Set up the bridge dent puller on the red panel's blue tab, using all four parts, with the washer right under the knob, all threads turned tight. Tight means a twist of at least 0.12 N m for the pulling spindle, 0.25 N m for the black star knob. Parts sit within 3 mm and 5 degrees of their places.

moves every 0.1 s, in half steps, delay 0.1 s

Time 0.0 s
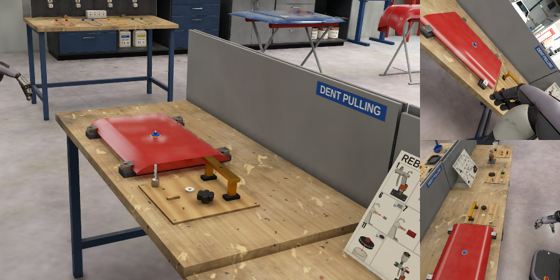C521 R357618626500600500596500529080t513490603i518589604m503590605r489590602e358553550

hold
R500494500
R500484500e500484500
R500466500e500466500
R500448500e500450500
R500434500e501444498
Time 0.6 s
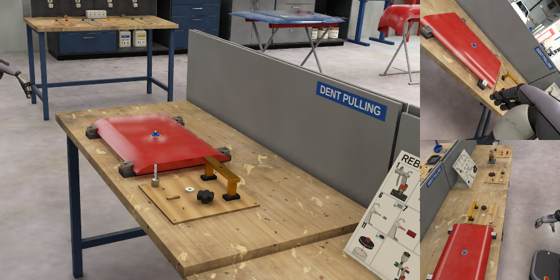C521 R357615626500600500596500529080t513490603i518589604m503590605r489590602e358551550

R500434500e501444498
R500440500e501446498
R500446500e500448500
R500448500e500448500
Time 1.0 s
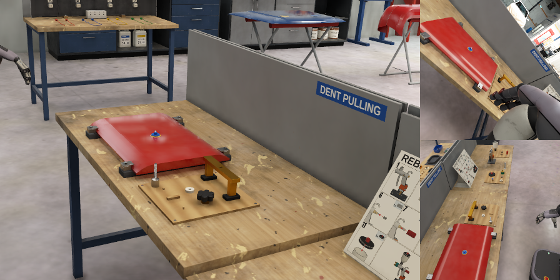C521 R357605626500600500596500529080t513490603i518589604m503590605r489590602e358541549

R500448500e500448500
R500448500e500448500
R500452500e499448502
R500464500e498450504
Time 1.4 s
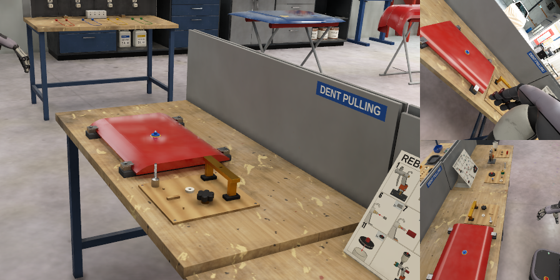C521 R357596626500600500596500529080t513490603i518589604m503590605r489590602e358533549

R500480500
hold
hold
hold
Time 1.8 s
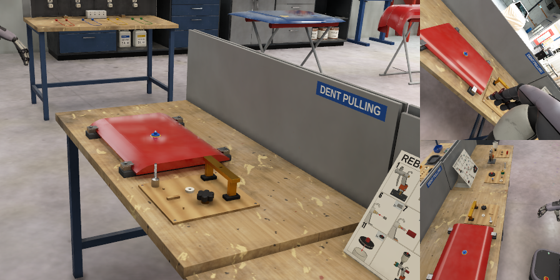C521 R357592626500600500596500529080t513490603i518589604m503590605r489590602e358527550

R502496501
R512492499502504501500
R536480495506514501500
R572462486513526500500
R614446474520542501500e545494455
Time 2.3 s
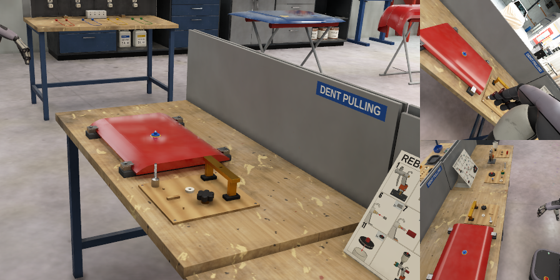C521 R359590626500600501596500526080t513490603i518589604m503590605r489590602e359526549

R656434452526558502500e563498440
R696432425530576504500e577504422
R729440390530590506500e585512406
R749460349530604508500e589522392
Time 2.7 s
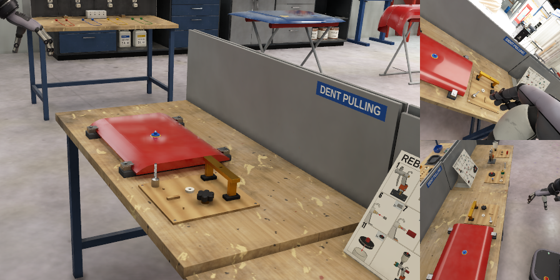C521 R382580620501599514600500497080t513490603i518589604m503590605r489590602e368526540

R756488304528614512500e591536380
R748524262522622513500e586552371
R723564227514628516500e578566365
R685602204505628521500e569578367
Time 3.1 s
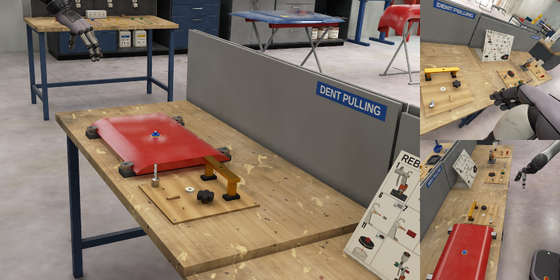C521 R424576593508596528579511440080t513490603i518589604m503590605r489590602e383531521

R636630195497624523500e553586370
R584650200489618526500e538592378
R537656219482606527500e524592389
R498650249479594528500e512586403
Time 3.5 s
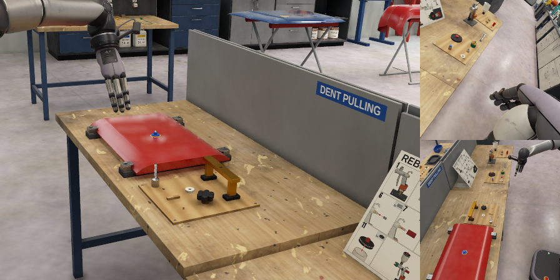C521 R452595543514597522519519404080t513490603i518589604m503590605r489590602e393544499

R472634287478578527500e502576419
R458610332479562523500e496564436
R458582378482546518500e495550453
R469550424488530512500
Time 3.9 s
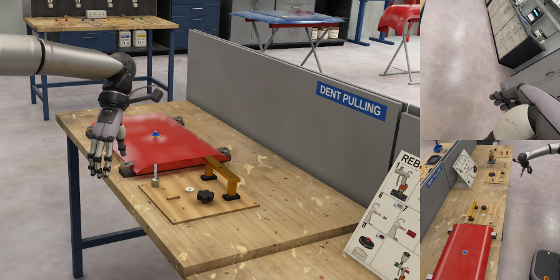C521 R450619505505600506469507405080t513490603i518589604m503590605r489590602e394558484

R481526462
hold
hold
hold
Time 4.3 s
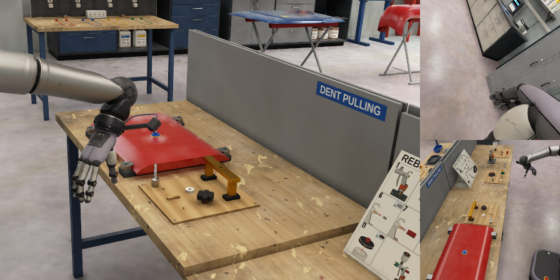C521 R446625495500600501457501410080t513490603i518589604m503590605r489590602e394562480

hold
hold
hold
R497496505
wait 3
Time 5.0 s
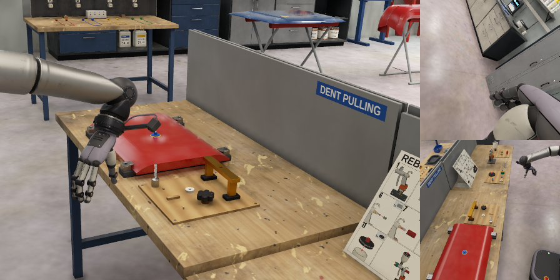C521 R446625495500600500457500410080t513490603i518589604m503590605r489590602e394562480

hold
B502502501
R497498501 B507506506
B515513512
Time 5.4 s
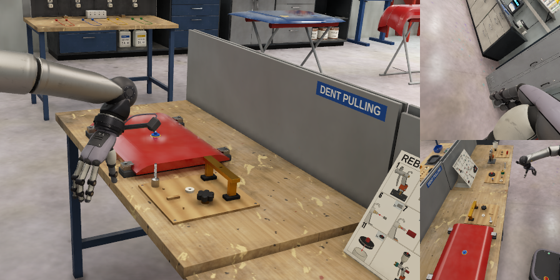C521 R447625496500600501457501410080t513490603i518589604m503590605r489590602e394562481

B523520519
B530527525
B535533530
B540537534
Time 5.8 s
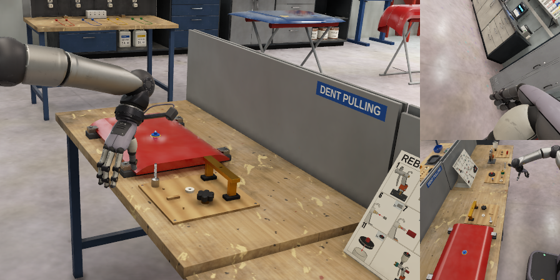C521 R457625517500600501463501407080t513490603i518589604m503590605r489590602e404562495

B544541537
B547544540
B549546541
B549546542
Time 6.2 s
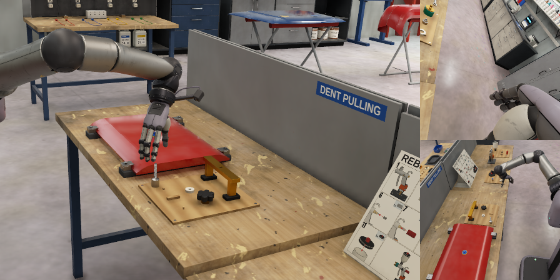C521 R474625557500600501474501403080t513490603i518589604m503590605r489590602e423562528

B548545541
B546543539
B543540537
B539536533
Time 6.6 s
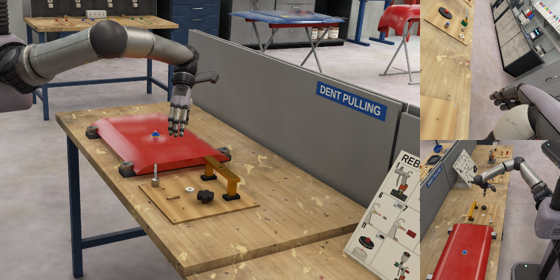C521 R486625601500600500486500401080t513490603i518589604m503590605r489590602e439562567

B534530528
B527524523
B520518517
B513512511
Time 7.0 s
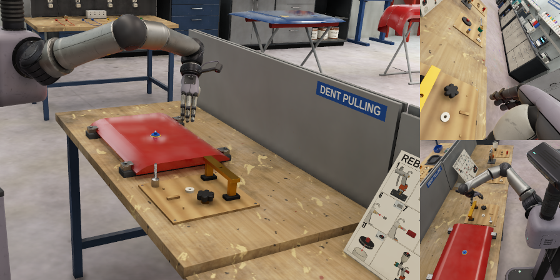C521 R491625631500600500494500400080t513490603i518589604m503590605r489590602e447562595

hold
hold
hold
hold
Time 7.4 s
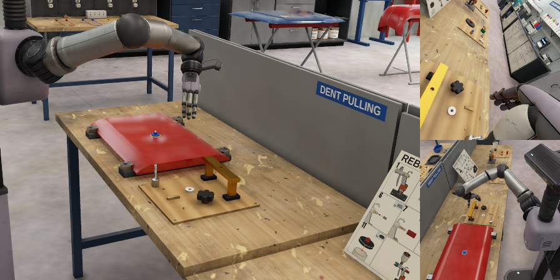C521 R491625635500600500495500400080t513490603i518589604m503590605r489590602e449562601

hold
hold
hold
hold
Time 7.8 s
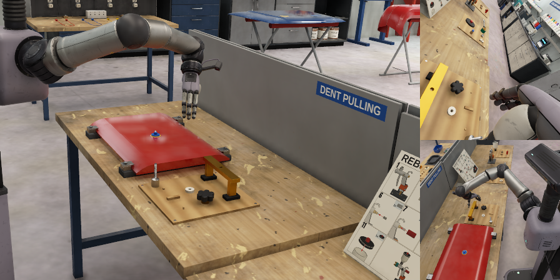C521 R491625636500600500495500400080t513490603i518589604m503590605r489590602e449562602

hold
Rr500499500
Ri501500500m501500500r500483501
Ri502500500r501456489
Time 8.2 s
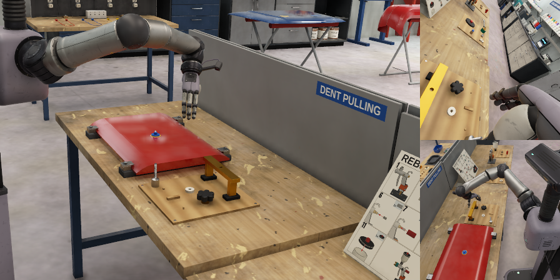C521 R491625636500600500495500400080t513490603i518589604m503590605r489589602e449562602

Rm502500500r502447464
Rr502464455
Rr501487466
hold
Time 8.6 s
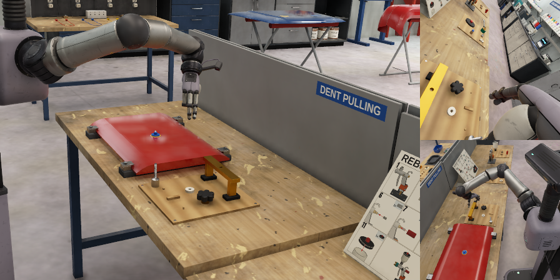C521 R491625636500600500495500400080t513490603i520589604m505590605r491534564e449562602

Rr500500495
R496500500t500504501i500494501m500496500
R483508494500496500500t500512501i500485501m500488500e495496488
R466518483500492500500t500511501m500488500e487488476
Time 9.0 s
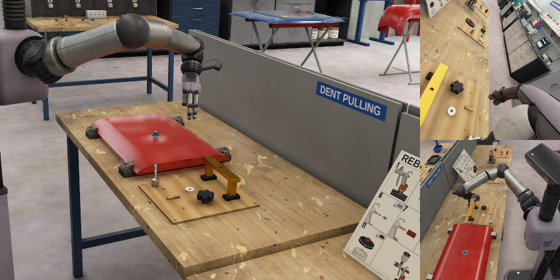C521 R491625635500600500496500400080t513492604i520585605m505587605r491534556e449562601

R444532470500486500500t500513500i500489500m500488500e477480462
R425544458500482500500t500511500i500489500m500488500e474492445
R414556453500480500500t500512500i500488500m500488500
R410564451500478500500t500507500i500498500
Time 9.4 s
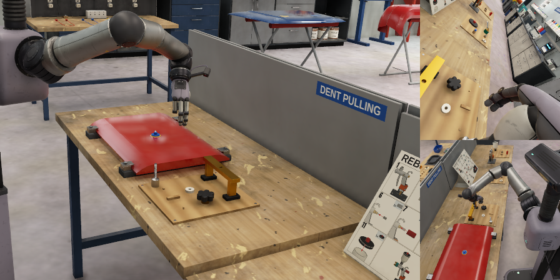C521 R482631630500600500504500400050t513507605i520569606m505571605r491534556e446560596

R415576455500478500500t500512499i500496499m500496499r500500499
R423582462499478502500t500501500i500497500m500497500r501500500
R439586470499480502500t500503500m500497500r501500500
R454584480499482502500t501514497i500492499m500491498r500500499
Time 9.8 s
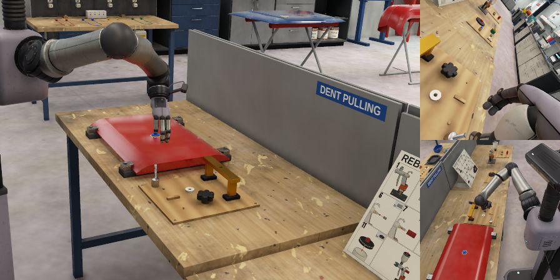C521 R469644622500600500516500401035t513516604i520563605m505564605r492534555e443565584

R472574488500486500500t500501500i500499500m500498500r499500500
R485560495500490500500i500501500
R495536497r500500501
hold
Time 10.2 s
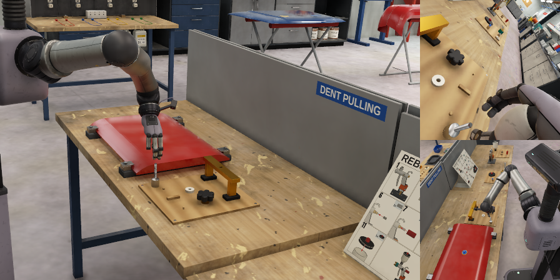C521 R465656620500600500524500403030t513518604i520561605m505561605r491534555e444570583

R499504502
hold
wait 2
R498506499
R498518499
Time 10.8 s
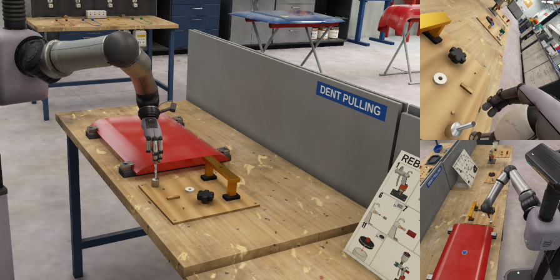C521 R465657620500600500524500403032t513517604i520562605m505562605r492534556e444570584

R498542499
R500562500
R499570502
R499568502
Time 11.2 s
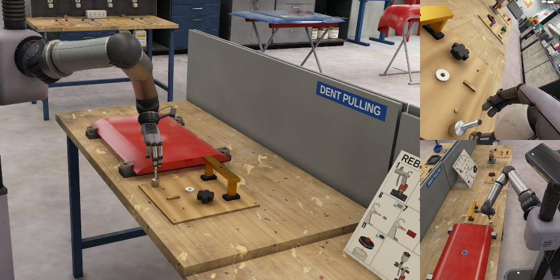C521 R465663620500600500524500403032t513516604i520562605m505562605r492534556e447572587

R497560501
R497550501
R499538502
R499528502
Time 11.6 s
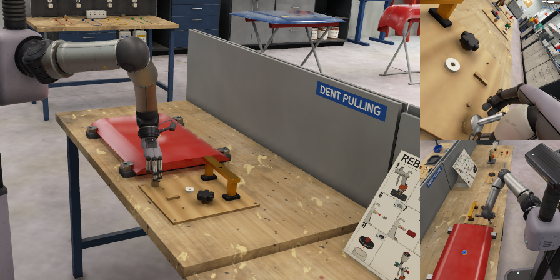C521 R465674620500600500524500403032t513516604i520562605m505562605r492534556e450575594

hold
hold
hold
hold
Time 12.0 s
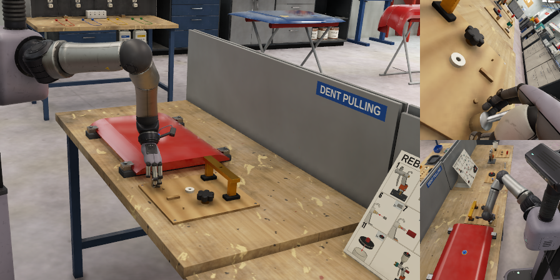C521 R465678620500600500524500403032t513516604i520562605m505562605r492534556e452577596

Rt500506500i500495500m500495500
hold
Rm500495500
R497500501498498499500t500504500i500495500m500495500
Rt500499500m500495500e499506493
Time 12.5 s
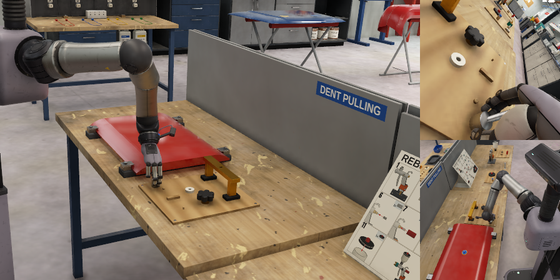C521 R465678620500600500524500403023t513521605i520557605m505557605r492534556e452577596

R498500499500500500500i500495500m500495500
Rt500501500i500499500m500499500
R499498502500500500500t501510498i500498499m500499499r500500499
R499498502t501517496i499496499m500497498r500500497
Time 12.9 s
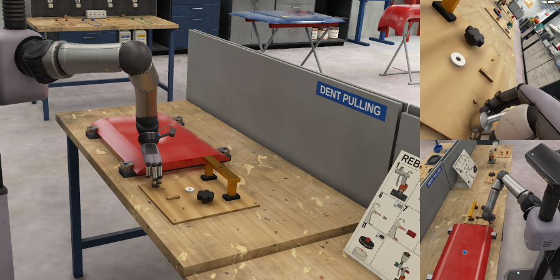C521 R465678619500600500525500403020t513520605i520553606m505553605r492534556e451578595

Rt502519494i499493498m500494497
Rt501516495i499491497m499492497
Rt502516495i499490497m499491497r500500498
Rr500500498
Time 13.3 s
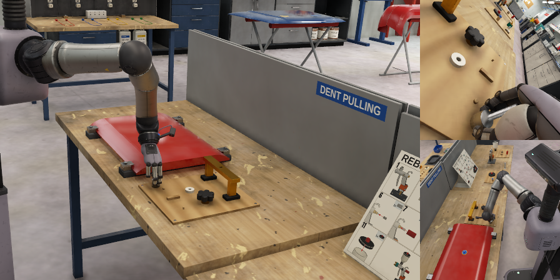C521 R465678620500600500525500403017t513525604i520555606m505554605r492534553e452578595

R497494501r500500498
R499474502r500500498
R499448502500498500500
R497418505500480500500i498490497r500500498
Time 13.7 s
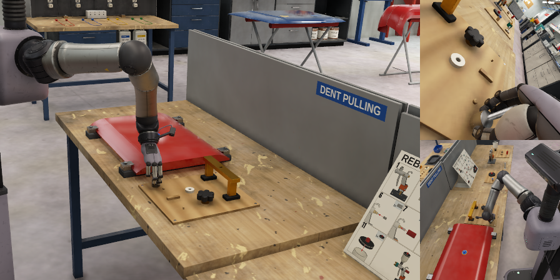C521 R465677620500600500525500403016t513525604i521554605m505553605r492534551e451577594

R496398512500460500500
R494394530500440500500
R493402555500426500500r500501499
R493428581498420499500
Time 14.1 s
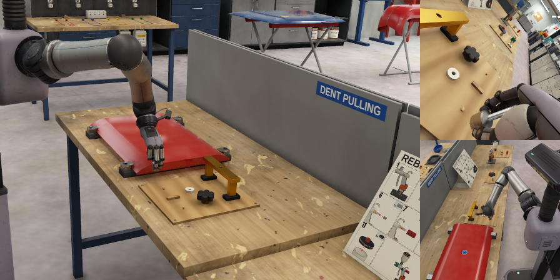C521 R465662621500600501542501409016t513524604i520554605m505553605r492534549e445572585

R491454603498416499500
R490478615498416499500r500501499
R489492622500416500500
R488498623500416500500
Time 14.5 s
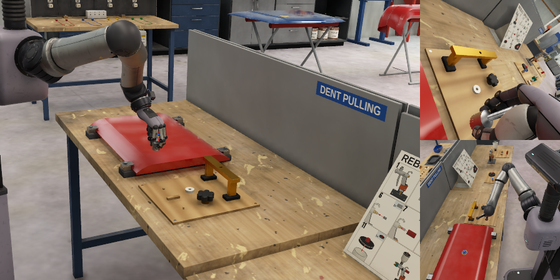C521 R464652636500600499579499438016t513524604i520554605m505553605r492535548e446564591

R487498625502416501500
R489498626502414501500
R489500626502414501500e510490561
R490500624502414501500e507494557
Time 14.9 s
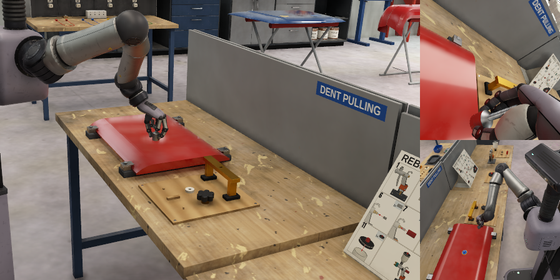C521 R462652656500600499598500482016t513524604i520554605m505553605r492536547e449559605

R490500624502416501500e506496555
R490498624502416501500e504496555
R490498624502416501500e501494556
R490498624502416501500e499496560
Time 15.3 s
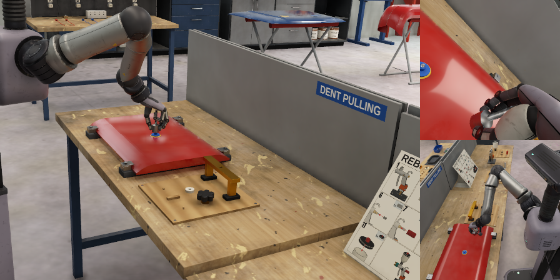C521 R460653677500600499595500531016t513524604i520554605m505553605r492536547e450558615

R490500623502416501500e497500564
R490510615503418499500
R491522603503426499500
R492536574502448501500
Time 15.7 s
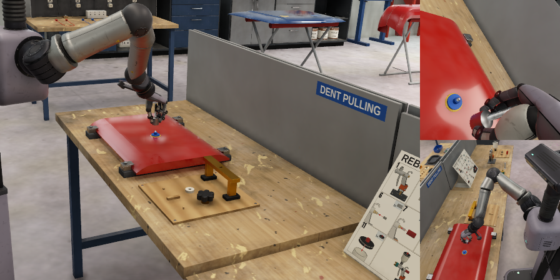C521 R458653697500600499570501571016t513524604i520554605m505553605r492536547e449558626

R496540545502472501500
R498532521
hold
hold
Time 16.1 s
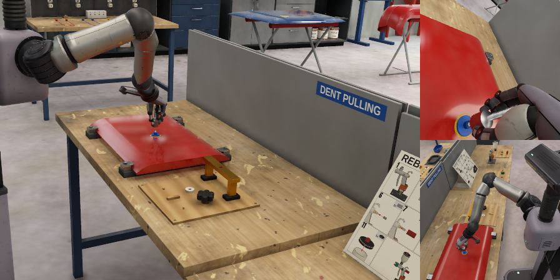C521 R458659706500600499552501585016t513524604i520554605m505553605r492536547e450562634

hold
hold
R498500499
R500504500
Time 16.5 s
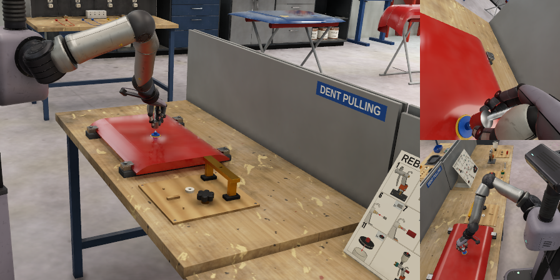C521 R458660707500600500552500585016t513524604i520554605m505553605r492536547e450563634

R501510498
R500512500
R498514499
R497512501
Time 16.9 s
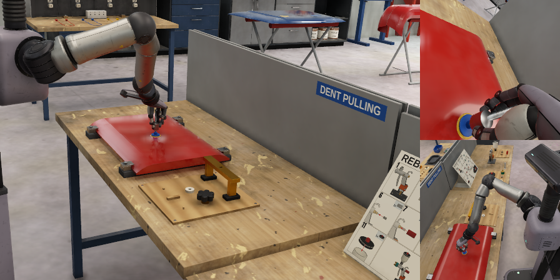C521 R458662706500600500552500585016t513524604i520554605m505553605r492536547e451564634

R497512501
R497512501t501516495i498489496r500501499
R497498501
hold
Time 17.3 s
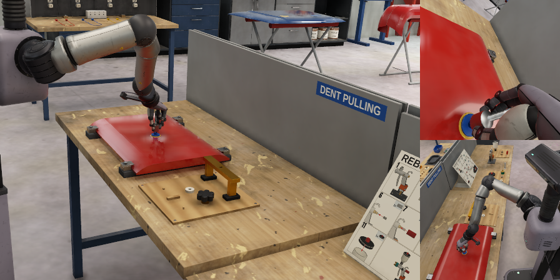C521 R458663706500600500552500585016t513524604i520554605m505552605r492536547e452566634

hold
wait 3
R496498498500502500500
R496498500501514498500
R496500500501534498500
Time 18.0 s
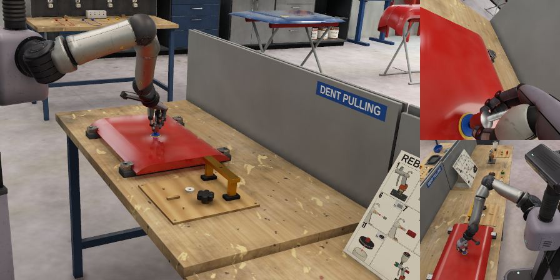C521 R458663706500600500552500585016t513524604i520554605m505552605r492537546e451566634

R497500501500570500500
R497500501500602500500
R497500501500626500500
R497500501498634499500e481530580
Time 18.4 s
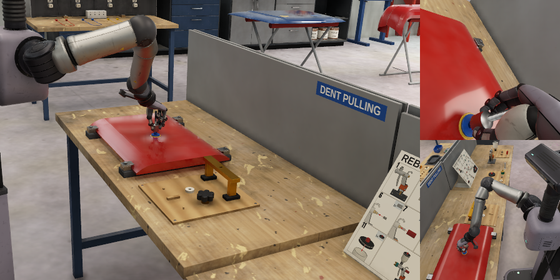C521 R458663707500600500577500564016t512524604i520553605m505552605r492537546e451567638

R498500499498638499500
R496500498498638499500
R496500498500640500500
R496500498500640500500
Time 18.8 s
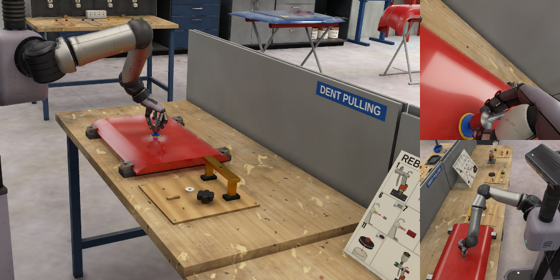C521 R458663706500600500600500491016t511524604i520553605m505552605r492537546e447572651

R496500498500638500500
R496500498500638500500
R496500500500638500500
R496500500500638500500
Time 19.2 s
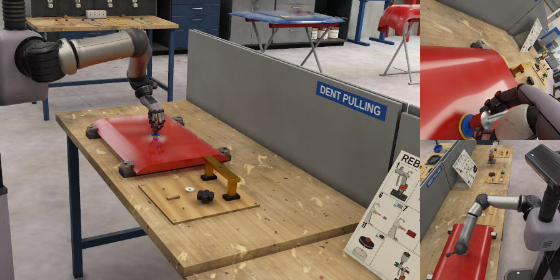C521 R458663706500600500563500422016t511523604i520553605m505552605r492537546e443581660

R496500500500636500500
R496500498500636500500t504517495i498491498m501493497
R496500498500636500500
R498500499500638500500
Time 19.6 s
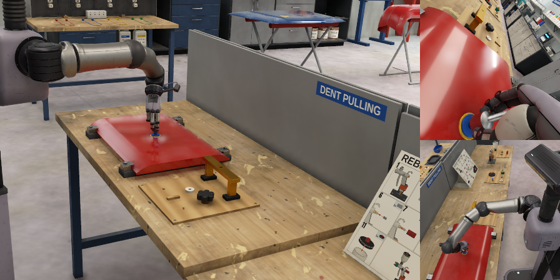C521 R458663707500600500488500401016t511523604i520553605m505552605r492537546e440591665

R498502499500638500500
R498502499500638500500m499494498
R498502499500638500500
R500500500500638500500
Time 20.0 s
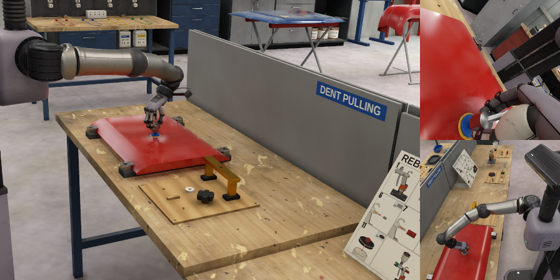C521 R457663707501600500421501439017t512523604i519553605m506552605r492537546e443596661

R498500499502638501500
R498500499502640501500
R498500499502640501500
R499500497502640501500
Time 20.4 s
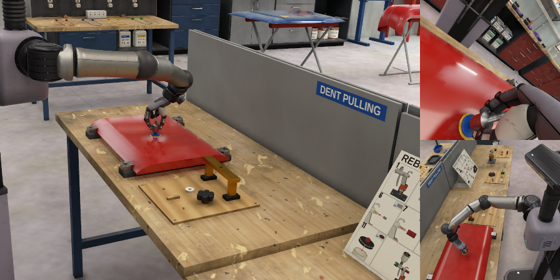C521 R458664707501600500401501513016t511523604i519553605m505552605r492537546e452594645

R499500497503640499500
R498500499503632499500t505518495i499491497m500494497
R496496498504594500500
R496494498
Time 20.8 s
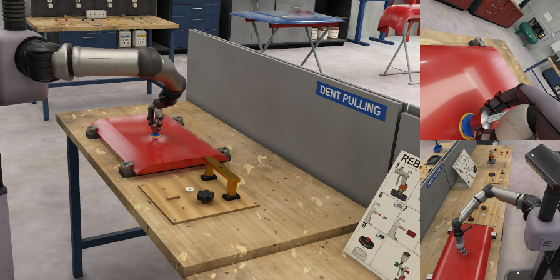C521 R458664707501600498440502580016t512524604i519553606m505552605r492537546e457587627

hold
R496494500501506498500
hold
hold
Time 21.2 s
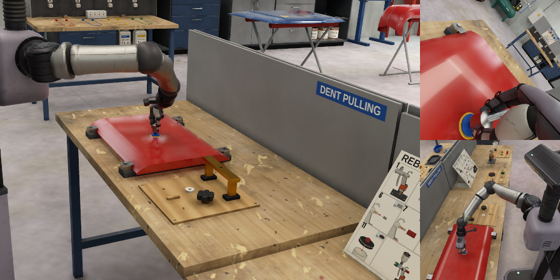C521 R458663707500600500459500591016t512524604i520554606m505553605r492537546e457583623

hold
hold
R496498500500496500500t502508498i499495499m500496499
R496500500500492500500t500501500i500500501m500499500
R496502500500472500500t500499500i500502500m500502500
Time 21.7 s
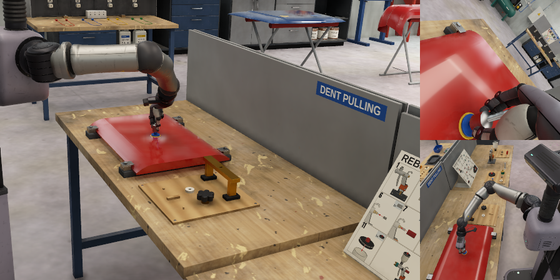C521 R458663707500600500459500591017t512524605i520554606m505553605r492537546e457583623

R496502500500448500500t500498500i500503500m500503500
R496502500500416500500t500497499i500504499m500504499
R497500501500392500500t500498500m500503500
R497498501500374500500r500500501
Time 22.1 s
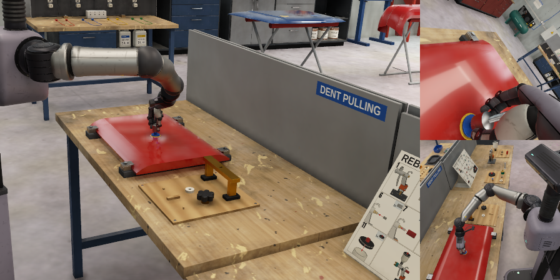C521 R458664707501600500438501578023t512521605i520557606m505556605r492537546e457588626

R497498501500366500500r500499504
R496498500500364500500t501501500r500497505
R496498500499364502500i500499500r500498506
R496498500497364501500r500499505
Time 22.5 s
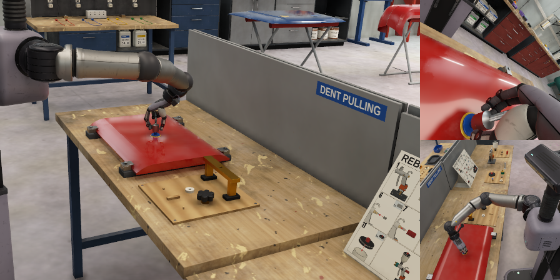C521 R458664707501600500401501516026t512520605i520559605m505558605r492535550e453594643

R496496500498364499500
R496496500498364499500r500500502
R496496498498364499500
R499496497499362497500
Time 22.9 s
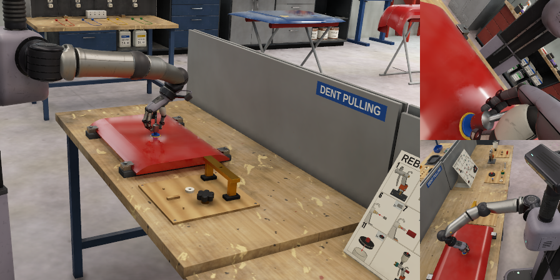C521 R457664707500600501419500442025t513520605i520558605m505558605r492534555e443597660

R501496498499362497500
R500496500499362497500
R500498500499364497500
R500498500498364499500
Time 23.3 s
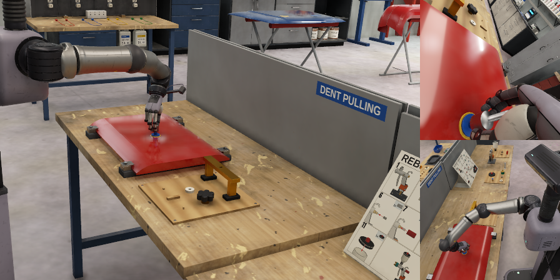C521 R458664707500600501484501401025t513520605i520558605m505558605r492534555e441592664

R498498499498364499500
R498498499498364499500
R498498499498364499500
R498498499500366500500
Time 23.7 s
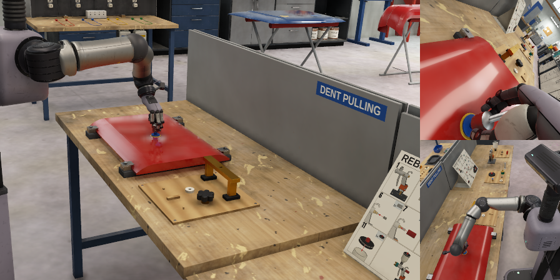C521 R458664707500600500559500419025t513520605i520558605m505558605r492534555e443583661

R496498498500366500500
R496498500500366500500
R496498500498364499500
R496498500498364499500
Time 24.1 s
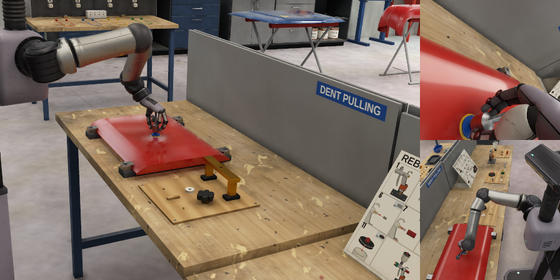C521 R458664707500600500599500484025t513520605i520558605m505558605r492534555e447574652

R496498500500364500500
R496498500500364500500
R496498498500372500500
R496498498500408500500
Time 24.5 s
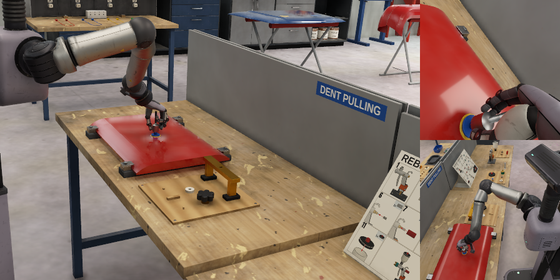C521 R458664707500600500581500558025t513520605i520558605m505558605r492534555e451568639

R498498499500450500500
hold
hold
hold
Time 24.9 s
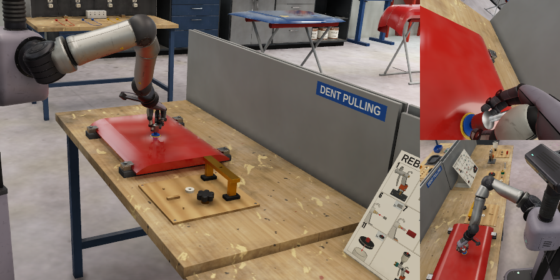C521 R458664707501600500552500586025t513520605i520558605m505558605r492534555e451566634

hold
R499498502t500506500i500495500m500495500
R499498502500502500500
R499498502500504500500i500495500m500495500
R499498502500508500500t500503499i500499499m500499499
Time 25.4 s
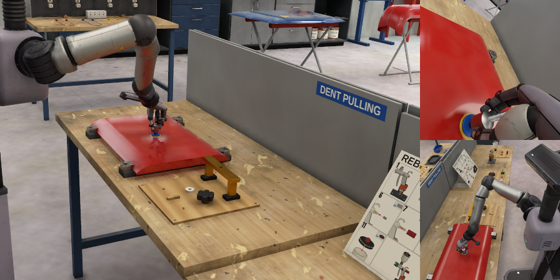C521 R458664707500600500552500586020t513523605i520555606m505555606r492534555e451566634

R499500502500520500500t500509497i499496498m500497498e504510500
R497500501500538500500t501516495i499494498m500494497r500500497
R500498500500570500500t502519494i499492498m500492497
R500498500500602500500
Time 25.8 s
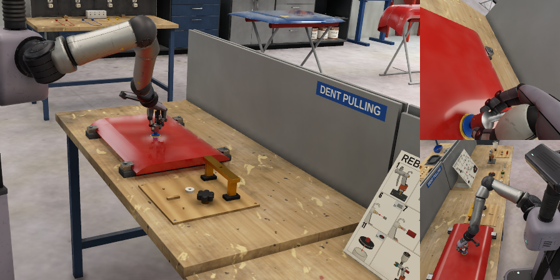C521 R458664707500600500560500580018t512523604i520554605m505554605r492534554e452567635

R499498502500624500500r500500498
R499498502500634500500t503518494r500500498
R498498499499638497500r500500498e478538581
R498498499498638499500r500500498
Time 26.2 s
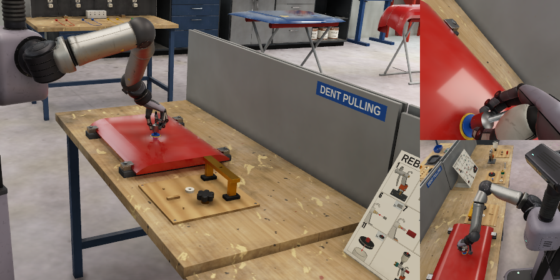C521 R458664707499600500596501529017t512523604i520553605m505553605r492534551e450570644

R498498499498638499500
R498498499500638500500r500501498
R498498499500640500500
R497498501500640500500
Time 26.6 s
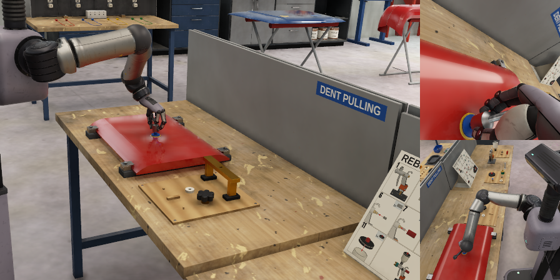C521 R458664707500600500588500452017t512524604i520553605m505553605r492534549e446577656

R497500501500638500500
R497500501500638500500t504518494r500501499
R496500500500638500500
R498498499500638500500
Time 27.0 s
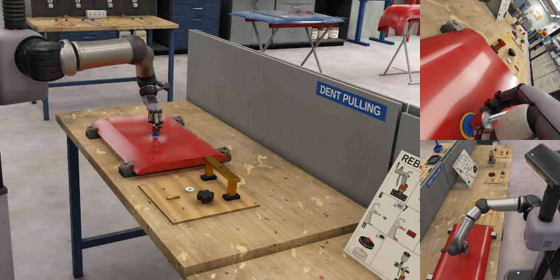C521 R458664707500600501527500404017t512524604i520553605m505554605r492535548e442587663

R498500499500638500500
R498500499500638500500
R498500499500636500500
R498500499499636502500
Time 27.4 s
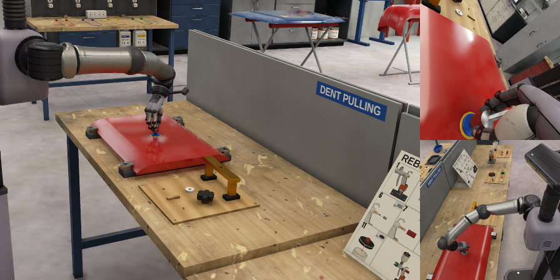C521 R458664707501600500450501414017t513524604i520554605m505553605r492536547e440596665

R498500499499636502500
R498498499500638500500
R498498499500638500500
R497498501502638501500
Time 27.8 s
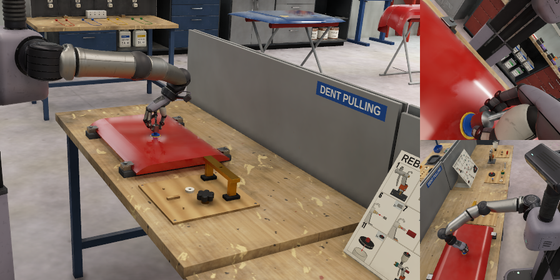C521 R458664707501600500401501484017t513524604i520554605m505553605r492536547e450596650

R497498501502638501500
R497498501502640501500
R497498501503640499500
R497498501503632499500
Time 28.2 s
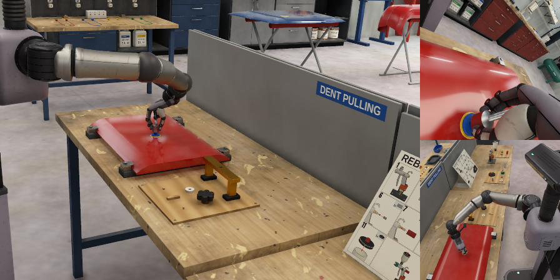C521 R458664707501600499414501551017t514524604i520554605m505553605r492536547e455593634

R496498500504594502500
hold
hold
hold
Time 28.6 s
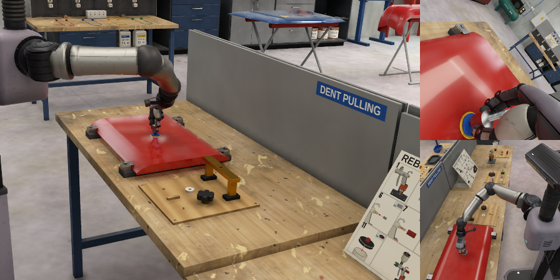C521 R458664707500600500458500591017t514524604i520554605m505553605r492536547e457585623

hold
hold
R496498503501498498500t501509498i499496499m500497499
R496498503499492497500t501500500i500500501m500499500
R495498502499474497500t500499500i500502500m500502500
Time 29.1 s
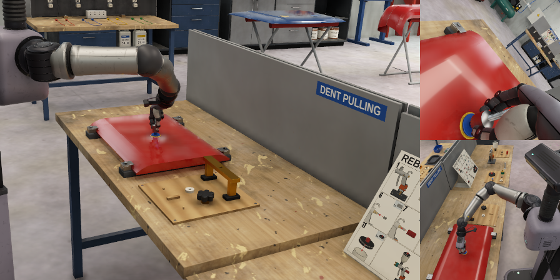C521 R458664707500600500459500591017t514524604i520554605m505553605r492536547e457585623

R496500500498450499500t500498500i500503500m500503500
R497500501500416500500t500498500m500503500
R497500501500390500500i500502500
R497498501500374500500
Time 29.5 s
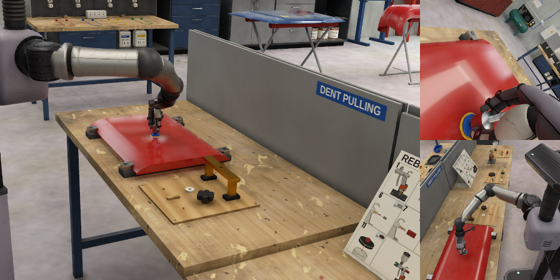C521 R458664707501600500438501579023t514521605i520557606m505556605r492536547e457589626

R496498500499366502500t499500500i500501500m500501500r500499503
R496498500499364502500m500501500r500498505
R496498500499364502500r500498506
R496496500500364500500r500499505
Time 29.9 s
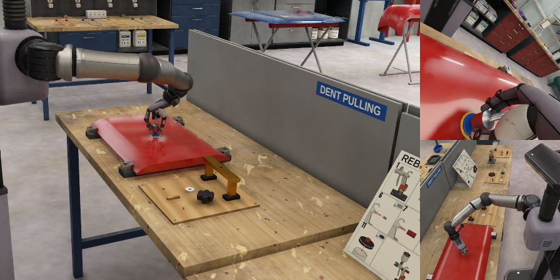C521 R458664707501600500401501516025t513520605i520558606m505557605r492535550e453595643

R496496500498364499500
R496496498498364499500r500500502
R498496499496364498500
R498496499497362496500
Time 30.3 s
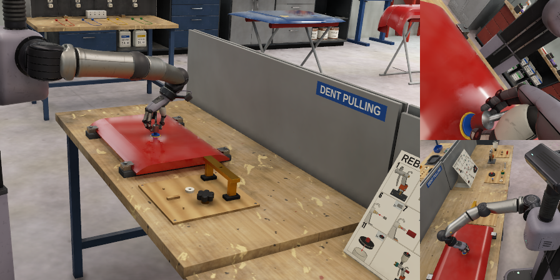C521 R457664707499600501418500442025t513520605i520558606m505558605r492534555e443598661

R500496500499362497500
R501498498499362497500
R501498498498364499500
R499498497498364499500
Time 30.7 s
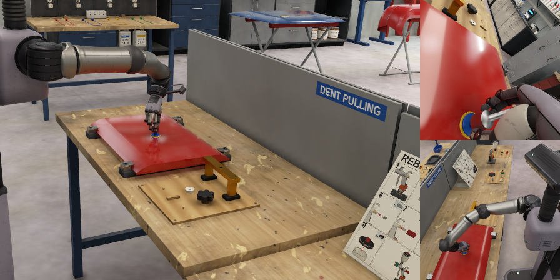C521 R458664707500600501484501401025t513520605i520558606m505558605r492534555e440593665

R498498499498364499500
R498498499500364500500
R498498499500364500500
R498498499500366500500
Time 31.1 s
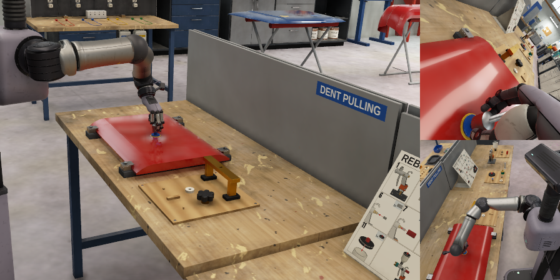C521 R458664707501600500558500419025t513520605i520558606m505558605r492534555e444584661

R496498500498366499500
R496498500498364499500
R496498500500364500500
R496498500499364502500t499501500
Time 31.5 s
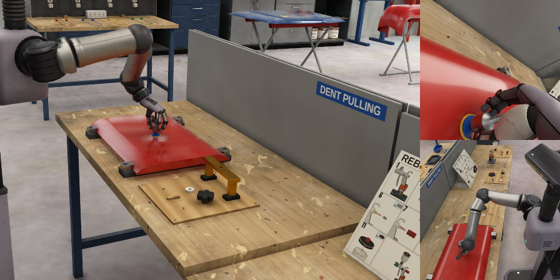C521 R458664707501600500599499483025t513520605i520558606m505558605r492534555e448575652

R496498500499366502500
R497498501500364500500
R498498499500372500500
R498496499501408498500
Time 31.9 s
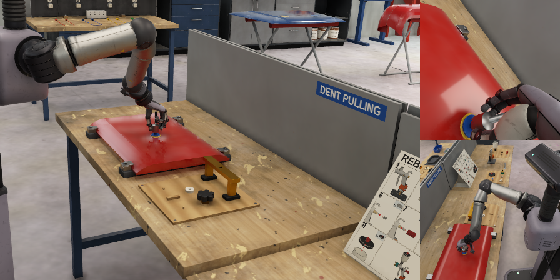C521 R458664707500600500576500566025t512521605i520558606m505558605r492534555e452568637

R498498499500450500500
hold
hold
hold
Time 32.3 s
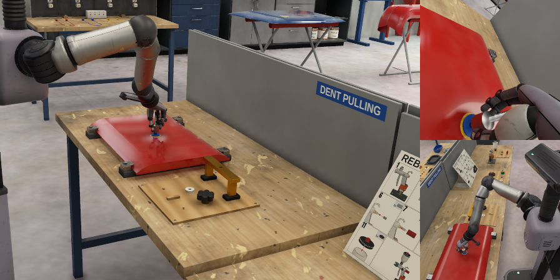C521 R458664707500600500552500585024t512521605i520558606m505558605r492534555e452567634

hold
Rt500506500i500494500m500495500
R499496502500502500500
R499496502501504498500t500501500i500494500m500495500
R499498502501508498500t501503499i499498499m500499499
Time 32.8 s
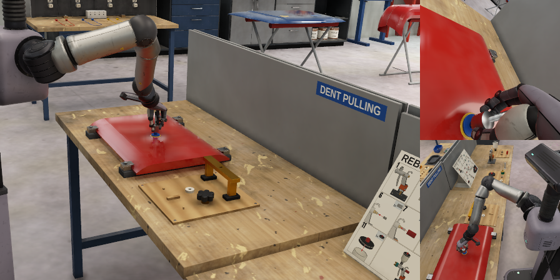C521 R458664707500600500552500585019t512523605i520554606m505555605r492534555e452566634

R500498500500520500500t501510497i499496498m500497498r500500499
R498498499500538500500t502518495i499494498m500495498r500500498e502512505
R497498501500570500500t502521493i499491497m500493497
R499498502500602500500t502520494r500500498
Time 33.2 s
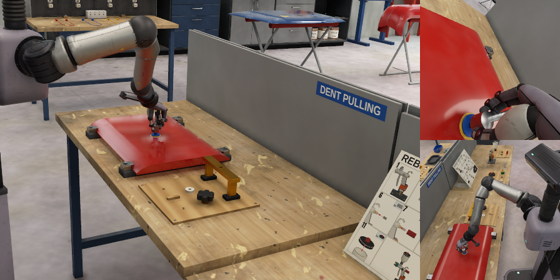C521 R458664707500600500560500580018t512523605i520553605m505554605r492534554e452567635

R499498502500624500500r500500498
R499498502501634498500t503519494r500500498
R497498501501638498500i498492498r500500498e478536581
R498498499501640498500t504519494r500500498
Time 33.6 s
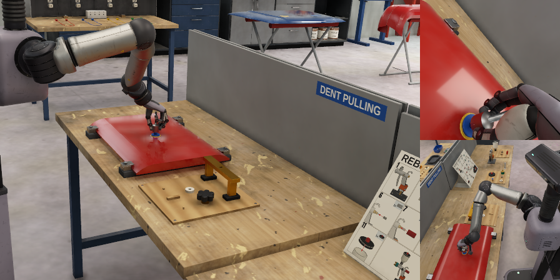C521 R458664707500600500596500529017t511523605i521552605m506553604r492534552e450570644

R498498499500640500500
R498498499500640500500t505519494r500500498
R497498501500638500500
R497498501500638500500
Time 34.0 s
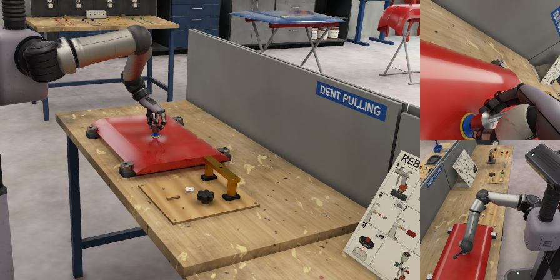C521 R458664707500600501588500452017t511523605i520552605m506553604r492534550e446578656

R497498501499638502500r500501498
R497498501499640502500
R497498501500640500500
R497498501500640500500
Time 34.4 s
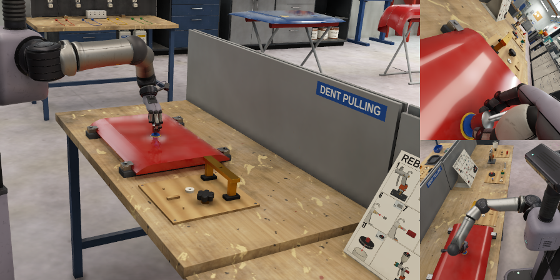C521 R458664707500600501527501404017t511524605i520553606m506554605r492535548e442587663

R497498501500638500500t505519494m499493498r500501500
R498500499500638500500
R498500499500638500500
R498500499500638500500
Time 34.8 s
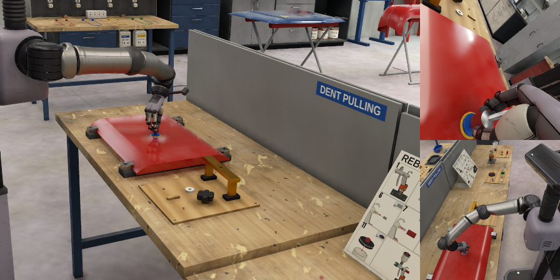C521 R458664707501600500442501419017t513524605i521554606m505553605r492536547e441597664

R498500499500638500500
R498498499502638501500
R498498499502638501500
R498498499502638501500
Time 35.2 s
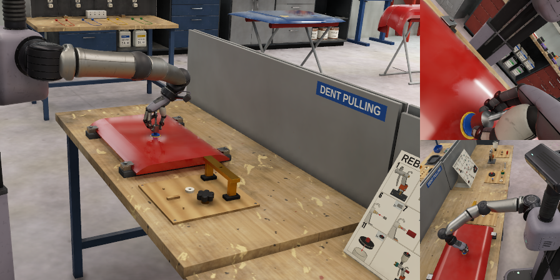C521 R458664707501600500403501475016t513524605i521553606m505553605r492536547e447597654

R497498501501638503500
R497500501502638501500
R497500501502638501500t502518494i498490497
R497498501504630502500
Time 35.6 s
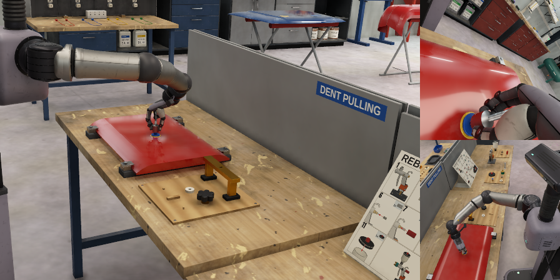C521 R458664707501600499414501551016t513524605i521554606m505553605r492536547e455593634

R497498501504594502500
R497498501504552502500
hold
hold
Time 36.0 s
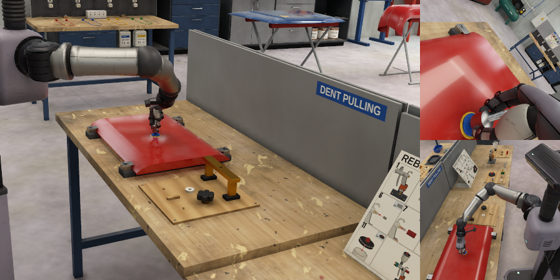C521 R458664707500600500458500591016t513524605i520554606m505553605r492536547e457586623

hold
hold
R496498503501498498500t501509498i499495499m500497499
R496498503501492498500t501500500i500499500m500499500
R495498502500472500500t500499500i500502500m500502500
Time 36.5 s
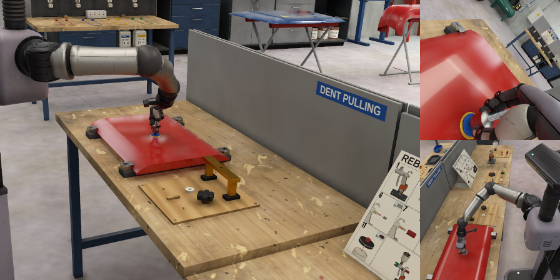C521 R458664707500600500460500591017t513524605i520554606m505553605r492536547e457586623

R497500501498448499500t500498500i500503500m500503500
R497500501498416499500t500498500i500504500m500505500
R497500501498390499500
R496498500500374500500i500503500m500501500
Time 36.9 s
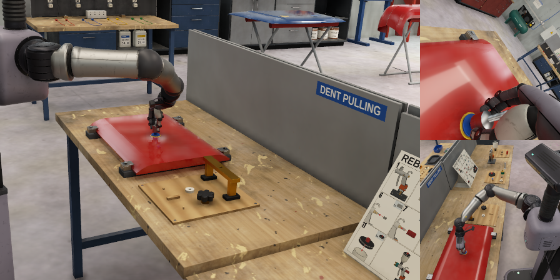C521 R458664707501600500438501578023t513521605i521556606m505556605r492536547e457590626

R496498500499368502500r500499504
R496496500499364502500i499500499m501500500
R496496500499364502500t500500499m500501500r500499505
R496496500500364500500r500499504
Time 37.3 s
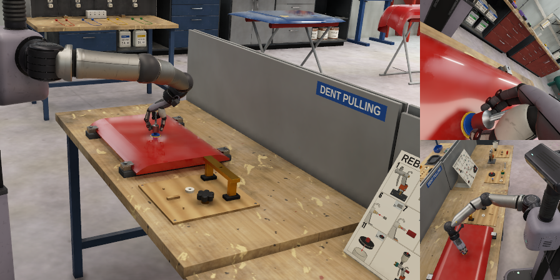C521 R458664707501600500401501516026t513520605i520559606m505557605r492535550e453596643

R496498500498364499500r500499504
R496498498498364499500
R496498498496362498500
R498496499497362496500
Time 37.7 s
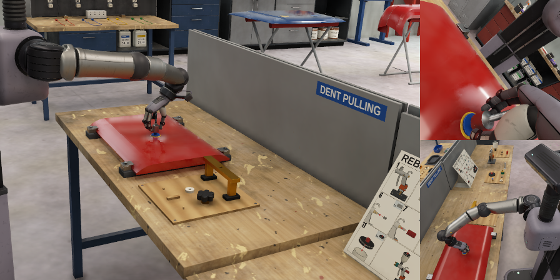C521 R458664707500600501418500442026t513520604i520558605m505558605r492534555e443598661

R500496500499362497500
R500496500499364497500
R501498498498364499500
R499498497498364499500
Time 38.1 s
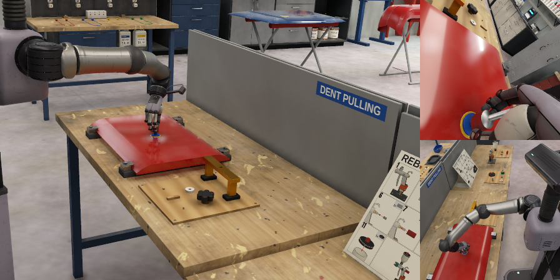C521 R458664707500600501484501401026t513520604i520558605m505558605r492534555e440593665

R498498499498364499500
R498498499498364499500
R498498499500364500500
R498498499500366500500
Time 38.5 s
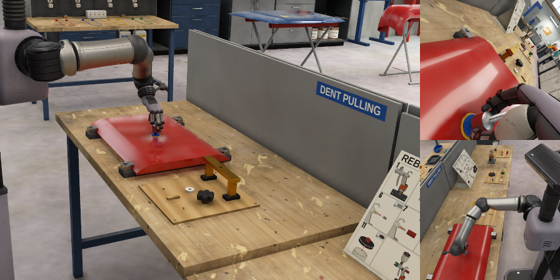C521 R458664707501600500558500419026t513520604i520558605m505558605r492534555e444584661

R496498500500366500500
R496498500498364499500
R496498500498364499500t499501500
R496498500498364499500
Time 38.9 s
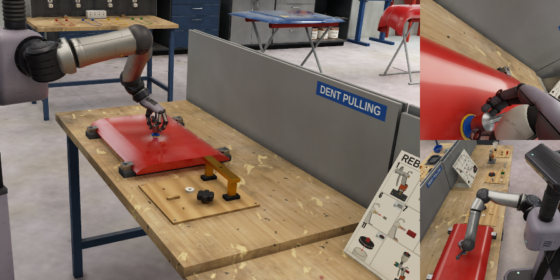C521 R458664707501600500599499483026t513520604i520558605m505558605r492534555e448575652

R496498500499364502500
R496498500499364502500e519478418
R498498499500372500500
R498498499501408498500
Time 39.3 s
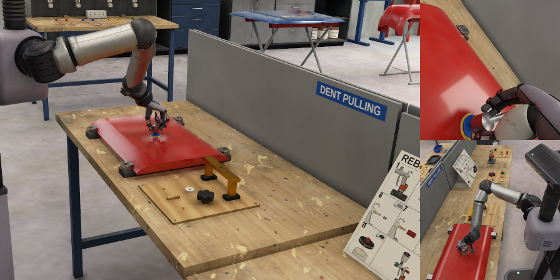C521 R458664707500600500581500558025t512520604i520558605m505558605r492534555e451569639

hold
hold
hold
hold
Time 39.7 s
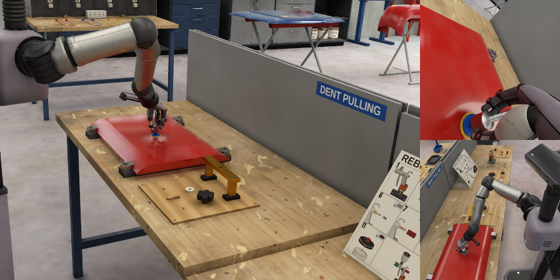C521 R458664707501600500552500585025t512521604i520558605m505558605r492534555e452568633

hold
Rt500504500i500496500m500495500
R499498502499502502500
R497498501499504502500i500496500m500495500
R499496502500508500500t500498500i500496500m500495500
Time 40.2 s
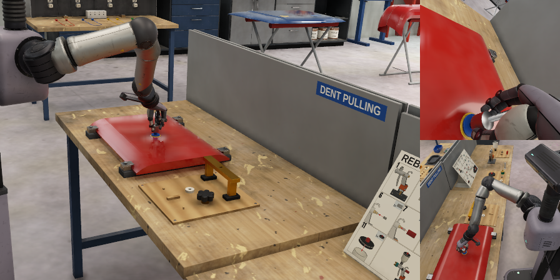C521 R458664707500600500552500585021t512522604i520555605m505555605r492534555e452568633

R499498502500520500500t501501500i500501500m500499500
R497498501500536500500t501508498i500498499m500497498
R498498499500570500500t502516496i499496498m500496497r500500498e499514524
R497498501500602500500t502519494i499493498m500493497
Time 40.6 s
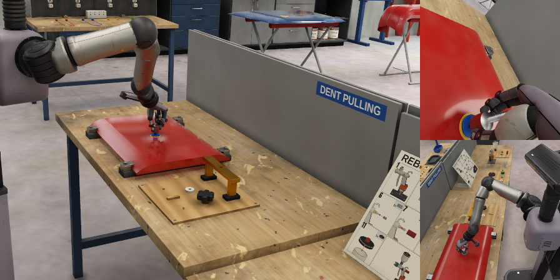C521 R458664707500600500560500580020t512521605i520554605m505553605r492534555e452568634

R497498501500624500500t503517495r500500497
R497498501499634497500i499493498
R497498501499638497500r500500498
R497498501498640499500r500500498e476542575
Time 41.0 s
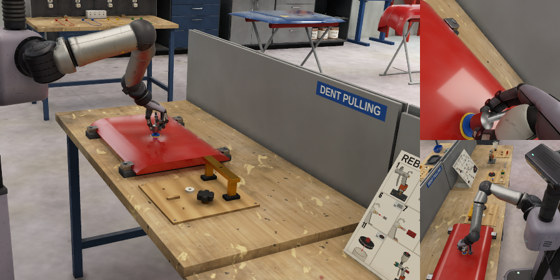C521 R458664707499600500596501529017t511523604i520553605m505552605r492534552e450571644

R497498501500640500500r500500498
R497498501500640500500
R497498501498638499500t504517495r500500498
R497498501498638499500
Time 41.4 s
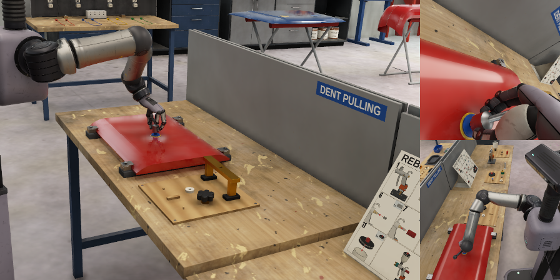C521 R458664706500600501587501451017t511523604i520553605m505552605r492534550e446578656

R497498501500638500500
R497498501500638500500r500501499
R497498501500640500500
R497498501500640500500
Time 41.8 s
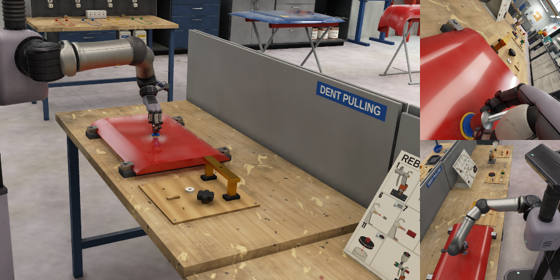C521 R458664707500600500527500404017t511524604i520553605m505553605r492534549e442588663

R497500501500640500500
R498500499500638500500t504516495r500501499
R498500499500638500500
R500500500500636500500
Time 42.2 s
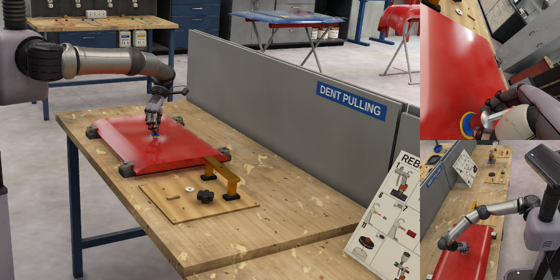C521 R458664707500600500450500414017t512524604i520554605m505553605r492535548e440596665

R500500500500638500500
R500500500500638500500
R498498499499638502500
R498498499501634503500
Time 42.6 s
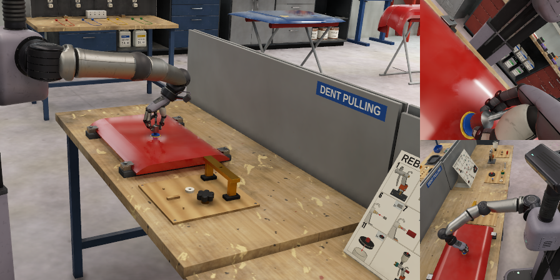C521 R458664707501600500403501475017t512524604i520554605m505553605r492536547e447597654

R498498499501610503500
R498498499502580501500
R496498500502558501500
R496498500501550498500
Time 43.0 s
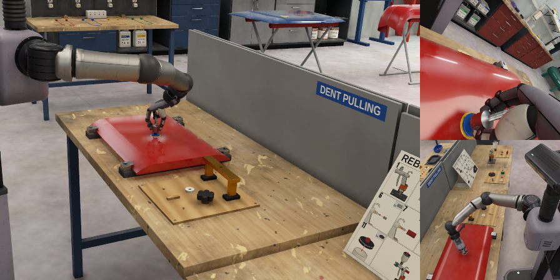C521 R458664707500600500408500540017t512524604i520554605m505553605r492536547e455595637

R496498500501546498500
R496498500500550500500
R497500501500574500500
R497500501500596500500
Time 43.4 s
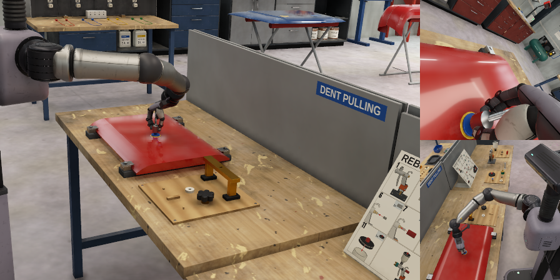C521 R458664707500600500423500564017t512524604i520554605m505553605r492536547e456592630

R496498500502580501500
R496498500504548502500
R496498500502518501500
hold
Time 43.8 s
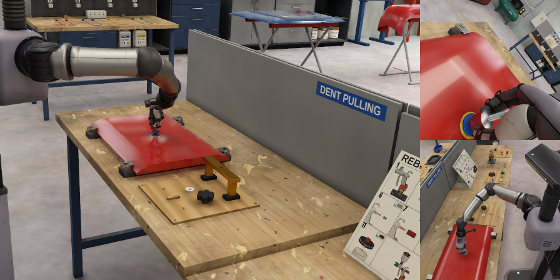C521 R458664707500600500459500591017t512524604i520554605m505553605r492536547e457586622

hold
hold
R496498500500498500500t502508498i499496499m500497499
R495498502498492499500t501500500i500499500m500499500
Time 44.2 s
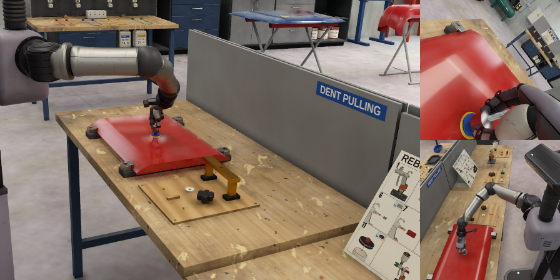C521 R458664707500600500460500591017t512524604i520554605m505553605r492536547e457586622

R495498502498474499500t500499500i500502500m500501500
R497498501498448499500t500498500i500503500m500503500
R497500501500416500500
R497498501500390500500i500501500
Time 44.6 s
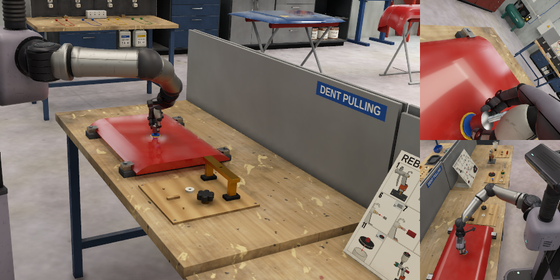C521 R458664707500600499444501583022t512521604i520556605m505555605r492536547e457588624

R497498501500374500500m500501500
R497498501501366503500m500502500r500499503
R496498500499364502500i500501500r500499504
R496496500499364502500r500499505
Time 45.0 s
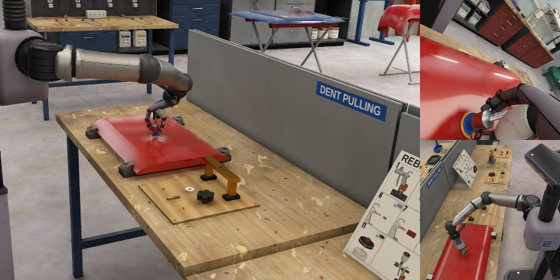C521 R458665707500600500401500516023t512521604i520557605m505557605r492535550e453596643

R496496500500364500500r500499504
R496496500498364499500r500499503
R496498500498364499500r500500503
R498498499498364499500
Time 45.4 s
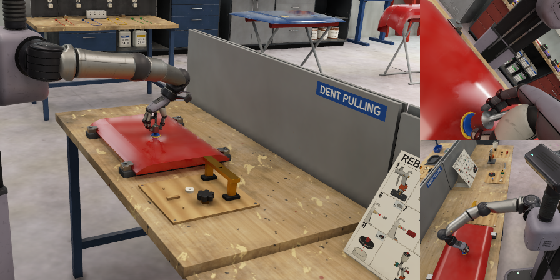C521 R458664707500600501413500450024t512521604i520558605m505558605r492534554e445598657

R498496499498364499500
R500496500499362497500
R500496500499362497500
R501498498499364497500
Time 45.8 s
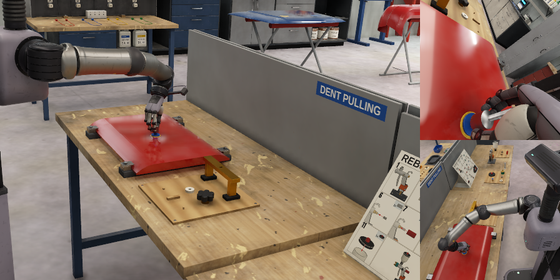C521 R458664707500600500474500403024t512521604i520558605m505558605r492534555e440596665

R499498497498364499500
R498498499498364499500
R498498499500364500500
R498498499500364500500
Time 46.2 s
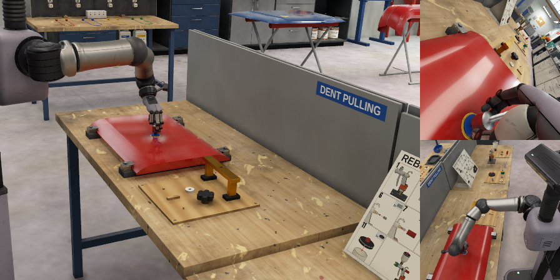C521 R458664707501600500550500413024t512521604i520558605m505558605r492534555e443587662

R498498499499364502500
R496498500497366501500
R496498500498366499500
R496498500500366500500
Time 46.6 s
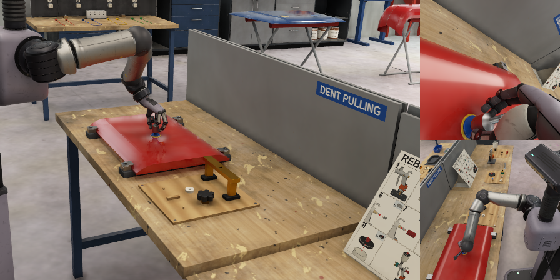C521 R458664707500600500599500483025t512520604i520558605m505558605r492534555e448576652

R496498498500364500500
R496498498499364502500
R496498500500364500500t500501500e519478416
R497498501500372500500
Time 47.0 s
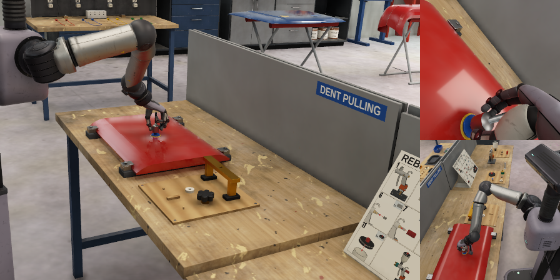C521 R458664707500600499582500558025t512520604i520558605m505558605r492534555e451570639

R498498499502408501500
R498498499502450501500
hold
R499498502
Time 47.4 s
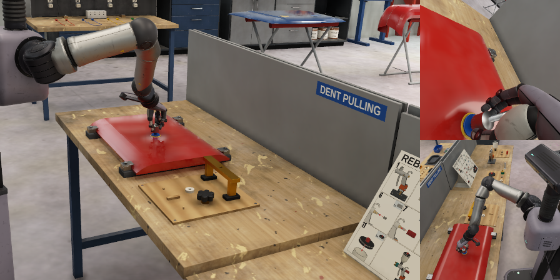C521 R458664707500600500552500585024t513521604i520558605m505558605r492534555e452568633

hold
hold
Rt500505500i500496500m500495500
R499498502500502500500
R499498502500504500500t500499500m500495500
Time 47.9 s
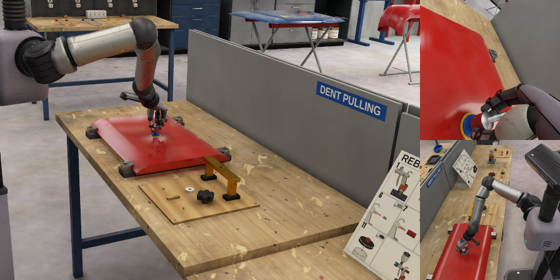C521 R458664707500600500552500585021t513522605i520556605m505556605r492534555e452568633

R499498502500508500500t500499500i500496501m500500499
R500498500498520499500
R498500499498536499500i500495500m500501500
R498500499500570500500t500506499i500498499m500498500e499520529
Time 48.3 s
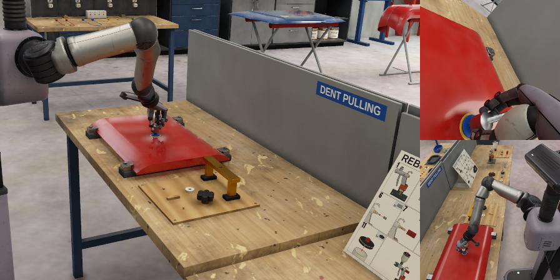C521 R458664707500600500558500582021t512520605i520553606m505554605r492534555e452568634

R497500501501600498500t501512497i499495498m500495499r500500498
R498500499501620498500t502517495i498493497m500493497
R498498499499628497500t503518495i498492497m500493497r500500497
R498498499498632499500
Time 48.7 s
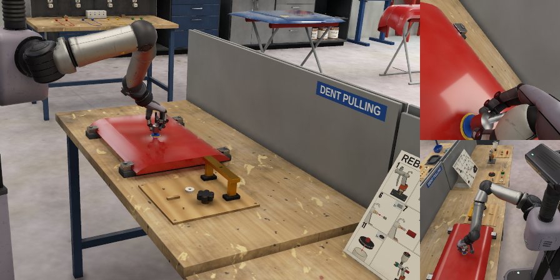C521 R458664707500600500592500539017t512522604i520552605m505553604r492534554e451571640

R498498499498632499500r500500498e476540575
R498498499500632500500r500500498
R496498498500632500500r500500498
R496498500500634500500
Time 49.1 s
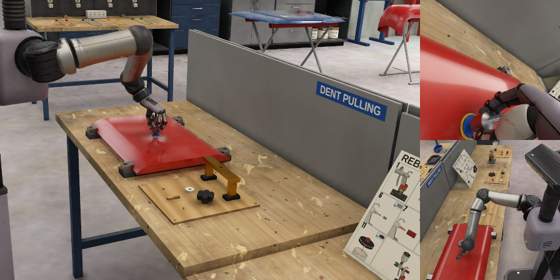C521 R458664707500600500594500465017t511522604i520552605m506553604r492534551e448577652

R496498500498634499500t504518495r500500498
R496498500498632499500
R496498500500632500500
R497498501500632500500t504517495i499491497r500501498
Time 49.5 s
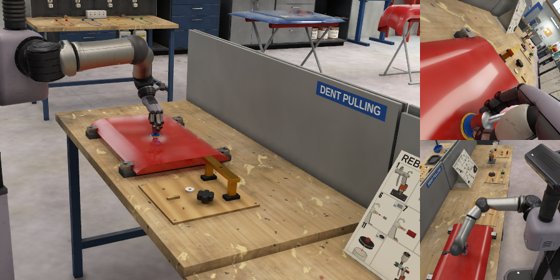C521 R458664707500600500542500409017t512523604i520552605m506553605r492534549e443585661

R497500501500632500500
R497500501500632500500
R497498501501632498500
R497500501500632500500t503516495m499492497r499501500
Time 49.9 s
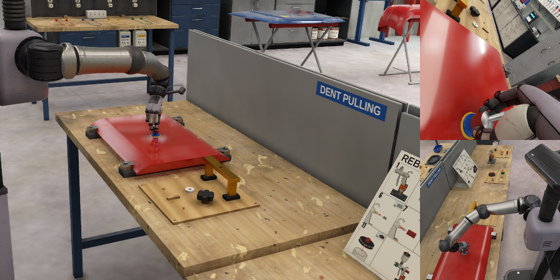C521 R458664707500600500468500405017t513524604i521552605m506553605r492535547e440594665

R497500501498624499500
R499498502498590499500t502513496i498492497m499493498
Rt502515495i497491497
R497498501500518500500t502511497i498493498m500495499
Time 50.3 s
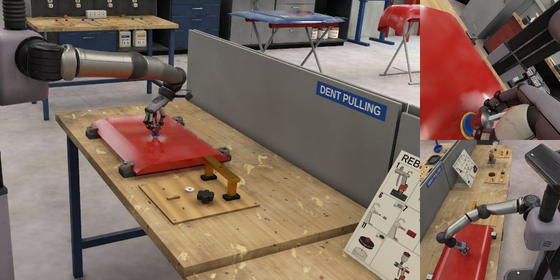C521 R458664707500600500418500443016t513524604i521553605m505553605r491536547e442598662

Rm500495498
Rt502512496i498491497
Rt502511497i498492498
R497498501500510500500t502516495i498489497m500493497
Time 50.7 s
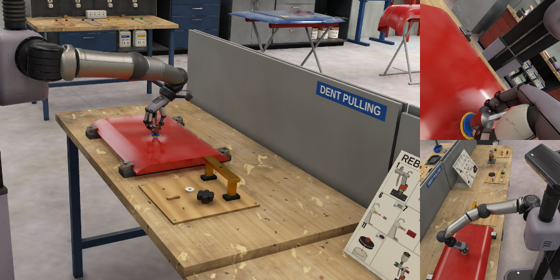C521 R458664707500600500415500447017t513523604i520553605m505553605r491536547e443599661

R497498501500526500500t502518494i498489496m500492497
R497500501500542500500t502519494i498488496
R497498501500552500500
R499498502500556500500i498489496
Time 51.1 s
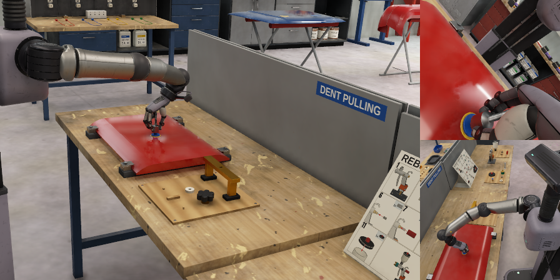C521 R458664707500600500408500460016t513523604i520553605m505552605r491536547e444598659

R499498502500556500500
R499498502501556498500
R499498502501556498500t502521492i498488495m500491496
R499498502500556500500t503524491i497486495m500489495
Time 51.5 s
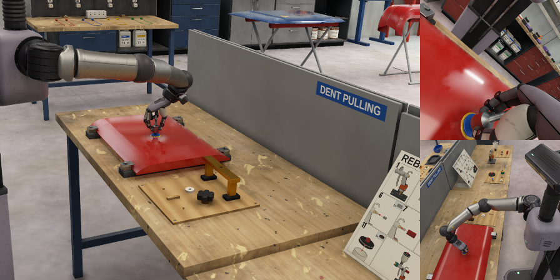C521 R458664707500600500400500491016t512524604i520552605m505553605r491536547e449598651

R499498502502556501500t505526489i497485494m500488494
R498498504502556501500
R498498504500556500500t508526490
R498498504500556500500m499487494
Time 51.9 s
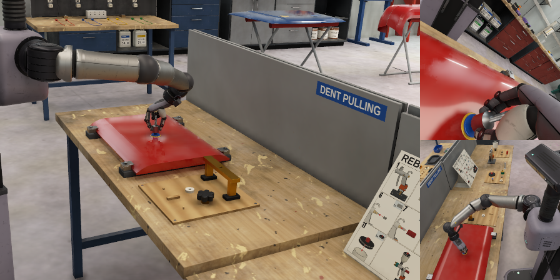C521 R458665707500600500403500523015t509524604i520552605m506553605r491536547e453596642

R498498504501556498500
R500498504501550498500
R500498504501538498500t511526490
R500498504500528500500
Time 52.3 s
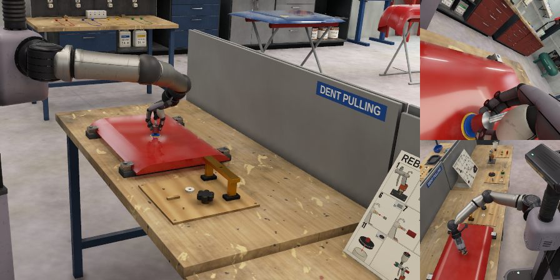C521 R458665707500600500414500551015t507525604i521551605m505553605r491536547e455594634

R501498503500522500500t513526489
R501498503500520500500
R501498503501520498500
R499498502501520498500t514526489
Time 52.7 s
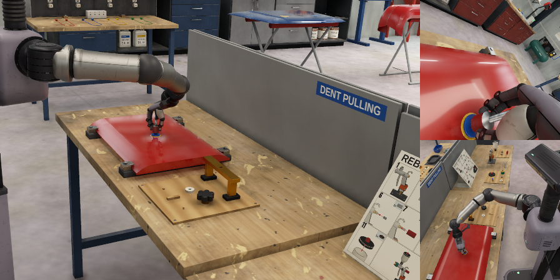C521 R458665707500600499421500561014t507525604i521551605m505553605r491536547e456593631

R499498502501520498500
R499498502500518500500
R499498502500518500500t515526489i497485494
R497498501500520500500
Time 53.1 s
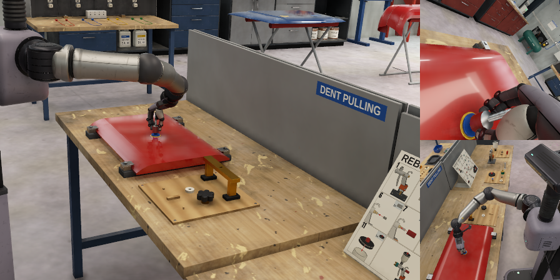C521 R458665707500600500428500569014t508525604i521552605m505551604r491536547e456592628

R498498499501520498500t516526489i496484493m500490495
R496498498501526498500
R497498501500498500500
R496498500
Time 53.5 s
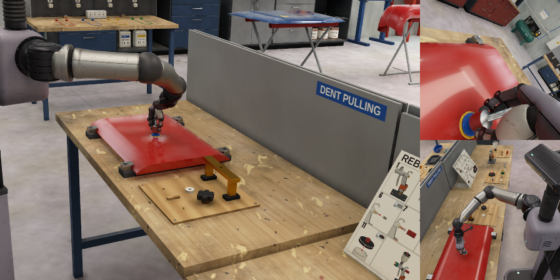C521 R458665707500600500437500577014t509525604i521553605m505550604r491536547e457591626

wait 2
Rt514527488i497482493m500493497
Rt512522492i497485495m500495498
R493498496498498499500t505509498i499494498m500498499
R489496495498494499500t500499500i499501500m500501500
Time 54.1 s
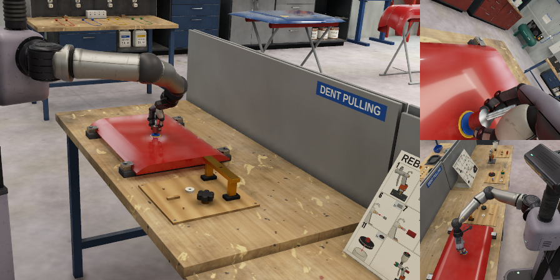C521 R459664708500600500432500574014t511525604i520553605m505549603r491536547e457592627

R489498495498476499500t500498500i500502500m500502500
R491498496500452500500t501497500i500503500m500503500
R495500497500418500500t501497500i500504500m500503500
R496500498500390500500i500502500
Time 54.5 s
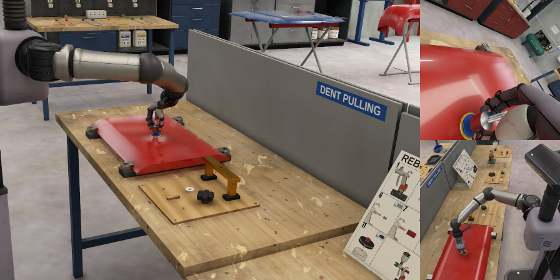C521 R458664707500600500421500561021t510521604i520556605m505553604r491536547e456592629

R496500500500372500500i500501500m500501499
R496498500499366502500m500500499
R496496500497362501500
R496496500497362501500m500499500
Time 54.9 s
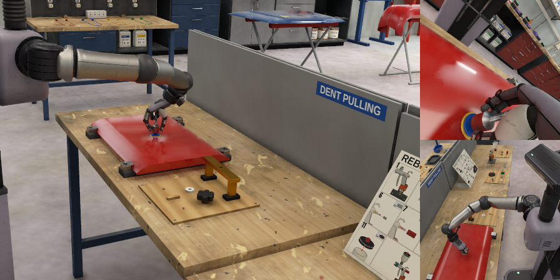C521 R458665707500600500400500495024t511519604i520558606m505555603r491536547e451597646

R496496500498362499500
R496496500498362499500
R498496499498362499500t501500500m500501501r500499502
R498496499498362499500t501501500m500503501r500498505
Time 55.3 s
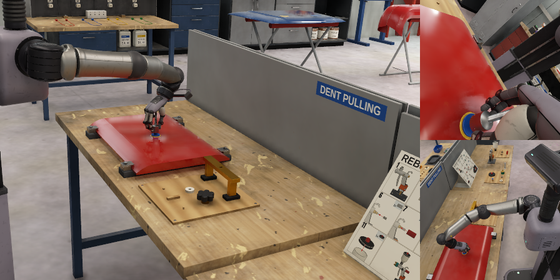C521 R457665707500600500434500425024t511519604i520558605m505554603r491536547e442598662

R498496499498362499500m500503501r501498506
R498498499498362499500t501501500
R499498497500362500500m500502501r500500503
R498498499499362502500r500500502
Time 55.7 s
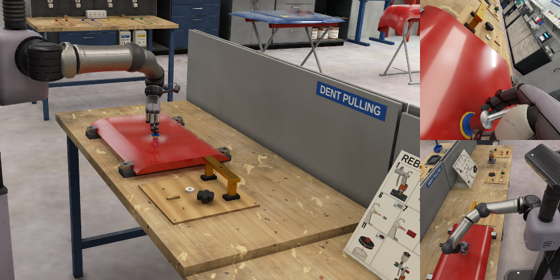C521 R458664707501600500507500400025t512520604i520558605m505557605r492534553e441592664

R498498499499362502500r500500502
R498498499498362499500
R498498499500362500500
R496498500500364500500
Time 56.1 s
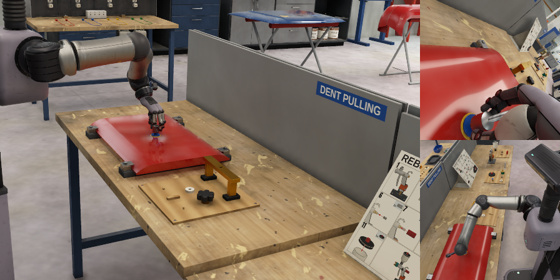C521 R458664707501600500577499436025t512520604i520558605m505558605r492534555e445583659

R496498500499364502500
R496498500499364502500
R496498500500362500500
R496498500500362500500
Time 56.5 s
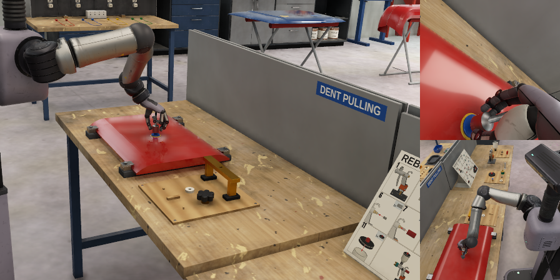C521 R458664707500600500600500509025t512520604i520558605m505558605r492534555e449574649

R496498500500362500500e519478416
R496498500500368500500
R496498498500402500500
hold
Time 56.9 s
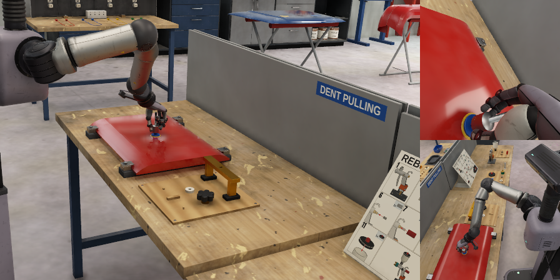C521 R458664707500600499560500580025t512520604i520558605m505558605r492534555e452569634

hold
R499498502500494500500
hold
hold
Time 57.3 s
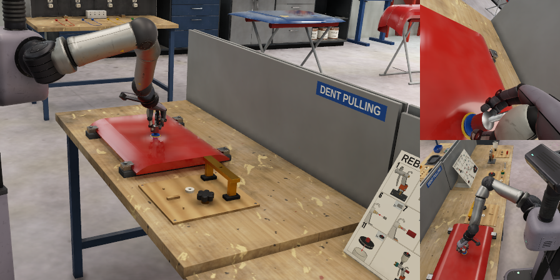C521 R458664707500600499552500586025t512520604i520558605m505558605r492534555e452568633

hold
Rt501505500i500494500m500495500
hold
Ri499494500m500495500
Ri499497499m500498499
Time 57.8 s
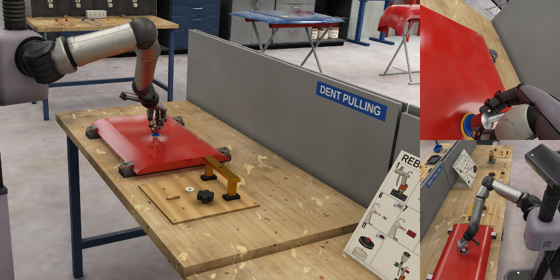C521 R458664707500600499552500586019t512522605i520554606m505555606r492534555e452568633

Rt501514496i498493497m500494497r500500498
Rt503524491i498488495m500489494
Rt503527489i498486495m499487494r500500497
Ri498486495
Rr500500498
Rr500500498
Rr500500498
hold
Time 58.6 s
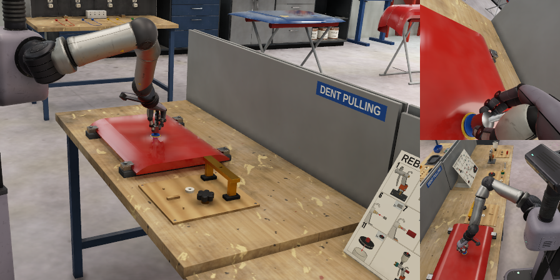C521 R458664707500600499552500586015t512525604i520553605m504554605r492534551e452568633

R499498502500502500500r500500498
R500498500500516500500
R502498501500534500500
R502500501500548500500m501488495r500501498
R502500501501554498500e502514514
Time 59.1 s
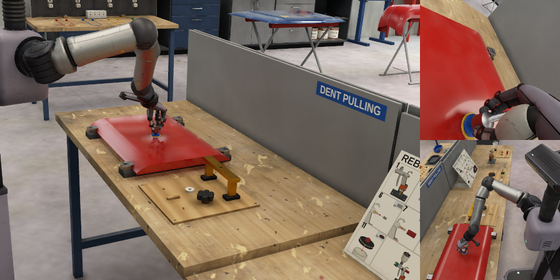C521 R458664707500600500558501582015t512525604i520552605m504553605r492534549e452568634

R500500500501556498500
R500498500500556500500
R501498498500556500500t508526489r500501499
R501500498500556500500
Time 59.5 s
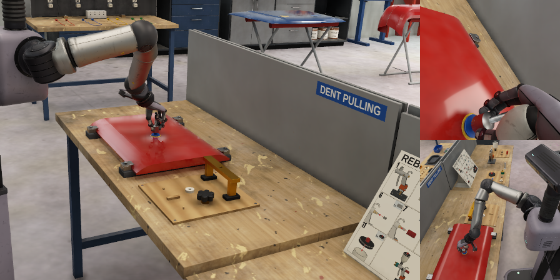C521 R457664707500600500580500560015t507525604i521551605m506554605r492535547e452571637

R502498496498546499500t511526489i497489496m499486494
R498498499500496500500t514526489
R499498497
Rt516526489m498485493
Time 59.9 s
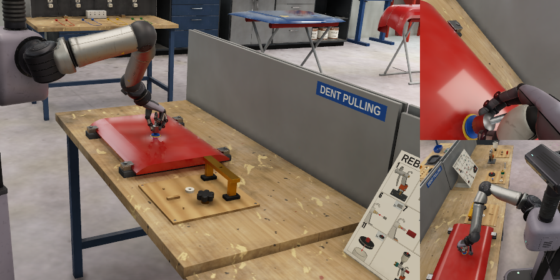C521 R457664708500600500591500541014t504525603i520549605m507555605r492536547e451571641

hold
Rt516527489
Rt514523491i498490496m498487494
Rt506510498i499496499m499494498
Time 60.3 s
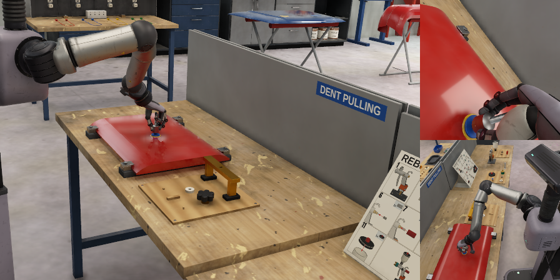C521 R457664707500600500587500549015t507525603i520550605m506555605r492536547e452571640

Rt499500500i500501500m501500500
Rt499498500i500502500m501502500
Rt499497500i499503500m501503500
Rt500497500i499503500m500504500
Rt503490500i500512500m500510500r500499503
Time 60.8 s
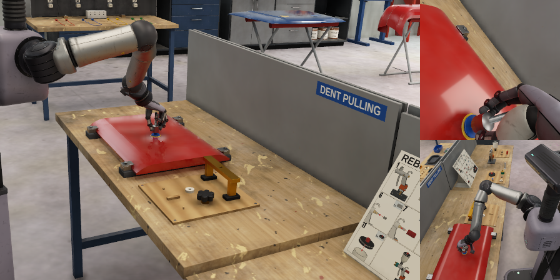C521 R458664707500600500587500549020t506522604i521553605m507557605r492536547e452571640

R497484501t504492500i500513499m499506500r500498505
R497466501t505494501i500509500m499504500r500498507
R497438501i499502500
R496416500t503500500r500500504
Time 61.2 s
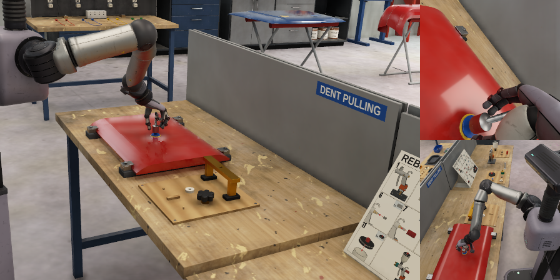C521 R458662707500600500587500549038t510514604i520565605m506565605r492534551e451569639

R497400501e486444466
R497394501498500499500e485444463
R497400501
R497410501
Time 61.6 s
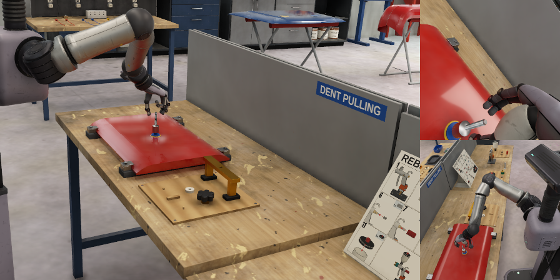C521 R458648707500600500587500549038t512514604i520564605m506565605r492534555e449561634

R496438500
hold
R497486501
hold
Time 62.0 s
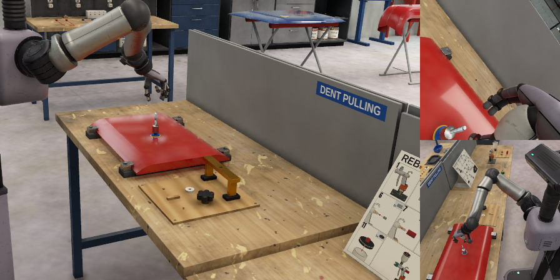C521 R457636707500600500587500549038t512514604i520564605m506565605r492534555e447554630

hold
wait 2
R505498498
R520496492e507510481
R540490482501500503500e514520462
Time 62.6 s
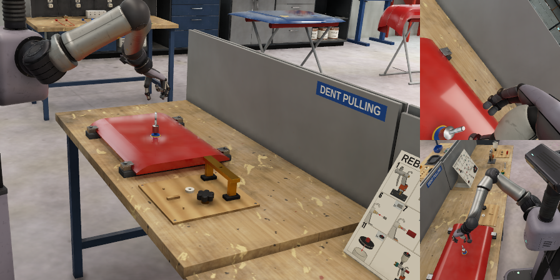C521 R458635707500600500587500549038t512514604i520564605m506565605r492534555e447554630

R563486469e518526442
R584484452503498504500e519532420
R604486435503498504500e518540406
R619490414504500504500e513550393
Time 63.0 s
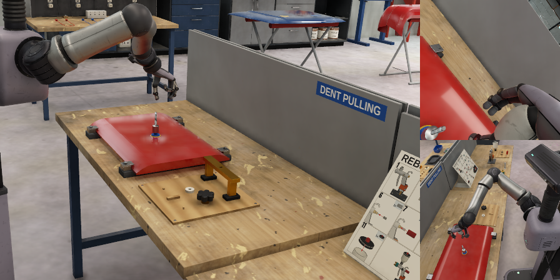C521 R467634703498600500587501549038t512514604i520564605m506565605r492534555e450558622

R628496391e507562383
R631506366e496572373
R629516343503502499500e484578371
R621528324e472580377
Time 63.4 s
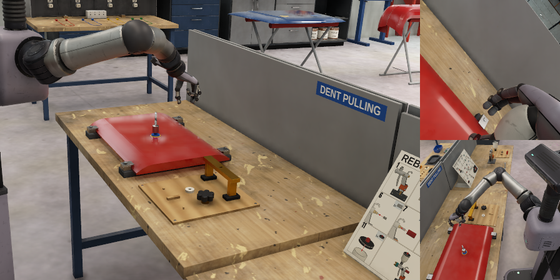C521 R488633687496600502587502549038t512514604i520564605m506565605r492534555e451568603

R605540311500504496500e459578381
R585548306498506495500e451574393
R566554309496506496500e445570404
R546556322496506496500
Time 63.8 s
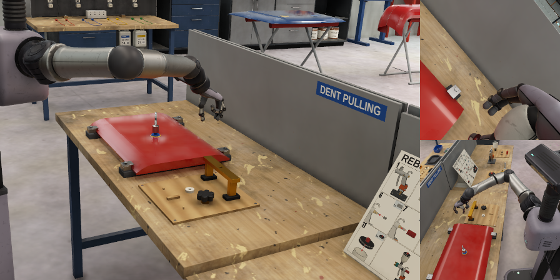C521 R507639657497600503588501547038t512514604i520564605m506565605r492534555e446581583

R530554341495506497500
R516546369495506497500
R506534402
R502522438496502498500
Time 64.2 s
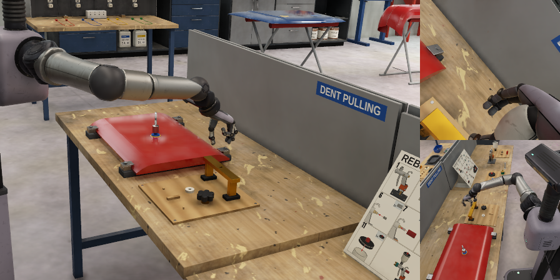C521 R514648629499600501590500544038t512514604i520564605m506565605r492534555e437590571

hold
hold
R498500499
hold
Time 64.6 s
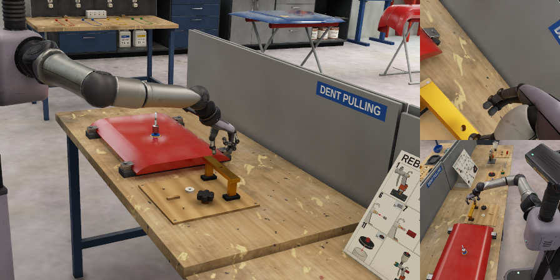C521 R515651621500600500590500544038t512514604i520564605m506565605r492534555e434593568

hold
hold
R501506503
R501516503
R501542503
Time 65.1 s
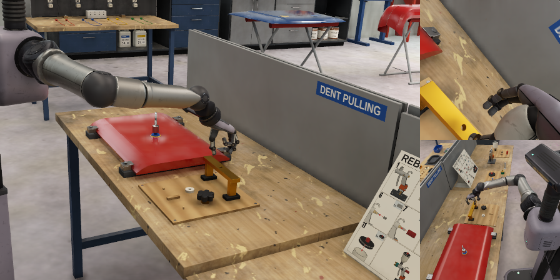C521 R515651621500600500590500544038t512514604i520564605m506565605r492534555e434593568

R499564502
R499568502
R499558502
R497536501
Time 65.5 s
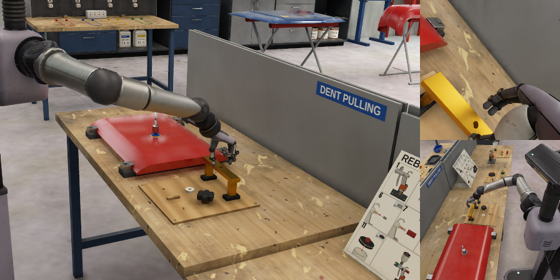C521 R515661621500600500590500544038t512514604i520564605m506565605r492534555e436592570

R497518501
hold
hold
hold
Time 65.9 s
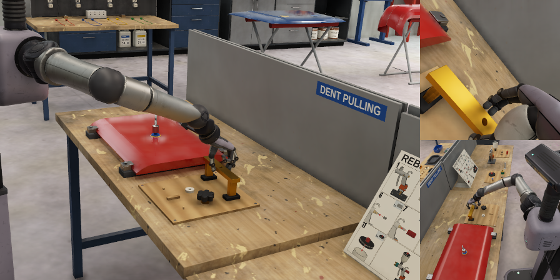C521 R515665621500600500590500544038t512514604i520564605m506565605r492534555e438591571

Rt500504500i500496500m500496500
Ri500495500m500495500
Rt500504500m500495500
Rt500504500i500495500m500495500
Ri500495500m500495500
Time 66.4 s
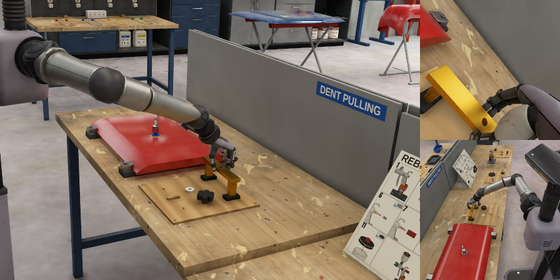C521 R515665621500600500590500544028t513518604i520559605m506559605r492534555e438591571

Rt500499500m500495500
hold
Rt501508498i500497499m500497498
Rt501517496i499494498m499494497r500500498
Rt502522494i499491497m499491496
Ri499490497m499490496r500500497
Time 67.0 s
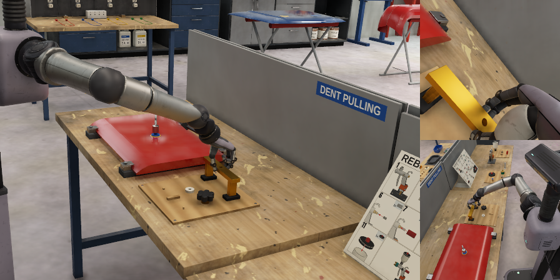C521 R515665621500600500590500544024t513519604i520556605m506556605r492534555e438591571

Rm500489496
Rr500500498
R499494502r500500498
R499470502m499490496r500500498
R499442502
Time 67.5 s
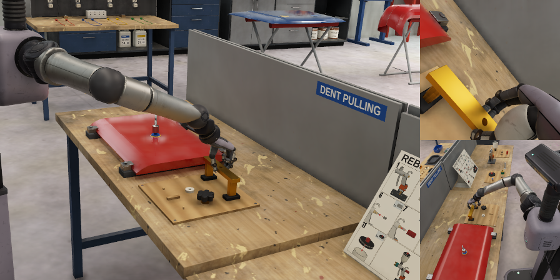C521 R515665621500600500590500544023t513520604i520555605m506555605r492534551e438591571

R496404503r500500498
R493380505
R481366524
R468374547r500501499
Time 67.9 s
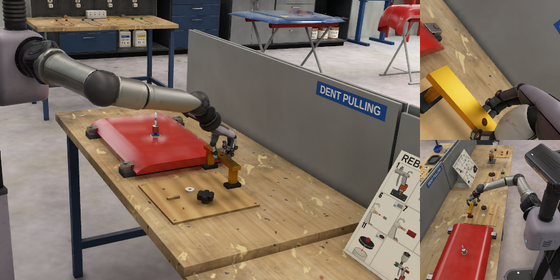C521 R515652621500600500590500544023t513520604i520555605m505555605r492534549e434593568

R449402575500498500500
R435432599
R425458615t501520494r500501499
R420474621
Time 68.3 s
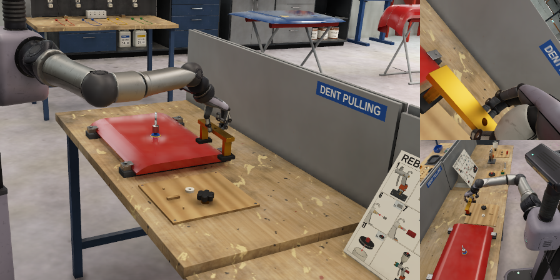C521 R508635632500600500590500544023t513520604i520555605m505555605r492535548e434592568

R419482623
R419486623
R419486623500498500500
R417486622
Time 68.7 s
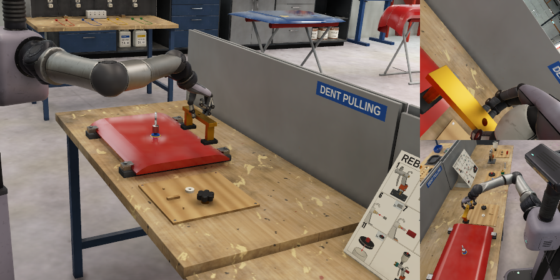C521 R495632651500600500590500544023t512520604i520555605m505556605r492536547e440586574

R417484622e547448581
R417484622
R418484625
R419484623
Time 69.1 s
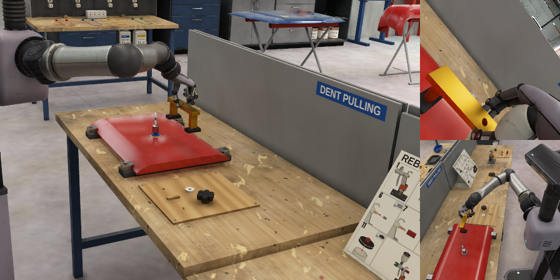C521 R482630671500600500589500545023t512520604i520555605m505556605r492536547e447577587

R419484623
R417488622500498500500
R419504618e513474627
R426524608
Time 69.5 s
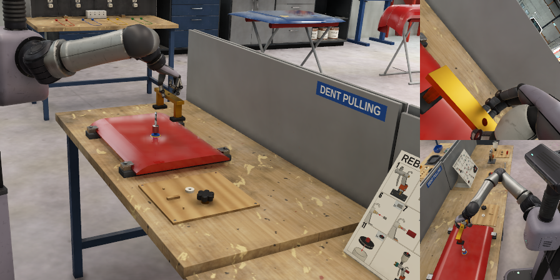C521 R469628692500600500589500545023t512520604i520555605m505556605r492536547e452568607

R446556578
R468580547
R484584519
R493572505
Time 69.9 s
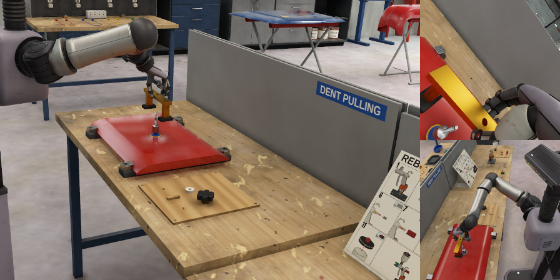C521 R459635706500600499589500546023t512520604i520555605m505556605r492536547e453568625

R495544502
R496520500
hold
hold
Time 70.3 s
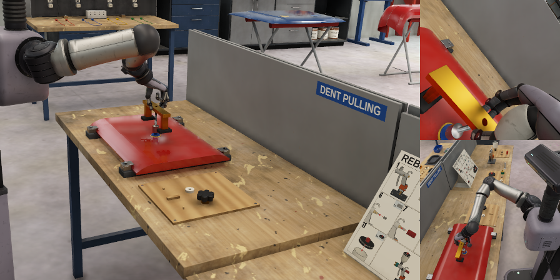C521 R458645707500600500589500546023t512520604i520555605m505556605r492536547e454572628

hold
hold
R498500499
R498504499
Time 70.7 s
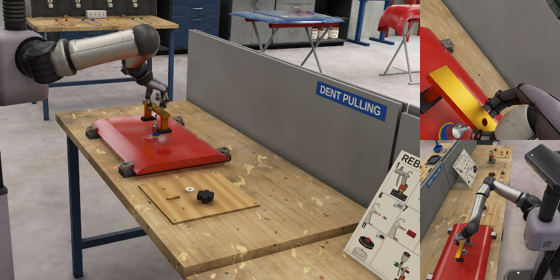C521 R458645707500600500589500546023t512520604i520555605m505556605r492536547e454572628

R498508499
R497510501
R496510500
R496512500
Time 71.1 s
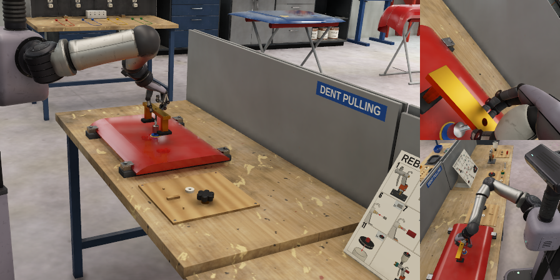C521 R458647707500600500589500546023t512520604i520555605m505556605r492536547e454573628

R496512500
R497512501
R497510501
R497510501
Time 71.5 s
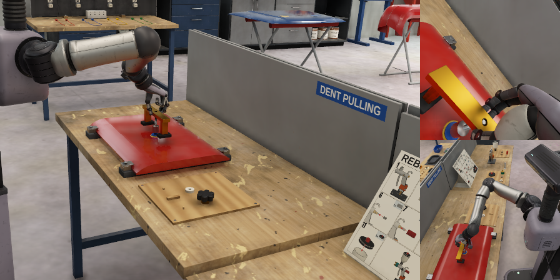C521 R458650707500600500589500546023t512520604i520555605m505556605r492536547e454574629

R497510501
R498512499
R498512499
R498512499
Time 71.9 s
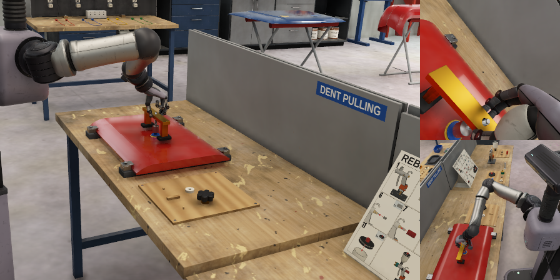C521 R458652707500600500589500546023t512520604i520555605m505556605r492536547e455575630

R497512501
R497512501
R497510501
hold
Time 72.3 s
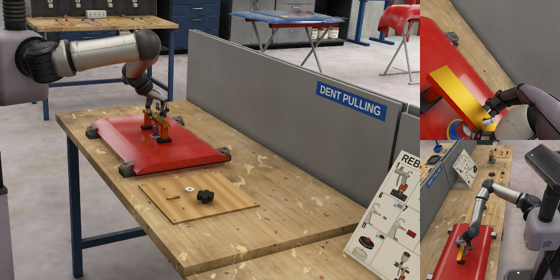C521 R458654707500600500589500546023t512520604i520555605m505555605r492536547e455576631

R497496501500500500500
hold
hold
Rt502520494i498489497m500491497
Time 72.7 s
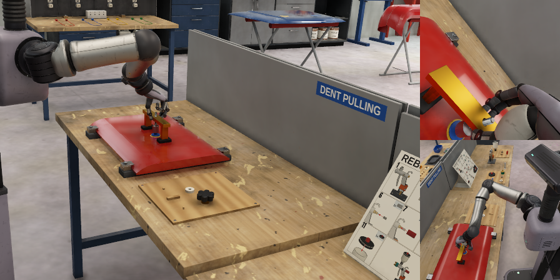C521 R458654707500600500589500546023t512520604i520555605m505555605r492536547e455576631

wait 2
R496500500t501510498i500495499m500495499
Rt501500500i501500500m499500500
Rt500498500i500501500m500501500
Rt500497500i500503500m500503500
Rt500497500i500503500m500503500
R497494501t500495500i500506500m500507500r500499502
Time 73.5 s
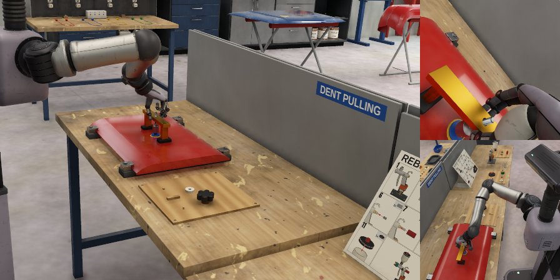C521 R458654707500600500589500546027t512518604i520558605m505558606r492536547e455576631

R497472501t500497500r500499504
R499446497m500504500r500499505
R504418484500502500500r500499505
R510406462500504500500r500499504
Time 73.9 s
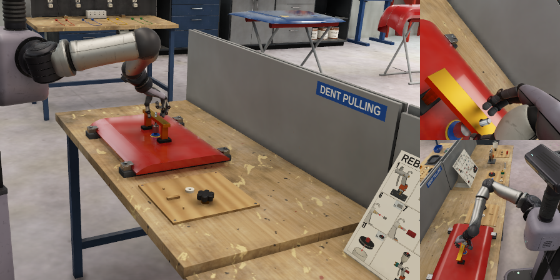C521 R458651707500600500589500546037t512514604i520563605m505564606r492535551e454574630

R522430428500504500500
R532468400500504500500r500500502e497502380
R540504379500504500500
R541522373500504500500
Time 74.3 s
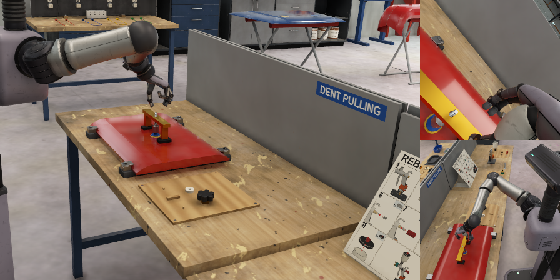C521 R462639697500600500590500544037t512514604i520564605m505564606r492534555e454569616

R542530371500506500500
R541532373
R539532372500506500500
R541532373
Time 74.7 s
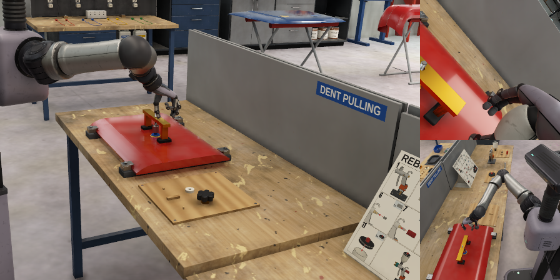C521 R469643676500600501591499541037t512514604i520564605m505564606r492534556e450576593

R541532373500504500500
R541534373498504499500
R541534373498506499500
R541534373e401580422
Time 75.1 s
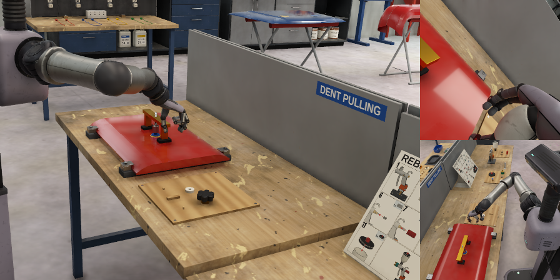C521 R477649654500600501592499539037t512514604i520564605m505564606r492534556e438589572

R542534371499506502500e403568439
R542538371
R542546376498506499500
R540558384
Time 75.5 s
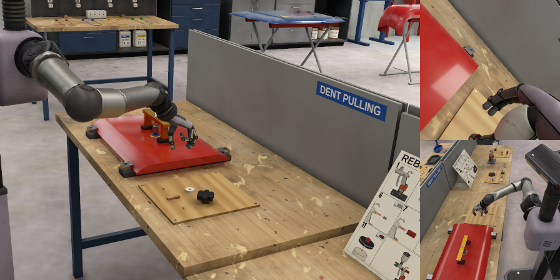C521 R484655633499600501593500537037t512514604i520564605m505564606r492534556e423602561

R533572402498504499500
R523580427500504500500
R513576455
R506564479
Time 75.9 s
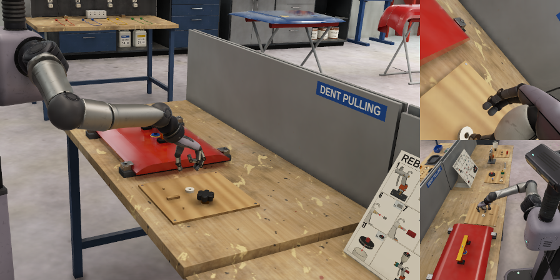C521 R490666616500600501594500535037t512514604i520564605m505564606r492534556e415605557

R504540493e507504504
R501520498e504508504
hold
hold
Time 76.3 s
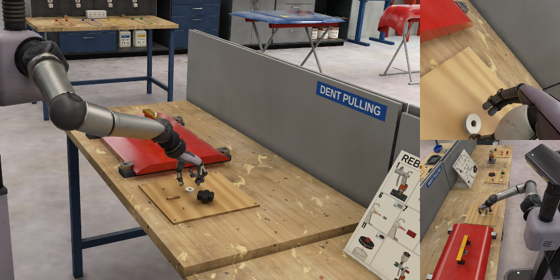C521 R491674613500600501594500534037t512514604i520564605m505564606r492534556e416606558

hold
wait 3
R501500503
hold
hold
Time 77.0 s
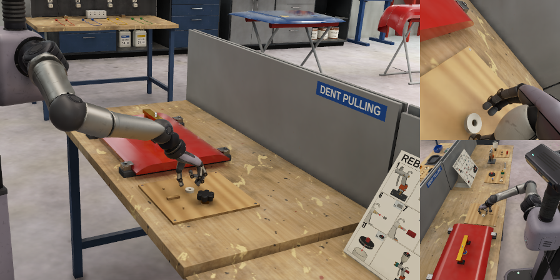C521 R491675613500600501594500534037t512514604i520564605m505564606r492534556e416606558

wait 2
R499500502
R501506503498500499500
R501510503
R501512503
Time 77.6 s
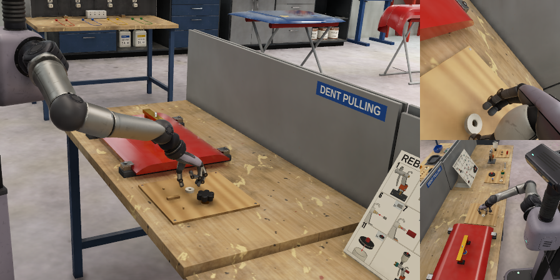C521 R492675613500600501594500534037t512514604i520564605m505564606r492534556e416606558

R501512503
R499514502
R499514502
R499514502
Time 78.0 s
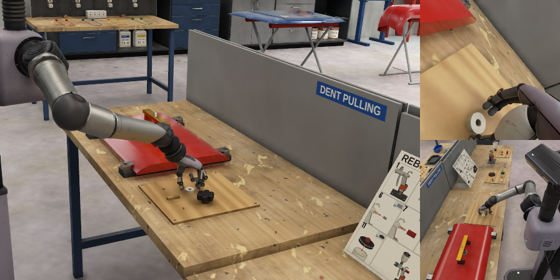C521 R492678613500600500594500534037t512514604i520564605m505564606r492534556e418606559

R499514502
R499514502
R499512502
R499498502i500501500
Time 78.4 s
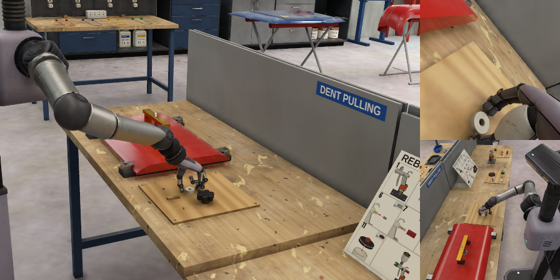C521 R492679613501600500594499534037t512514604i520563605m505564605r492534556e419605559

hold
Rt501501501
hold
Rm500501500
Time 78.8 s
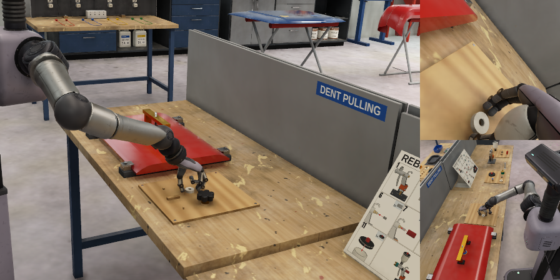C521 R492679613500600500594500534037t512515605i520564605m505564605r492534556e419605559

hold
Rt500505500i500496500m500495500
R499500502t500506500i500495500
R499502502i500495500m500495500
Rt500506500i500495500m500494500
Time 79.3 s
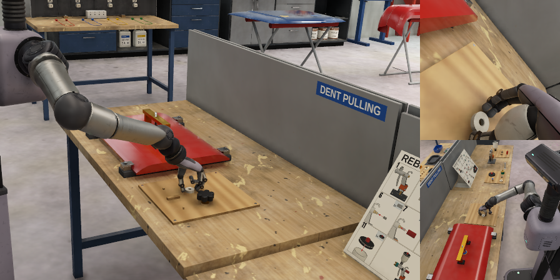C521 R492679613500600500594500534029t512518605i520560605m505560606r492534556e419605559

Rt500506500i500495500m500494500
Rt500507499i500495500m500495500
R501504503t500503499i500495500m500499500
Rt501506499i500499500m500498499
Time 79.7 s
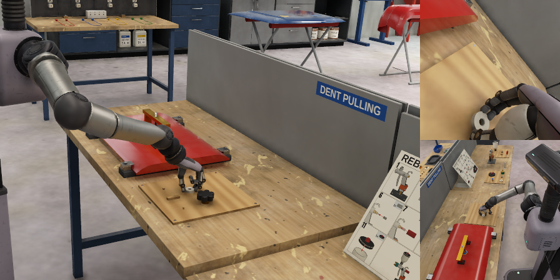C521 R492679613500600500594500534023t512520605i520556606m505555606r492534556e419605559

Rt501511498i500497499m500496498r500500499
Rt502517496i499496498m500494498r500500497
Rt502518495i499494498m500494498
Rm500493498
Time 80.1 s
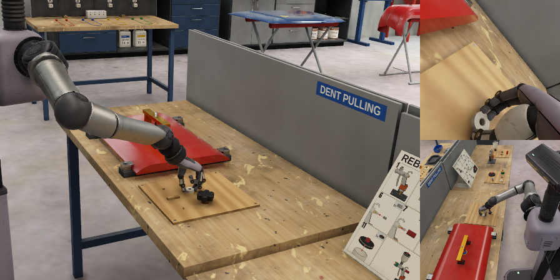C521 R492679613500600500594500534021t512521605i520555605m505555605r492534554e419605559

Rt502516496r500500498
Rr500500498
R500498500m499493497r500500498
R500478500
R499450502r500500498
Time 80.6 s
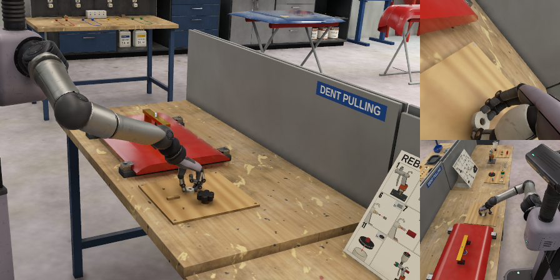C521 R492679613500600500594500534020t512522605i520555605m505555605r492534551e419605559

R499414506500502500500
R495390511t501513497i499495499m500494498r500500498
R488382532500504500500t501511497r500501498e487498494
R479388556t501512497e505498503
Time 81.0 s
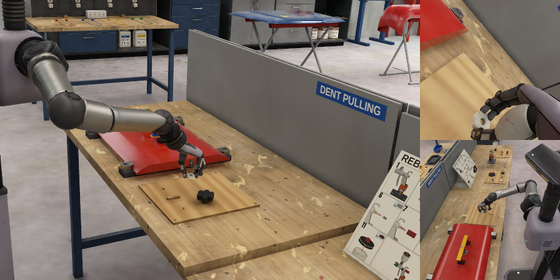C521 R492665614500600500594500533021t513522605i520555605m505555605r492534549e416604557

R470414588500504500500t501514496i499494498m500493497
R464440609498504499500t501515496i499493498r499501499
R459462623498504499500
R456474630500504500500r500501499
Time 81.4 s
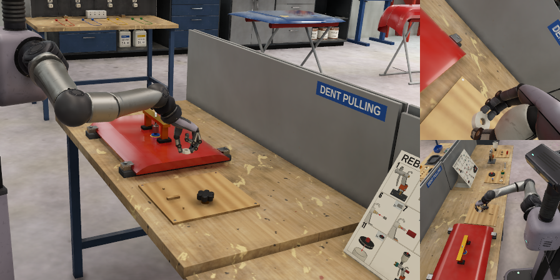C521 R487652628500600500595500531020t513522605i519555605m505555605r491535547e419603559

R453480631499504502500
R453482631499504502500
R453482631500506500500
R452482632
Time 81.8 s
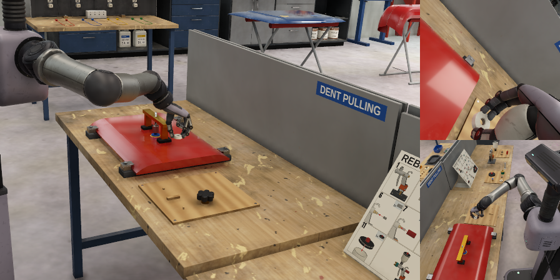C521 R479648650500600499596500529020t513522605i519555605m505555605r492536546e435592569

R452482632502504501500
R452482632502504501500
R452482632502504501500
R450482632500504500500
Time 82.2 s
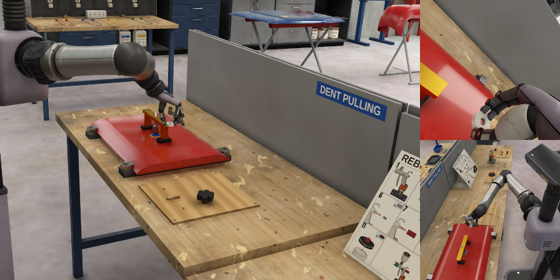C521 R471645674500600500597500525020t513522605i519555605m505555605r492536546e451575596

R450482632500504500500e525468647
R451482630500504500500
R453486622502504501500
R457494608502504501500
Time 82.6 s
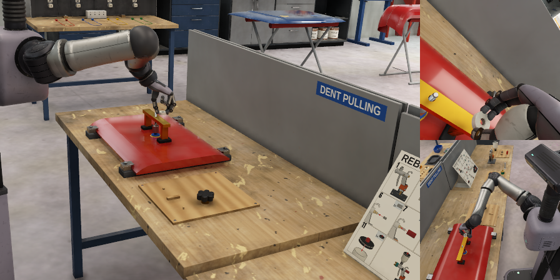C521 R464643693500600499597500523020t513522605i519555605m505555605r492536546e454571615

R468508582t500515496
R477520556
R487518531
Rt500512497i500494498m500493498
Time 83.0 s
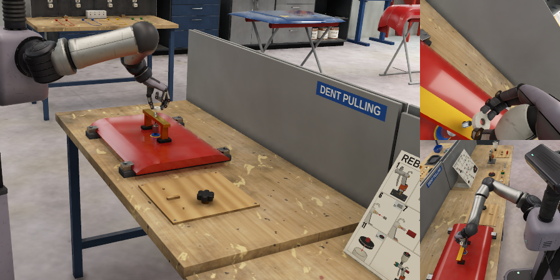C521 R459644706499600500598501522020t512522605i519555605m505555605r492536546e453571632

Rt500510498i500495499m500494499
Rm500494498
R498500499i499496499
Rt501511498
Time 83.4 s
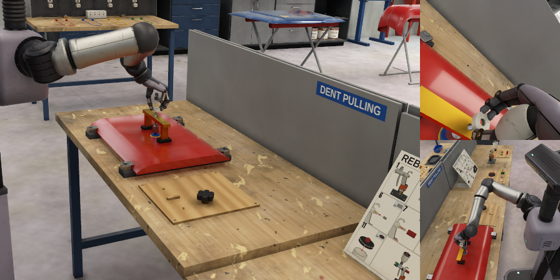C521 R459645707499600500598501522021t511521605i520555605m505555606r492536546e453571634

hold
hold
R496498498
hold
Rt502512497
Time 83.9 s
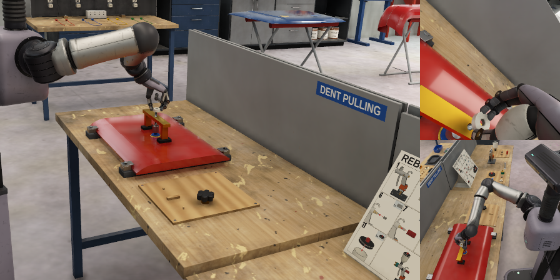C521 R459645707499600500598501522021t511521605i520555605m505555606r492536546e453571634

hold
hold
R497500501
R495500502498500499500
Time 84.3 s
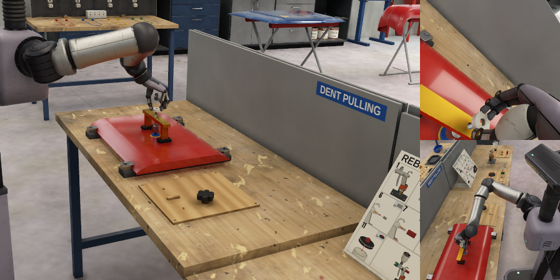C521 R458645707499600500598501522021t512522605i520555605m505555606r492536546e453571634

R493504501
R493508501
R496510500
R497512501
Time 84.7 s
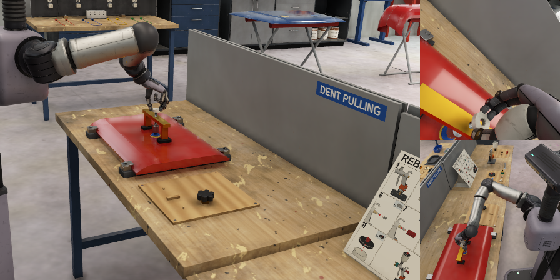C521 R458646707500600500598500522021t512522605i520555605m505555606r492536546e453572634

R497512501
R497514501
R497514501
R497514501
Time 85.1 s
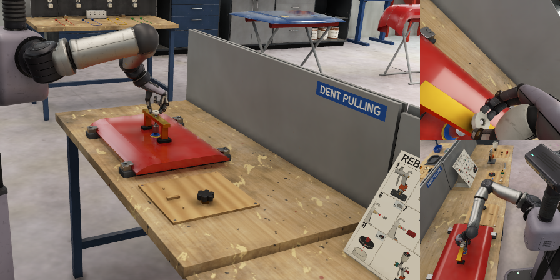C521 R458648707500600500598500522021t512522605i520555605m505555606r492536546e453573635

R497514501
R498514499
R498514499
R498510499
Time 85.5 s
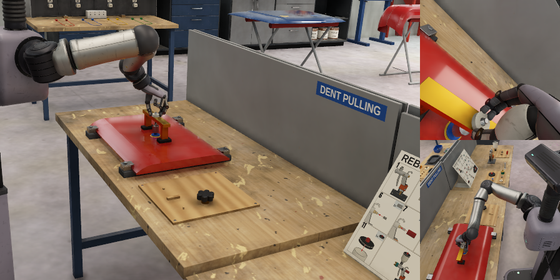C521 R458651707500600499598500522021t512522605i520555605m505555605r492536546e453574636

R497498501t502513496i499494498m500494498
Rt502513497
hold
hold
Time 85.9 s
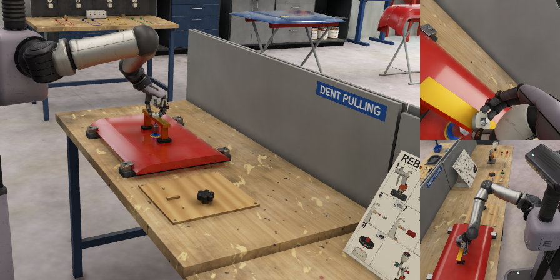C521 R458651707500600499598500522020t512522605i520555605m505555605r492536546e453574636

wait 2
Rt501508498i500497499m500496499
Rt500501500i500499500m500499500
Rt500499500i500501500m500501500
Rt500498500i500503500m500503500
Rt500497500i500504500m500504500
R498494499t500494500i500506500m500507500r500499501
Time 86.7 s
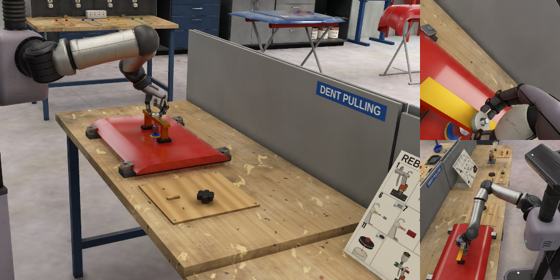C521 R458651707500600499598500522024t512520605i520556605m506557605r492536546e453574636

R498472499t500487499i500514500m500514500r500499504
R501446494500502500500t501487499i500514500m500515500r500498506
R510426471500506500500m500510500r500499506
R520424441500510500500r500499505
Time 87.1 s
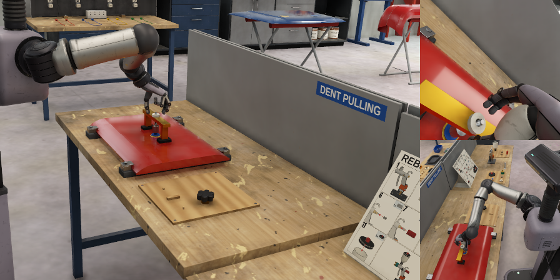C521 R458647707500600500598500521047t512509605i520569605m506570605r492535550e453572635

R535448408500512500500
R544480384500512500500r500500502e503502381
R550506373500512500500e501522369
R552516369500512500500
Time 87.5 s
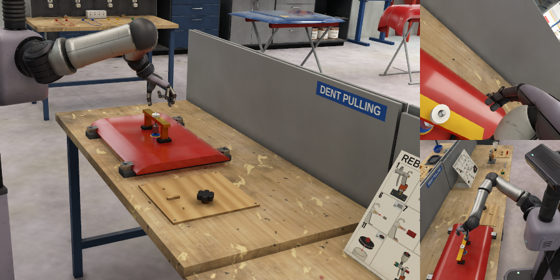C521 R463638694500600500599500516056t513505604i520573605m506574605r492534555e453567620

R550520368500512500500
R550520368498514499500
R549520370498514499500
R549522370498514499500
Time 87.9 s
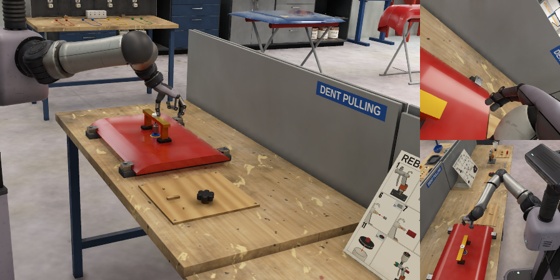C521 R473641672500600500600500509056t513504604i520573605m506574605r492534555e451573597

R549522370500512500500
R550522368500512500500
R552520369500512500500
R552520369498514499500
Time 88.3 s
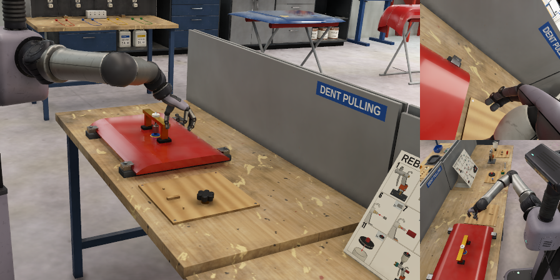C521 R482645650499600501600501501056t513504604i520573605m506574605r492534555e442584577

R552522369498514499500
R552522369498514499500e420568445
R550522368498512499500
R550524368498512499500
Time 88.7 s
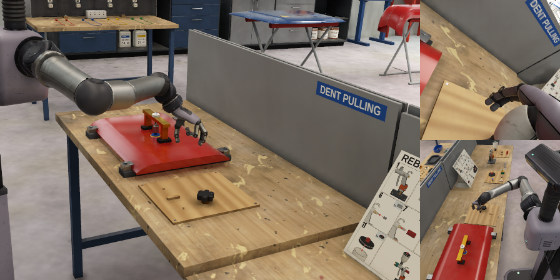C521 R491648628499600501600501494056t513504604i520573605m506574605r492534555e429598564

R551534371498514499500
R548546376500514500500
R540562397501512498500
R530576421499510497500
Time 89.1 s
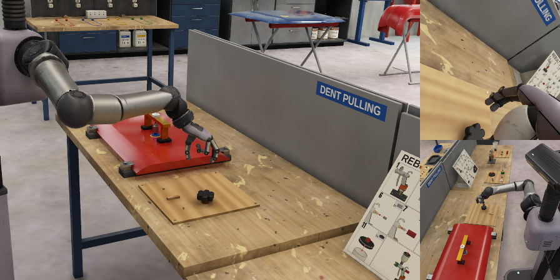C521 R499654607499600500599501486056t513504604i520573605m506574605r492534555e419604559

R520576452498508499500
R510564476
R503542490
hold
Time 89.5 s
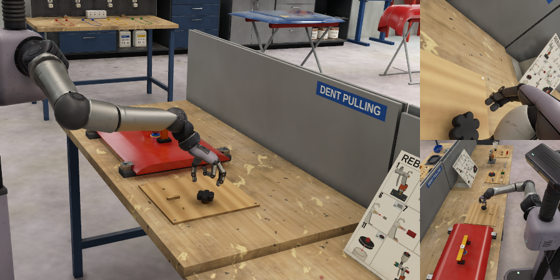C521 R504666596500600500598500482056t513504604i520573605m506574605r492534555e419605559

hold
hold
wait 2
R500498504
R501498507
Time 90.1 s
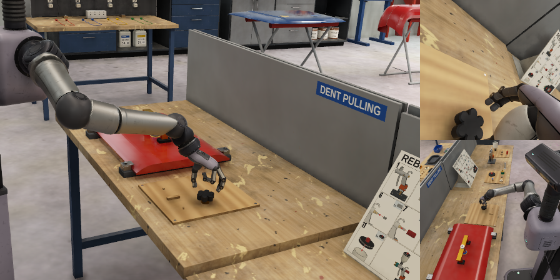C521 R504669596500600500598500481056t513504604i520573605m506574605r492534555e419605560

hold
hold
hold
hold
R499506502
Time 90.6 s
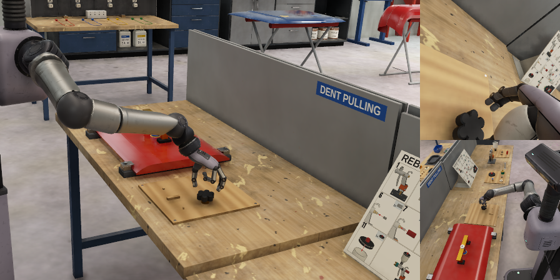C521 R504669596500600500598500481056t513504604i520573605m506574605r492534555e420604560

R500514500
R500526500
R500532500
R499532502
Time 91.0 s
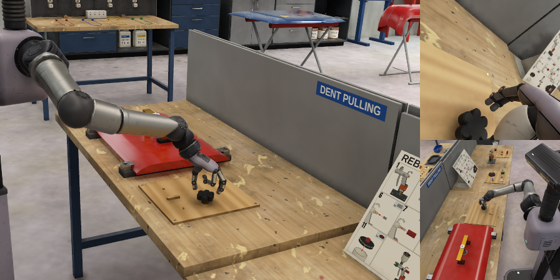C521 R504672596500600500598500481056t513504604i520573605m506574605r492534555e421604560

R499526502e506506505
Re503508504
hold
hold
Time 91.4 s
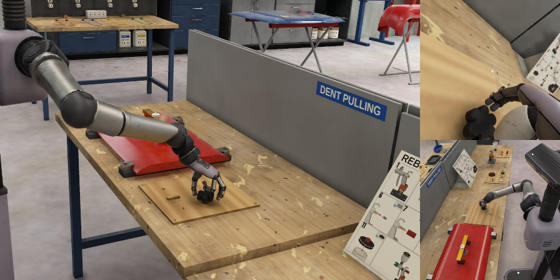C521 R504676596500600500598500481056t513504604i520573605m506574605r492534555e422605561

hold
Rt500506500i500495500m500496500
R499500502t500507500i500494500m500495500
Ri500494500m500495500
Rt500506500i500495500m500495500
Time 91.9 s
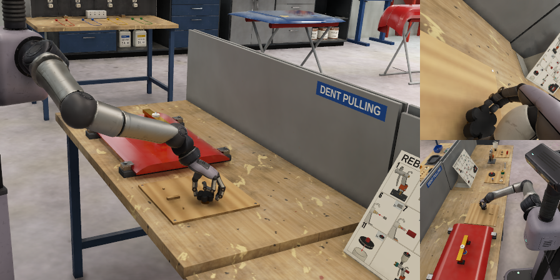C521 R504676596500600500598500481047t513509604i520569605m506570605r492534555e422605561

Ri500495500m500495500
Rt500499500i500498500m500495500
Rt500499500i500501500m500495500
Rt500505500i500498500m500498499
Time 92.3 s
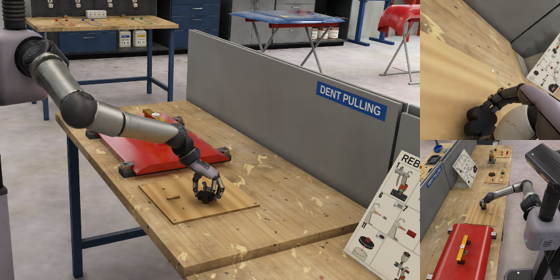C521 R504676596500600500598500481042t513510604i520566605m506565606r492534555e422605561

Rt501514499i499494500m500497499r500500498
Rt501521497i499491499m499494498
Ri499491499m499492498r500500497
Rt501520496i499489498m499490497
Rt501519496r500500498
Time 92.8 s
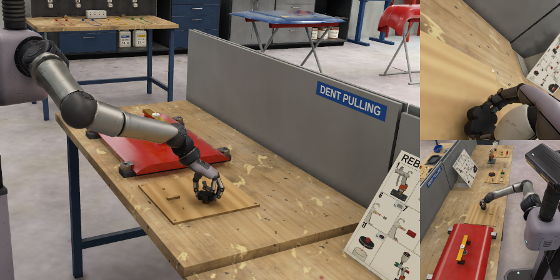C521 R504676596500600500598500481039t513513604i520565606m505565605r492534553e422605561

Rr500500498
Rm500491498r500500498
R500494500
R498472499r500500498
R499442502
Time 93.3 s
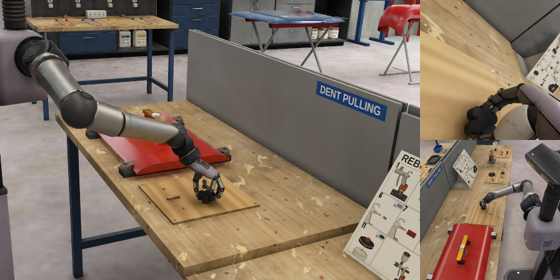C521 R504676596500600500598500481039t513513604i520565605m505564605r492534550e422605561

R497406505
R493380514r500501498
R482378540
R471390568
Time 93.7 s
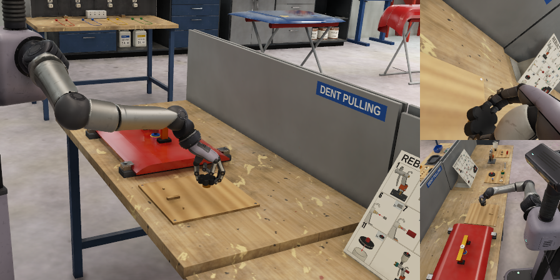C521 R504661597500600500598500481039t513513604i520565605m505564605r492534548e419605559

R460420598
R454448620r500501499
R448468632500498500500
R446478636
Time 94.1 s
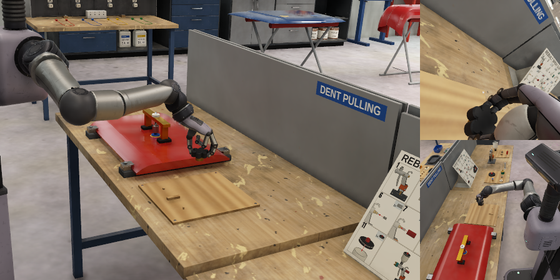C521 R497648613500600500598500481039t513513604i520565605m505564605r492535547e422602560

R445482638
R443484637
R443484637
R444484635
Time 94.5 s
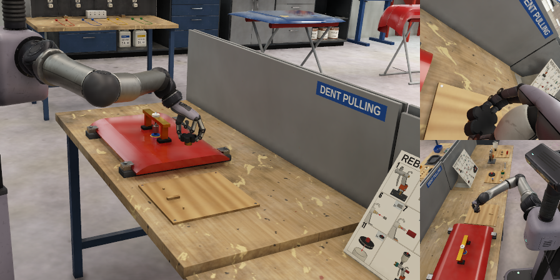C521 R488645636500600500598500482039t513513604i520565605m505564605r492536546e434592568

R444484635500498500500
R445484638
R443484637
R443484637
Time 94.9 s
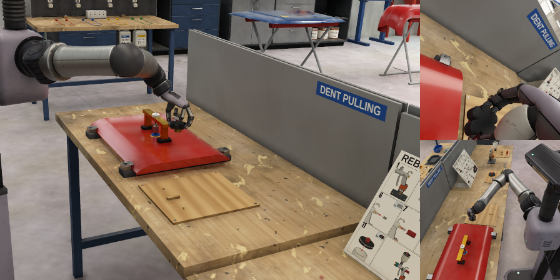C521 R479642658500600500598500483039t513513604i520565605m505564605r492536546e448578586

R443484637
R443482637e519470641
R443482637502498501500e507482642
R443484637e497486637
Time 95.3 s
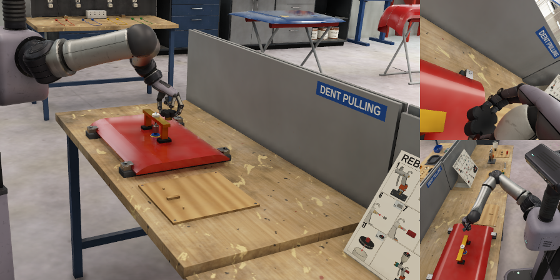C521 R470640680500600500598500483039t513513604i520565605m505564605r492536546e454569611

R445488629e489494631
R449494615500498500500
R461508588
R472522560
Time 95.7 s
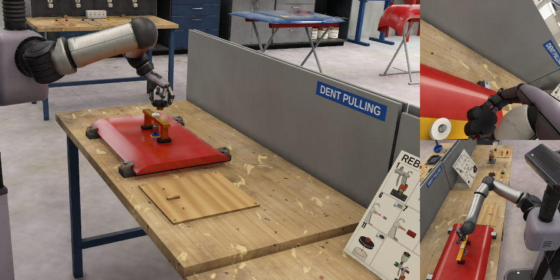C521 R462638701500600500599500484039t513513604i520565605m505564605r492536546e452568633

R484520532
hold
hold
hold
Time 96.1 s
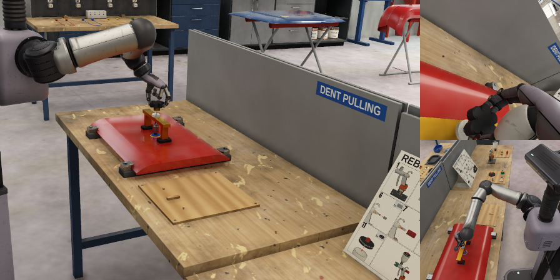C521 R459641707500600500599500484039t513513604i520565605m505564605r492536546e451570642

hold
hold
hold
R496498498
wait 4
R496500500
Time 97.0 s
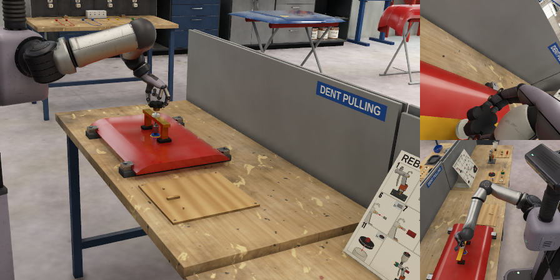C521 R459642707500600500599500484039t513513604i520565605m505564605r492536546e451570641

R493502501
R492506503
R495510502
R497512501
R497512501
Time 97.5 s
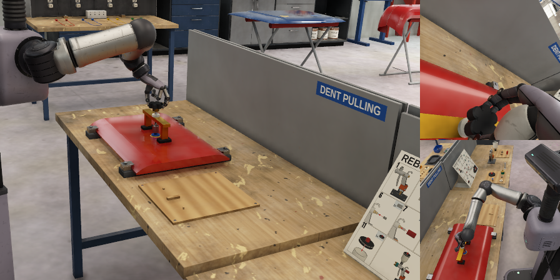C521 R458643707500600500599500484039t513513604i520565605m505564605r492536546e451570642

R497512501
R497510501
R497498501
hold
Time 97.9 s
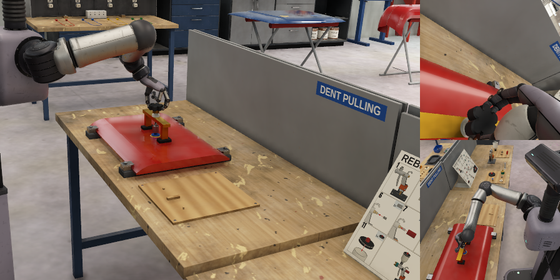C521 R458644707500600500599500484038t512514604i520565605m505565605r492536546e451571643

hold
hold
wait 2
R497500501500516500500
R497500501500536500500
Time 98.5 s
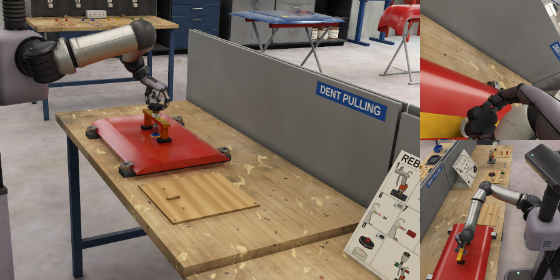C521 R458644707500600500599500484039t512514604i520565605m505565605r492536546e451571642

R497500501500568500500
R498500499500598500500
R496502498500618500500e475528568
R496502498500626500500e464510572
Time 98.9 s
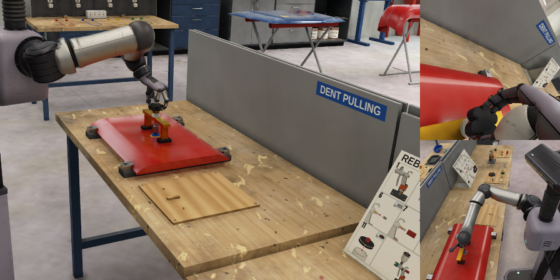C521 R458644707500600500588500453039t511514604i520565605m505565605r492536546e449573648

R494500499498628499500e458502571
R496500500500630500500
R496500500500630500500e471518548
R496500500500630500500
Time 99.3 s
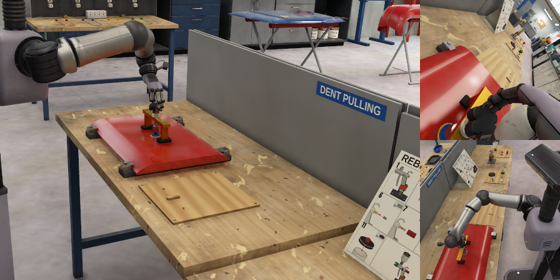C521 R458644706500600500525500403038t512514604i520565605m506565605r492536546e442576661

R495500502500630500500
R495500502500630500500
R496500503500630500500
R496502503500630500500
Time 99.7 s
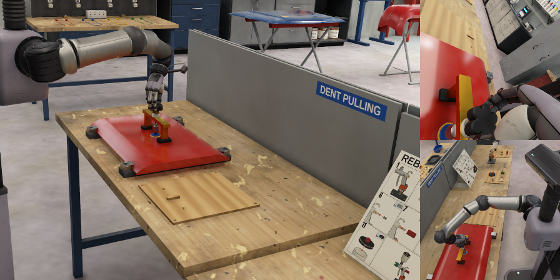C521 R458644706500600500461500408039t512514604i520565605m506565605r492536546e441580663

R496500503500630500500
R498500504502632501500
R498502504502632501500e553502403
R498500504502624501500
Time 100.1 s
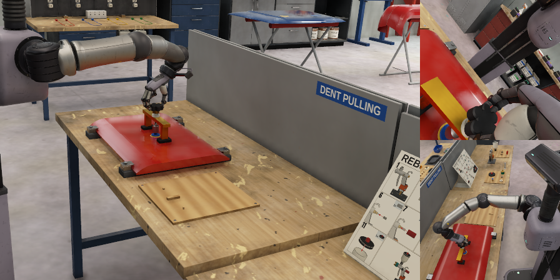C521 R457644706501600500409501459039t512514604i520565605m506565605r492536546e447582655

R498496504501590503500
R498492504
R498492504500520500500
hold
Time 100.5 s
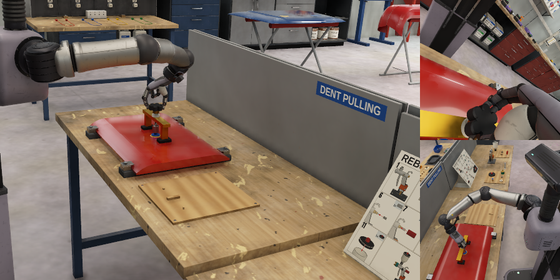C521 R457644707500600500401500514039t512514604i520565605m506565605r492536546e453581642

hold
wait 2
R497498501t501510498i500495499m499495499
R495500502t500499500i500499500m500499500
Rt500498500i500501500m500501500
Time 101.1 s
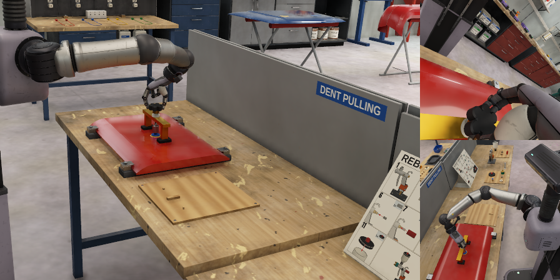C521 R457644707500600500401500517039t513513604i520565605m505565605r492536546e453581641

R495500502t500498500i500503500m500503500
Rt500498500i500504500m500505500
Rt500495500i500505500m500506500r500499502
Rr500499504
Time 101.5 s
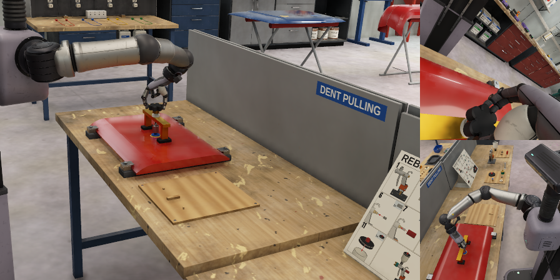C521 R457644707500600500401500516046t513509604i520568605m506569606r492536546e453581641

Rt500497500r500499504
Rt499500500r500499505
Rt500501500r500499505
R491500496500496500500
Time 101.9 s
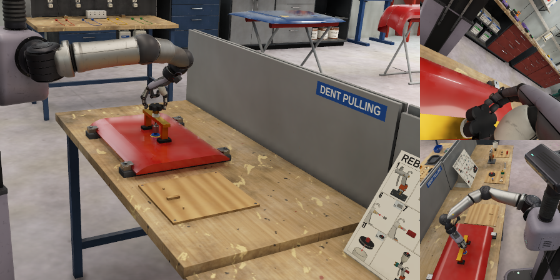C521 R457644707500600500401500516052t513506604i520571605m506572605r492534552e453581641

R482500491500492500500r500500503
R472500479500486500500
R465500467500478500500
R455500464500470500500
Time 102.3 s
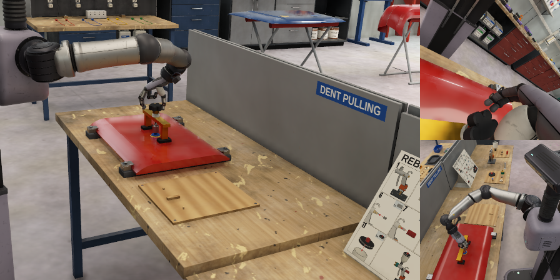C521 R455645705500600500401500511055t511503604i520571605m506572605r492534556e453580640

R441498471500462500500t502506501
R436498493500456500500t501508501
R444498519500454500500t499509501
R466500541500454500500t496509500
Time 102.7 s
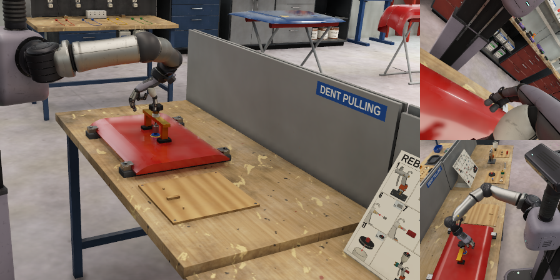C521 R447645701500600500400500490054t517504605i520571605m506572605r492534556e454578637

R497500552500454500500t494506499
R527500545500454500500t493502499
R551500528500454500500t494497500
R564502498500454500500t496493500
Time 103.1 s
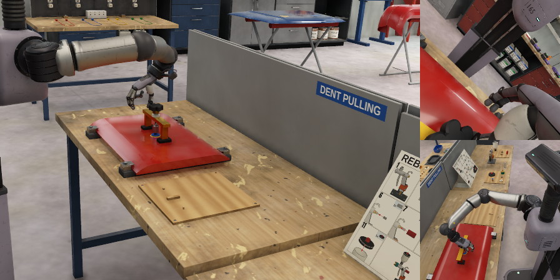C521 R446644708500600501406500465042t512516604i520571605m506572605r492534556e450580649

R563502469500454500500t499491500
R549502442498454499500t503490500
R527500424498454499500t508493501
R498498423498454499500t511499501
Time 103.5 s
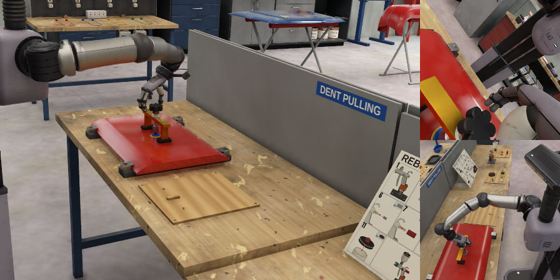C521 R456645704500600501419501441056t503503603i520571605m506572605r492534556e448583654

R468498435498454499500t512505501
R447498463500454500500t506509501
R442498496500454500500t501509500
R455500527500454500500t497508500
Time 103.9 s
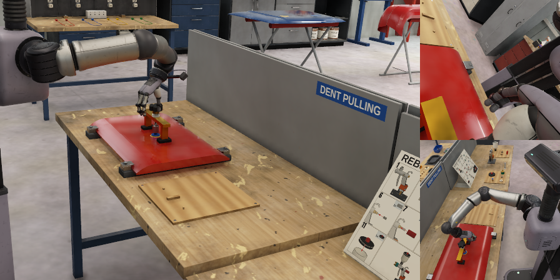C521 R452645694500600501437501422056t520503604i520571605m506572605r492534556e451578646

R477500551500454500500t494505500
R506502559500454500500t493499500
R538502554500452500500t492492500e464510567
R561502535498452499500t495488500e470504552
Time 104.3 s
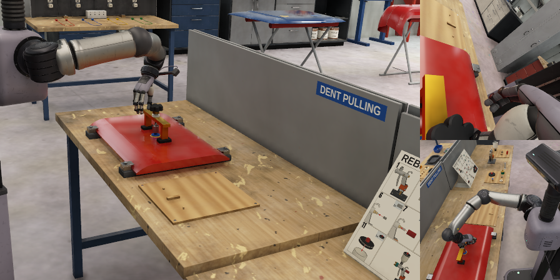C521 R449645701500600501459501409040t513519604i520571605m506572605r492534556e447578653

R578502505498454499500t500485501e484496523
R575500475500454500500t506489501
R560500447501456498500t509495501
R530500435501456498500t509501501
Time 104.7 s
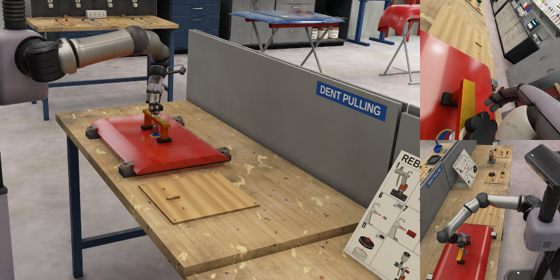C521 R460645702500600500485500401059t507500604i520571605m506572605r492534556e444578659

R496500436501454498500t506505501
R468498453500454500500t502507500
R450498480500454500500t497509500
R447498512500452500500t494507500
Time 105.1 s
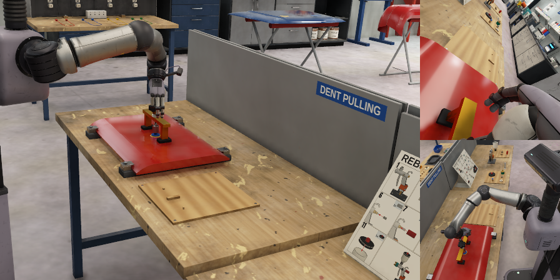C521 R462645693500600501510501401055t522504604i520571605m506572605r492534556e448572650

R454500542500452500500t492502500
R479502565500452500500t491496500
R508502573500452500500t493490500
R541502565498454499500t498487501
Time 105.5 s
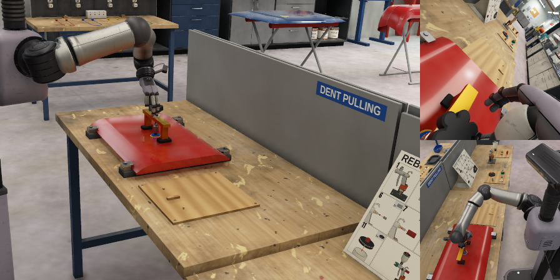C521 R455645698500600501536501407042t509517603i520571605m506572605r492534556e446570652

R567502545500454500500t504488501
R576502513500454500500t508494501
R570500481501454498500t509500501
R548500457501454498500t508505501
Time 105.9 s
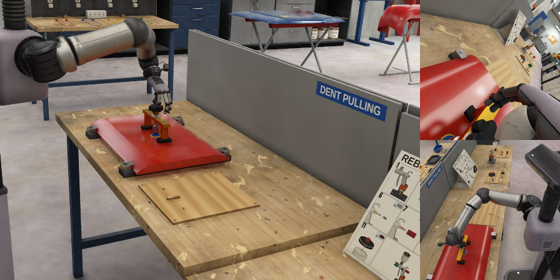C521 R465645705499600500560500420060t509498604i520571605m506572605r492534556e444571656

R520500445501454498500t504508500
R487500449500454500500t499510500
R458500463500454500500t495509500
R441500493500452500500t493504500
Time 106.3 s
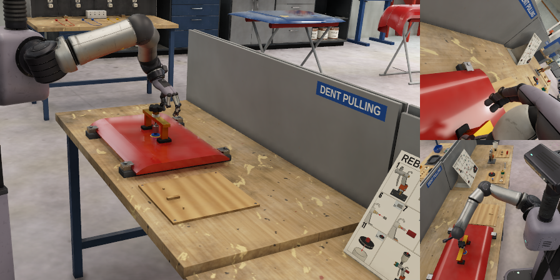C521 R469645697500600500578500437050t521508604i520571605m506572605r492534556e448567646

R438500525500452500500t491499500
R450500556500452500500t492493500
R473502576500454500500t496490500
R505500580500454500500t502489501
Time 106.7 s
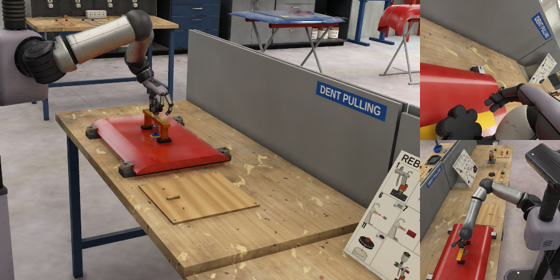C521 R461645700501600500592499460044t505515603i520571605m506572605r492534556e448564644

R536500571502454501500t508492501
R557500546502454501500t511499502
R566500515502454501500t510504501
R557502484500454500500t506507501
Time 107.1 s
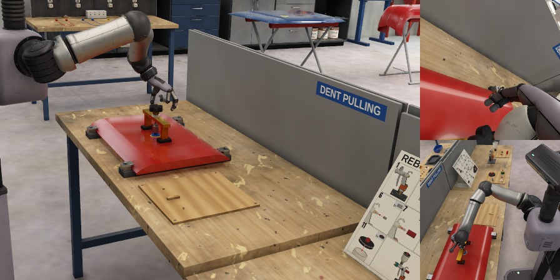C521 R466645711500600500599500486060t512498604i520571605m506572605r492534556e447566648

R536500460501454498500t502510501
R504500451501454498500t496509500
R472500453500454500500t494506500
R445502471502452501500t492501500
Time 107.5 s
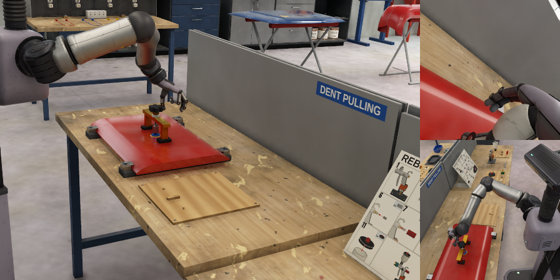C521 R472645706501600500599499511047t520512605i520571605m506572605r492534556e450564639

R427502499502452501500t492495500e504494470
R428502523502456501500t495492500e501500494
R444500537499464502500t500489500
R463500538499476502500t506490500
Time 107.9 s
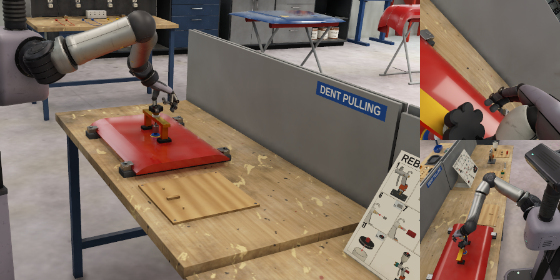C521 R463646705501600500593499536047t505511604i520571605m506572605r492534556e451563632

Rt509494500
Rt509499501
Rt508501501
Rt507503501
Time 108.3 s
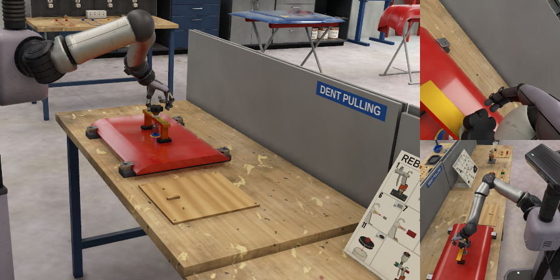C521 R460646708500600500590500543057t510501604i520571605m506572605r492534556e450563634

Rt506505501
Rt505506500
Rt504506500
Rt503507500
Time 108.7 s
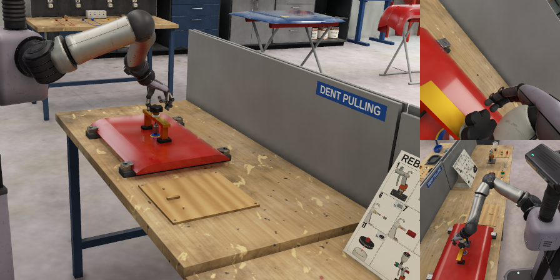C521 R460646708500600500590500543056t514503604i520571605m506572605r492534556e450563634

Rt502507500
R498498504t500504500i500496500m500496500
R496498503501504498500t499502500i500495500m500495500
R497498501501510498500t498501500i500495500m500495500
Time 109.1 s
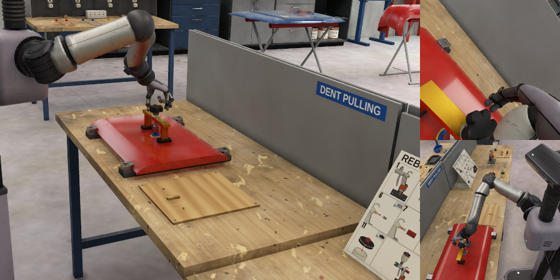C521 R460646708500600500590500543053t514504604i520569605m506570606r492534556e450563634

R496498498500514500500i500495500m500495500
R495498497500518500500i500495500m500494500
R493498496500518500500i500495500m500494500
R493496496500518500500i500495500m500494500
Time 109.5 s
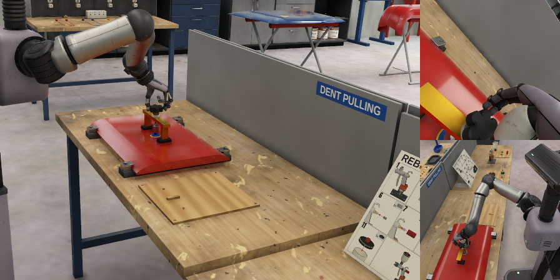C521 R460646708500600500593500536047t512504604i520563605m506563606r492534556e450563635

R493496496500514500500i500495500m500494500
R493498496500510500500i500499500m500494500
R493498496500510500500t501507501i499498500m500497499
R492498494500514500500t501516499i499494498m499494497r500500498
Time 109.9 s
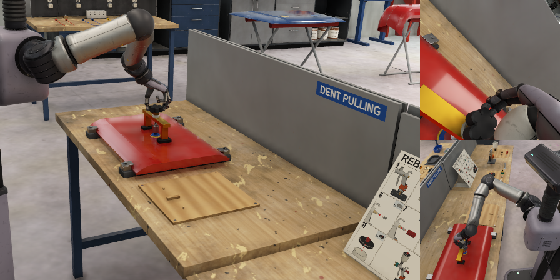C521 R459646708500600500596499528043t512504604i520561606m506559606r492534556e449562637

R492498494500526500500t502523497i498489497m499489495
R493498496500538500500t501523497i498486497m499487495r500500497
R494498495500566500500t501520497i498486497
R494498495500590500500r500500498
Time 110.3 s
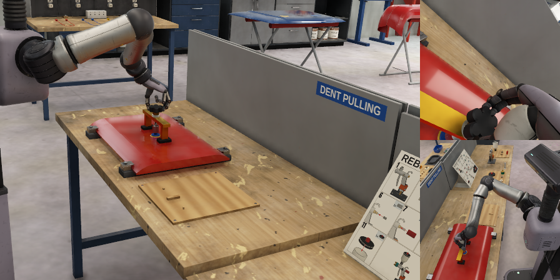C521 R459646707500600501600500508038t513510605i520561606m506559605r492534553e448563641

R494498495499610502500r500500498
R491498496499618502500t500520497i499486496r500500498
R491498496499620502500
R490498497500620500500r500500498
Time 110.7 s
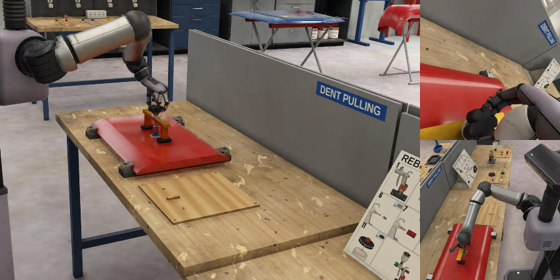C521 R459646707500600501589500454038t512510605i520561605m506559605r492534551e446565649

R488498496500622500500
R487496498500620500500
R487498500499612502500t504520497i498487497r500501498
R488498501499600502500
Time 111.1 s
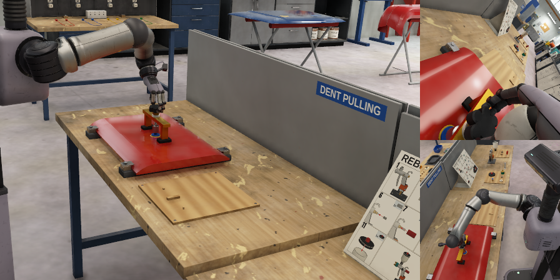C521 R459646706501600501539501408038t510510604i521560605m506560606r492534549e443572658

R487498503499590502500e489530526
R489496504500586500500
R488496505500584500500t506520497r500501499
R490498506502584501500
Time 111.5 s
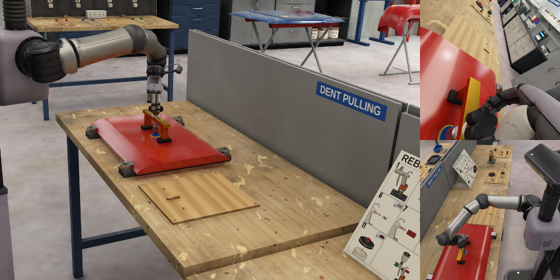C521 R458646705500600500489500401038t509510604i520560605m506561606r492535548e442577662

R490498506502584501500
R492498507502584501500
R492496507502570501500t508520497m498485495
R494496508502554501500
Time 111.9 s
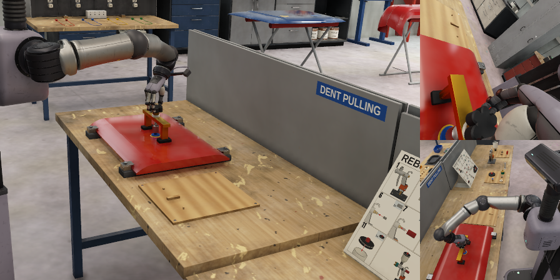C521 R458646705500600500446500416038t508510604i520560605m507561606r492536547e442581662

R494498508500540500500t510520497
R496498509500534500500
R496498507500530500500
R497498501500494500500
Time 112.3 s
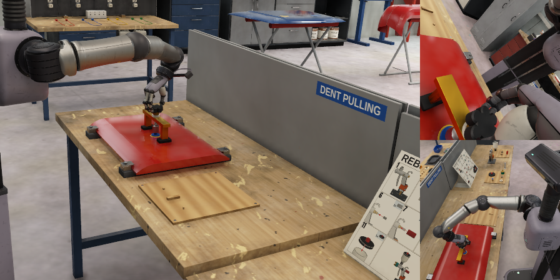C521 R457646705500600499428500430038t509510604i520560605m507561606r492536547e444583660

hold
Rt511521497
R498498504
hold
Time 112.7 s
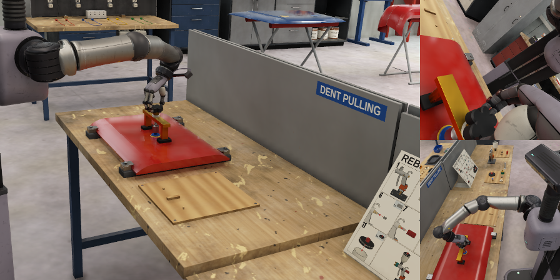C521 R457646705500600499432499427038t512509605i520560605m506560606r492536547e444583660

Rt505513499i499492499m499492498
Rt501502500i500499500m500499500
Rt500499500i500501500m500501500
Rt500497500i500502500m500502500
Rt500496500i500503500m500503500
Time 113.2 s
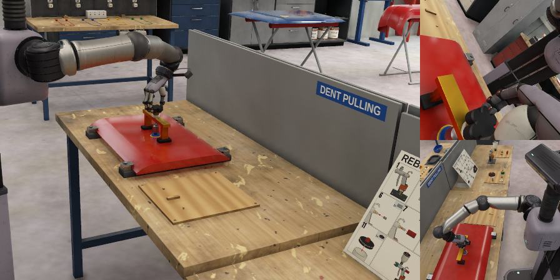C521 R457646705500600499432499426041t511508605i520562606m506562606r492536547e444583660

Rt501494499i500508499m500508499r500499501
R498492499t501489499i500517499m499519498r500499504
R498472499t501493500i500514500m499515499
R496446498t501498500m499508499r500499505
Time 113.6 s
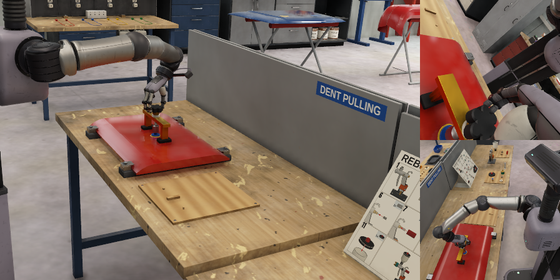C521 R457645706500600499432500427057t512502604i520571605m506571606r492535548e444583660

R493416496i500501500r500499505
R482398491m500499500
R466390483
R448398474r500500501
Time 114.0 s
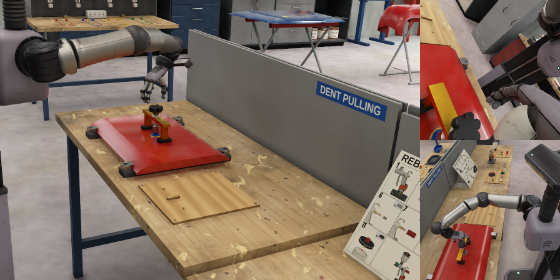C521 R457634705500600500432500427067t513499604i520578605m505579605r492534554e444576658

R436414468502500501500
R433436464
R437454469
R452470476
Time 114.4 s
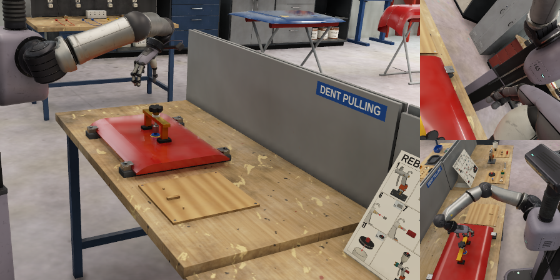C521 R448619701500600501432501427066t513500604i520578605m505579605r492534555e446565649

R469484487
hold
hold
hold
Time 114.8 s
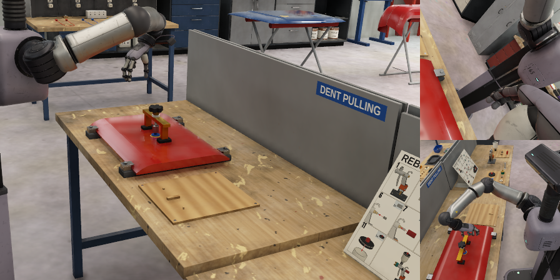C521 R442616697500600501432500427066t513500604i520578605m505579605r492534555e446561645

hold
hold
hold
hold
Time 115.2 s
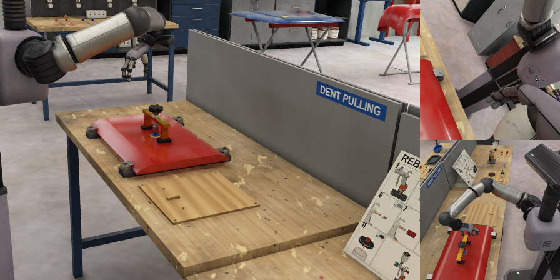C521 R442616697500600500432500427066t513500604i520578605m505579605r492534555e446561645

hold
hold
hold
hold
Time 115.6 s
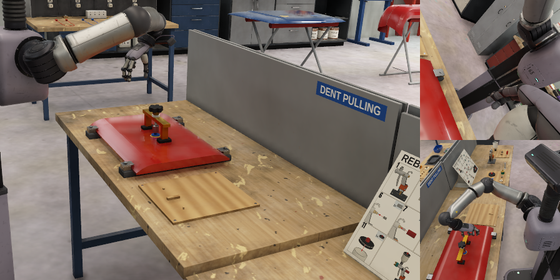C521 R442616697500600500432500427066t513500604i520578605m505579605r492534555e446562645

done
